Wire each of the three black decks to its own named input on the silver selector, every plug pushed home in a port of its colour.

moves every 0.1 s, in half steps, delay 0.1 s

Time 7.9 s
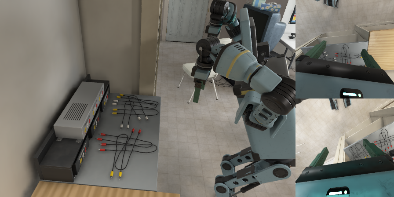C533 R591609546501600500459500409110e637591595 L561629459501600499458500409110e613593406

hold
B500501501
B502503503
B504507505
B506511508
B507514510
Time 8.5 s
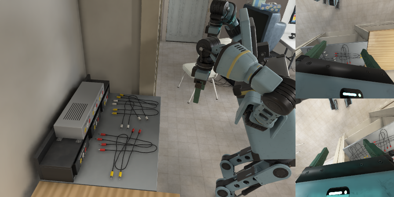C533 R589609544500600500460500408110e634591593 L560628457500600499459500409110e612593403

B509517513
B510520515
B512524518
B514526520
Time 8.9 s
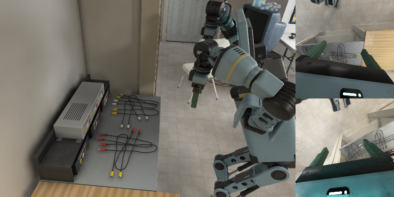C533 R580609533500600500464500407110e622591585 L555628445500600499464500407110e609593394

B515529521
B516531523
B516533525
B517535527
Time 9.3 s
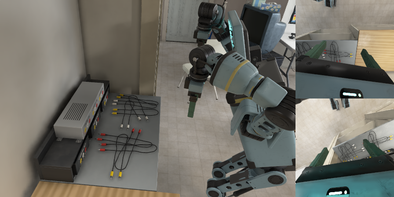C533 R568609519501600500470500405110e606591571 L549628430501600499469500405110e606593381

B518537527
B520538528
B520539529
B520540530
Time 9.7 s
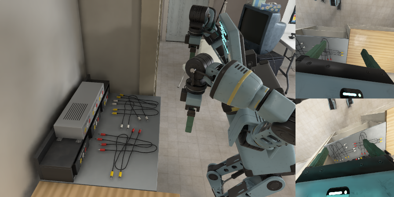C533 R554609498501600500478500402110e587591554 L542629408501600500477500403110e603593364

B520540530
B519540529
B519539529
B519539529
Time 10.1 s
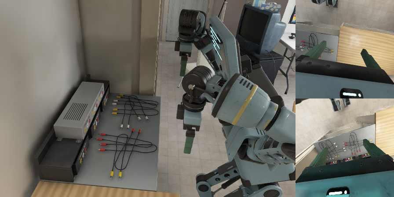C533 R541609475501600500487500401110e568591533 L537629384501600500486500401110e602593345

B519538529
B519537528
B518535526
B517533525
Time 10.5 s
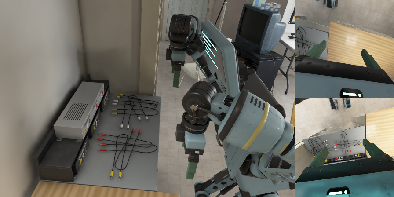C533 R530609452501600500495500400110e553591513 L534629361501600500495500400110e602593328

B516531523
B515529522
B513527520
B512523517
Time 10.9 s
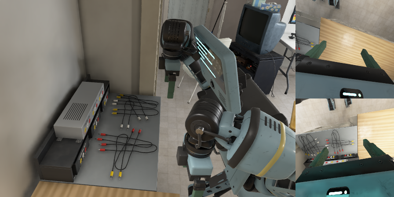C533 R523609433501600500502500400110e542591495 L533629342501600500502500400110e603593314

B510520515
B509517513
B507514511
B506511508
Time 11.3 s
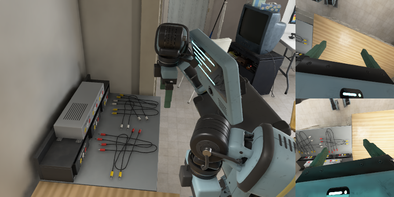C533 R519609420500600500507500400110e536591485 L533629330501600500506500400110e604593306

B504507505
B502504503
hold
hold
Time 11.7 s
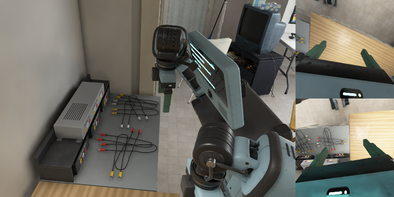C533 R518609416501600501508500400110e534591482 L533629326501600500507500400110e604593304

hold
hold
R500500500500500500460 L498500501
R500500500500500500460 L501500509501506502500
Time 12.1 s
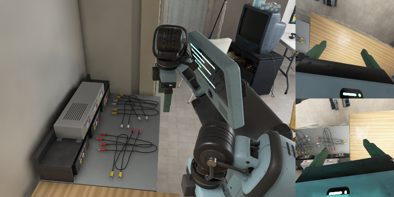C533 R518609416500600500508500400110e534591482 L533629326501600500507500400110e604593304

R500500500500500500460 L503500524500514504500
R500500500500500500460 L501498553501532509500e488510488
R500500500500500500460 L502496582501548513500e481510488
R500500500500500500460 L502498601504560514500
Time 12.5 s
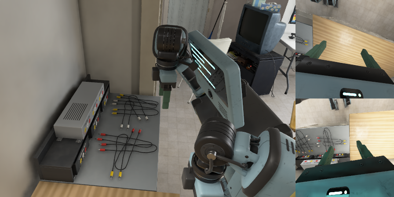C533 R518609416500600500508500400057e534591482 L534628334496600500490500400110e602594303

L504498609505566516500e473498502
L503498612507568517500e464502498
L503498612511568514500e452504498
L503498612514568512500e445502502
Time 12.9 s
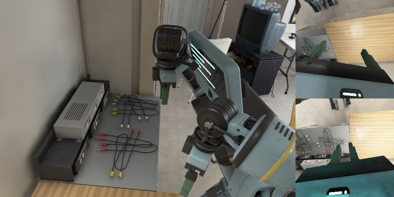C533 R518609416500600500508500400025e534591482 L534628358486599508445499416110e595593303

L503496612514568512500e437502507
L503496607515564510500e434500511
L502498598516558507500e434502513
L500498567512540505500e447506508
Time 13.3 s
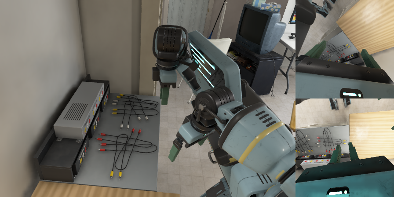C533 R518609416500600500508500400025e534591482 L534627380486596524413500451110e582593306

L501500537508522502500e463508503
L500498516
L500500504503504501500
hold
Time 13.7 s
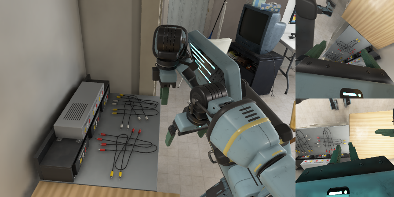C533 R518609416500600500508500400025e534591482 L534627388489595531406500465110e577594306

L500500500500500500500
hold
R499500498
R500502496497502499500
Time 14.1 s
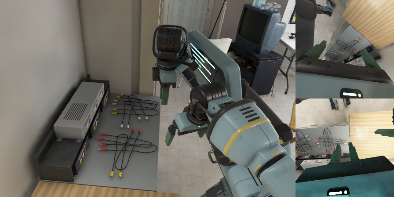C533 R518609416500600500508500400025e534591482 L534627388489595531406500465110e577594306

R499504491495502499500
R497504488491504496500
R497506483490506494500
R498508478487508494500
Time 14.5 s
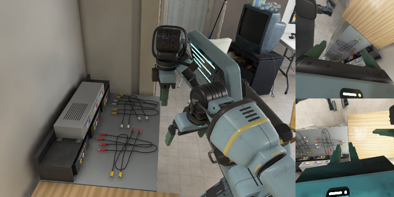C533 R518610414502600496505495400025e533592482 L534627388489595531406500465110e577594306

R499508470483510491500e495506503
R497506467481510491500e493506504
R496506465480512489500e490510506
R496504461476516486500e486512508
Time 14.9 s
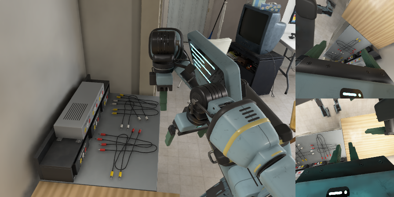C533 R517612408508598483498483401025e531593483 L534627388489595531406500465110e577594306

R495504456474518483500e486514508
R495500452473518481500e486514508
R494498450472520480500e483516507
R495492447468524477500e481518511
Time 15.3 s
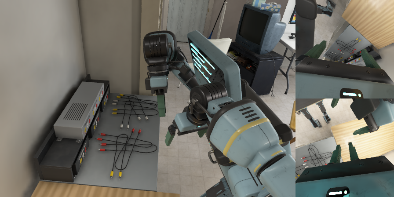C533 R516612397518590461479464409025e528596484 L534627388488595531406500465110e577594306

R493488448468526473500e482520513
R491480450466526469500e484518512
R492472451466528466500e486518515
R496464454465528465500e487514517
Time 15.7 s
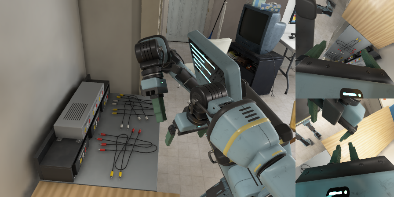C533 R515609387525575439456453424025e525600486 L534627388489595531406500465110e577594306

R500456456465528460500e491512519
R501450462466528458500e494508522
R503442470466528455500e499506526
R505434476467528452500e503502528
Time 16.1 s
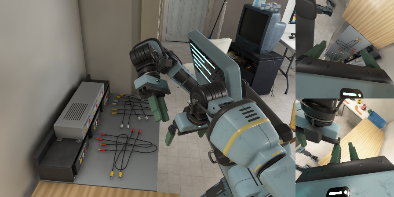C533 R515599378529549418427455448025e524602491 L534627388489595531406500465110e577594306

R503432485468528449500e504500530
R498430489467526448500e504498530
R489432497467526443500e505500532
R480436502469528439500
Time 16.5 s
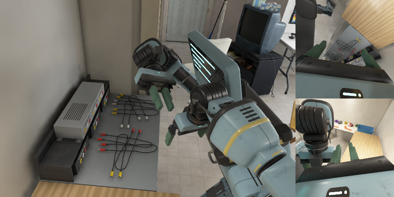C533 R515583375522513403404483476025e525601497 L534627388489594531406500465110e577594306

R471442510470528437500
R463446517470528437500
R454456525469528435500
R447464531470530434500
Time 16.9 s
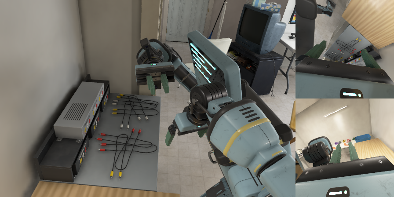C533 R508572377503489401403522494025e526602503 L534627388489594531406500465110e577594306

R439478538472530433500
R437488546469530432500
R434504553469532432500
R429516560472532433500e508504530
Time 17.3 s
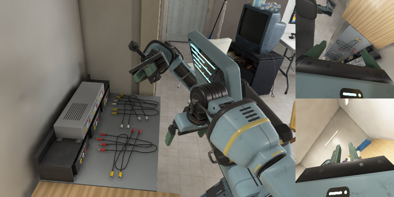C533 R495568386472474408426567504025e528602510 L534627388489594531406500465110e577594306

R425526570472534433500e507508531
R420538584467538429500e509508534
R415548601464542426500e512508537
R412556619460544424500e513512541
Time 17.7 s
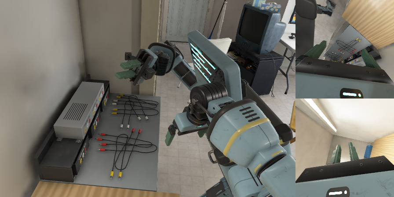C533 R476576405432481429477597496025e530604518 L534627388489594531406500465110e577594306

R415568636456546421500e515516545
R422578648452550419500e516518546
R438590650453552421500e516522546
R461598646455552424500e515524545
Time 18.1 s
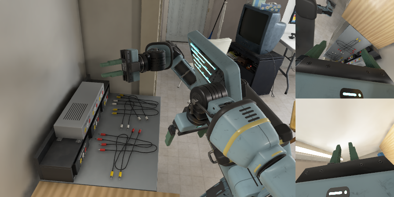C533 R461590432410506456523592467025e533608528 L534627388489594531406500465110e577594306

R482604638456552426500e516524544
R502602626461550430500e517522541
R518602617465548432500e518524538
R534596605470546437500
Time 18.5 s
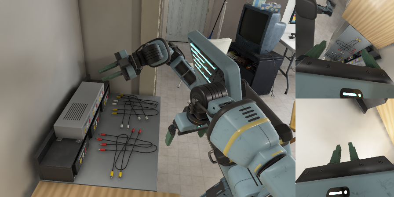C533 R459612460413546482544557430025e537614537 L534627388489594531406500465110e577594306

R546588594474544441500
R555576581476542444500
R559568572481540448500
R561560564485534451500
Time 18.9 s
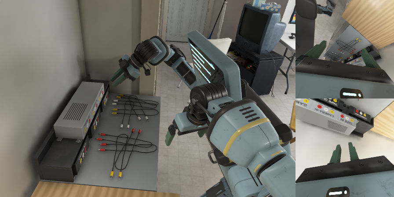C533 R471632482440580496533520408025e541619544 L534627388489594531406500465110e577594306

R563550556487530454500
R563542549490528459500
R559534542492526463500
R554528536494522466500
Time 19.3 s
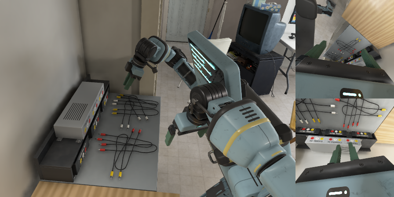C533 R483641492463593499518506402025e544623549 L534627388489594531406500465110e577594306

R549520532496518470500
R544516527496514474500
R538512522498512478500
R532510518499510482500
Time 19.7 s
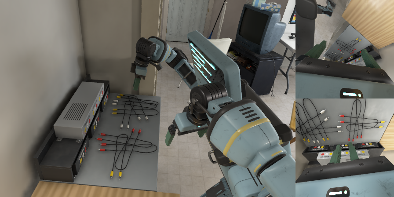C533 R493645498483599500506501400025e547625552 L534627388489594531406500465110e577594306

R524506514499508487500
R517504509499504491500
R509502504500502493500
hold
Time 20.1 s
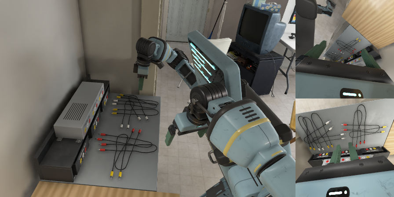C533 R498647501492600500501500400025e548626553 L534627388489595531406500465110e577594306

R500500500
hold
hold
R494508510499500503500
R485520523499500505500
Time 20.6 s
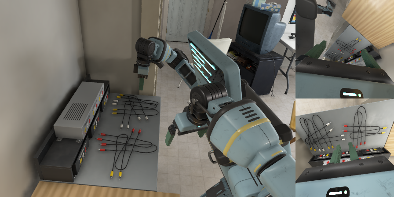C533 R498647501493600500501500400025e548627553 L534627388489595531406500465110e577594306

R470542548499500510500
R455562573499500514500
R445574588501500518500
R443576592501500521500
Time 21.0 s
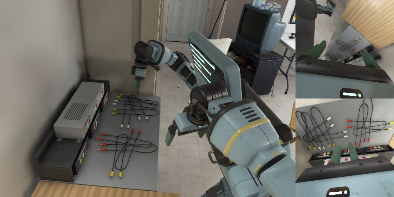C533 R489659516483599500501500400025e553636559 L534627388489594531406500465110e577594306

R441578593501500521500
R443578592499500519500
R441578593499502519500e535532516
R441578593501502521500e530524512
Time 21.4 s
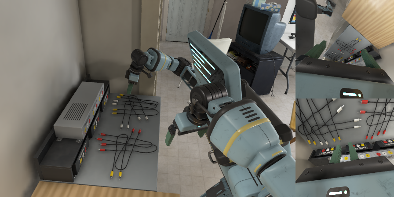C533 R479674533472596499501499400025e561646564 L534627388489594531406500465110e577594306

R441578593501500521500
R443578592501500521500
R443576592501500521500
R443576589501500521500
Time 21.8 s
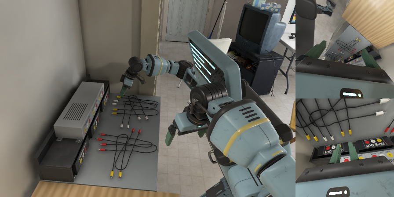C533 R466691552459591499501499400025e564650566 L534627388489594531406500465110e577594306

R454570571500502516500
R467560547500502512500
R482544525
R495528508
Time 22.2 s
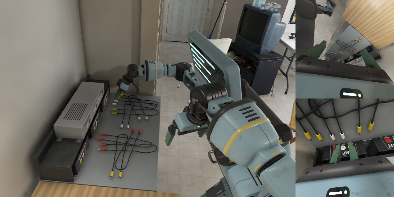C533 R458706566450587499501499400025e562653565 L534627388489595531406500465110e577594306

R499512498501500502500
hold
hold
hold
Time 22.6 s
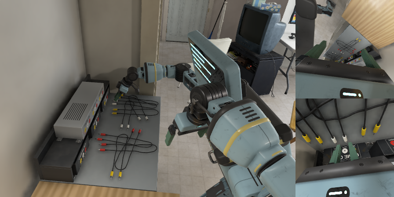C533 R458708566450586499501500400025e562653565 L534627388489595531406500465110e577594306

R496504498
R494508494
R490520494500498500500
R488532495
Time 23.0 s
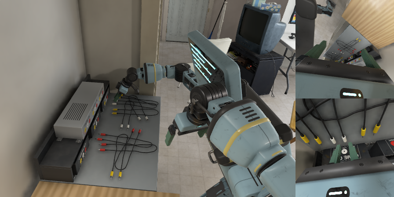C533 R456711565450586499502500400025e561653564 L534627388489595531406500465110e577594306

R493540500
R497536502
R498526501
R499514498
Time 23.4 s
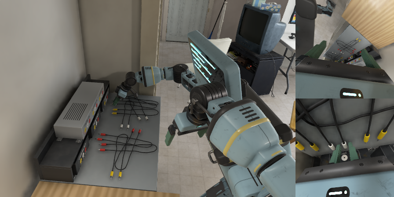C533 R455717565450586499502500400025e559655564 L534627388489595531406500465110e577594306

hold
R500506500
hold
R500506500499500498476
hold
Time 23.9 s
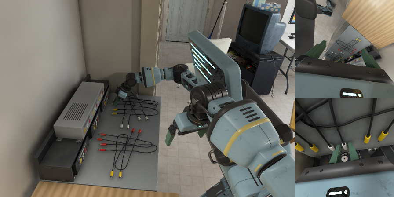C533 R455717566449586499501500400019e559655564 L535627388489594531406500465110e577594306

hold
hold
hold
hold
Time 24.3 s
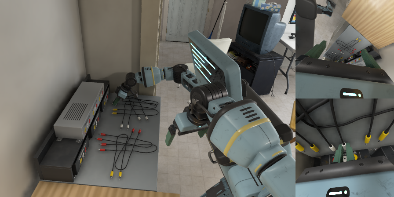C533 R455717565450586499501500400011e559655564 L535627388489594531406500465110e577594306

hold
hold
R499504498
R500492500
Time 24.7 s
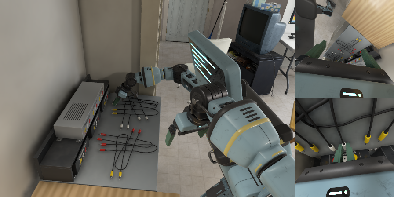C533 R455717565450586499501500400011e559655564 L535627388489594531406500465110e577594306

R498478501500502500500
R492464510501510502500e500488500
R489466516501516502500e492484498
R486484515499514503500
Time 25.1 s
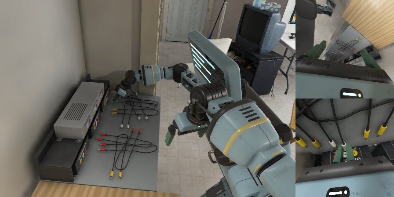C533 R454711567449586502495500400011e558653564 L535627388488595531406500465110e577594306

R489506509500508500500
R493510504
hold
R500500500
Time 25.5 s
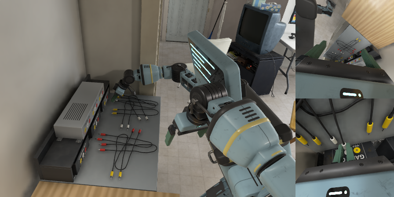C533 R452712568449586504492500400011e556652563 L534627388489595531406500465110e577594306

hold
hold
hold
R500500500
R497498499499500498500
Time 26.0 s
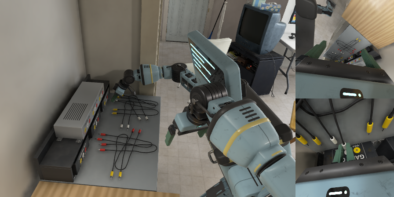C533 R452712568449586504492500400011e556652563 L534627388489595531406500465110e577594306

R494496497500502496500
R491496496499502494500
R489496497500500496500
R488498500
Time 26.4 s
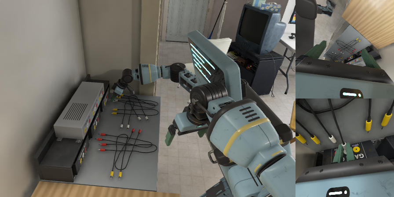C533 R450711567452588504491500400011e553652561 L534627388489595531406500465110e577594306

R489500502
R488500500
R488498500
R489498502
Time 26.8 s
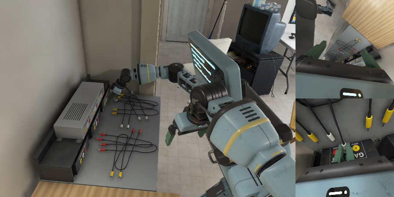C533 R448712568453588504491500400011e550652560 L534627388489595531406500465110e577594306

R487498501
R484498500
R482496501
R484496500
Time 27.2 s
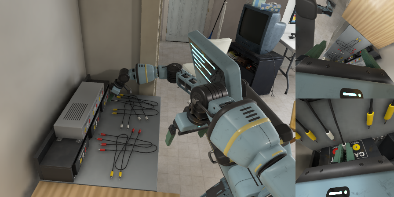C533 R447712568454589504491500400011e548652559 L535627388488595531406500465110e577594306

R481496499
R478496502
R475496501
hold
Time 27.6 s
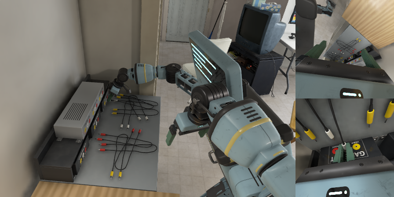C533 R445712568455589504491500400011e546652557 L535627388488594531406500465110e577594306

hold
R484496500
R493498500
R501498497500500507513
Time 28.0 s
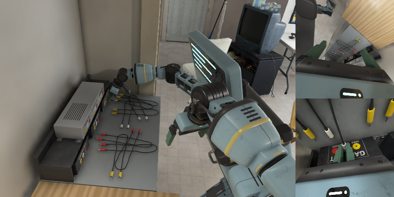C533 R445712568454589504491500400011e546652558 L535627388488594531406500465110e577594306

R501498497500500504500
hold
R502500499
R502498499
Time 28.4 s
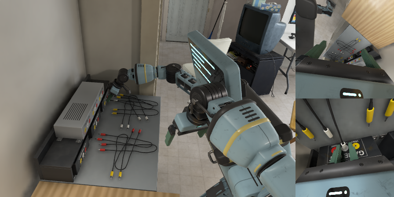C533 R445711568452588504491500400024e548652559 L534627388489595531406500465110e577594306

R498486501
R500466500
R520432491
R544410476500496500500
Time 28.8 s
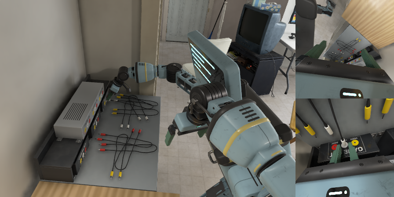C533 R448701566452588504492500400024e550650560 L534627388489595531406500465110e577594306

R562426447499490503500
R566464422499486503500
R557518423501488502500
R541558436500490500500
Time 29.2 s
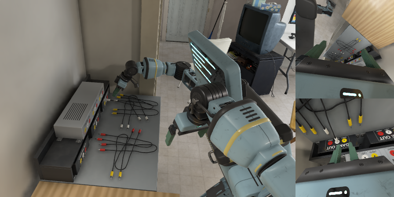C533 R459695554450586501499500400024e563651565 L535627388489594531406500465110e577594306

R523574463
R507562489
R502536499
hold
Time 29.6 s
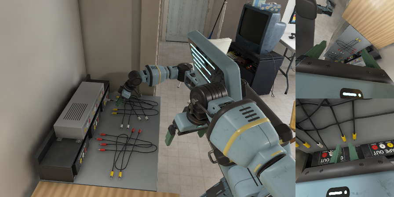C533 R462707549450587499502500400024e565653566 L534627388489595531406500465110e577594306

R502502499
hold
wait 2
R494504501501496502500
R489508502501492502500
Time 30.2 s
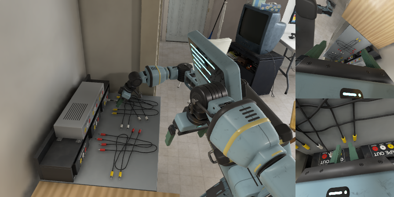C533 R462708549450587499502500400024e565653566 L534627388489595531406500465110e577594306

R482520501e482492497
R479532501
R484536500
R495538499
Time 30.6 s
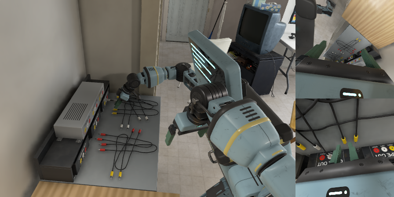C533 R459713549450586497505500400024e561653565 L534627388489594531406500465110e577594306

R498524501
R500514500
hold
hold
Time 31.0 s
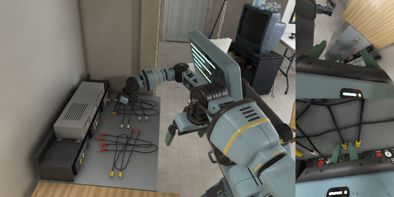C533 R458717549449586498505500400024e560653564 L535627388489594531406500465110e577594306

R500506500499500498476
hold
hold
hold
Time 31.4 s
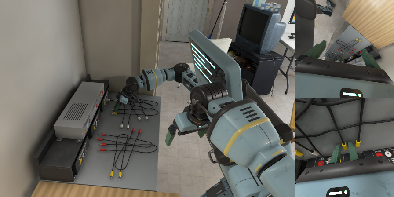C533 R458717549450586498505500400024e560653564 L535627388489594531406500465110e577594306

hold
hold
hold
hold
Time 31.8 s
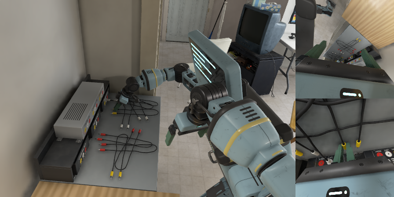C533 R458717550450586498505500400011e560653564 L535627388489595531406500465110e577594306

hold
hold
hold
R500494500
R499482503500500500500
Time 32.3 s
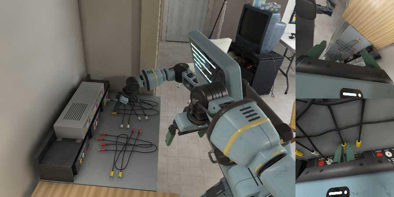C533 R458717549450586498505500400011e560653564 L535627388489595531406500465110e577594306

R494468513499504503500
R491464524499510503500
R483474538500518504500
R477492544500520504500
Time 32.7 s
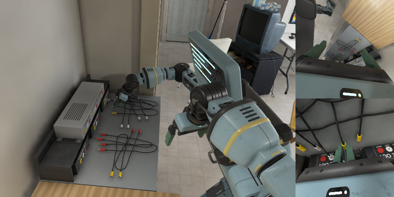C533 R456710554448585501498500400013e560653564 L535627388489594531406500465110e577594306

R479508531501514502500
R487512513
R495508503
R498502501501500502500
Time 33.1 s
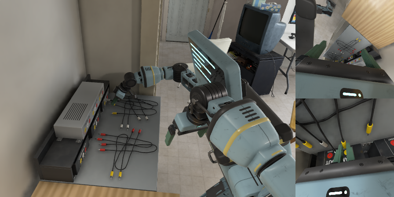C533 R453712558448585504492500400011e558653563 L534627388489595531406500465110e577594306

R500500500
hold
hold
hold
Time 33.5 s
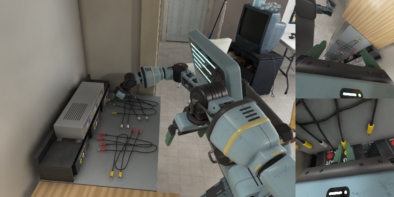C533 R453712558447585505492500400011e558653563 L534627388489595531406500465110e577594306

R502504499
R503506498499500498500
R506512499
R508516498498500497500
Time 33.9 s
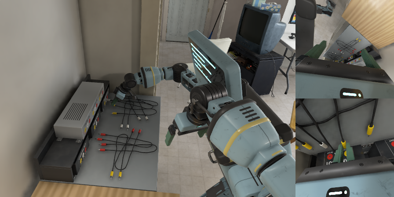C533 R454714558448585504492500400011e558653564 L534627388489595531406500465110e577594306

R508516498
R505510497499500498511
hold
hold
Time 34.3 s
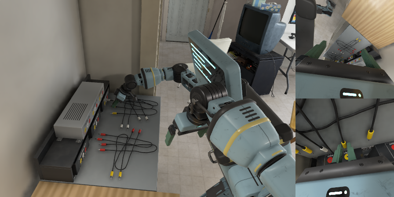C533 R455716558449586504492499400022e558654564 L534627388489595531406500465110e577594306

hold
hold
hold
hold
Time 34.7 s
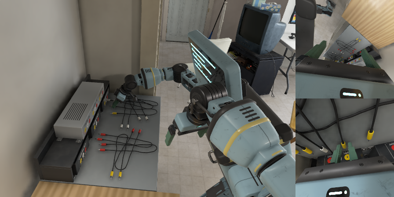C533 R455716558449586504492499400022e558654564 L534627388489595531406500465110e577594306

hold
hold
R500500500500502500500
R501500502502504499500
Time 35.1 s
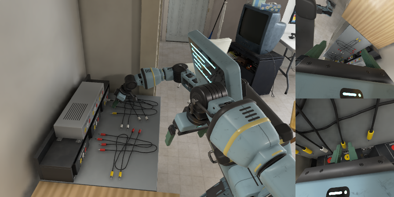C533 R455716558449586504491499400022e558654564 L534627388489595531406500465110e577594306

R501502502502506499500
R503504501501508497500
R504506502501506497500
R503506501
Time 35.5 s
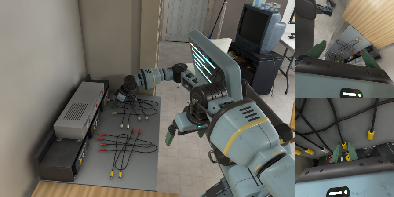C533 R455716558450587507487500401022e558653563 L534627388489595531406500465110e577594306

R502506499
R500504500
R500504500
hold
R500504500500500500478
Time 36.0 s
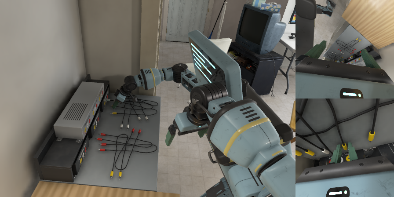C533 R456717558450586507486500401022e558654563 L535627388489594531406500465110e577594306

hold
hold
hold
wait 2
R500492500
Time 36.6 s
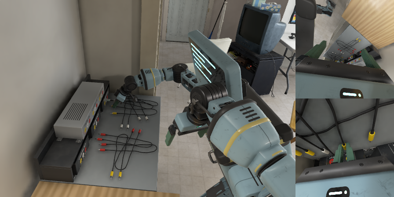C533 R456717558450586507486500401011e558654563 L535627388489595531406500465110e577594306

R500478500
R494466501500496504500
R489468502501492506500
R487484501500492504500
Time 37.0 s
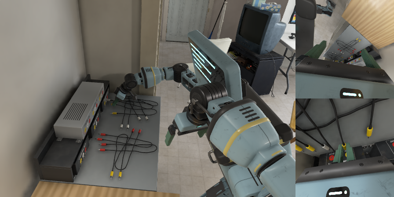C533 R455712558448585506489501401011e559653564 L534627388489595531406500465110e577594306

R487502501e492492498
R491508501
hold
hold
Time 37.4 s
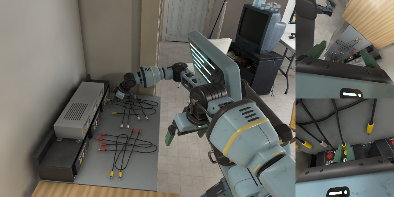C533 R453712558448585505491500400011e557652563 L534627388489595531406500465110e577594306

hold
hold
R496500500
R491498501500498500500
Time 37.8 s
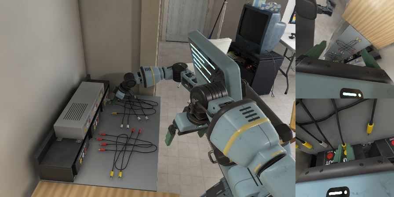C533 R453712558448585505491500400011e557652563 L534627388489595531406500465110e577594306

R489498502
R488498503
R488498503
R488498500
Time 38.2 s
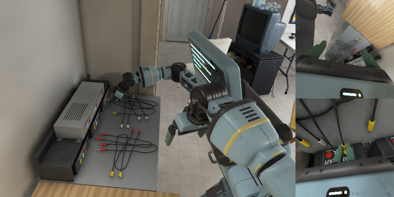C533 R450712559448585505492500400011e555652562 L534627388489595531406500465110e577594306

R488500500
R488500500
R489500502
R489500502
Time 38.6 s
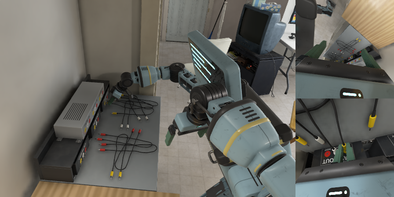C533 R448712559448585504492500400011e552652561 L535627388489595531406500465110e577594306

R487500501501500502500
R485500502
R483498503
R483498503
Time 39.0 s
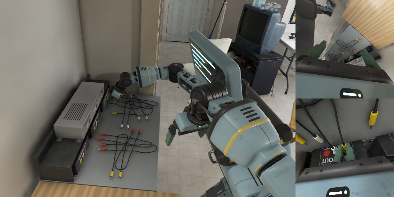C533 R446712559448585505492500400011e551652560 L535627388488594531406500465110e577594306

R479498503
R476498503
R479498503
hold
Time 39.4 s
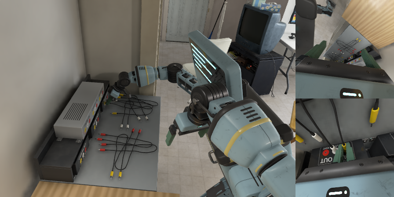C533 R445712559449586504492500400011e549652559 L535627388488594531406500465110e577594306

hold
R485498502
R492500502
R500500500500500504513
R502500499
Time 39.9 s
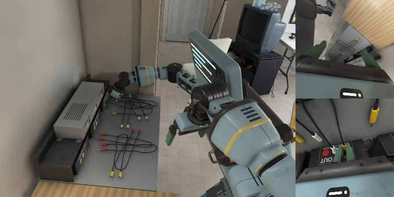C533 R445712559448585505492500400011e550652560 L535627388488594531406500465110e577594306

hold
R503500501
R503498501
R500492500
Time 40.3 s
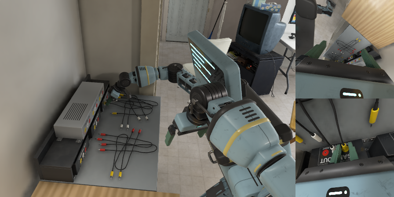C533 R445712559447585505492500400024e550652560 L534627388489595531406500465110e577594306

R503476498
R531444493
R559418482500498500500
R567424449499492498500
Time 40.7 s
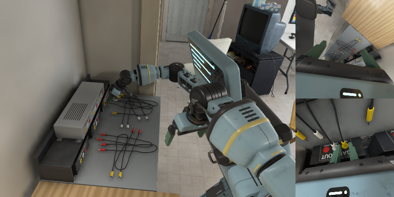C533 R450703558447585505492500400024e557650563 L534627388489595531406500465110e577594306

R561450418500488496500
R543502415499488494500
R527550431500490496500
R513570460e497506502
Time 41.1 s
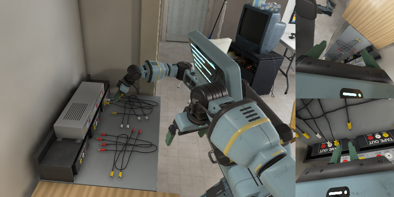C533 R461697543449586500500500400024e563651565 L535627388489594531406500465110e577594306

R505564485499498498500e496502500
R501536497
R500514500
hold
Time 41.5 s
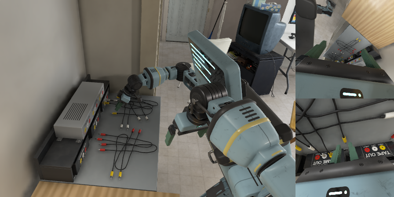C533 R462708539450586499501500400024e562652565 L534627388489595531406500465110e577594306

hold
R497502499
R492508498
R485520497
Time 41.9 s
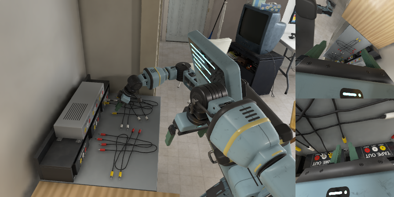C533 R461709539450586499501500400024e561652565 L534627388489595531406500465110e577594306

R481530499
R487536501
R494534501
R498524501
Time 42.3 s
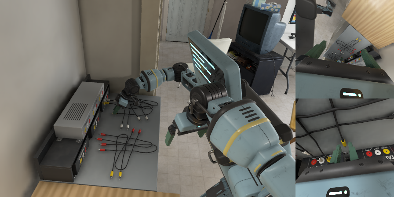C533 R459716539450586499502500400024e558653563 L534627388489595531406500465110e577594306

R500512500
R502506499
hold
hold
R502504499499500498476
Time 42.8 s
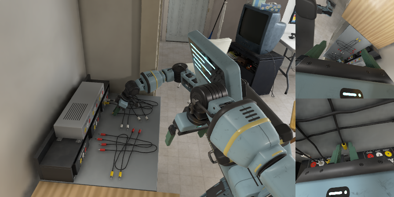C533 R459717539449586499502500400024e558653563 L534627388489595531406500465110e577594306

hold
hold
R501504497
hold
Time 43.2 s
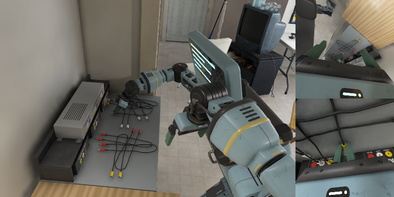C533 R459717539450586499501500400011e558653563 L535627388489595531406500465110e577594306

hold
hold
R500490500
R500474500
R498452497
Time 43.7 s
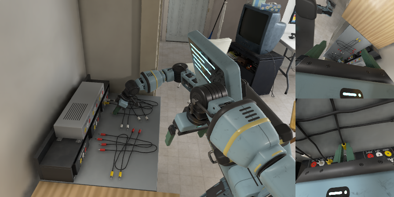C533 R459715539450587499501500400011e558653564 L534627388489595531406500465110e577594306

R494436490501504502500
R485414479501508502500
R478400471499512503500e477468488 Le502500499
R477406469499512503500
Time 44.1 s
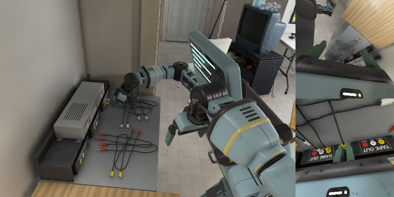C533 R455695534448585502495500400011e556648562 L534627388489595531406500465110e577594306

R480426477501508502500
R479458487501504502500
R479482496
R488500500
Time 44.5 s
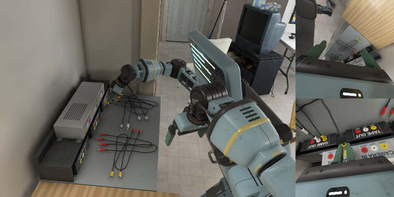C533 R451687532448585504492500400011e551645560 L534627388489595531406500465110e577594306

R496500500
hold
hold
hold
R496500500
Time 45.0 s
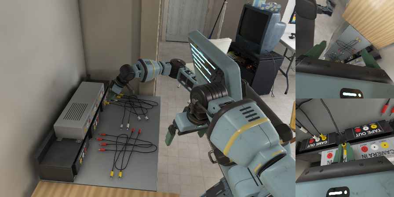C533 R451687532447585504492500400011e551645560 L534627388489595531406500465110e577594306

R489500502500502500500
R488498503
R489498502
R489498502
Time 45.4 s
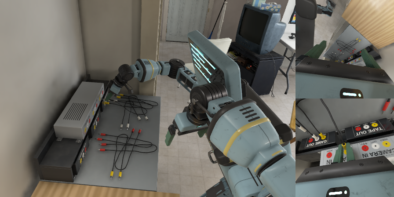C533 R449687533448585505491500400011e549644559 L534627388489595531406500465110e577594306

R488498500
R488498500
R489500502
R488500503
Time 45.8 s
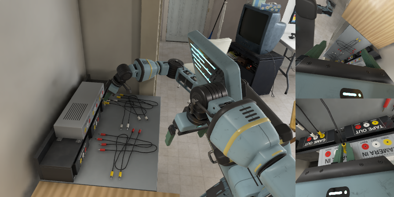C533 R446687533448585505491500400011e547644557 L534627388489595531406500465110e577594306

R488500503
R488500500
R487498501
R485498502
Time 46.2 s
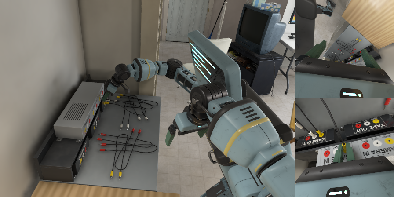C533 R444687533448585505491500400011e545643556 L535627388489595531406500465110e577594306

R485498502
R485496502
R480496502
R476496503
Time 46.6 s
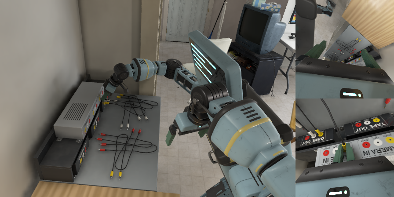C533 R442687533449586504491500400011e543643555 L535627388488594531406500465110e577594306

R476496503e490490492
hold
hold
hold
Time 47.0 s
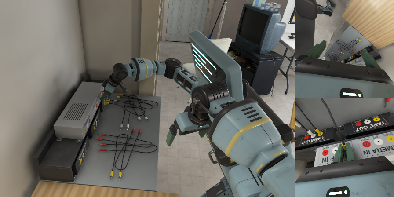C533 R442687533450587504491500400011e542642554 L535627388488594531406500465110e577594306

R491498501
R500498500501500506513
R502498499
hold
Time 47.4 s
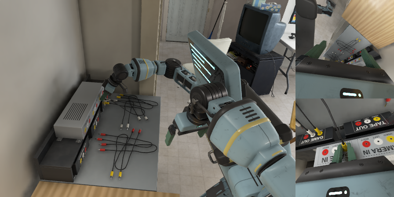C533 R442687533448585505492500400024e544642555 L534627388489595531406500465110e577594306

R503500501
R501500502
R492492502
R487480501
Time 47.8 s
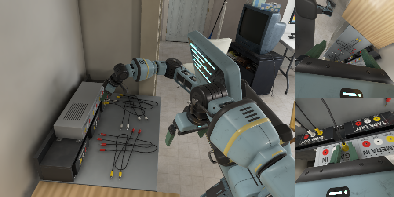C533 R442686533448585505491500400024e544642555 L534627388489595531406500465110e577594306

R500460500
R517450506498500501476
R528470528
R531504553500498500500
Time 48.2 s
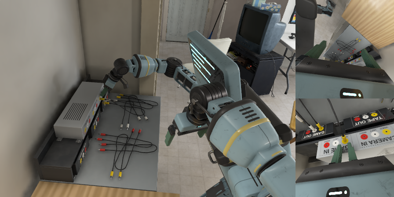C533 R444678535447585504492500400004e546641556 L535627388489594531406500465110e577594306

R534538577501498497500
R535558591
R537566599499498498500
R537566599499496498500
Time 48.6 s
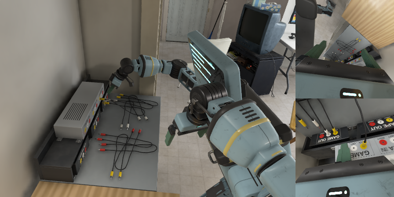C533 R452688554449586504493500400000e556648562 L534627388489594531406500465110e577594306

R536564597
R532562590501498497500
R523558567e519510509
R515554545e512504505
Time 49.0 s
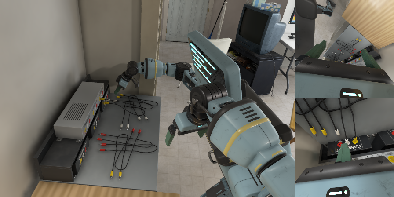C533 R458702572450587502495500400000e563652565 L534627388489594531406500465110e577594306

R508538521
R504524507
R500512500
hold
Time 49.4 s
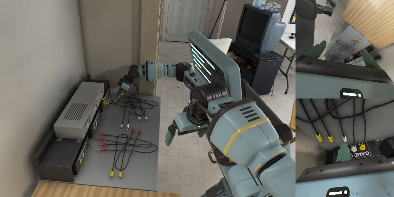C533 R459708575450587502495500400000e563652565 L534627388489595531406500465110e577594306

R500500500
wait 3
R496504498500502500524
R491510493499502498500
R486520496499502498500
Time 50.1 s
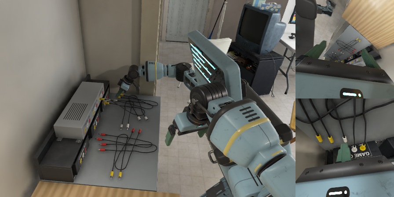C533 R459708575450587503494500400008e562652565 L534627388489595531406500465110e577594306

R484530500
R488536500
R496534500
R497524499
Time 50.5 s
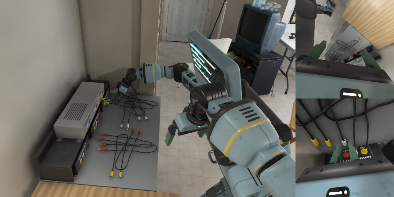C533 R456715575451587503494500400024e559653564 L534627388489595531406500465110e577594306

R500512500
R500506500
hold
hold
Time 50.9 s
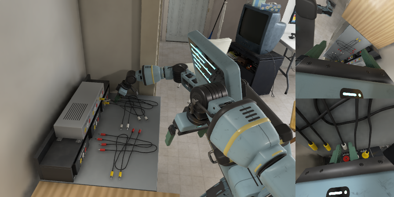C533 R456717575450587503494500400024e558654564 L535627388489594531406500465110e577594306

R500504500500500500476
hold
hold
hold
hold
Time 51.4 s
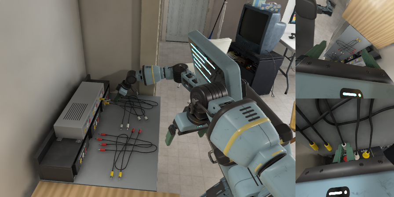C533 R456717575450587503494500400011e559654564 L535627388489595531406500465110e577594306

hold
R500504500
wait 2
R500492500
R500478500
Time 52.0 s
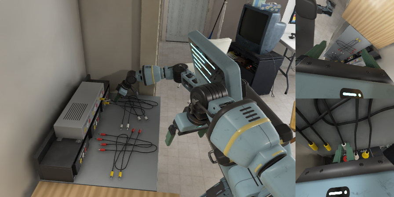C533 R456717575450587503494500400011e559654564 L535627388489595531406500465110e577594306

R499452498
R501432490
R500424468
R501424442
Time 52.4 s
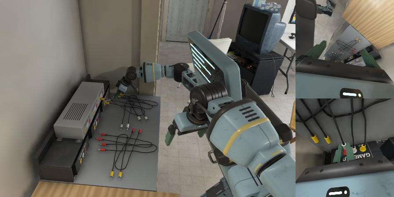C533 R456706573450587503494500400011e560652564 L534627388489595531406500465110e577594306

R499428415
R499432401500502500500e492478495
R499436396e484474493 Le497502499
R496444403500502500500e477472488
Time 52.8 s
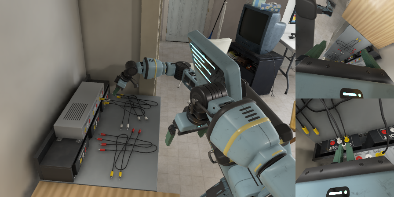C533 R456690554450586504493500400011e559647564 L535626388488594531406500465110e577594306

R486472429e469482486
R475494457
R476514484
R485512497
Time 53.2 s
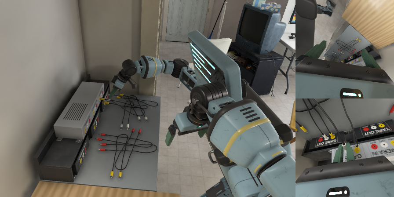C533 R453686541450587504492500400011e553645561 L534627388489595531406500465110e577594306

R494508501
hold
hold
hold
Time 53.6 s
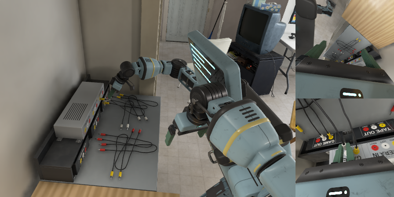C533 R452687541450587504492500400011e553645561 L534627388489595531406500465110e577594306

R496498500
R491498501
R488498500
R488498500
R489496502
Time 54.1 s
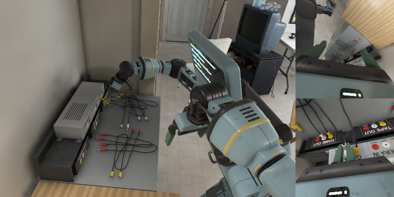C533 R450687541450587504492500400011e551644560 L534627388489595531406500465110e577594306

R489498502
R489500502
R489500502
R488500500
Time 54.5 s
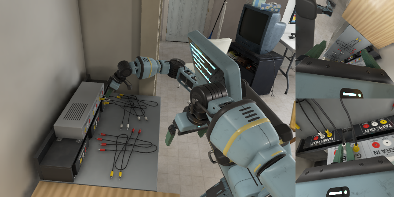C533 R447687542450587504492500400011e549644559 L534627388489595531406500465110e577594306

R488500500
R489500502500502500500
R487498501
R486496499
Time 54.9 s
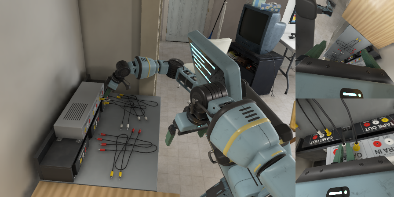C533 R445687542451587504491500400011e547643557 L535627388489595531406500465110e577594306

R484496500
R484496500
R482496501
R478496502
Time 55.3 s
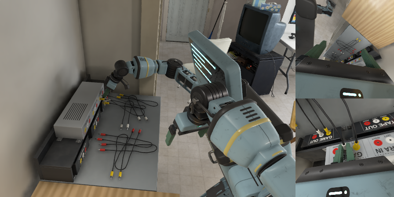C533 R444687542452588504491500400011e545643556 L535627388488594531406500465110e577594306

R475496501
R478496502
hold
hold
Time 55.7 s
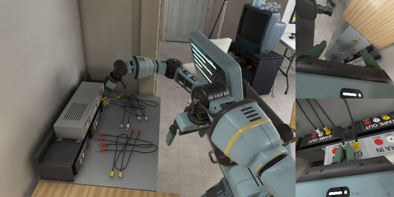C533 R443687542453588504491500400011e544643555 L535626388488594531406500465110e577594306

hold
R490498499
R499498498500500507513
R501498497
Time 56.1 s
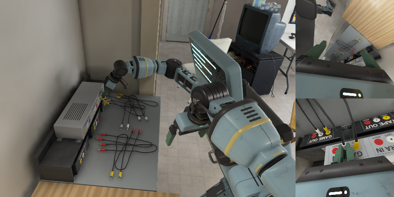C533 R443686542451587504491500400018e545643556 L534627388489595531406500465110e577594306

hold
R503500501
R501500502
R497494502
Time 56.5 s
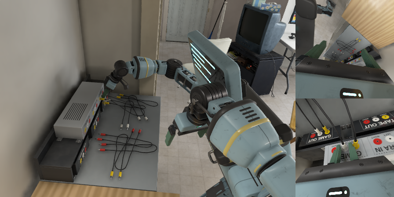C533 R443686542450587504491500400024e545644557 L535627388489595531406500465110e577594306

R496484500
R519468496500498500500
R546462491500492500476
R563476481500478500500
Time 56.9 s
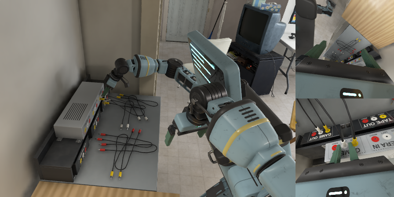C533 R447681541450586503494500400014e549643558 L534627388489595531406500465110e577594306

R566502470501460497500
R564522460501444497500
R562534452501434497500
R561540450501428497500
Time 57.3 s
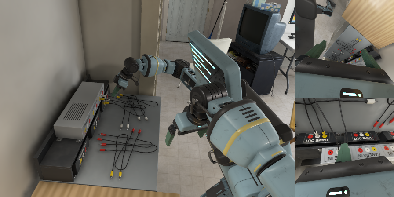C533 R461684533453587485531500405000e560648564 L534627388489595531406500465110e577594306

R557540450501428497500e526512508
R545538450501428497500e508506502
R534538452501428497500e492502495
R526542454502428499500e477502493
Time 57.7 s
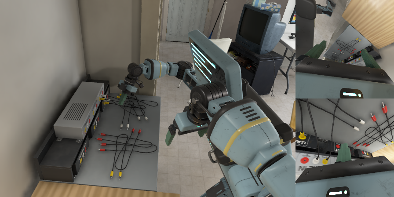C533 R472692523469588465575500434000e562650565 L535627388489595531406500465110e577594306

R519538454502430499500e465498488
R513538455502432499500e453496483
R506536459502436499500e448494479
R497538472503450501500
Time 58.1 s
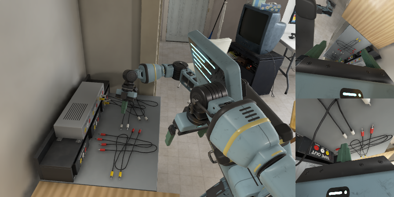C533 R475700513491589455598499479000e553649561 L534627388489595531406500465110e577594306

R490540483501468502500
R490534492
R492522498500496500500
R494510501
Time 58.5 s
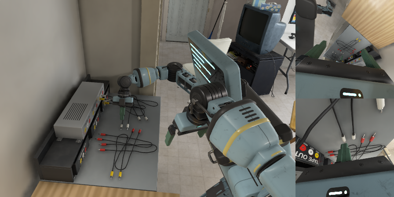C533 R473707511497589454600500494000e548650559 L534627388489595531406500465110e577594306

hold
hold
hold
R502504496500502500524
R502510492
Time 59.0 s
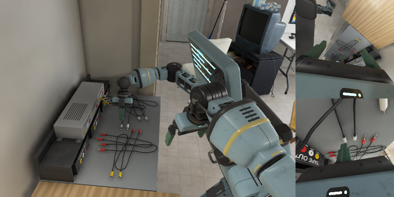C533 R473708511497589455600500493000e548650558 L534627388489595531406500465110e577594306

R500522488
R499532487
R498538489
R500538496
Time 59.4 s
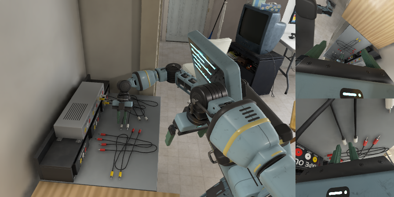C533 R473714508497589455600500493024e546652558 L534627388489595531406500465110e577594306

R500526500
R500514500
R500506500
hold
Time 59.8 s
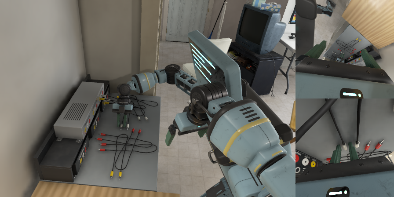C533 R473717508497589454600500493024e546653558 L535627388488594531406500465110e577594306

R500506500502500499476
hold
hold
hold
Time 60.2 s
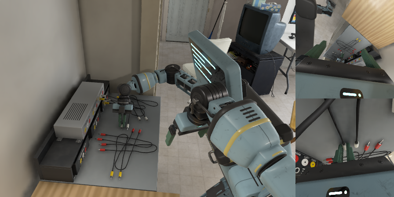C533 R473717508497589455600499493011e546653558 L535627388489594531406500465110e577594306

hold
hold
R498494501
R500476500
R502442499e504478502
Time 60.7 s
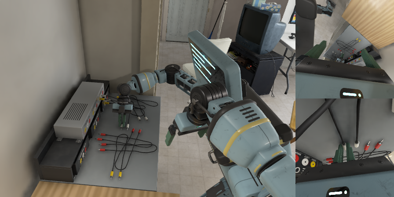C533 R473715508497589455600500493011e546652558 L534627388489595531406500465110e577594306

R500416500500504500500e509470504
R493408500500518500500
R485420497499536498500
R475438496499552498500
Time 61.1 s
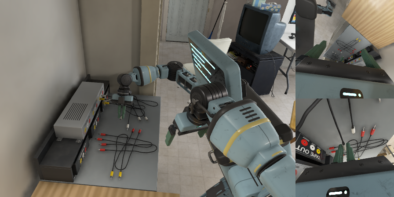C533 R471696508489589456597499474011e548647559 L534627388489595531406500465110e577594306

R470456497500564500500
R466470497500572500500
R466482497500574500500e501482497
R466496497500574500500
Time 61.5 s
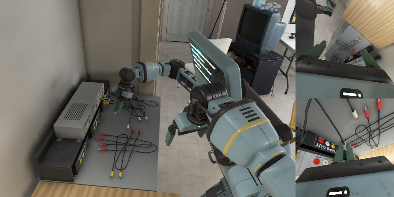C533 R463690507468589468570500429011e550644559 L534627388489595531406500465110e577594306

R466508497500572500500
R466524497500572500500
R466534497500572500500
R466544497498572501500e461490474
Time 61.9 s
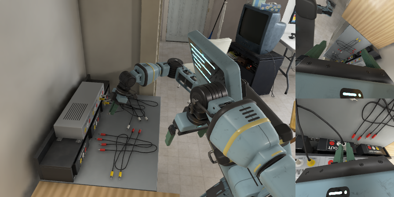C533 R456696506457589489525500403011e545642556 L534627388489595531406500465110e577594306

R467552499500566500500
R468560500501550502500
R472566500500532500500
R480554502498516501500
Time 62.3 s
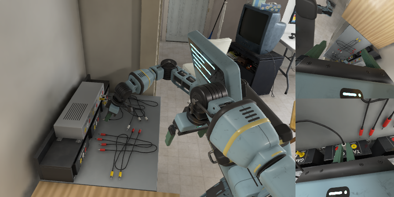C533 R450707506455589503494500400011e536643550 L534627388489595531406500465110e577594306

R489536502
R497516502
R499504498500500500500
hold
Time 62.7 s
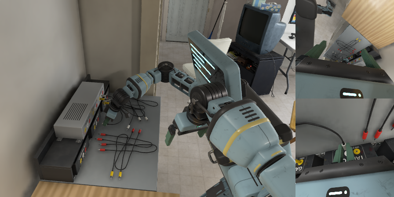C533 R449712506455589504491500400011e534645549 L534627388489595531406500465110e577594306

R500500500
hold
R496500500
R491500501
R488500500
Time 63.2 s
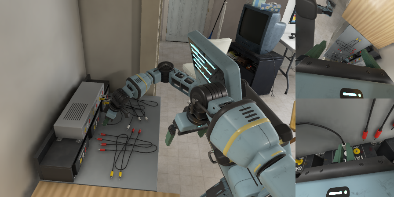C533 R448712506455589504491500400011e533645548 L534627388489595531406500465110e577594306

R487498501
R488498500
R489500502
R489500502
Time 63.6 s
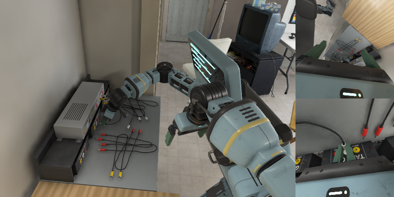C533 R445712507455589504491500400011e532645547 L534627388489595531406500465110e577594306

R488500503
R487498501
R488500500
R487500501e493492492
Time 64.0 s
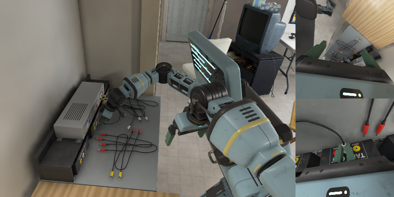C533 R443712507455589504491500400011e531645545 L535627388489595531406500465110e577594306

R485500502
R485498502
R484498500
R480498502
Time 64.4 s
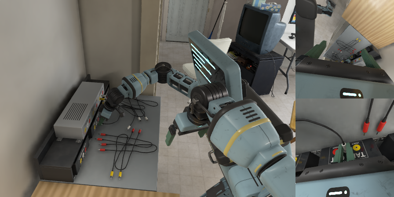C533 R442712507457590504491500400011e529644544 L535627388488594531406500465110e577594306

R476498503
R476498503
R480498502
hold
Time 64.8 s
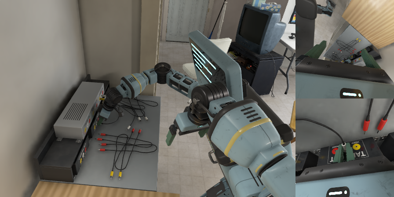C533 R441712507457590504492500400011e528645543 L535627388488594531406500465110e577594306

hold
R491500501
R500500500501500506513
R502500499
hold
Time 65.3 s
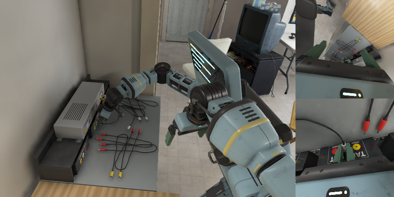C533 R440712507455589504492500400024e529645544 L534627388489595531406500465110e577594306

hold
R500498500
R496488500
R496468500
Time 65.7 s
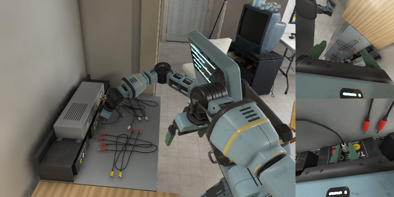C533 R440711507455589504492500400024e529644544 L534627388489595531406500465110e577594306

R514434492
R537410480500502500500e525462515
R549422453500506504500e517458506
R548458428501508506500
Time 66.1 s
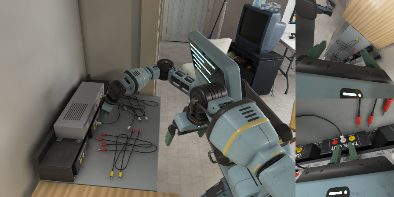C533 R446695502453588505490500401024e533638546 L535627388488594531406500465110e577594306

R538518427503508505500
R524556442500506504500
R514574469
R506562490
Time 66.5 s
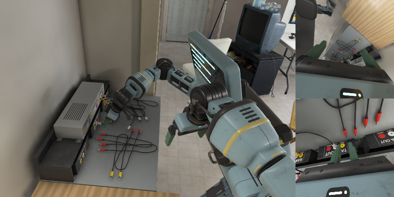C533 R452704490451587507485500401024e529640543 L534627388489595531406500465110e577594306

R502534499500500500500
R500512500
hold
R500500500
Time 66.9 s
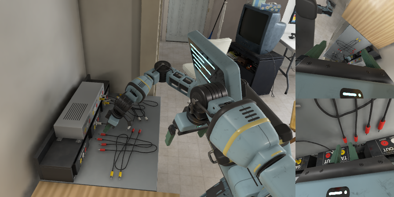C533 R453708490451587507485500401024e528642543 L534627388489595531406500465110e577594306

hold
R495502499500498500500
R489508497
R483522498500498500500e488504488
R480532502e488508488
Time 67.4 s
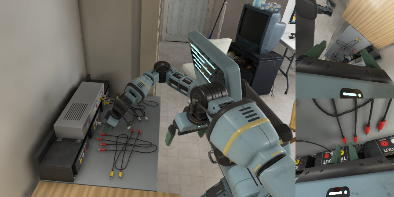C533 R451710489451587507487500401024e527642541 L534627388489595531406500465110e577594306

R486536504e490512492
R494536501
R498524501
R498514501
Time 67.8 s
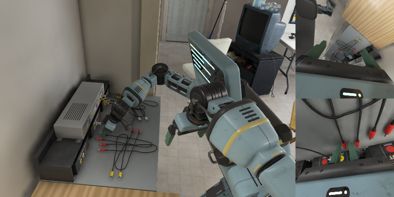C533 R449717490451587507487500401024e525645540 L534627388489595531406500465110e577595306

hold
hold
R500506500500500500476
hold
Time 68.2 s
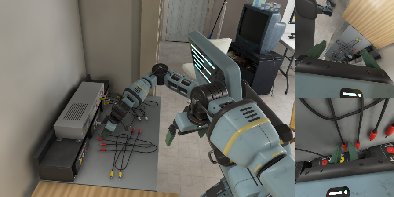C533 R449717489450587506487500401012e525645540 L535627388489595531406500465110e577595306

hold
hold
hold
hold
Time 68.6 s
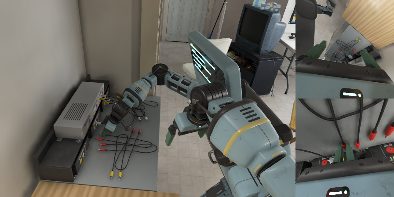C533 R449717489450586506487500401011e525645540 L535627388489595531406500465110e577595306

hold
R500492500
R500472500
R501432502
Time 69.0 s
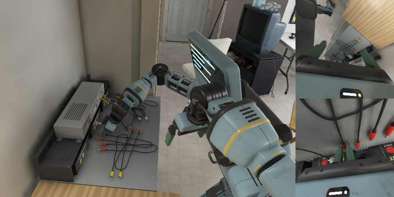C533 R449715489451587507487500401011e526644540 L534627388489595531406500465110e577595306

R504406511503498501500e518462510
R509414539506498499500e528464520
R510438568511496498500e541476534
R515480593514496496500e545498541
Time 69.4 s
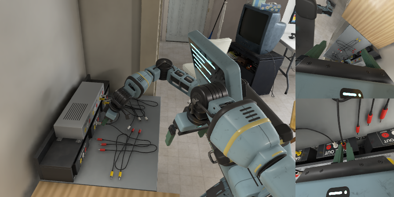C533 R450698497451586510489505401011e532638545 L534627388489594531406500465110e577594306

R513510601515496498500e545510541
R504548581513496499500
R492568549509496499500
R490566522
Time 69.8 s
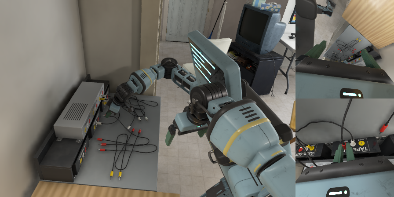C533 R451708515451586516492514401011e538642551 L534627388489595531406500465110e577594306

R491546508
R496524500
hold
hold
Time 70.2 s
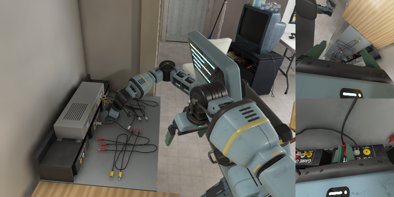C533 R450712515451586516492514401011e537644550 L534627388489595531406500465110e577594306

R500500500
hold
R498500501
R496500500
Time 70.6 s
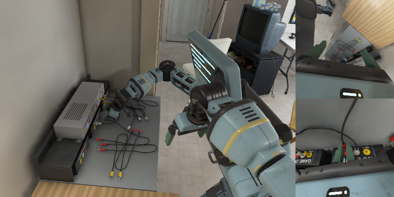C533 R450712515451586516492514401011e537644550 L534627388489595531406500465110e577594306

R490498499
R488498500500502500500
R488496500
R489498502
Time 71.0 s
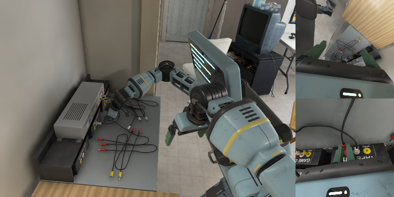C533 R447712515451586516491514401011e535644549 L534627388489595531406500465110e577594306

R489498502
R488500500
R487500501
R488500500
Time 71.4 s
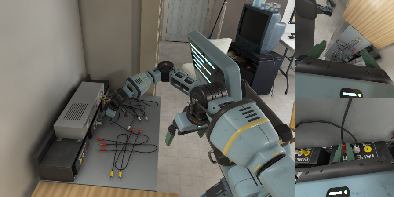C533 R445712515451586516491514401011e534644548 L534627388489595531406500465110e577594306

R489500502
R488498503e491496493
R487498501e491494493
R485498502e493496492
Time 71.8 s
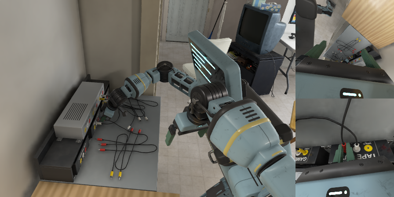C533 R443712516452586516491514401011e532644547 L535627388488595531406500465110e577594306

R484498500
R482498501
R479498501
R476498503
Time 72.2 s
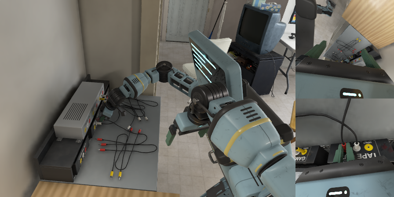C533 R441712516453587517491514401011e531644545 L535627388488594531406500465110e577594306

R478498502
hold
hold
hold
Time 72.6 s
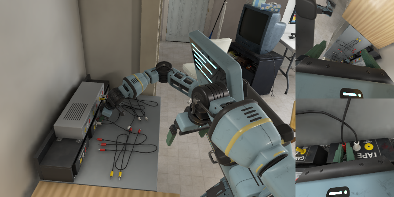C533 R441712516453587517491514401011e530644545 L535627388488594531406500465110e577594306

hold
R491498501
R500500500501498506513
R502500499
R501498497499500503500
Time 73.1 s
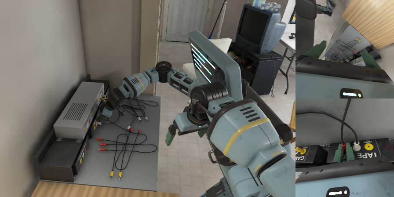C533 R441712516452586517492515401018e531644546 L534627388489595531406500465110e577594306

hold
hold
R498494501
R504482502
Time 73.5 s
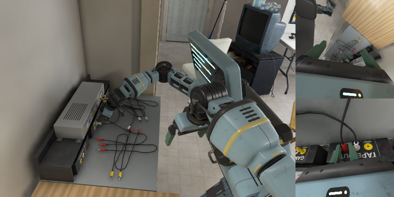C533 R441712516451586517491514401024e531644546 L534627388489595531406500465110e577594306

R536452502
R572426504e557474541
R584414532497502499500e578482554
R580414564495504499500e593498559
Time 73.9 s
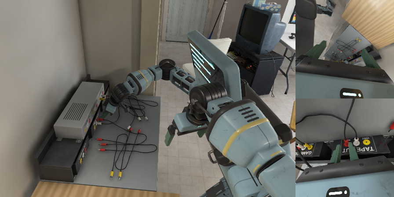C533 R451700517451585516491514401024e542640554 L534627388489595531406500465110e577595306

R567422595493506500500e598514556
R556436611493508500500e590530547
R547454623493508500500
R538472628493508500500
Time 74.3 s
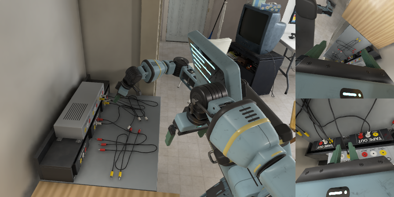C533 R464684538451586515486509401024e562646564 L534627388489594531406500465110e577595306

R524500632493508500500
R514524634494508501500
R502550629494508501500
R494564624494508501500
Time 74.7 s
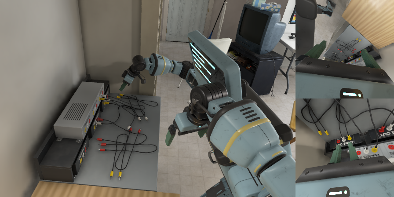C533 R469685566451587513481504402024e571652567 L534627388489594531406500465110e577595306

R486580599494506501500
R481590569497506502500
R481578534
R486558511
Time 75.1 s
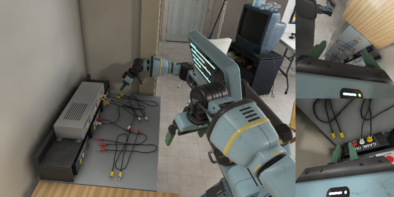C533 R466703585452587511477500403024e568653567 L534627388489595531406500465110e577595306

R493530500
R497510499
hold
hold
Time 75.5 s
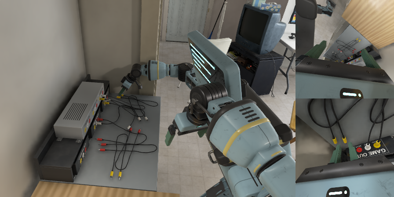C533 R464708586451587512476500403024e567653566 L534627388489595531406500465110e577594306

R495504499500498500500
R490508499500494500500
R484520500e482494497
R481530504e475492494
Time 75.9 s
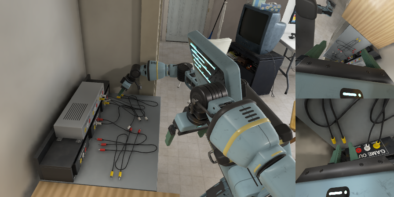C533 R462711585451587510479500402024e564653566 L535627388489595531406500465110e577594306

R486534504
R494534501
R500524500
R500512500
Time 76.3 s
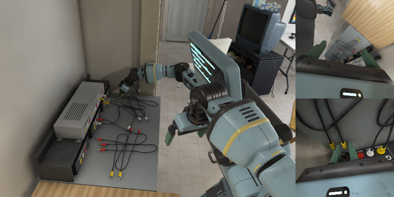C533 R460717586451587510479500402024e561653565 L534627388489595531406500465110e577594306

R500504500
R500504500502500499476
hold
hold
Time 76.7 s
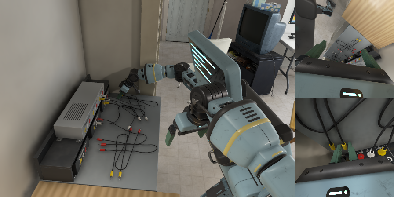C533 R460717586451587511479501402011e561653565 L535627388489594531406500465110e577594306

hold
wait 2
R506496499
R514486496
R530466496
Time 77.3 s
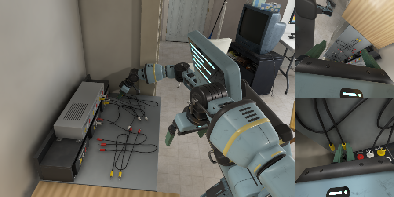C533 R462716585452587511479501402011e563653565 L534627388489595531406500465110e577594306

R547452493
R556442493
R560438488500498500500
R556438465
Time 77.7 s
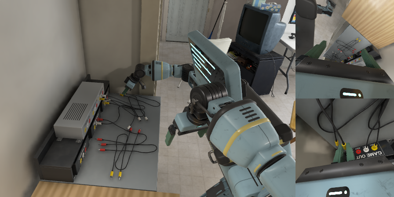C533 R475702583451586511479501402011e577656568 L534627388489595531406500465110e577594306

R549442437499496498500
R535448405
R520458384499496498500
R501478376499494498500
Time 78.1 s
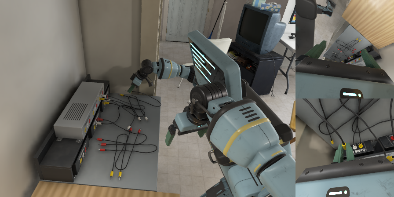C533 R481693565451586510481501402011e583657569 L535627388489595531406500465110e577594306

R486494374499494498500
R477502374499494498500
R475504375500494500500
R475504375500494500500e429468486 Le502500499
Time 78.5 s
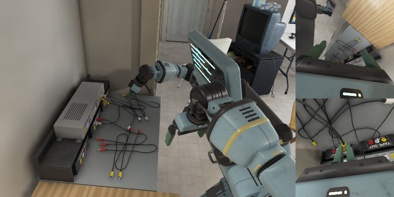C533 R477692539451587508485501401011e573653568 L534627388489595531406500465110e577594306

R472506377
R461512382500496500500
R449530382499494498500
R438538390498494501500e393470445
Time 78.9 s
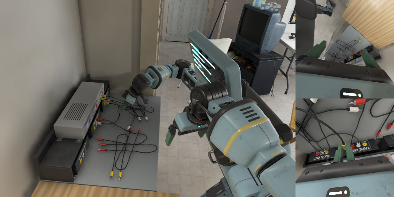C533 R469696513451587506489501401011e553645561 L535627388489595531406500465110e577594306

R433544402498496501500e400480440
R436546431498496501500e418490444
R439546459e439504455
R444544487e456512468
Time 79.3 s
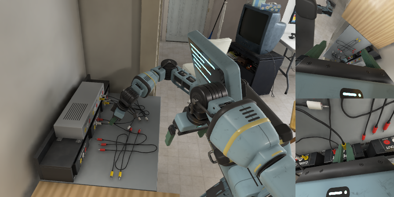C533 R456706497451587504492500400011e535643549 L534627388489595531406500465110e577594306

R452540501
R466526506
R481514504
hold
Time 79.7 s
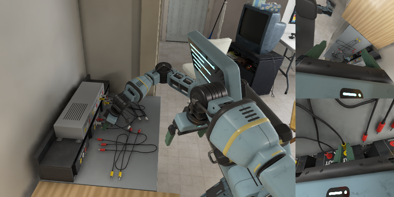C533 R448712497451587504492500400011e530645545 L534627388489595531406500465110e577594306

hold
R499500503
hold
hold
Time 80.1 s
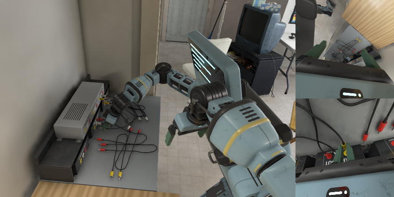C533 R448712497451587504492500400011e530645545 L534627388489595531406500465110e577594306

hold
R496500500
R492500502
R490500503
R489500502
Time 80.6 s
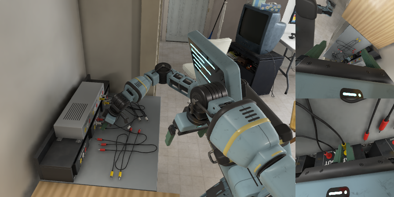C533 R446712497451587504492500400011e530645545 L534627388489595531406500465110e577594306

R488498503
R488498503
R489500502
R489500502
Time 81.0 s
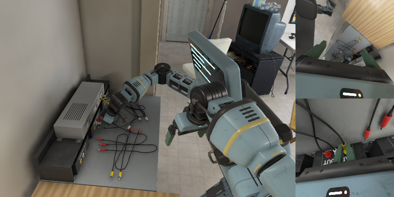C533 R444712498451587504492500400011e529646544 L534627388489595531406500465110e577594306

R489500502
R488500500
R488500500
R485500502501500502500
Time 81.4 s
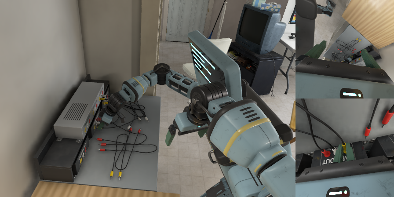C533 R442712498451587504492500400011e528646542 L535627388488594531406500465110e577594306

R483500503
R483500503
R483500503
R480500502
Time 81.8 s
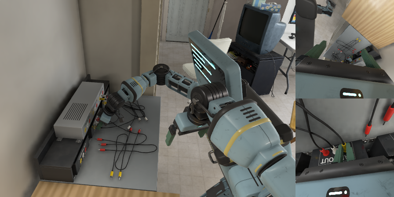C533 R441712498452587504492500400011e526646541 L535627388488594531406500465110e577594306

R477500504
R476500503
R479500503
hold
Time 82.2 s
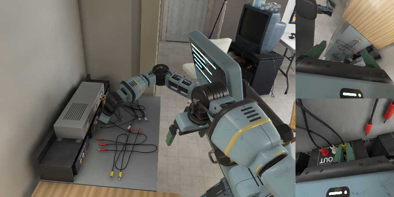C533 R440712498452588504492500400011e526646540 L535627388488594531406500465110e577594306

hold
hold
R489500502
R498502501500500504513e506496506
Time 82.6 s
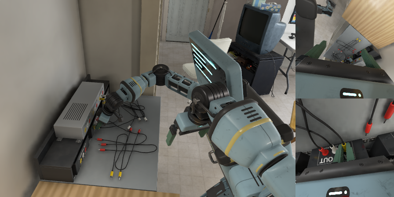C533 R440712498452588504492500400011e526646541 L535627388488594531406500465110e577594306

R501502502e505492504
hold
R502498499
R502498499
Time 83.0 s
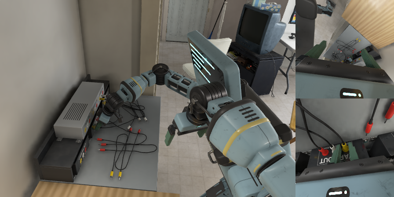C533 R440712498451587504492500400024e526645541 L534627388489595531406500465110e577594306

R494490501
R491478501
R509452495
R531430486
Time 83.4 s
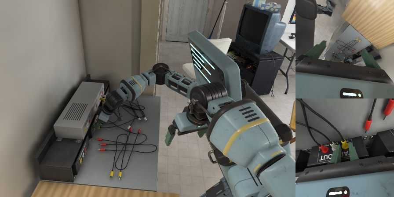C533 R440705497451587504492500400024e527643541 L534627388489595531406500465110e577594306

R540426462500498500500
R539440433500496500500e498466489
R535462405500494500500e479470468
R536482391502494499500e470474457
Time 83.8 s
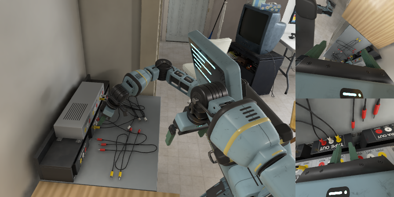C533 R448694485450587503494500400024e527637540 L535627388489595531406500465110e577594306

R536506388502494499500e463486450
R532522397500494500500e462496448
R524548423500494500500e467510457
R516562451
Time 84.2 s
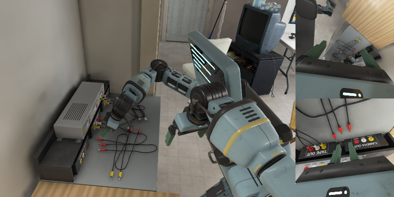C533 R455698464450587501499501400024e519636529 L535627388488595531406500465110e577594306

R507560477
R502542492
R500524500
hold
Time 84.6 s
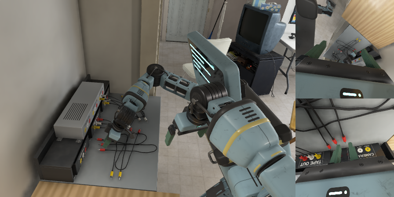C533 R456708461450587501499501400024e517640527 L534627388489595531406500465110e577595306

hold
R496504500
R491508501498502501500
R484520500
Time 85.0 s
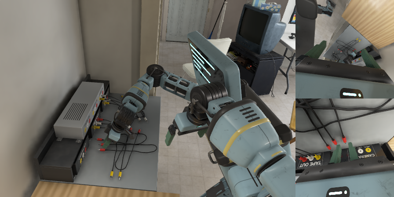C533 R455709461450587501499500400024e517641527 L534627388489595531406500465110e577595306

R481532499
R487538501
R493536500
R497524499
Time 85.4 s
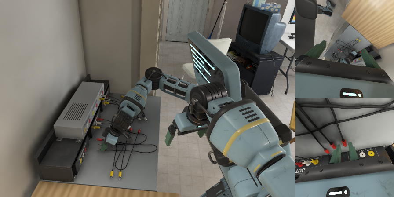C533 R452716461450587501498500400024e515645525 L534627388489595531406500465110e577595306

R500514500e499502498
Re500498500
hold
hold
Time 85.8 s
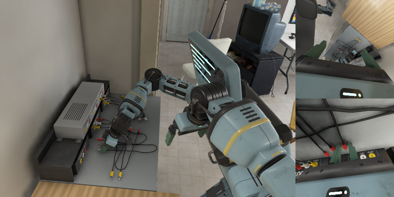C533 R452717461449586501498500400024e515646525 L534627388489594531406500465110e577595306

R501506502502500499476
hold
hold
R500506504499502498500
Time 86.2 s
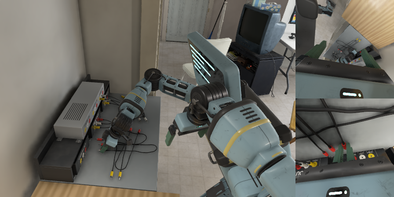C533 R452717460449586501499500400011e515645524 L535627388488594531406500465110e577595306

hold
hold
hold
R499494503500500500500
R498480501
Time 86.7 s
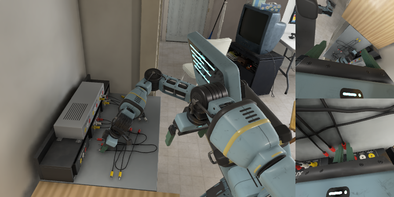C533 R452717460450586501498500400011e515645525 L534627388489595531406500465110e577595306

R492466491500502500500
R484462481501504502500
R470476473501508502500e485482462
R464492470501510502500
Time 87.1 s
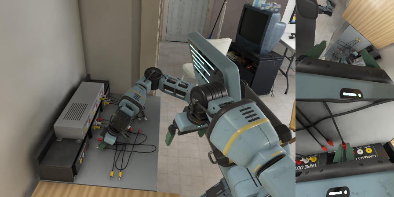C533 R449711457449586502495500400011e513642520 L535627388489595531406500465110e577595306

R469506479
R484514493
R493506500499500503500
hold
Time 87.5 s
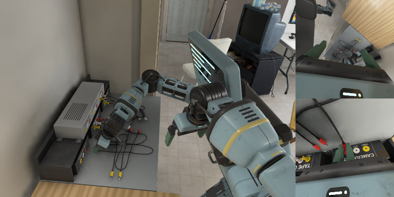C533 R444712454448585504492500400011e511643516 L534627388489595531406500465110e577594306

hold
hold
hold
R496500500
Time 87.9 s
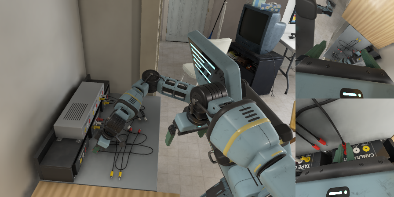C533 R444712454448585504492500400011e511643516 L534627388489595531406500465110e577594306

R491500501
R488500500
R488498500500502500500
R488498500
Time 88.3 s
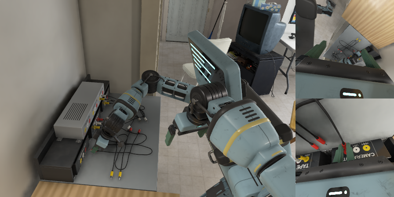C533 R442712454448585504492500400011e511644515 L534627388489595531406500465110e577594306

R488498500
R488500500
R488500500
R488500500
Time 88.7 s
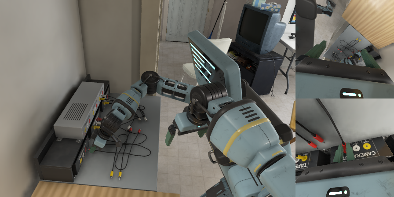C533 R439712454448585505491500400011e510644513 L534627388489595531406500465110e577594306

R489498502
R489498502
R487498501
R484498500
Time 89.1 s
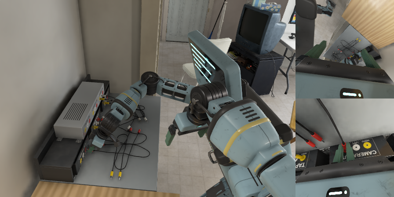C533 R438712455449586505491500400011e510645512 L535627388489595531406500465110e577594306

R482498501
R482498501
R479498501
R476498503
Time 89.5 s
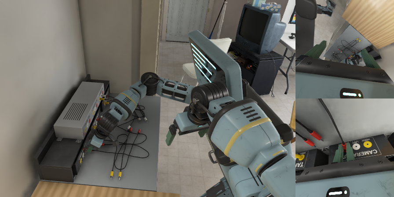C533 R436712455450586505491501400011e509645511 L535627388488594531406500465110e577594306

R476498503
hold
hold
hold
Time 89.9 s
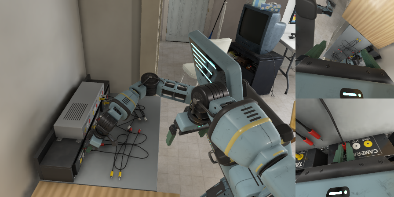C533 R436712455450587505491501400011e509646511 L535627388488594531406500465110e577594306

hold
hold
R491498501
R500500500499500505513
R502500499
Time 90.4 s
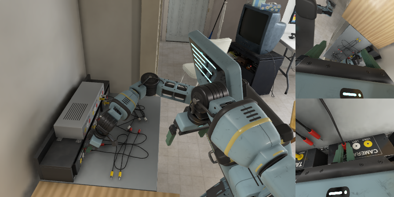C533 R435712455449586505491500400019e509645512 L534627388489595531406500465110e577594306

hold
R503500501500500500500
R500498500
R496486500e502488499
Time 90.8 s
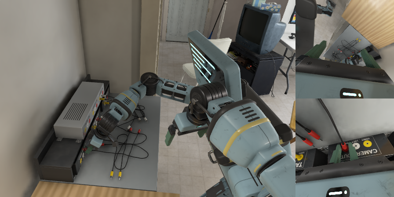C533 R436712455448586504491500400024e509645512 L534627388489595531406500465110e577594306

R498466501e502478499
R519434505500498500500e514458520
R544412516500492500500
R561422541499482498500
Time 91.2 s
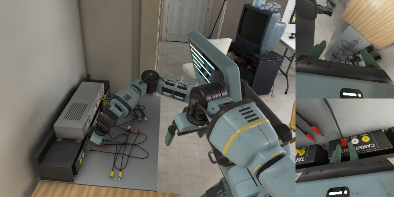C533 R440699456448585503494500400024e512637517 L534627388488594531406500465110e577594306

R569466566501472495500
R558518570501472495500
R544558555500478496500
R524572530499488498500e519532535
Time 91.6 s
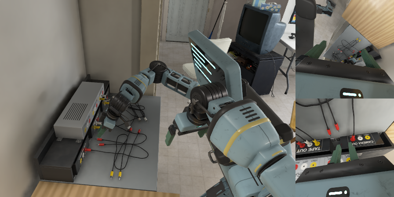C533 R452700469451587494512500401024e522639535 L535627388489595531406500465110e577594306

R508562509e503522510
R500536500500498500500
R500514500
hold
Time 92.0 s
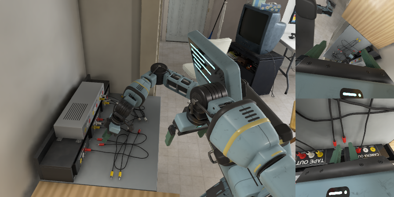C533 R453708470451587492515500401024e523643536 L534627388489595531406500465110e577594306

hold
R497500499500506500500
R492504498502510499500
R485516495502514499500
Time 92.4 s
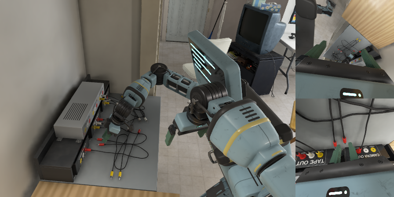C533 R453708470451587494512500401024e522643535 L534627388489595531406500465110e577594306

R482528497500516500500
R486536499
R493538500
R497528499501500502500
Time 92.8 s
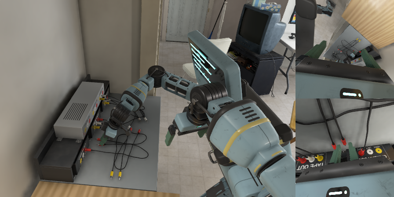C533 R449715470451587498504500400024e519646532 L534627388489595531406500465110e577594306

R500516500
hold
hold
hold
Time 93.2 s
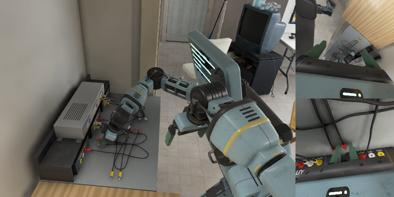C533 R449717470450586498504500400024e519647531 L534627388489595531406500465110e577594306

R501504502499500498476
hold
hold
hold
hold
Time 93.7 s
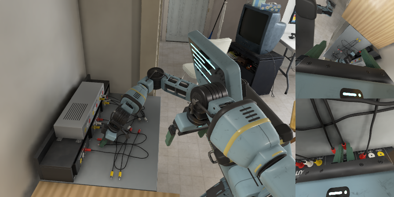C533 R449717469450587498504500400011e519647532 L535627388489594531406500465110e577594306

R501504502502500499500
hold
hold
hold
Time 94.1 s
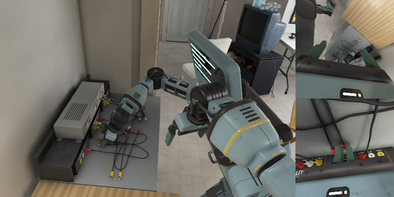C533 R449717469450587498504500400011e519647531 L534627388489595531406500465110e577594306

R501494502
R500480500e503482501
R500452500
R502434503500502500500
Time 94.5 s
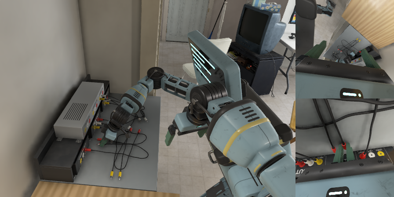C533 R449712470450587499504500400011e519644532 L534627388489595531406500465110e577594306

R504428526
R507428552499504503500
R511438582499506503500e551476556
R511446602499508503500
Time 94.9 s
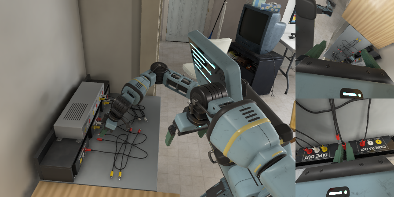C533 R450699477449586500501500400011e527639540 L534627388489594531406500465110e577594306

R512450611500508500500
R513452613500510500500
R513454609501510502500
R508460600501508502500e557504541
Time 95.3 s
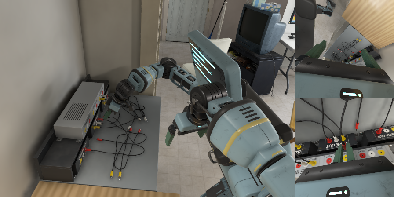C533 R453688501448586503495500400011e540639552 L534627388489594531406500465110e577594306

R494484573501506502500e530498519
R480506544e509506507
R477514520e494504497
R483514507
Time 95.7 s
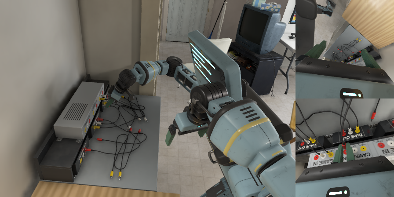C533 R450687515448585505491501400011e544640555 L534627388489595531406500465110e577594306

R493506500
hold
hold
hold
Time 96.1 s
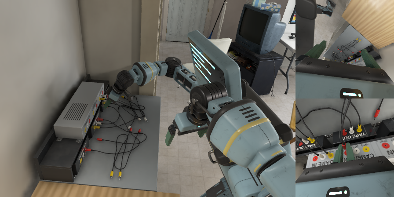C533 R450687515448585505491501400011e543640554 L534627388489595531406500465110e577594306

hold
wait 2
R498500501
R494498501
R491498501
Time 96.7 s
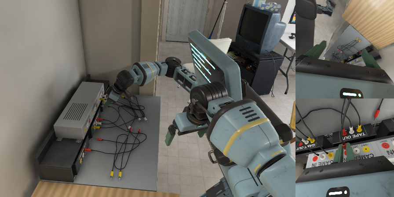C533 R449687515448585505491501400011e543640554 L534627388489595531406500465110e577594306

R488498500
R488498500
R488498500
R488498500
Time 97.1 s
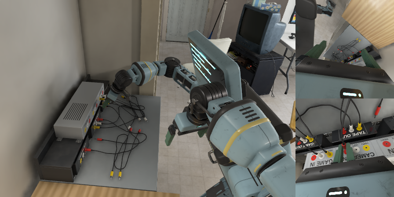C533 R447687515448585505491501400011e541640553 L534627388489595531406500465110e577594306

R488500500
R489500502
R489500502
R489498502
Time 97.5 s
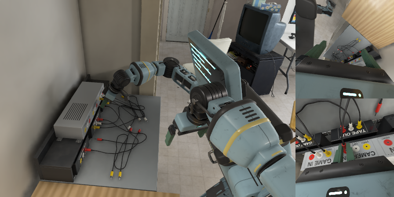C533 R444687515448585505491501400011e539640552 L534627388489595531406500465110e577594306

R489498502
R488500500
R487498501
R485498502499500503500
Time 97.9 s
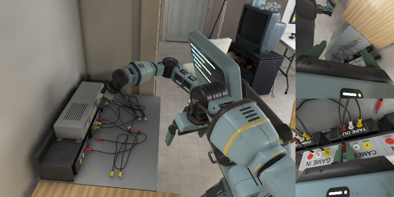C533 R443687516448585505491501400011e538639551 L535627388488595531406500465110e577594306

R484498500
R482498501
R479498501
R476498503
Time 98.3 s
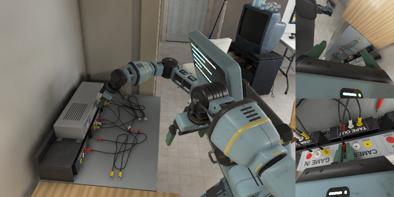C533 R441687516449586505491500400011e537639549 L535627388488594531406500465110e577594306

R476498503
R478498502
hold
hold
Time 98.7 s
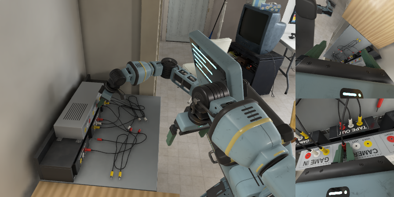C533 R440687516450586505491500400011e536639549 L535626388488594531406500465110e577594306

R489498502
R500500500501500506513
R500500500500500504500
R502500499
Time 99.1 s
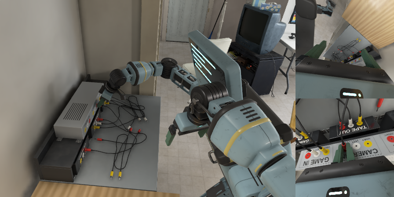C533 R440687516448585505491501400024e537640550 L534627388489595531406500465110e577594306

hold
hold
R496496500
R497488499
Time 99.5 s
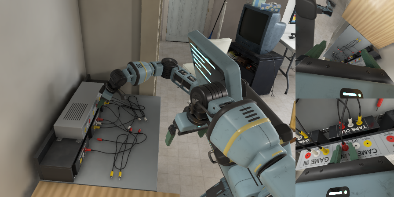C533 R440687516447585505491500400024e537640550 L534627388489595531406500465110e577594306

R523476496e514488508
R550472487e530488519
R550492463499502498500e518490510
R532518437499504498500
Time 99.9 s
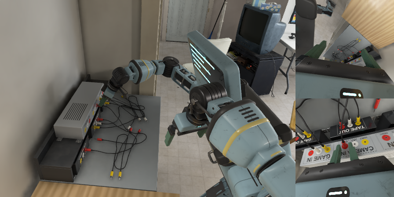C533 R447682514447585505491500400024e541637552 L534627388489595531406500465110e577594306

R511548412501504497500
R497566397500504496500
R494570392498504497500
R496568398499506498500e438504439
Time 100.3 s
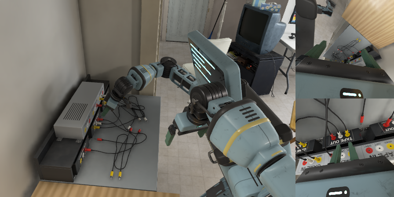C533 R449694491450586506488500401024e530639543 L534627388489595531406500465110e577594306

R496564421
R497556448500502500500
R499544475
R500526493
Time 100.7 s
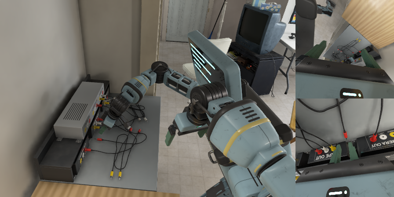C533 R448707479450586507485500401024e522641535 L534627388489595531406500465110e577594306

R500512500
hold
hold
hold
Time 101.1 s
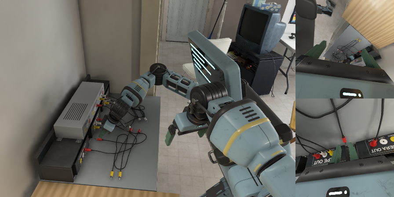C533 R448708479450586507486500401024e522642535 L534627388489595531406500465110e577594306

R496504500499500498500
R492508502
R488520503
R485530502
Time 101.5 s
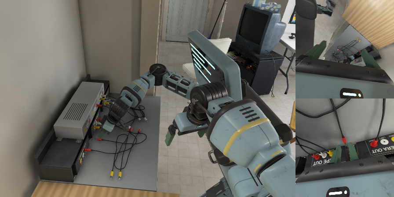C533 R446711479451587507485500401024e521643534 L534627388489595531406500465110e577594306

R488538500
R494534501
R498524501
R500512500
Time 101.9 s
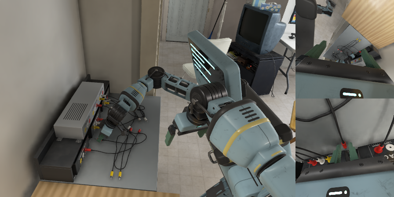C533 R445717479451587507486500401024e520647533 L534627388489595531406500465110e577594306

R500506500
hold
hold
R500504500502500499476
Re497494495
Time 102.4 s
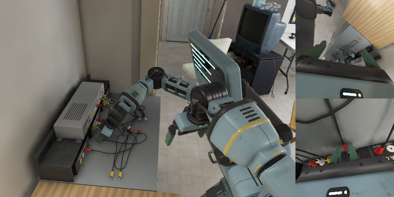C533 R445717479450587507486500401013e519647532 L535627388489595531406500465110e577594306

R501504502
hold
hold
hold
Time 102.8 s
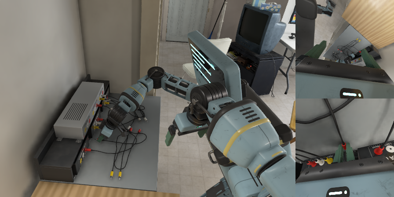C533 R445717479450587507486500401011e519646532 L535627388489595531406500465110e577594306

hold
R500492500
R500476500499500498500
R502454499
R504438500500498500500
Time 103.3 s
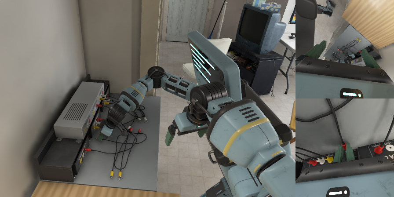C533 R445714479451587507486500401011e520644533 L534627388489595531406500465110e577594306

R510414501500494500500e517460513 Le499500498
R514400504500492500500e525452518
R512406505501494502500e523458515
R508424502500496500500
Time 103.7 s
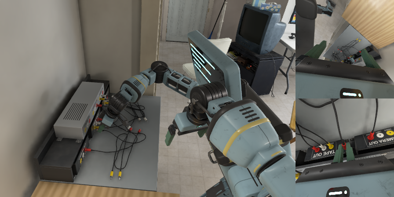C533 R447695480450587505490500401011e524636536 L534627388489595531406500465110e577595306

R497454502
R489482502500498500500
R489498502
R496500500
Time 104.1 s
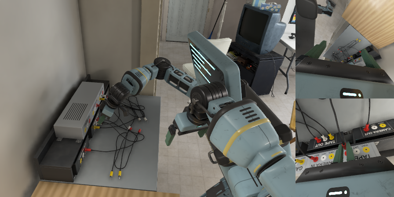C533 R447687480450587504492500400011e525634536 L534627388489595531406500465110e577595306

hold
hold
R497500499
R493500500
R488498500
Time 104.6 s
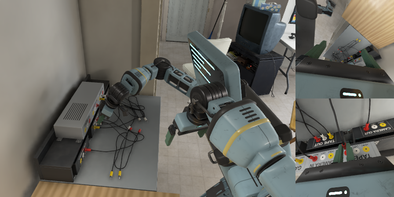C533 R446687480450586504492500400011e525634536 L534627388489595531406500465110e577595306

R488498500
R488498500
R489498502
R489500502
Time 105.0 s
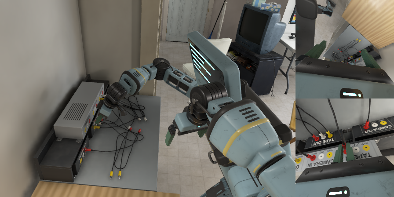C533 R443687480450586504492500400011e524634534 L534627388489595531406500465110e577595306

R488500500
R488500500
R489498502
R488498503
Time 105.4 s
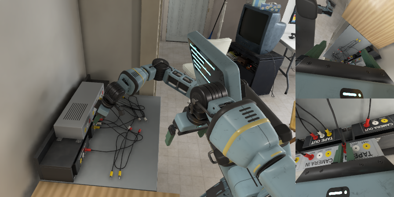C533 R441687481450587504492500400011e523635533 L534627388489595531406500465110e577595306

R487498501
R486498499
R484496500
R484496500
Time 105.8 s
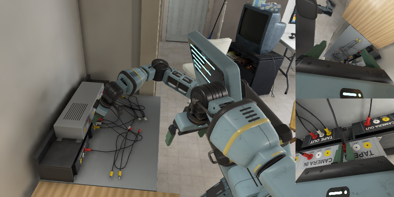C533 R439687481451587504491500400011e522635532 L535627388488595531406500465110e577595306

R481496499
R477496500
R475496501
R479496501
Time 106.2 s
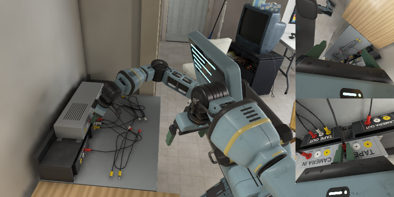C533 R438687481452588504491500400011e521635531 L535627388488595531406500465110e577595306

hold
hold
R481496499
R490498499
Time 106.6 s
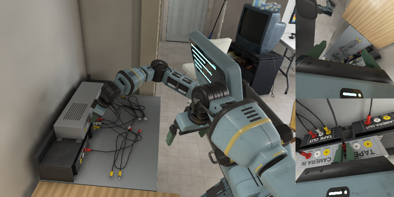C533 R438687481452588504492500400011e521635530 L535627388488594531406500465110e577595306

R501498497500500507513e508494509
R502498499e506492506
hold
R503502501
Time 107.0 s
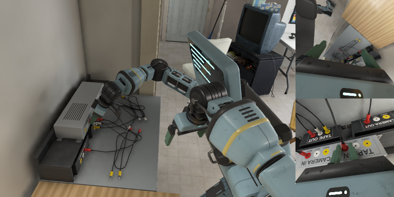C533 R438687481450587504491500400024e521634532 L534627388489595531406500465110e577595306

R500498500
R494490501
R493480500
R512464500500498500500
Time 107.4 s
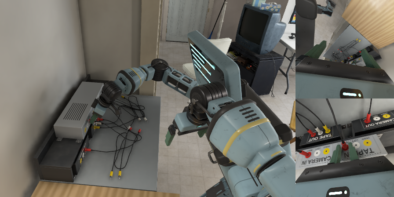C533 R437685481450586504492500400024e521634531 L534627388489595531406500465110e577595306

R535456505500492500476
R555472519500474500500
R566500533500452500500
R576522546499438498500e577532587
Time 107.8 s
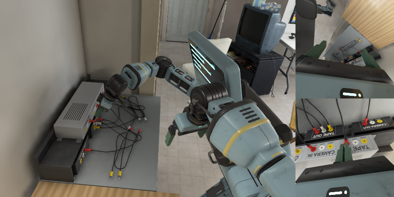C533 R450680486450586492517500401000e530634542 L534627388489594531406500465110e577595306

R583532554501428497500e588542587
R584534553500424500500e591546576
R584536553500424500500
R585538554500424500500
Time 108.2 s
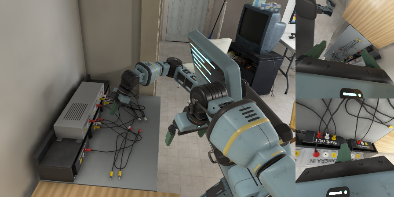C533 R465686496460586470560501420000e549643559 L534627388489594531406500465110e577594306

R584540553500424500500
R577556548499430498500
R564570541499442498500
R541574527502462499500
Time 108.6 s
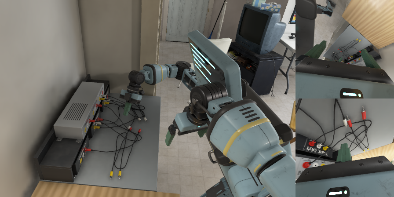C533 R482697506479586454591500459000e562651565 L535627388489594531406500465110e577594306

R520568514502482499500
R505550504
R501528502
R500510500500500500500
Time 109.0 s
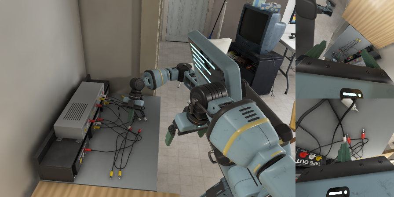C533 R484708508483587453594500466000e563653565 L534627388489595531406500465110e577594306

hold
hold
R501502502506500499517
R503502505512502497500
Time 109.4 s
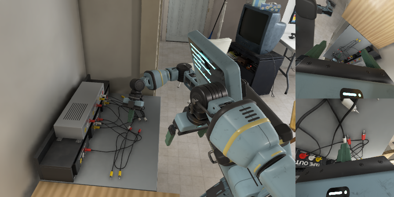C533 R484708508484587454594500466000e563653565 L534627388489595531406500465110e577594306

R505508509523506491500
R507518512530508487500e473486493
R506528510526506489500
R504534507518504494500
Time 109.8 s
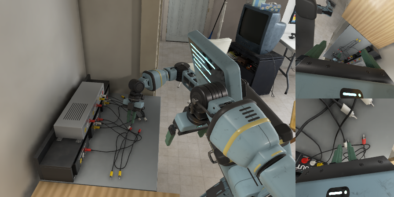C533 R485712510488595471593500462017e559651564 L534627388489595531406500465110e577594306

R502534503
R501526502502500499500
R499516498
R496506493
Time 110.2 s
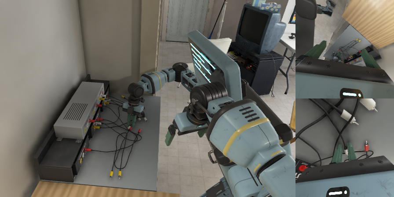C533 R486717511489596474592500462017e557652563 L534627388489595531406500465110e577594306

R493500483
R491500477
R492502479
R494504485
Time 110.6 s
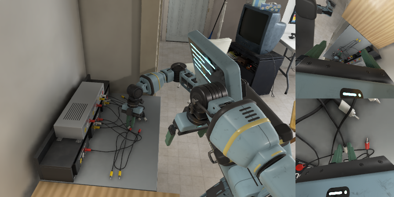C533 R484717507489596474592500462017e554652562 L534627388489595531406500465110e577594306

hold
R498506497
hold
hold
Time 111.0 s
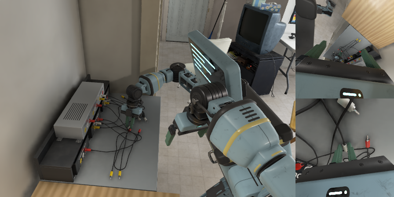C533 R484717506489596474592500462017e553652562 L535627388489595531406500465110e577594306

hold
R500506500500500500483
hold
hold
R500506500
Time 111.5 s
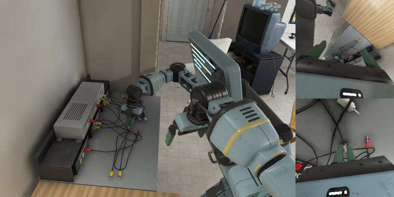C533 R484717506489596474593500462011e553652562 L535627388489595531406500465110e577594306

hold
hold
hold
hold
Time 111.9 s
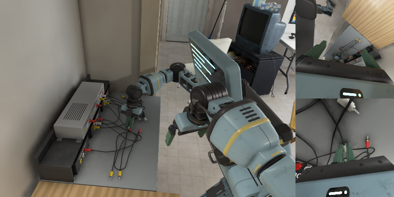C533 R484717506489596474593500462011e554652562 L535627388489595531406500465110e577594306

R500494500
R503480501
R505450504
R508426505500502500500
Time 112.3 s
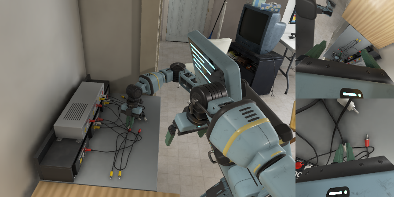C533 R484714506489596474593500462011e555651562 L534627388489595531406500465110e577594306

R500412493500512500500e504476500 Le502500499
R487414478500526500500e485470490
R462428455500548500500e458462476
R442448437499564498500
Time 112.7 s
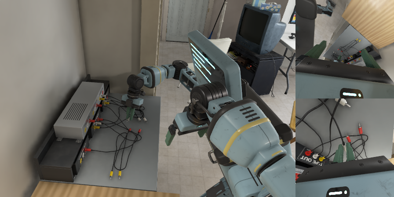C533 R481695502484596477583501444011e552645560 L535627388489595531406500465110e577594306

R431460427500572500500
R430468425500574500500
R431468422500576500500
R432468424500576500500e422452414
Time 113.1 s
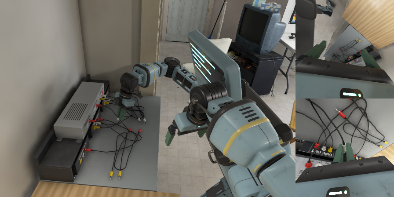C533 R468688488476596487548500412011e534636547 L534627388489595531406500465110e577594306

R430472428500574500500
R427480436498566501500
R432502456498546501500
R440520477501528502500
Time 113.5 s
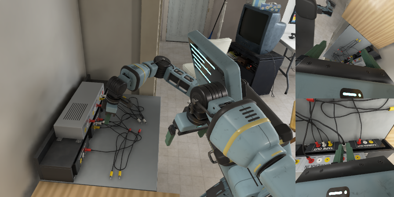C533 R453683473473596500500500400011e520630527 L534627388489595531406500465110e577594306

R459522494
R479516501
R492506502498500501500
hold
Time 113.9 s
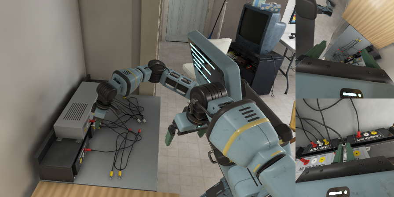C533 R446687471473596503492501400011e517632523 L534627388489595531406500465110e577594306

hold
hold
hold
hold
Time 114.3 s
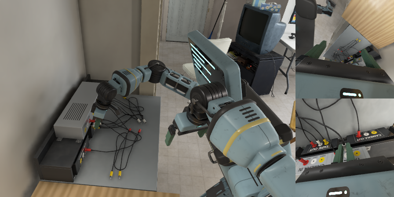C533 R445687471473596502492500400011e517632523 L534627388489595531406500465110e577594306

R498500501
R492500502
R489500502
R488500500
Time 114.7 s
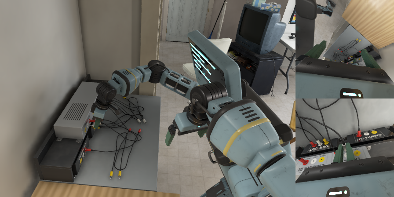C533 R444687472473596502492500400011e516633522 L534627388489595531406500465110e577594306

R488500500
R489500502
R489498502e499496494
R488498500e496494489
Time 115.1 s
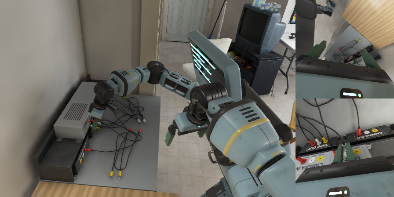C533 R442687472473596502492500400011e515633521 L534627388489595531406500465110e577594306

R488498500
R487500501
R484500500
R484500500
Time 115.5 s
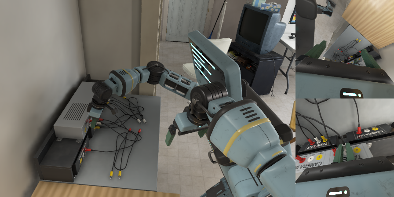C533 R440687472473596503492500400011e515633519 L535627388488595531406500465110e577594306

R484500500
R479500501
R478500502
R478498502
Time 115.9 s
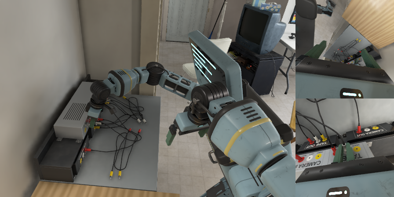C533 R438687472474597503492501400011e514633517 L535627388488594531406500465110e577594306

R480498502
hold
hold
R491500501
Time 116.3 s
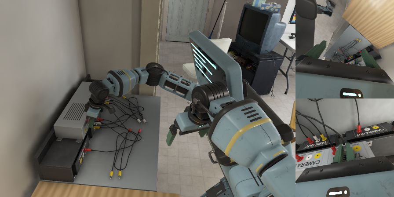C533 R438687472475597503492501400011e513633516 L535627388488594531406500465110e577594306

R500502500500500507513
R502502499
hold
hold
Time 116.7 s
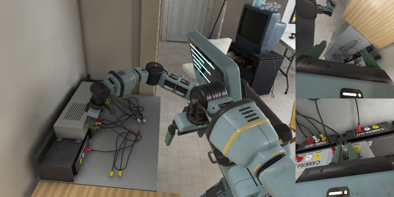C533 R438688472473596503492500400024e514633518 L534627388489595531406500465110e577594306

R500498500
R494490501
R489478502
R504460500500502500500
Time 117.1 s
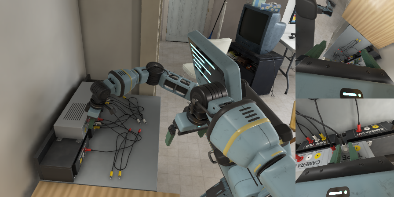C533 R438686472472596502492500400024e514633517 L534627388489595531406500465110e577594306

R524450502500506500476e511470507
R541464511500524500500e522468522
R553488522500544500500
R558510531499558498500
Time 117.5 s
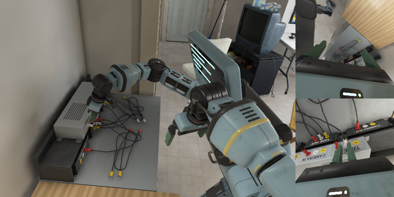C533 R444678474473596506479500402001e518627521 L535627388489594531406500465110e577594306

R561520536499568498500
R563526540500574500500e520494530
R566526540500574500500e522492529
R564524539499572498500
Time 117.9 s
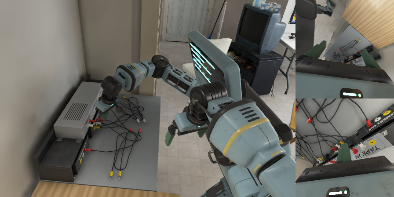C533 R457682482479596518434500424000e522626528 L534627388489594531406500465110e577594306

R564526539499574498500
R564526539499574498500
R563526537499572498500e519506528
R564526539500574500500e522504529
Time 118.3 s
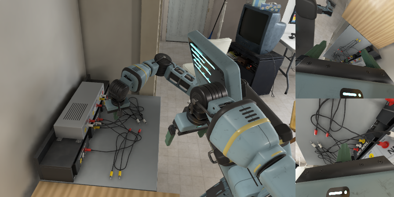C533 R472688491493596526403500475000e526627535 L534627388489594531406500465110e577594306

R563530540500574500500e523508531
R557544534499566498500
R545558529499556498500
R526566520502536499500
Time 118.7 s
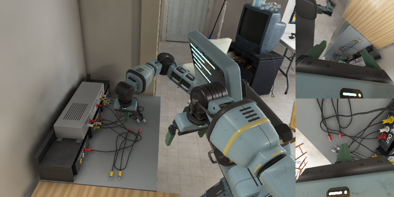C533 R485697499507596526403500524000e531631542 L535627388489594531406500465110e577594306

R508562509500518500500
R501544502500506500500
R498524501
R497510499
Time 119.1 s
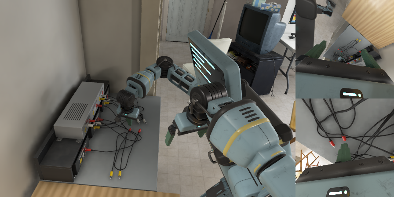C533 R486707500509596526405500532000e530635542 L534627388489595531406500465110e577594306

hold
R500500500
hold
R500500500500500500521
R499502498500496500500
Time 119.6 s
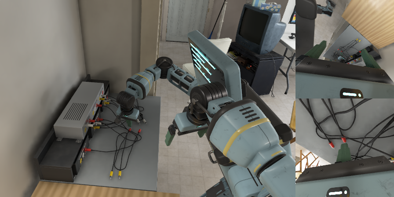C533 R486708500509596526405500532000e530636542 L534627388489595531406500465110e577594306

R501508497500492500500
R501520497500492500500
R499530498e495502496
R499534498500498500500e491508493
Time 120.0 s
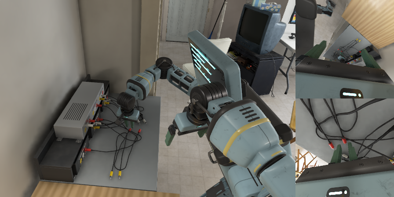C533 R486711499508596526404500527021e529636542 L534627388489595531406500465110e577594306

R499530498e492510495
R500522500
R500514500
hold
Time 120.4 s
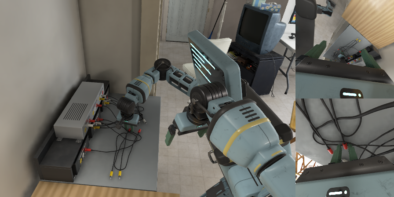C533 R486716499508596526404500527021e528638541 L534627388489595531406500465110e577594306

hold
R500500500500500500479
hold
hold
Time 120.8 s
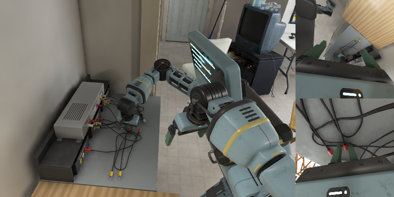C533 R485717499508596526404500527011e528638541 L534627388489595531406500465110e577594306

hold
hold
hold
R502494508
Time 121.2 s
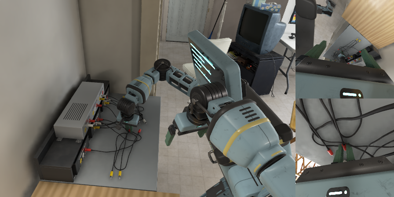C533 R486717499508596526404500527011e528638541 L534627388489595531406500465110e577594306

R506486515
R513472534500498500500
R518458550500494500500
R513448557502482499500
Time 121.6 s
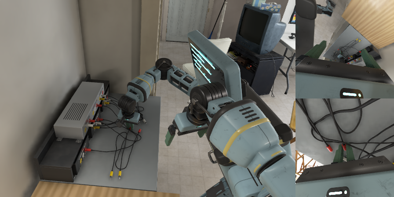C533 R488711506507596526403500525011e534637547 L534627388489594531406500465110e577594306

R501444557503466498500
R487442556506448499500
R479444554507434500500
R474446555507430500500
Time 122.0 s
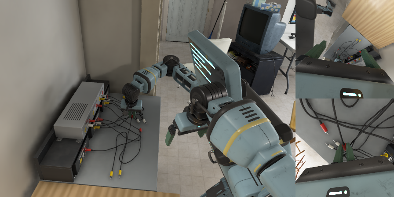C533 R486700517499595530400500496011e543636554 L534627388489594531406500465110e577594306

R470448555508428502500
R467452554509430504500
R462458555508428505500
R458464555505428504500e537528523
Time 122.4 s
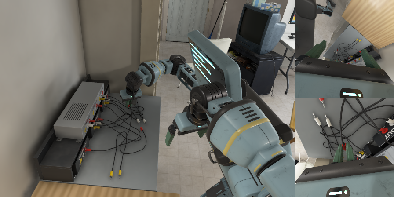C533 R480689528481593530416500446011e553639560 L534627388489594531406500465110e577594306

R455468557506428506500
R450474557506430506500
R447476556505430509500
R443484552504434507500
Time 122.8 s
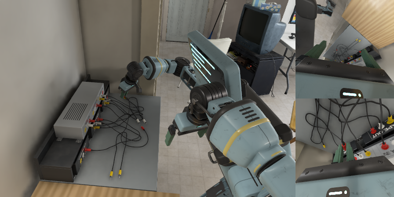C533 R469683541464592518454500411011e559644563 L534627388489595531406500465110e577594306

R441494549502440508500
R439514534501458506500
R444530519502478503500e469494486
R458528508e473488486
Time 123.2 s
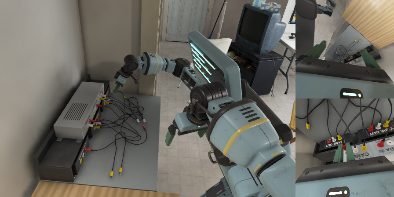C533 R457684550456590504489500401011e555644561 L534627388488595531406500465110e577594306

R476518503e483494491
hold
hold
R500502500
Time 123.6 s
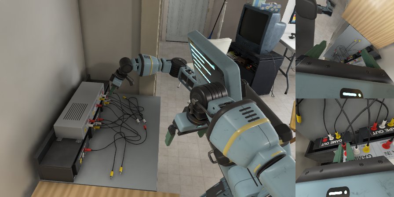C533 R452687550456590504492500400011e553643560 L534627388489595531406500465110e577594306

hold
hold
hold
hold
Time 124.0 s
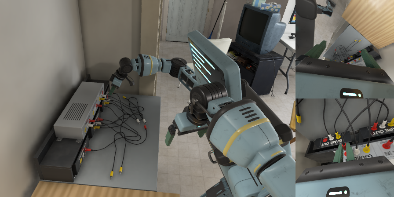C533 R452687550456590504491500400011e552643560 L534627388489595531406500465110e577594306

R495500499
R490500499
R487500501
R488500503
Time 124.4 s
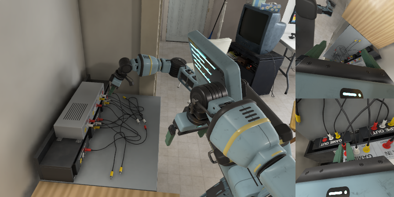C533 R451687550456590504491500400011e551643559 L534627388489595531406500465110e577594306

R489500502
R489500502
R488500500
R488500500
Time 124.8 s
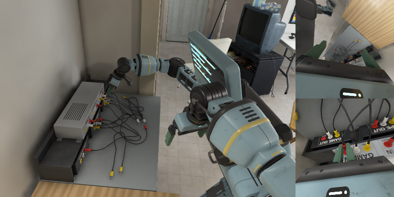C533 R448687550456590504491500400011e549642558 L534627388489595531406500465110e577594306

R489500502
R488500503
R487500501
R487498501
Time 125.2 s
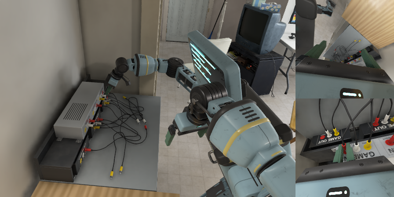C533 R446688551456590504491500400011e546642557 L535627388489595531406500465110e577594306

R486498499
R484498500
R484498500
R479498501
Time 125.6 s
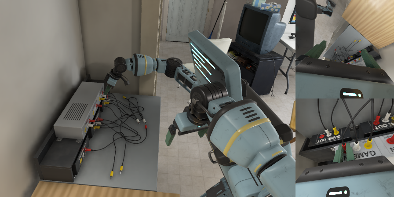C533 R445687551458590504491500400011e544641555 L535627388488594531406500465110e577594306

R478498502
R478498502
R479498501
hold
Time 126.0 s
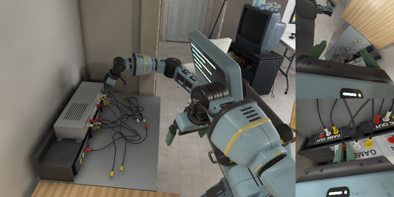C533 R444688551458591504491500400011e543641554 L535627388488594531406500465110e577594306

hold
hold
R490498499
R499500498500500507513
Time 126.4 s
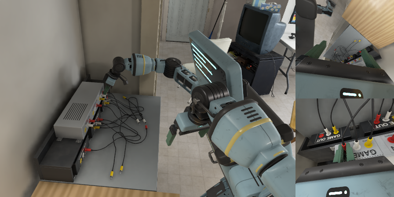C533 R443688551458591504491500400011e543641555 L535627388488594531406500465110e577594306

R501500497
hold
hold
R500498500
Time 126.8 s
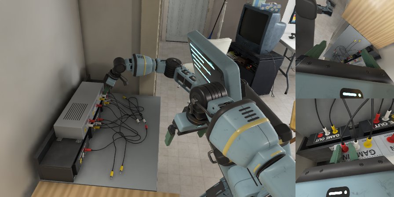C533 R443687550456590503492500400024e544642556 L534627388489595531406500465110e577594306

R494490501
R491480501
R506462499502498499500
R525448495500492500476e521480508
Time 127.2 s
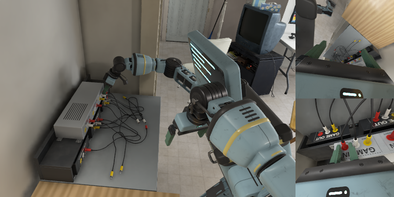C533 R443685551456590504492500400024e544641555 L534627388489595531406500465110e577594306

R541460487500476500500e534492519
R551486480501458497500e542510524
R555510475500442496500e542518524
R556520469500430496500
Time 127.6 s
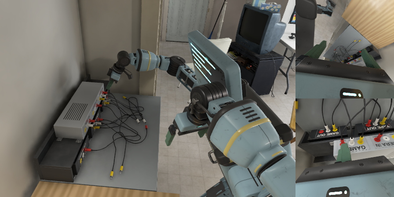C533 R452678547457590494514500401000e552641560 L535627388489595531406500465110e577595306

R559524466502426496500
R560526465502426496500
R560526465502426496500
R559524466502426496500
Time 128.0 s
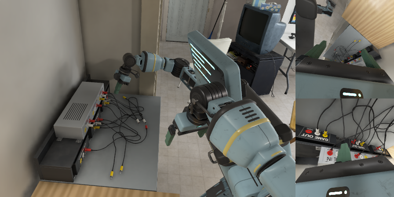C533 R465683540469591475564500423000e558646563 L534627388489594531406500465110e577594306

R558524468503428498500
R560524467503428498500
R559524466503426498500e507500500
R559524466503426498500
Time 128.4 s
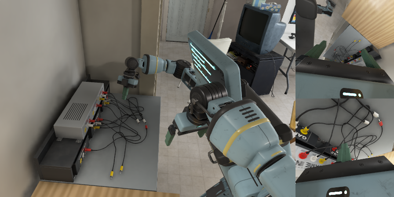C533 R478688533487593465594500467000e560647564 L534627388489595531406500465110e577594306

R559524466503426498500
R560528467504428500500
R555538468503432501500
R547550473503442501500
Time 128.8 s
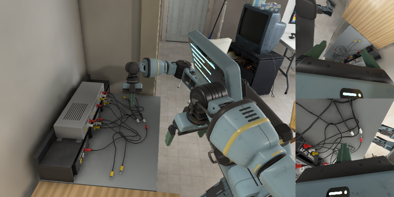C533 R490694526507594466598500521000e561649564 L534627388489595531406500465110e577594306

R530558484503462501500
R515560494502482499500
R505546497500494500500
R500526500500498500500
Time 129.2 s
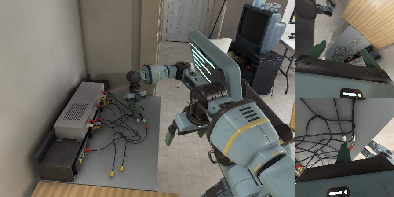C533 R496706523515594470590499544000e561651564 L534627388489595531406500465110e577594306

R500510500
hold
hold
hold
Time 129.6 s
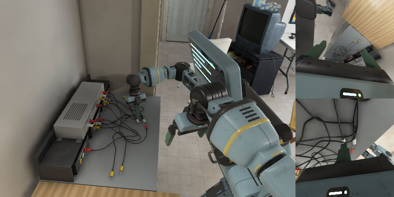C533 R496708523515594470590500544000e560651564 L534627388489595531406500465110e577594306

hold
R499502498500502500523
R497506495498504501500
R499518491
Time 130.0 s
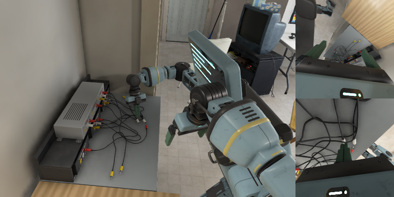C533 R496709522515594469590500543015e560651564 L534627388489595531406500465110e577594306

R502526492
R504528495
R501528497
R500520500e496496500
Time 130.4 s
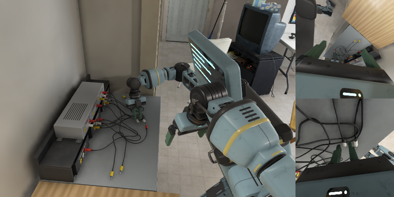C533 R496714521515594469590500543023e560652564 L534627388489595531406500465110e577594306

R500510500
R500502500
hold
hold
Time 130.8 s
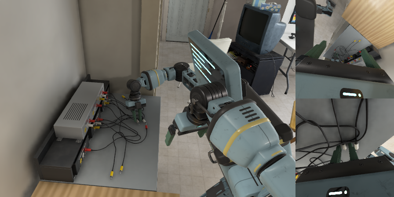C533 R496716521514594469590500543023e560652564 L534627388489595531406500465110e577594306

R500500500500500500477
hold
hold
hold
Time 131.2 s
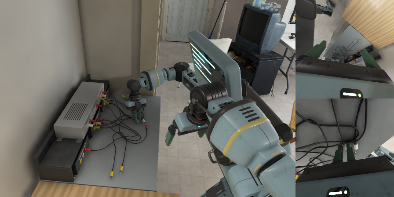C533 R496716521514594469590500543011e560652564 L534627388489595531406500465110e577594306

hold
hold
hold
R501492495
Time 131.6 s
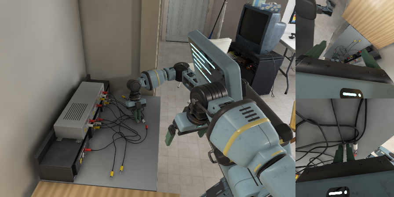C533 R496716521514594469590500543011e560652564 L534627388489595531406500465110e577594306

R505482488
R510462478500502500500
R512446470500508500500
R501442469499522498500
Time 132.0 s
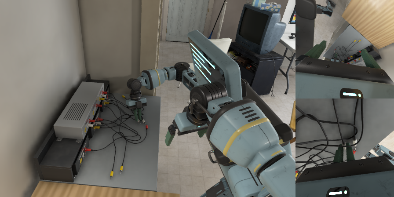C533 R498710518514594469591501541011e561651565 L534627388489595531406500465110e577594306

R483446475496540498500
R467452483495556499500
R456456489496568500500
R452458489497572499500
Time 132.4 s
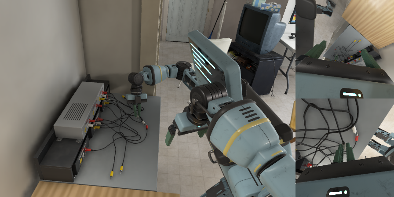C533 R493699513503593464600500509011e562650565 L534627388489595531406500465110e577594306

R452458489496572500500
R452462489496572500500e495486496
R450466490497572502500e491482493
R448468491497574502500e484484493
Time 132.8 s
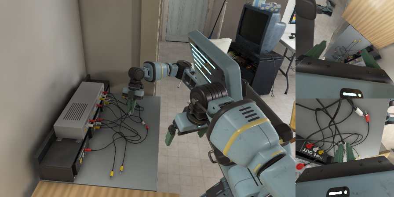C533 R481690510480592466587500451011e560647564 L534627388488594531406500465110e577594306

R450472490497574502500e477482488
R448474491497572502500
R447478489498572504500
R446480490498574504500
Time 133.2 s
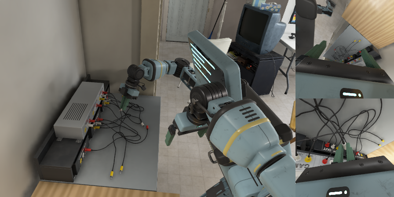C533 R470684508464591480549500413011e554643561 L534627388489595531406500465110e577594306

R446484490499572503500
R442490492499568503500e445466462
R438500493499562503500
R438514497499542503500
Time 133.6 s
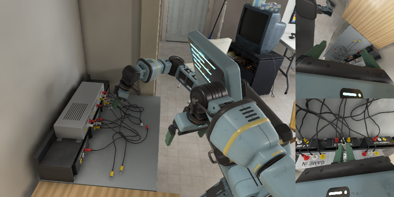C533 R459682506457590497506500400011e542636553 L534627388489595531406500465110e577594306

R444528503501522502500
R461526504
R479516503
R494506501
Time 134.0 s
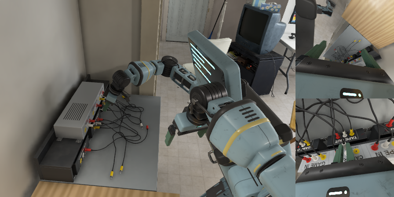C533 R448687506456590504491500400011e536637548 L534627388489595531406500465110e577594306

R499502498
hold
hold
hold
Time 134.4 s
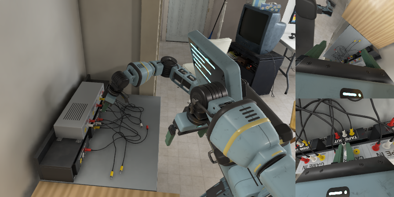C533 R448687506456590504492500400011e536637548 L534627388489595531406500465110e577594306

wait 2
R496498500499500498500
R491496501498500497500
R489494502500500496500
R491494501500500496500
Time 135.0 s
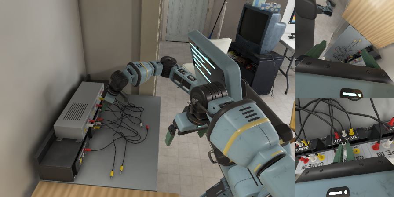C533 R447687506458590503492500400011e534636547 L534627388489595531406500465110e577594306

R491496501
R489498502
R488498503
R488498500
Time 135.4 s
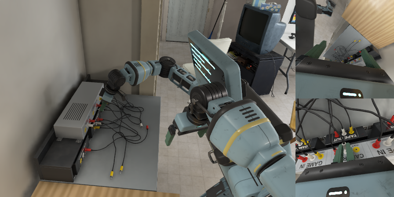C533 R445686507459591503492500400011e533636545 L534627388489595531406500465110e577594306

R488500500
R488500500
R488498500
R487498501
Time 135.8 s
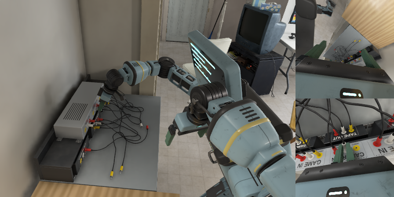C533 R443686507460592503491500400011e531636544 L535627388488595531406500465110e577594306

R482498501
R482498501e492494491
R480498502e491490489
R476498503e492494491
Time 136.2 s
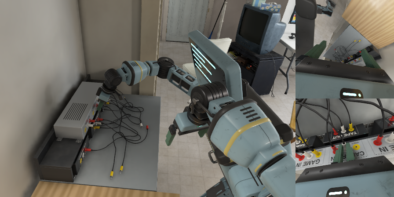C533 R442686507461592503492500400011e530635542 L535627388488594531406500465110e577594306

R473498502e494502494
R473498502
hold
hold
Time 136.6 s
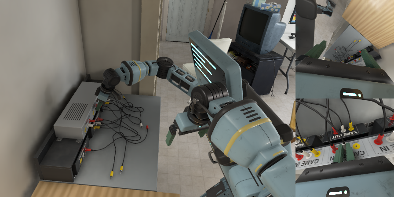C533 R440686507462592503492500400011e529635541 L535627388488594531406500465110e577594306

hold
R491498501
R500500500500500507513
R502500499
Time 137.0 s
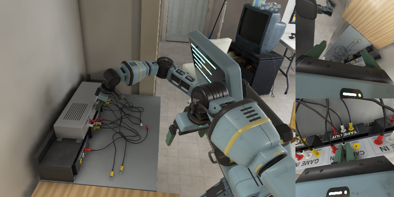C533 R440686507460592503492500400018e530635542 L534627388489595531406500465110e577594306

hold
hold
R500498500
R496490500
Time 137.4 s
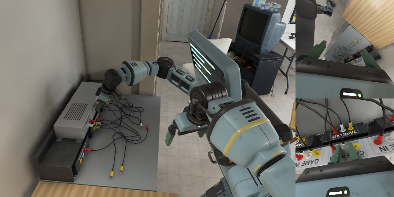C533 R441686507459591503492500400024e530636543 L535627388489595531406500465110e577594306

R494476501
R514458504500502500500
R538448510500506500500
R552466541501514502500
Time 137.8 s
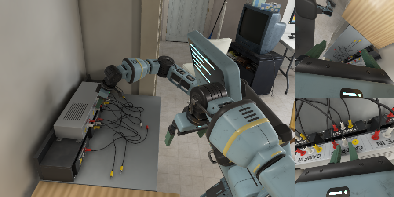C533 R444678508459591504490500401024e533633544 L534627388489595531406500465110e577594306

R556492576501526502500e556504548
R558514603501534502500e566514554
R556526615500540504500
R554532619500542504500
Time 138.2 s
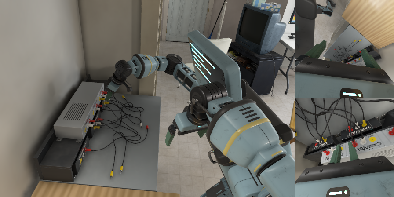C533 R457680531459590516463500407024e547637556 L534627388489594531406500465110e577594306

R550532621502542503500
R545534620502540503500
R541536622502540503500
R536536625504542502500
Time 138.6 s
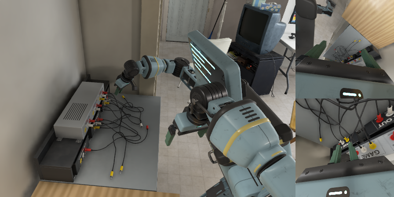C533 R466686554462588528440499420024e559645563 L534627388489594531406500465110e577594306

R531538623504542502500
R526548615504540502500
R520558602504534502500e511512503
R509568571503524501500e503508501
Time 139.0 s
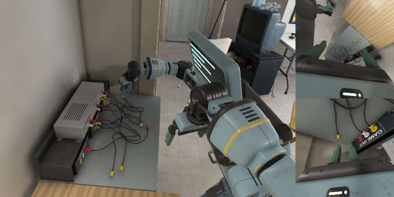C533 R471696579471587540420500441024e564650565 L534627388489594531406500465110e577594306

R501568537501512502500e496506500
R498552513e493506500
R497528502e496502500
R497512499500500500500
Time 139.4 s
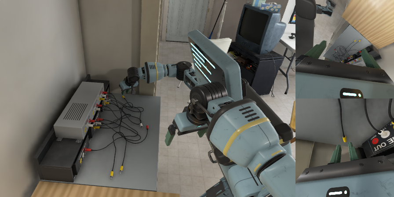C533 R471708584472587541416500445024e563651565 L534627388489595531406500465110e577594306

hold
hold
hold
R497502502500504500500
R494508506502508499500
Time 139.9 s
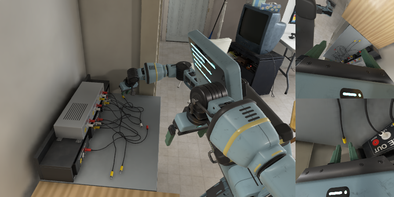C533 R471708584473587542416499446024e562650565 L534627388489595531406500465110e577594306

R491520512502506499500
R489532516501504502500
R494536513
R497534506500500500500
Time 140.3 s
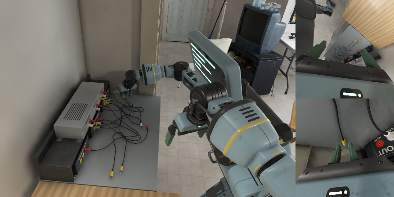C533 R469714587474586543414500449024e559651564 L534627388489595531406500465110e577594306

R499524503
R500514500
hold
hold
R500504500500500500476
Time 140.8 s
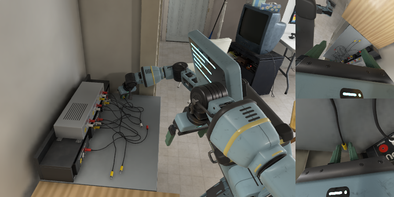C533 R469717587474586543414500449024e558651564 L535627388489594531406500465110e577594306

hold
hold
hold
hold
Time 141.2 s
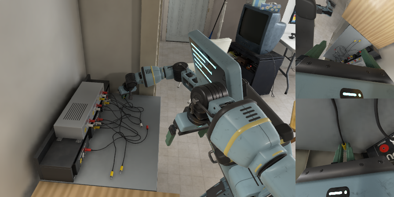C533 R469717587474586544414500449011e558651564 L535627388489594531406500465110e577594306

hold
hold
R502492499500500500500
R506478499
R515450498
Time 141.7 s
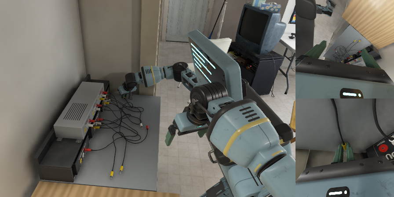C533 R470715587474586544414500449011e559651564 L534627388489595531406500465110e577594306

R523426496
R527410491500498500500
R526404478500496500500
R520406444499488498500
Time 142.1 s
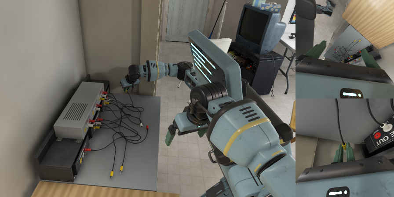C533 R475697585473586543415500448011e567651566 L535627388489595531406500465110e577594306

R513412409501482497500
R503434382502476499500
R495458369500472500500
R489476367499470498500
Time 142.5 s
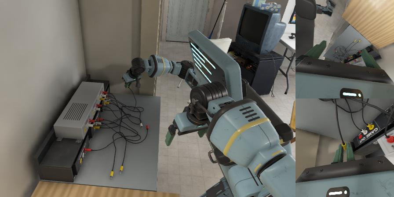C533 R476682562466586539425500434011e566649566 L534627388489595531406500465110e577594306

R486484366499470498500e463472485
R483488364499470498500e454468481
R483488364499472498500e446468476
R482494367499472498500e441470470
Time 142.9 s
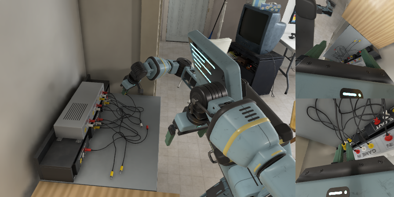C533 R473679529459586530443501418011e556643562 L534627388489595531406500465110e577595306

R480494368498470501500e439464464
R478500369499470498500e436466459
R477502367499470498500e431468450
R474506369500472500500e430474444
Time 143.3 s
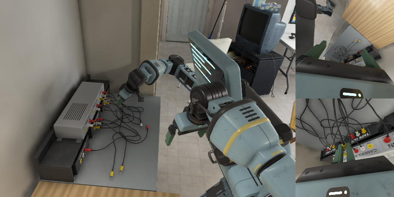C533 R469679505455587521459501409011e542635553 L534627388489595530406500465110e577595306

R474506369498472501500e431476438
R471508368498470501500e432480431
R466510371500470500500e432484424
R451516385500474500500e434496420
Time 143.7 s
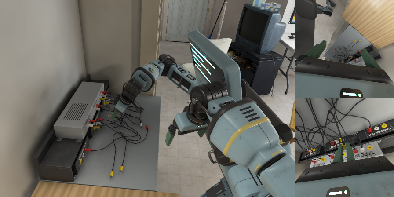C533 R461681473451587510482501402011e527631538 L535627388489595531406500465110e577594306

R433522402498478501500e441506423
R428526440498484501500e457516442
R431524478e473514462
R452520501
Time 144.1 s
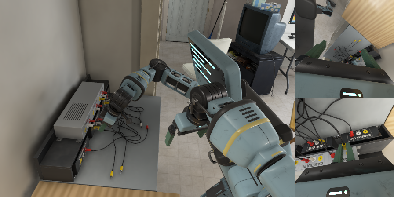C533 R447687462451587504491500400011e517633524 L534627388489595531406500465110e577595306

R471508506
R489504504
R497500502500500500500
hold
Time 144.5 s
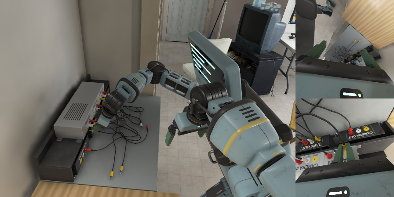C533 R445687462451587504491500400011e516634523 L534627388489595531406500465110e577594306

hold
R497500502
R492500502
R490498499
R488498500
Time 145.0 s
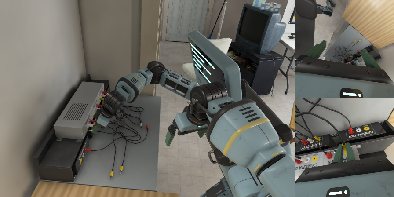C533 R444687462451587504491500400011e516634522 L534627388489595531406500465110e577594306

R489498502
R489498502
R488498503
R488500503
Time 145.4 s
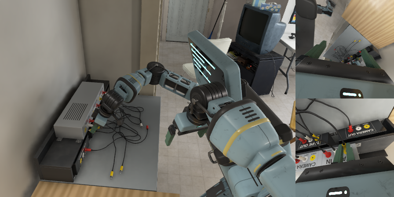C533 R441687463451587504491500400011e515634521 L534627388489595531406500465110e577594306

R488500500
R488500500
R488498500
R487498501
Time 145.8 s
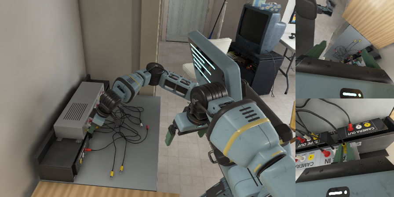C533 R439687463451587504491500400011e515635520 L535627388489595531406500465110e577594306

R485498502
R485498502
R482498501
R478498502
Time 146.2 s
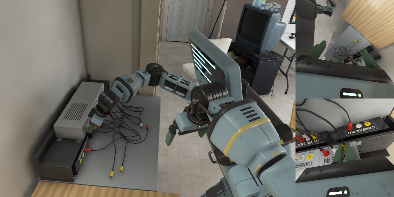C533 R438687463452588504491500400011e514635519 L535627388488594531406500465110e577594306

R476498503
R478498502
R478498502
hold
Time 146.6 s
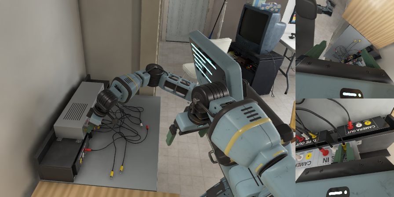C533 R437687463453588505491501400011e513636518 L535626388488594531406500465110e577594306

hold
R489498502
R500500500500500507513
R502500499
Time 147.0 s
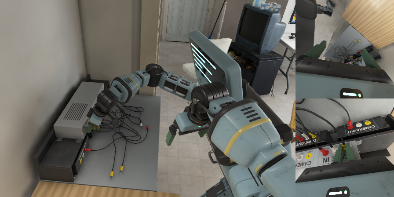C533 R437687463452587504491500400018e514636519 L534627388489595531406500465110e577594306

hold
hold
R501498502
R494492501
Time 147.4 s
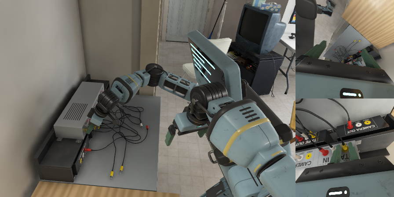C533 R437687463451587505491500400024e514636519 L535627388489595531406500465110e577594306

R491480501e500486493
R513460499500498500500e510474506
R542446501500494500476
R568458518500478500500
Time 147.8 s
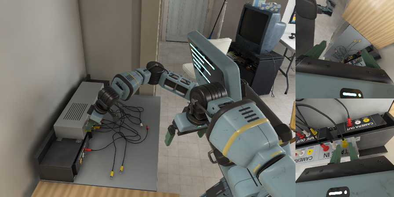C533 R440679463450587504493500400023e516631521 L534627388489595531406500465110e577595306

R582480537500460500500
R592504557499442498500e579520618
R600520567499430498500
R600526571500426500500
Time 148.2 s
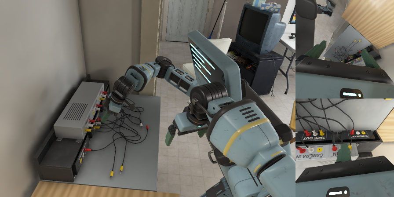C533 R462679476454587481538500408000e532635544 L534627388489594531406500465110e577594306

R598528572500426500500
R593528571499424498500
R588530571499424498500
R582530572500424500500
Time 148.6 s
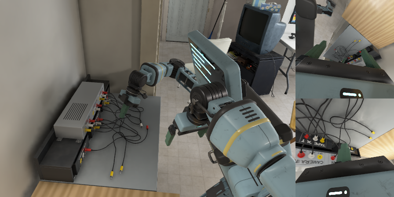C533 R479684489468587462577500436000e554646561 L534627388489594531406500465110e577594306

R576530574500424500500
R572532576500424500500
R569536573500426500500
R560550567500432500500
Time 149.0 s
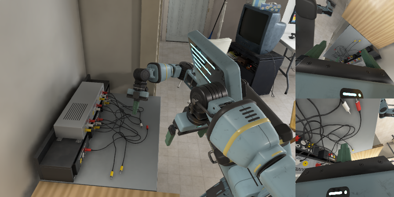C533 R495690505492587451599501485000e568652567 L534627388489594531406500465110e577594306

R548562558501442497500
R528570539501462497500
R508568521500482500500
R500550507
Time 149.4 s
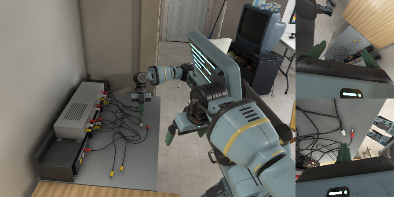C533 R501704514508586450599500515000e570654567 L534627388489595531406500465110e577594306

R498526501502498499500
R498510501
hold
hold
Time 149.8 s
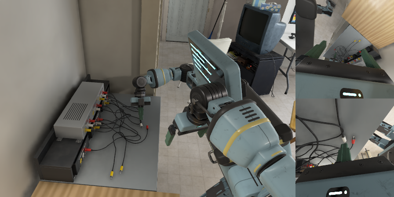C533 R501708514508587451599500516000e569655567 L534627388489595531406500465110e577594306

hold
R501502497498500501522
R501508495
R503520494
R502532492
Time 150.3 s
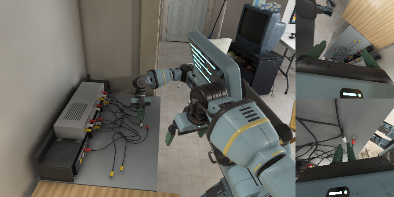C533 R502710513508586450599500516022e569655567 L534627388489595531406500465110e577594306

R501536495
R499534498501500502500
R498524501
R500514500
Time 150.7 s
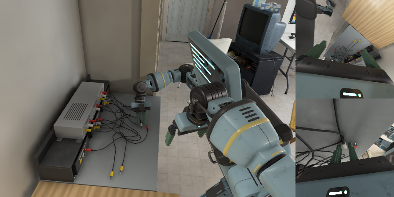C533 R502717513508587450599501516022e568656567 L534627388489595531406500465110e577594306

hold
hold
R500504500500500500478
hold
R497504499500500500500
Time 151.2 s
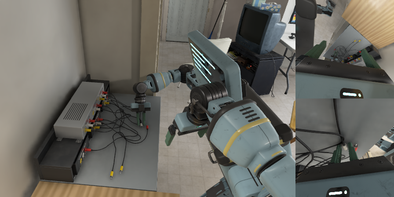C533 R502717513508587450599500516012e569656567 L535627388489595531406500465110e577594306

hold
hold
hold
hold
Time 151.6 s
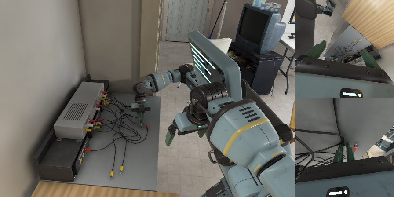C533 R502717513508587450599500516011e568656567 L535627388489595531406500465110e577594306

hold
R501494497
R500480493
R504454486
R504434479500502500500
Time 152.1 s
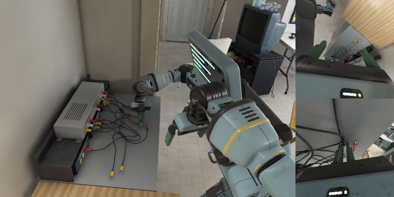C533 R502712511508587451599501516011e569655567 L534627388489595531406500465110e577594306

R498428464498512501500
R484436449498526501500
R468456433499546503500
R455476420500560504500
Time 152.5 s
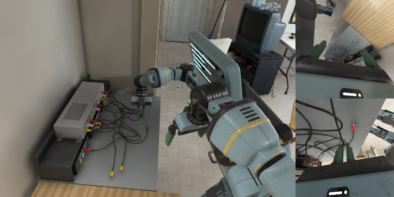C533 R499699501497587450600502497011e567654566 L534627388489595531406500465110e577594306

R452490419500564504500
R453496423500564504500
R452498426500562504500e438486478
R454498425503562505500
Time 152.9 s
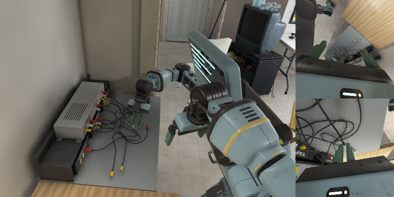C533 R487698482469586460585506447011e557652563 L534627388489595530406500465110e577594306

R452498426503562505500
R452502426502562503500
R449504425502564503500e391504425
R444504421505566504500e382502398
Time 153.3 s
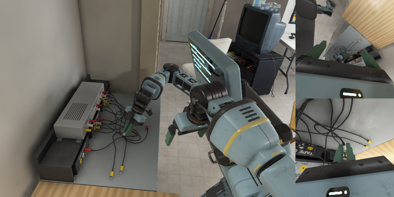C533 R478698468454586478557509419011e535650550 L534627388489595530406500465110e577594306

R437508416505570504500
R424516417505572504500
R414530421504568502500
R410538437504556502500e436514368
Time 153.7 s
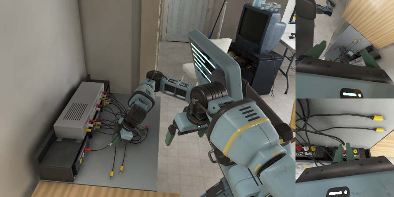C533 R462702450448585506510513401011e512651521 L534627388489595530406500465110e577594306

R414542460503540501500e461516398
R427540483500522500500e479520433
R443536498
R464528505
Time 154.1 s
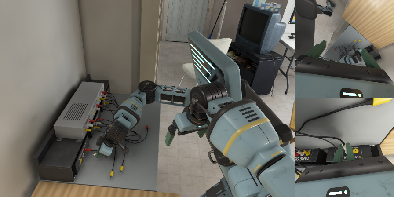C533 R446711444450585517491514401011e507655504 L534627388489595531406500465110e577594306

R480518505
R490506503
hold
hold
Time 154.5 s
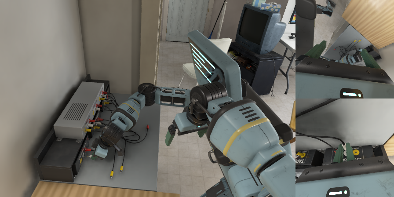C533 R444712445450585516492514401011e507656504 L534627388489595531406500465110e577594306

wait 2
R497498502
R492496502
R488496503
R489496502
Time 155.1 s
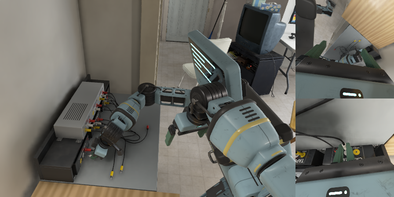C533 R442712445450585516492514401011e507656503 L534627388489595531406500465110e577594306

R489498502
R489498502
R488500500
R488500500
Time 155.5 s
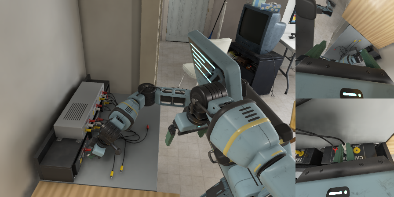C533 R440712446450585516492514401011e506656503 L534627388489595531406500465110e577594306

R488500500
R488498500
R487498501501500502500
R485498502
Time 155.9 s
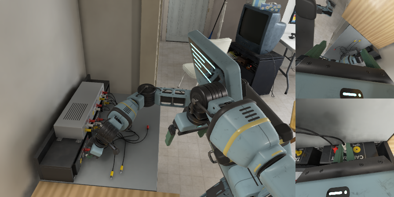C533 R438712446451586517492514401011e506657501 L535627388489595531406500465110e577594306

R482498501
R484498500
R482496501
R478496502
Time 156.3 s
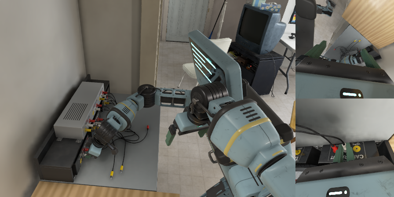C533 R437712446452586517492515401011e506657500 L535627388488595531406500465110e577594306

R476496503
R482496501
hold
hold
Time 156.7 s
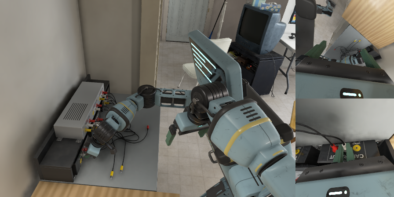C533 R436712446452586517492515401011e506657499 L535627388488595531406500465110e577594306

hold
R492498502
R501498502499500505513
R503498501
hold
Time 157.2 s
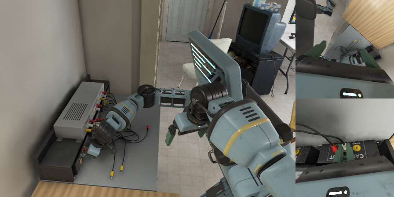C533 R436712446451585517491514401023e506657501 L534627388489595531406500465110e577594306

hold
R500500500
R496494500
R496482500e499484498
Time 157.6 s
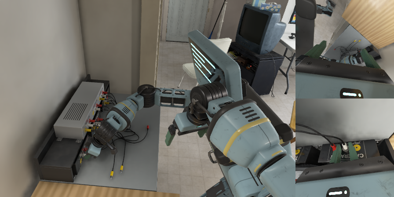C533 R436711446450585517491514401024e506657501 L534627388489595531406500465110e577594306

R512458497500498500500e501472509
R531442493500492500476e505468525
R541442487498476501500e510468536
R543452482497460499500
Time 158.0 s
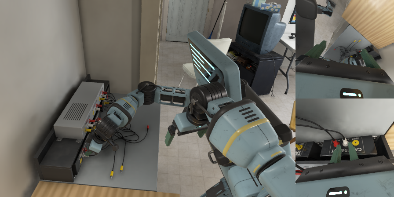C533 R441701445449585512500514401003e507650505 L535627388489595531406500465110e577594306

R542462477496446498500
R542474473495434496500
R541476471494430497500
R543484470494430497500
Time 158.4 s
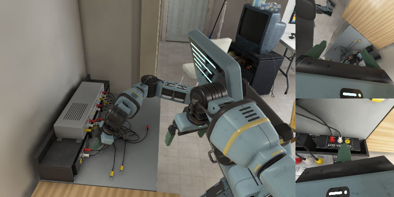C533 R449694440449586489538511408000e511649516 L534627388489594531406500465110e577594306

R545494469495430496500e514508536
R542502468496428493500e511510526
R543510470496428493500e506516515
R543516470497430495500
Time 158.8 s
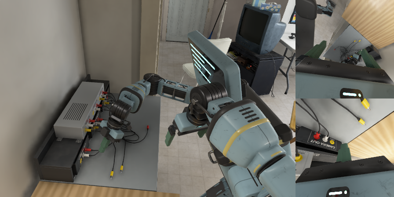C533 R460693433469586460583505445000e513652522 L534627388488594531406500465110e577594306

R541526471499432494500
R538532470499436494500
R527542479500452496500
R519550489499468498500
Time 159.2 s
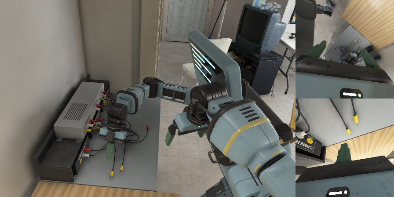C533 R467699428490587451598501482000e512658520 L534627388489595531406500465110e577594306

R510546494499484498500
R502532499
R500516500e500500500
hold
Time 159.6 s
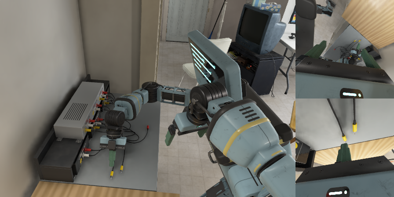C533 R469707426496586450600500493000e512662519 L534627388489595531406500465110e577594306

hold
R501504497500498500524
R500510493500496500500
R500522488
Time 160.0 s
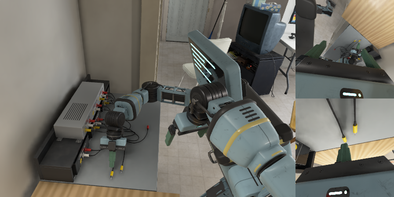C533 R469709426497586450600500494015e512662518 L534627388489595531406500465110e577594306

R498532485
R498538489
R500536496
R500526500
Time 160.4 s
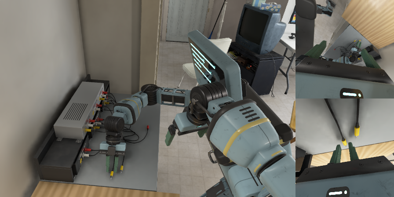C533 R469715424497586450600500495024e511666516 L534627388489595531406500465110e577594306

R500514500
R500504500
R500504500500500500476
hold
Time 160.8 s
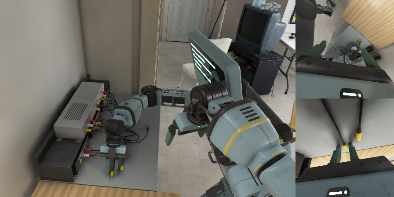C533 R469717424497586450600500495023e512667516 L535627388489595531406500465110e577594306

hold
hold
hold
hold
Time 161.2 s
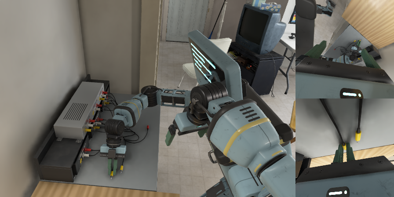C533 R469717424498586449600500495011e512667516 L535627388489595531406500465110e577594306

R498492501
R500476500
R500442500
R500414500500504500500e496452505
R491408505500520500500
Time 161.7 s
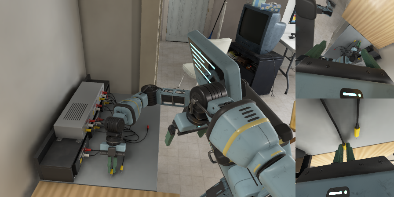C533 R469709424497586450600500494011e511661517 L534627388489595531406500465110e577594306

R483418510500536500500
R474438515500554500500
R467458519500566500500
R465472519500572500500e502462499
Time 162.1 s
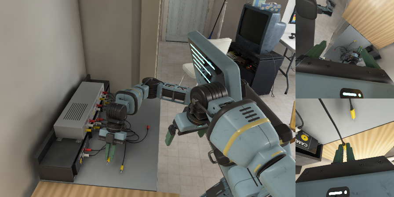C533 R465693426481587453593500463011e512652519 L534627388489595531406500465110e577595306

R463480520500572500500
R463496520500572500500
R463512520500574500500
R463522520500574500500
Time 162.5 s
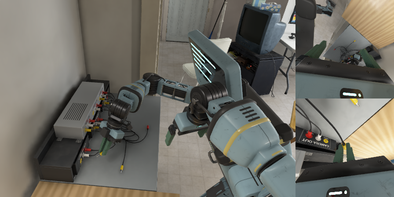C533 R457691430460587470561500421011e511648516 L534627388489595531406500465110e577594306

R464534521500574500500e486498460
R466546520500572500500
R465552519501566502500
R467562515501550502500
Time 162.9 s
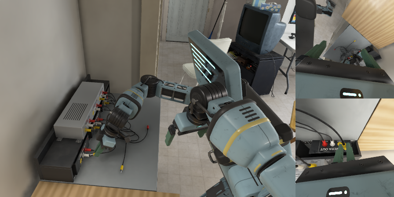C533 R449699435451587494512500401011e507650506 L534627388489595531406500465110e577594306

R470564508498532501500
R480554505498516501500
R488538503
R496518500
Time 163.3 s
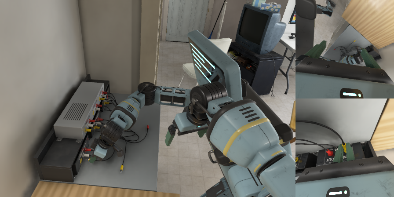C533 R443711436450586505491500400011e506656502 L534627388489595531406500465110e577594306

hold
hold
R498500501
R494498501
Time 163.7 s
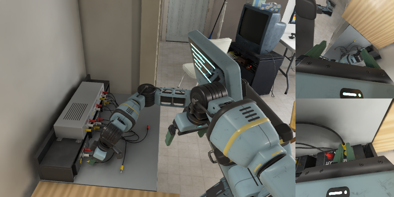C533 R443712436450586504491500400011e506656502 L534627388489595531406500465110e577594306

R491498501
R490498499
R488498500e498492492
R489498502
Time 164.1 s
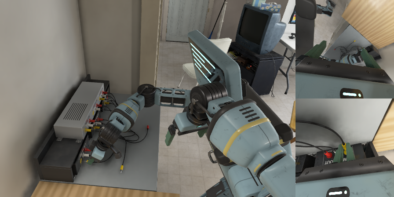C533 R441712437450586504491500400011e506656501 L534627388489595531406500465110e577594306

R489498502
R489500502
R488500500
R488500500
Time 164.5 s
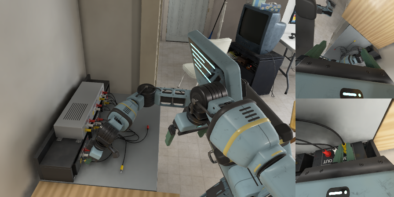C533 R438712437450586504491500400011e506656500 L534627388489595531406500465110e577594306

R488500500
R488498500
R487498501
R482498501
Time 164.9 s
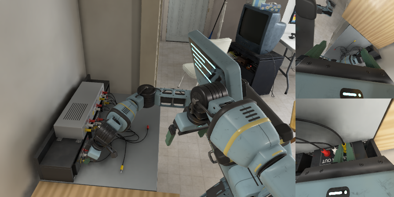C533 R436712437451587505491500400011e506656498 L535627388488595531406500465110e577594306

R482498501
R480498502
R478498502
R476498503
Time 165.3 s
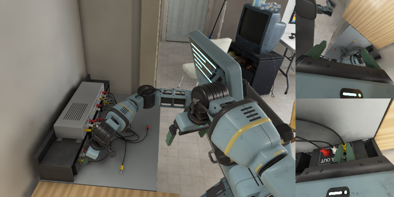C533 R435712437451587505491500400011e506656497 L535627388488595531406500465110e577594306

R478498502
hold
hold
hold
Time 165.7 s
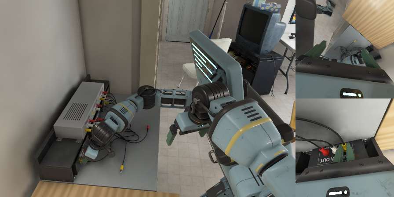C533 R435712437452588505491501400011e505656496 L535627388488594531406500465110e577594306

R489500502
R498500501499498505513
R501500502
hold
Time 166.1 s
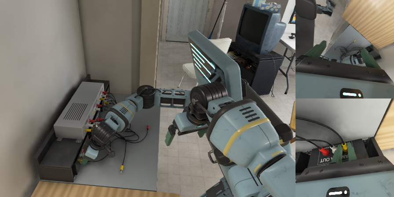C533 R435712437451587504492500400024e505656498 L534627388489595531406500465110e577594306

hold
R502498499
R496490500
R495478499
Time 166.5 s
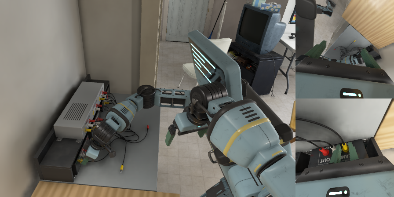C533 R434710437450587504492500400024e506656498 L534627388489595531406500465110e577594306

R515462498500496500500
R540454497500488500476e505468532
R555464498502470499500
R562480496502448499500
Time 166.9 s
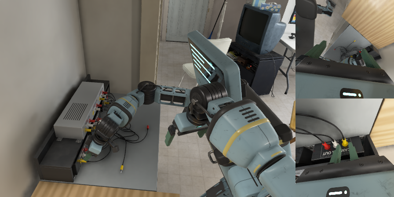C533 R441703437450586499503500400010e507651504 L534627388489595531406500465110e577595306

R566490498499432498500
R569496499499424498500e529504581
R572498497499422498500e529502569
R571498495502422499500e527504558
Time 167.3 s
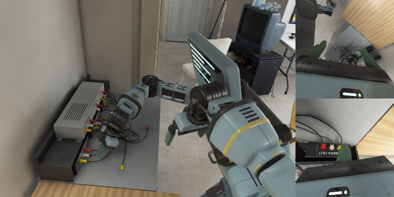C533 R456701436457586473553500415000e512651520 L534627388489595531406500465110e577594306

R571500495502420499500e526510552
R572502497499420498500e524512544
R570502496499422498500
R567506495500426500500
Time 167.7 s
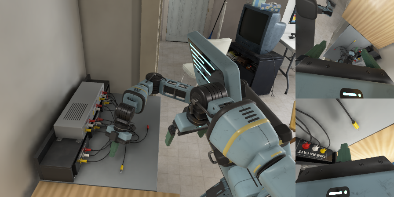C533 R471701436479587455591501458000e517653529 L534627388489594531406500465110e577595306

R552518497500442500500
R534528499499462498500
R516532500501480497500
R506526499
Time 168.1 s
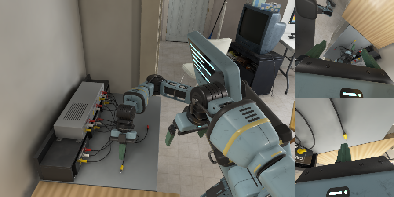C533 R480706435495587451599500489000e518658531 L534627388489595531406500465110e577595306

R502516499
hold
hold
hold
R499502498500502500524
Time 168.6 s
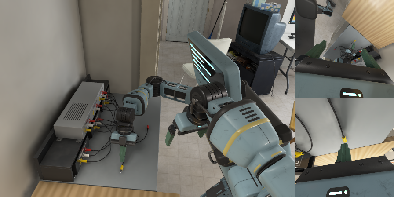C533 R480708435495587451599500489000e518659531 L534627388489595531406500465110e577595306

R500508493
R500520488
R499532487e495506491
R498538489
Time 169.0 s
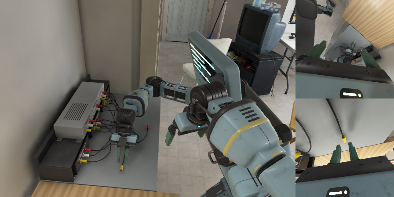C533 R480711433494587451599500488024e517660529 L534627388489595531406500465110e577595306

R497534495
R500526500
R500512500
R500504500
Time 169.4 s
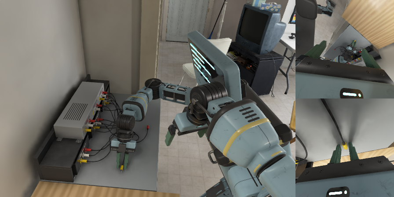C533 R480717432494587451599500488024e517662528 L534627388489595531406500465110e577595306

hold
R500504500500500500476
hold
hold
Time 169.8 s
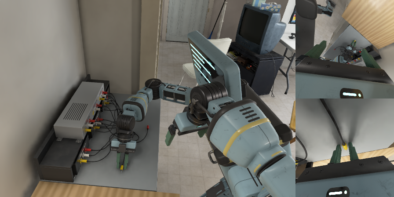C533 R480717432494587450599500488012e517662529 L535627388489595531406500465110e577595306

hold
hold
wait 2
R498494501
R501476502
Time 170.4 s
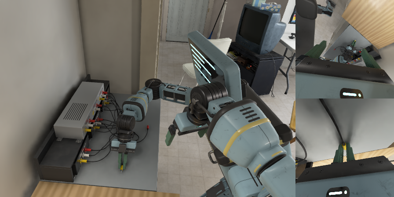C533 R480717432494587450599500488011e517662529 L535627388489595531406500465110e577595306

R500444500
R499418503500502500500
R494398517500512500500e507448512
R487394538500526500500e518442527
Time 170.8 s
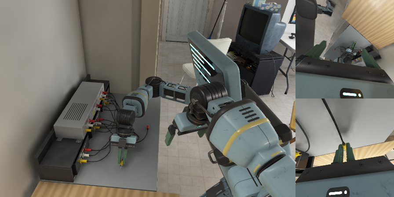C533 R479704433493587451599500486011e517655530 L534627388489595531406500465110e577594306

R477406567500546500500e533448543
R469430593499562498500e542464552
R460444605500570500500e549470555
R458458610500574500500
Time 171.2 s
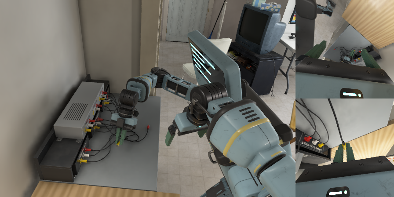C533 R473685449476587456587500451011e526646541 L534627388489595531406500465110e577594306

R457468609500576500500
R459482608502576499500
R459486608502574499500
R458492610500574500500e520492518
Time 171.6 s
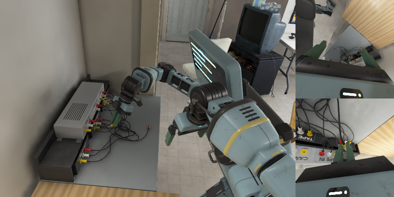C533 R464679472456587476548500412011e533644548 L534627388489594531406500465110e577594306

R456502607500572500500e513492506
R454514595500566500500e500498500
R450530569500548500500
R451540538500526500500
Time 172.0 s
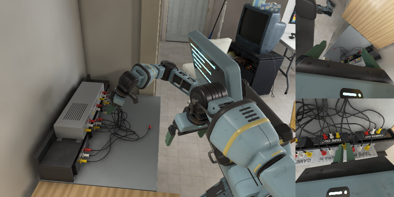C533 R454680494451587500499500400011e534644548 L535627388489595531406500465110e577594306

R463536517502510499500
R478522506
R491510501501500502500
R499504498
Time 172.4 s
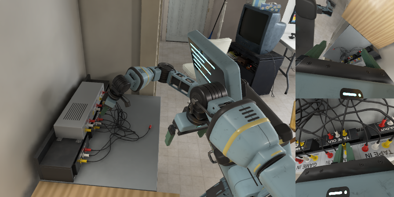C533 R448687498451587505491500400011e532646546 L534627388489595531406500465110e577594306

hold
hold
hold
R496498500499500498500
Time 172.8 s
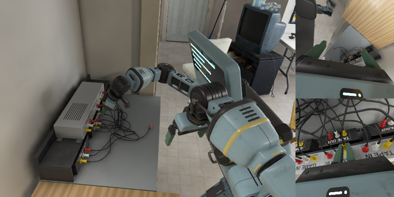C533 R448687497451587505491500400011e532646546 L534627388489595531406500465110e577594306

R491498501500500496500
R488498500500500496500
R490496499500500496500
R490496499500500496500
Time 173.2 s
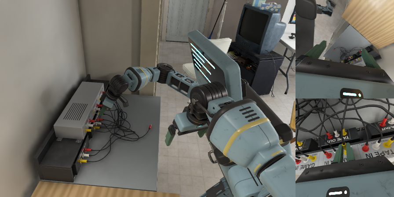C533 R445687498454589504491500400011e530645545 L534627388489595531406500465110e577594306

R488498500
R489500502
R489500502
R489498502
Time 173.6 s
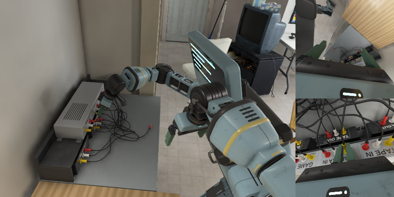C533 R443687498455589504491500400011e528645543 L534627388489595531406500465110e577594306

R488500500
R487500501
R487498501
R484498500
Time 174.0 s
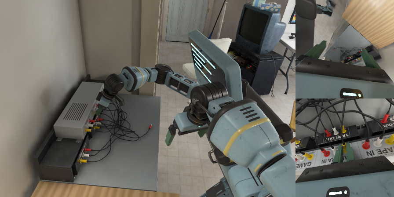C533 R441687498455589504491501400011e527645542 L535627388489595531406500465110e577594306

R484498500
R482498501
R478498502
R475498501
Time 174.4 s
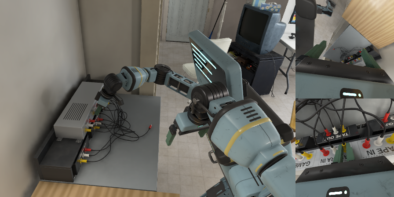C533 R440687498456590504491501400011e526645540 L535627388488594531406500465110e577594306

R479498501
hold
hold
R491498501
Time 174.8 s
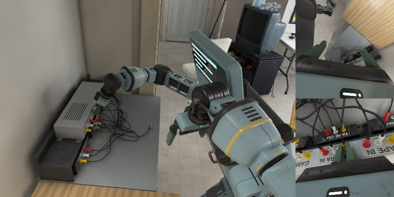C533 R440687498457590505491501400011e525645540 L535627388488594531406500465110e577594306

R500500500500500507513e513496513
R502500499
hold
hold
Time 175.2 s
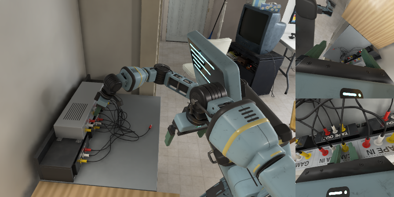C533 R440687498455589504492500400024e526645541 L534627388489595531406500465110e577594306

R500498500
R494492501
R491480501
R508460498
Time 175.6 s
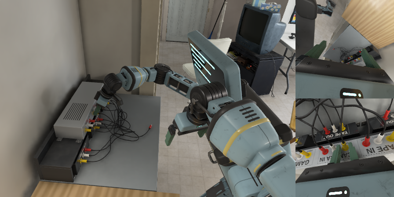C533 R439685498454589504491500400024e526644540 L534627388489595531406500465110e577594306

R531446498500504500500
R557454502502520499500
R572476504503538498500e522480517
R583500507504556500500e517484513
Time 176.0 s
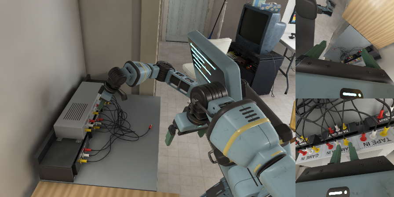C533 R449676498456589512477501403024e530640543 L535627388489595531406500465110e577594306

R591516509506568499500e509492507
R597526510508572498500e499498498
R598526509507574496500e498494497
R598530509506574494500e498480492
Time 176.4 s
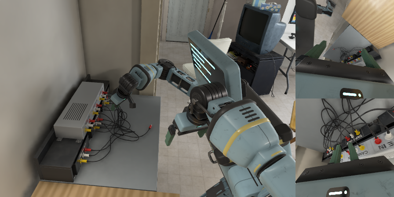C533 R470680500468588535433505426024e531639544 L534627388489595531406500465110e577595306

R596530509506574494500e499470491
R596532509504574495500e503460489
R598538509504574495500e508462493
R599538511503574494500e510470497
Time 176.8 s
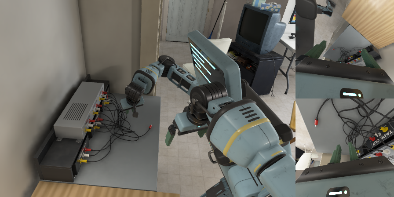C533 R490687502494587549405509471024e532631542 L534627388489595531406500465110e577594306

R598542509502574492500e510488506
R591550509500568493500e511512514
R578560507500560493500e509528520
R554568505500542493500e503530512
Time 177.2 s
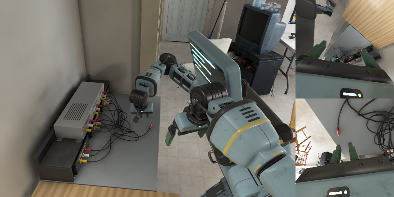C533 R511699505524586545404515524024e534633545 L534627388489595531406500465110e577594306

R527564503501520497500e498526508
R510548501499508498500
R500526500
R500512500500500500500
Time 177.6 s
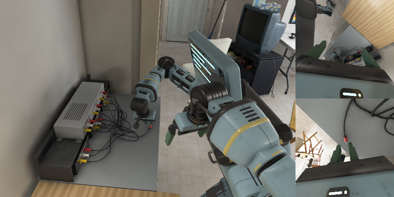C533 R513707505528586543406516530024e533637546 L534627388489595531406500465110e577594306

hold
hold
hold
R500504504497502502497
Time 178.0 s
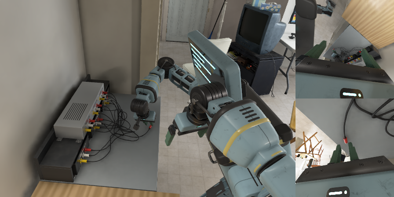C533 R513708505528586543406515530022e533637546 L534627388489595531406500465110e577594306

R502508508492506502500
R506518515492506502500
R508528518494504501500
R505534513
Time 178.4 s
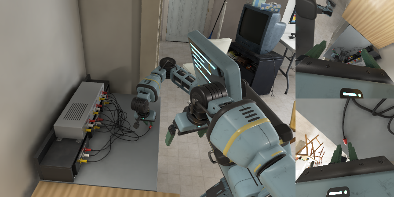C533 R514712508528588538407516533021e537640550 L534627388489595531406500465110e577594306

R501534506
R501524502
R500512500
hold
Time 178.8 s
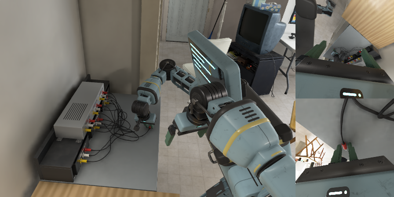C533 R515716509528588538407515532021e537642550 L535627388489594531406500465110e577594306

hold
R500504500500500500479
hold
R502506499
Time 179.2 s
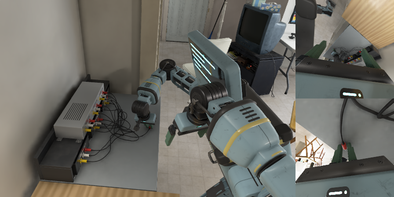C533 R514716509527588538407515533012e537642550 L534627388489595531406500465110e577594306

hold
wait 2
R500492500
R498478501
R495458503500498500500
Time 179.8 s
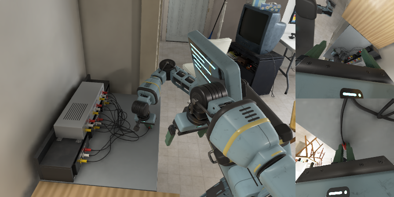C533 R514715509528588538407515532011e537642550 L534627388489595531406500465110e577594306

R493448509501492502500
R481460530502476503500e520484511
R466478553502458503500e530490519
R454492571502446503500
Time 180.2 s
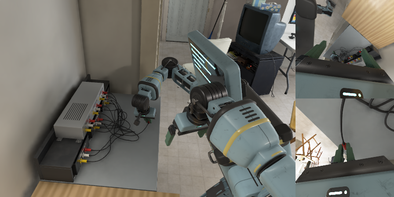C533 R511707513521588542403514521011e542639553 L534627388489594531406500465110e577594306

R447498580500440504500
R444500582500436504500
R444500582500434507500
R444500582500436507500
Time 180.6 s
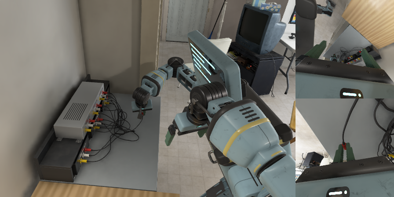C533 R498706532495589545405510470011e554644561 L534627388489594531406500465110e577594306

R444500582499436505500
R444502582497434506500
R444502582497434506500
R444502582497436506500
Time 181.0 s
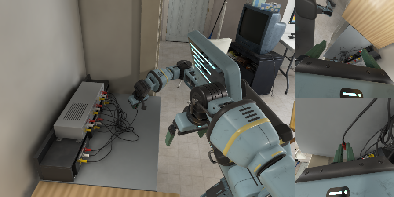C533 R486706549472589535429506430011e568652567 L534627388489594531406500465110e577594306

R442504583497436506500
R441504581496436505500
R441506577496440505500
R430508571496446505500
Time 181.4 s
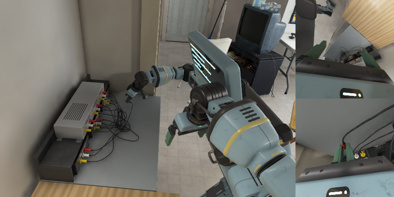C533 R475707564459589519463503407011e573654568 L534627388489594531406500465110e577594306

R421512563498454504500
R421516544499470503500
R430516523499486503500
R451512511
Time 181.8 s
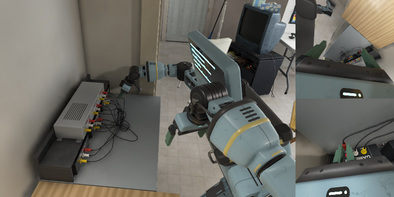C533 R458711576455589504491500400011e559650564 L534627388489595531406500465110e577594306

R473506505
R489504502
hold
hold
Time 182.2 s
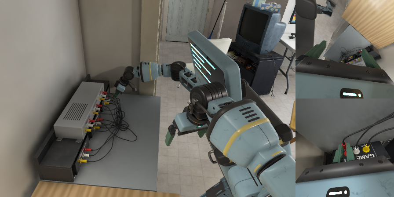C533 R454712576454589504492500400011e555650562 L534627388489595531406500465110e577594306

hold
R498498501
R494496501
R489496502
R489498502
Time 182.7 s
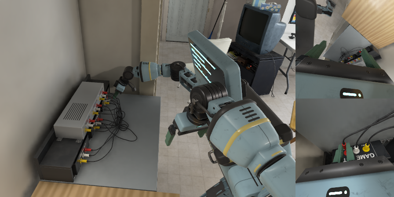C533 R453712576454589504492500400011e553650561 L534627388489595531406500465110e577594306

R489498502
R487498501
R488498503
R489500502
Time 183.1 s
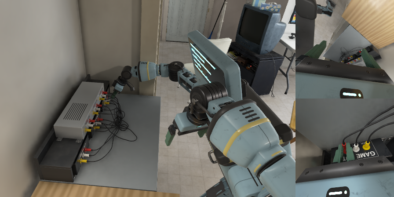C533 R451711577454589504492500400011e551649560 L534627388489595531406500465110e577594306

R488500503
R487498501
R487498501
R485498502
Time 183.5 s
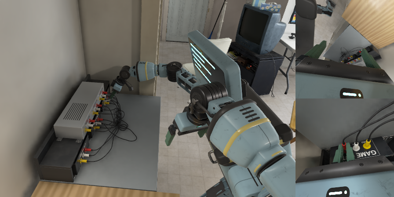C533 R449712577455589504492500400011e548649559 L535627388489595531406500465110e577594306

R485498502
R485498502
R480498502
R478498502
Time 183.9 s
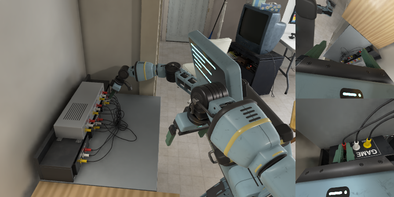C533 R448712577456590503492500400011e545650557 L535627388488594531406500465110e577594306

R475498501
R479496501
hold
hold
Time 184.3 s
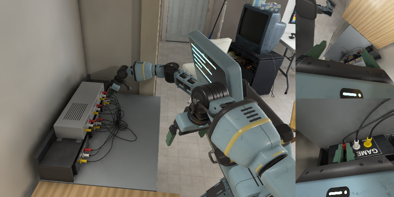C533 R447712577457590503492500400011e544650556 L535627388488594531406500465110e577594306

R482496501
R491498501
R500498500501500506513
R502498499
hold
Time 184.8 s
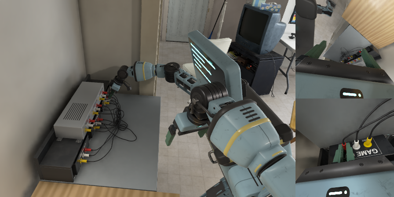C533 R447711577455589504492500400021e546650557 L534627388489595531406500465110e577594306

hold
R500498500
R496490500
R496474500
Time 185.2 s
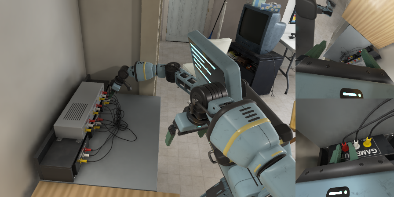C533 R447711577455589504492500400024e546649557 L534627388489595531406500465110e577594306

R512442493
R532410483e541470518
R533390462499498498500e540464516
R524384437499496494500e518462503
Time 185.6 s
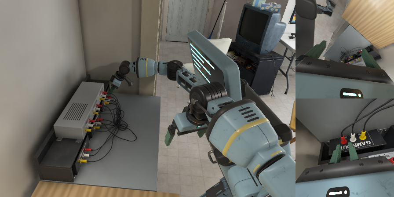C533 R450696575454589504492500400024e552644560 L534627388489595531406500465110e577595306

R513382420500494493500e501462495
R510386415500492493500e487470489
R510388411499492491500e480466482
R511392408499494491500e472466477
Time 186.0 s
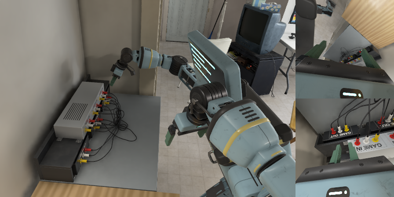C533 R454669556459591502497500400024e551637558 L534627388489595531406500465110e577594306

R510400399499494491500e469462472
R512414393499492491500e469456467
R511434392499492491500e471458466
R512450393499492491500e471464466
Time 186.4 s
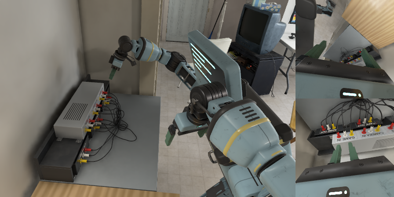C533 R456651537463593500501500400024e545628552 L534627388489595531406500465110e577594306

R512468393499492491500e474468467
R511484396500492493500e475474469
R510496406500494493500e477482472
R510508422500494493500e480488477
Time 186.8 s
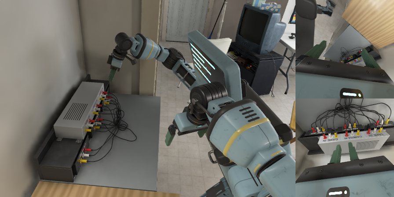C533 R458645514468595498507500400024e539622545 L534627388489595531406500465110e577594306

R505520453
R501526478
R500518496
hold
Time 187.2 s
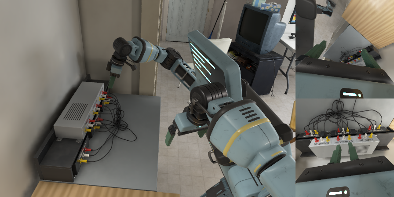C533 R459650505471596498509501400024e537623544 L534627388489595531406500465110e577594306

hold
R500500500
hold
hold
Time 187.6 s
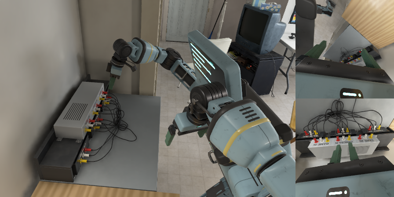C533 R459650505471596498509500400024e537623544 L534627388489595531406500465110e577594306

hold
hold
hold
hold
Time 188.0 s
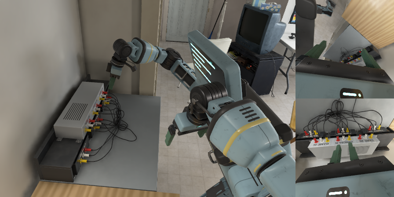C533 R459650505471596498509500400024e537623544 L534627388489595531406500465110e577594306

done
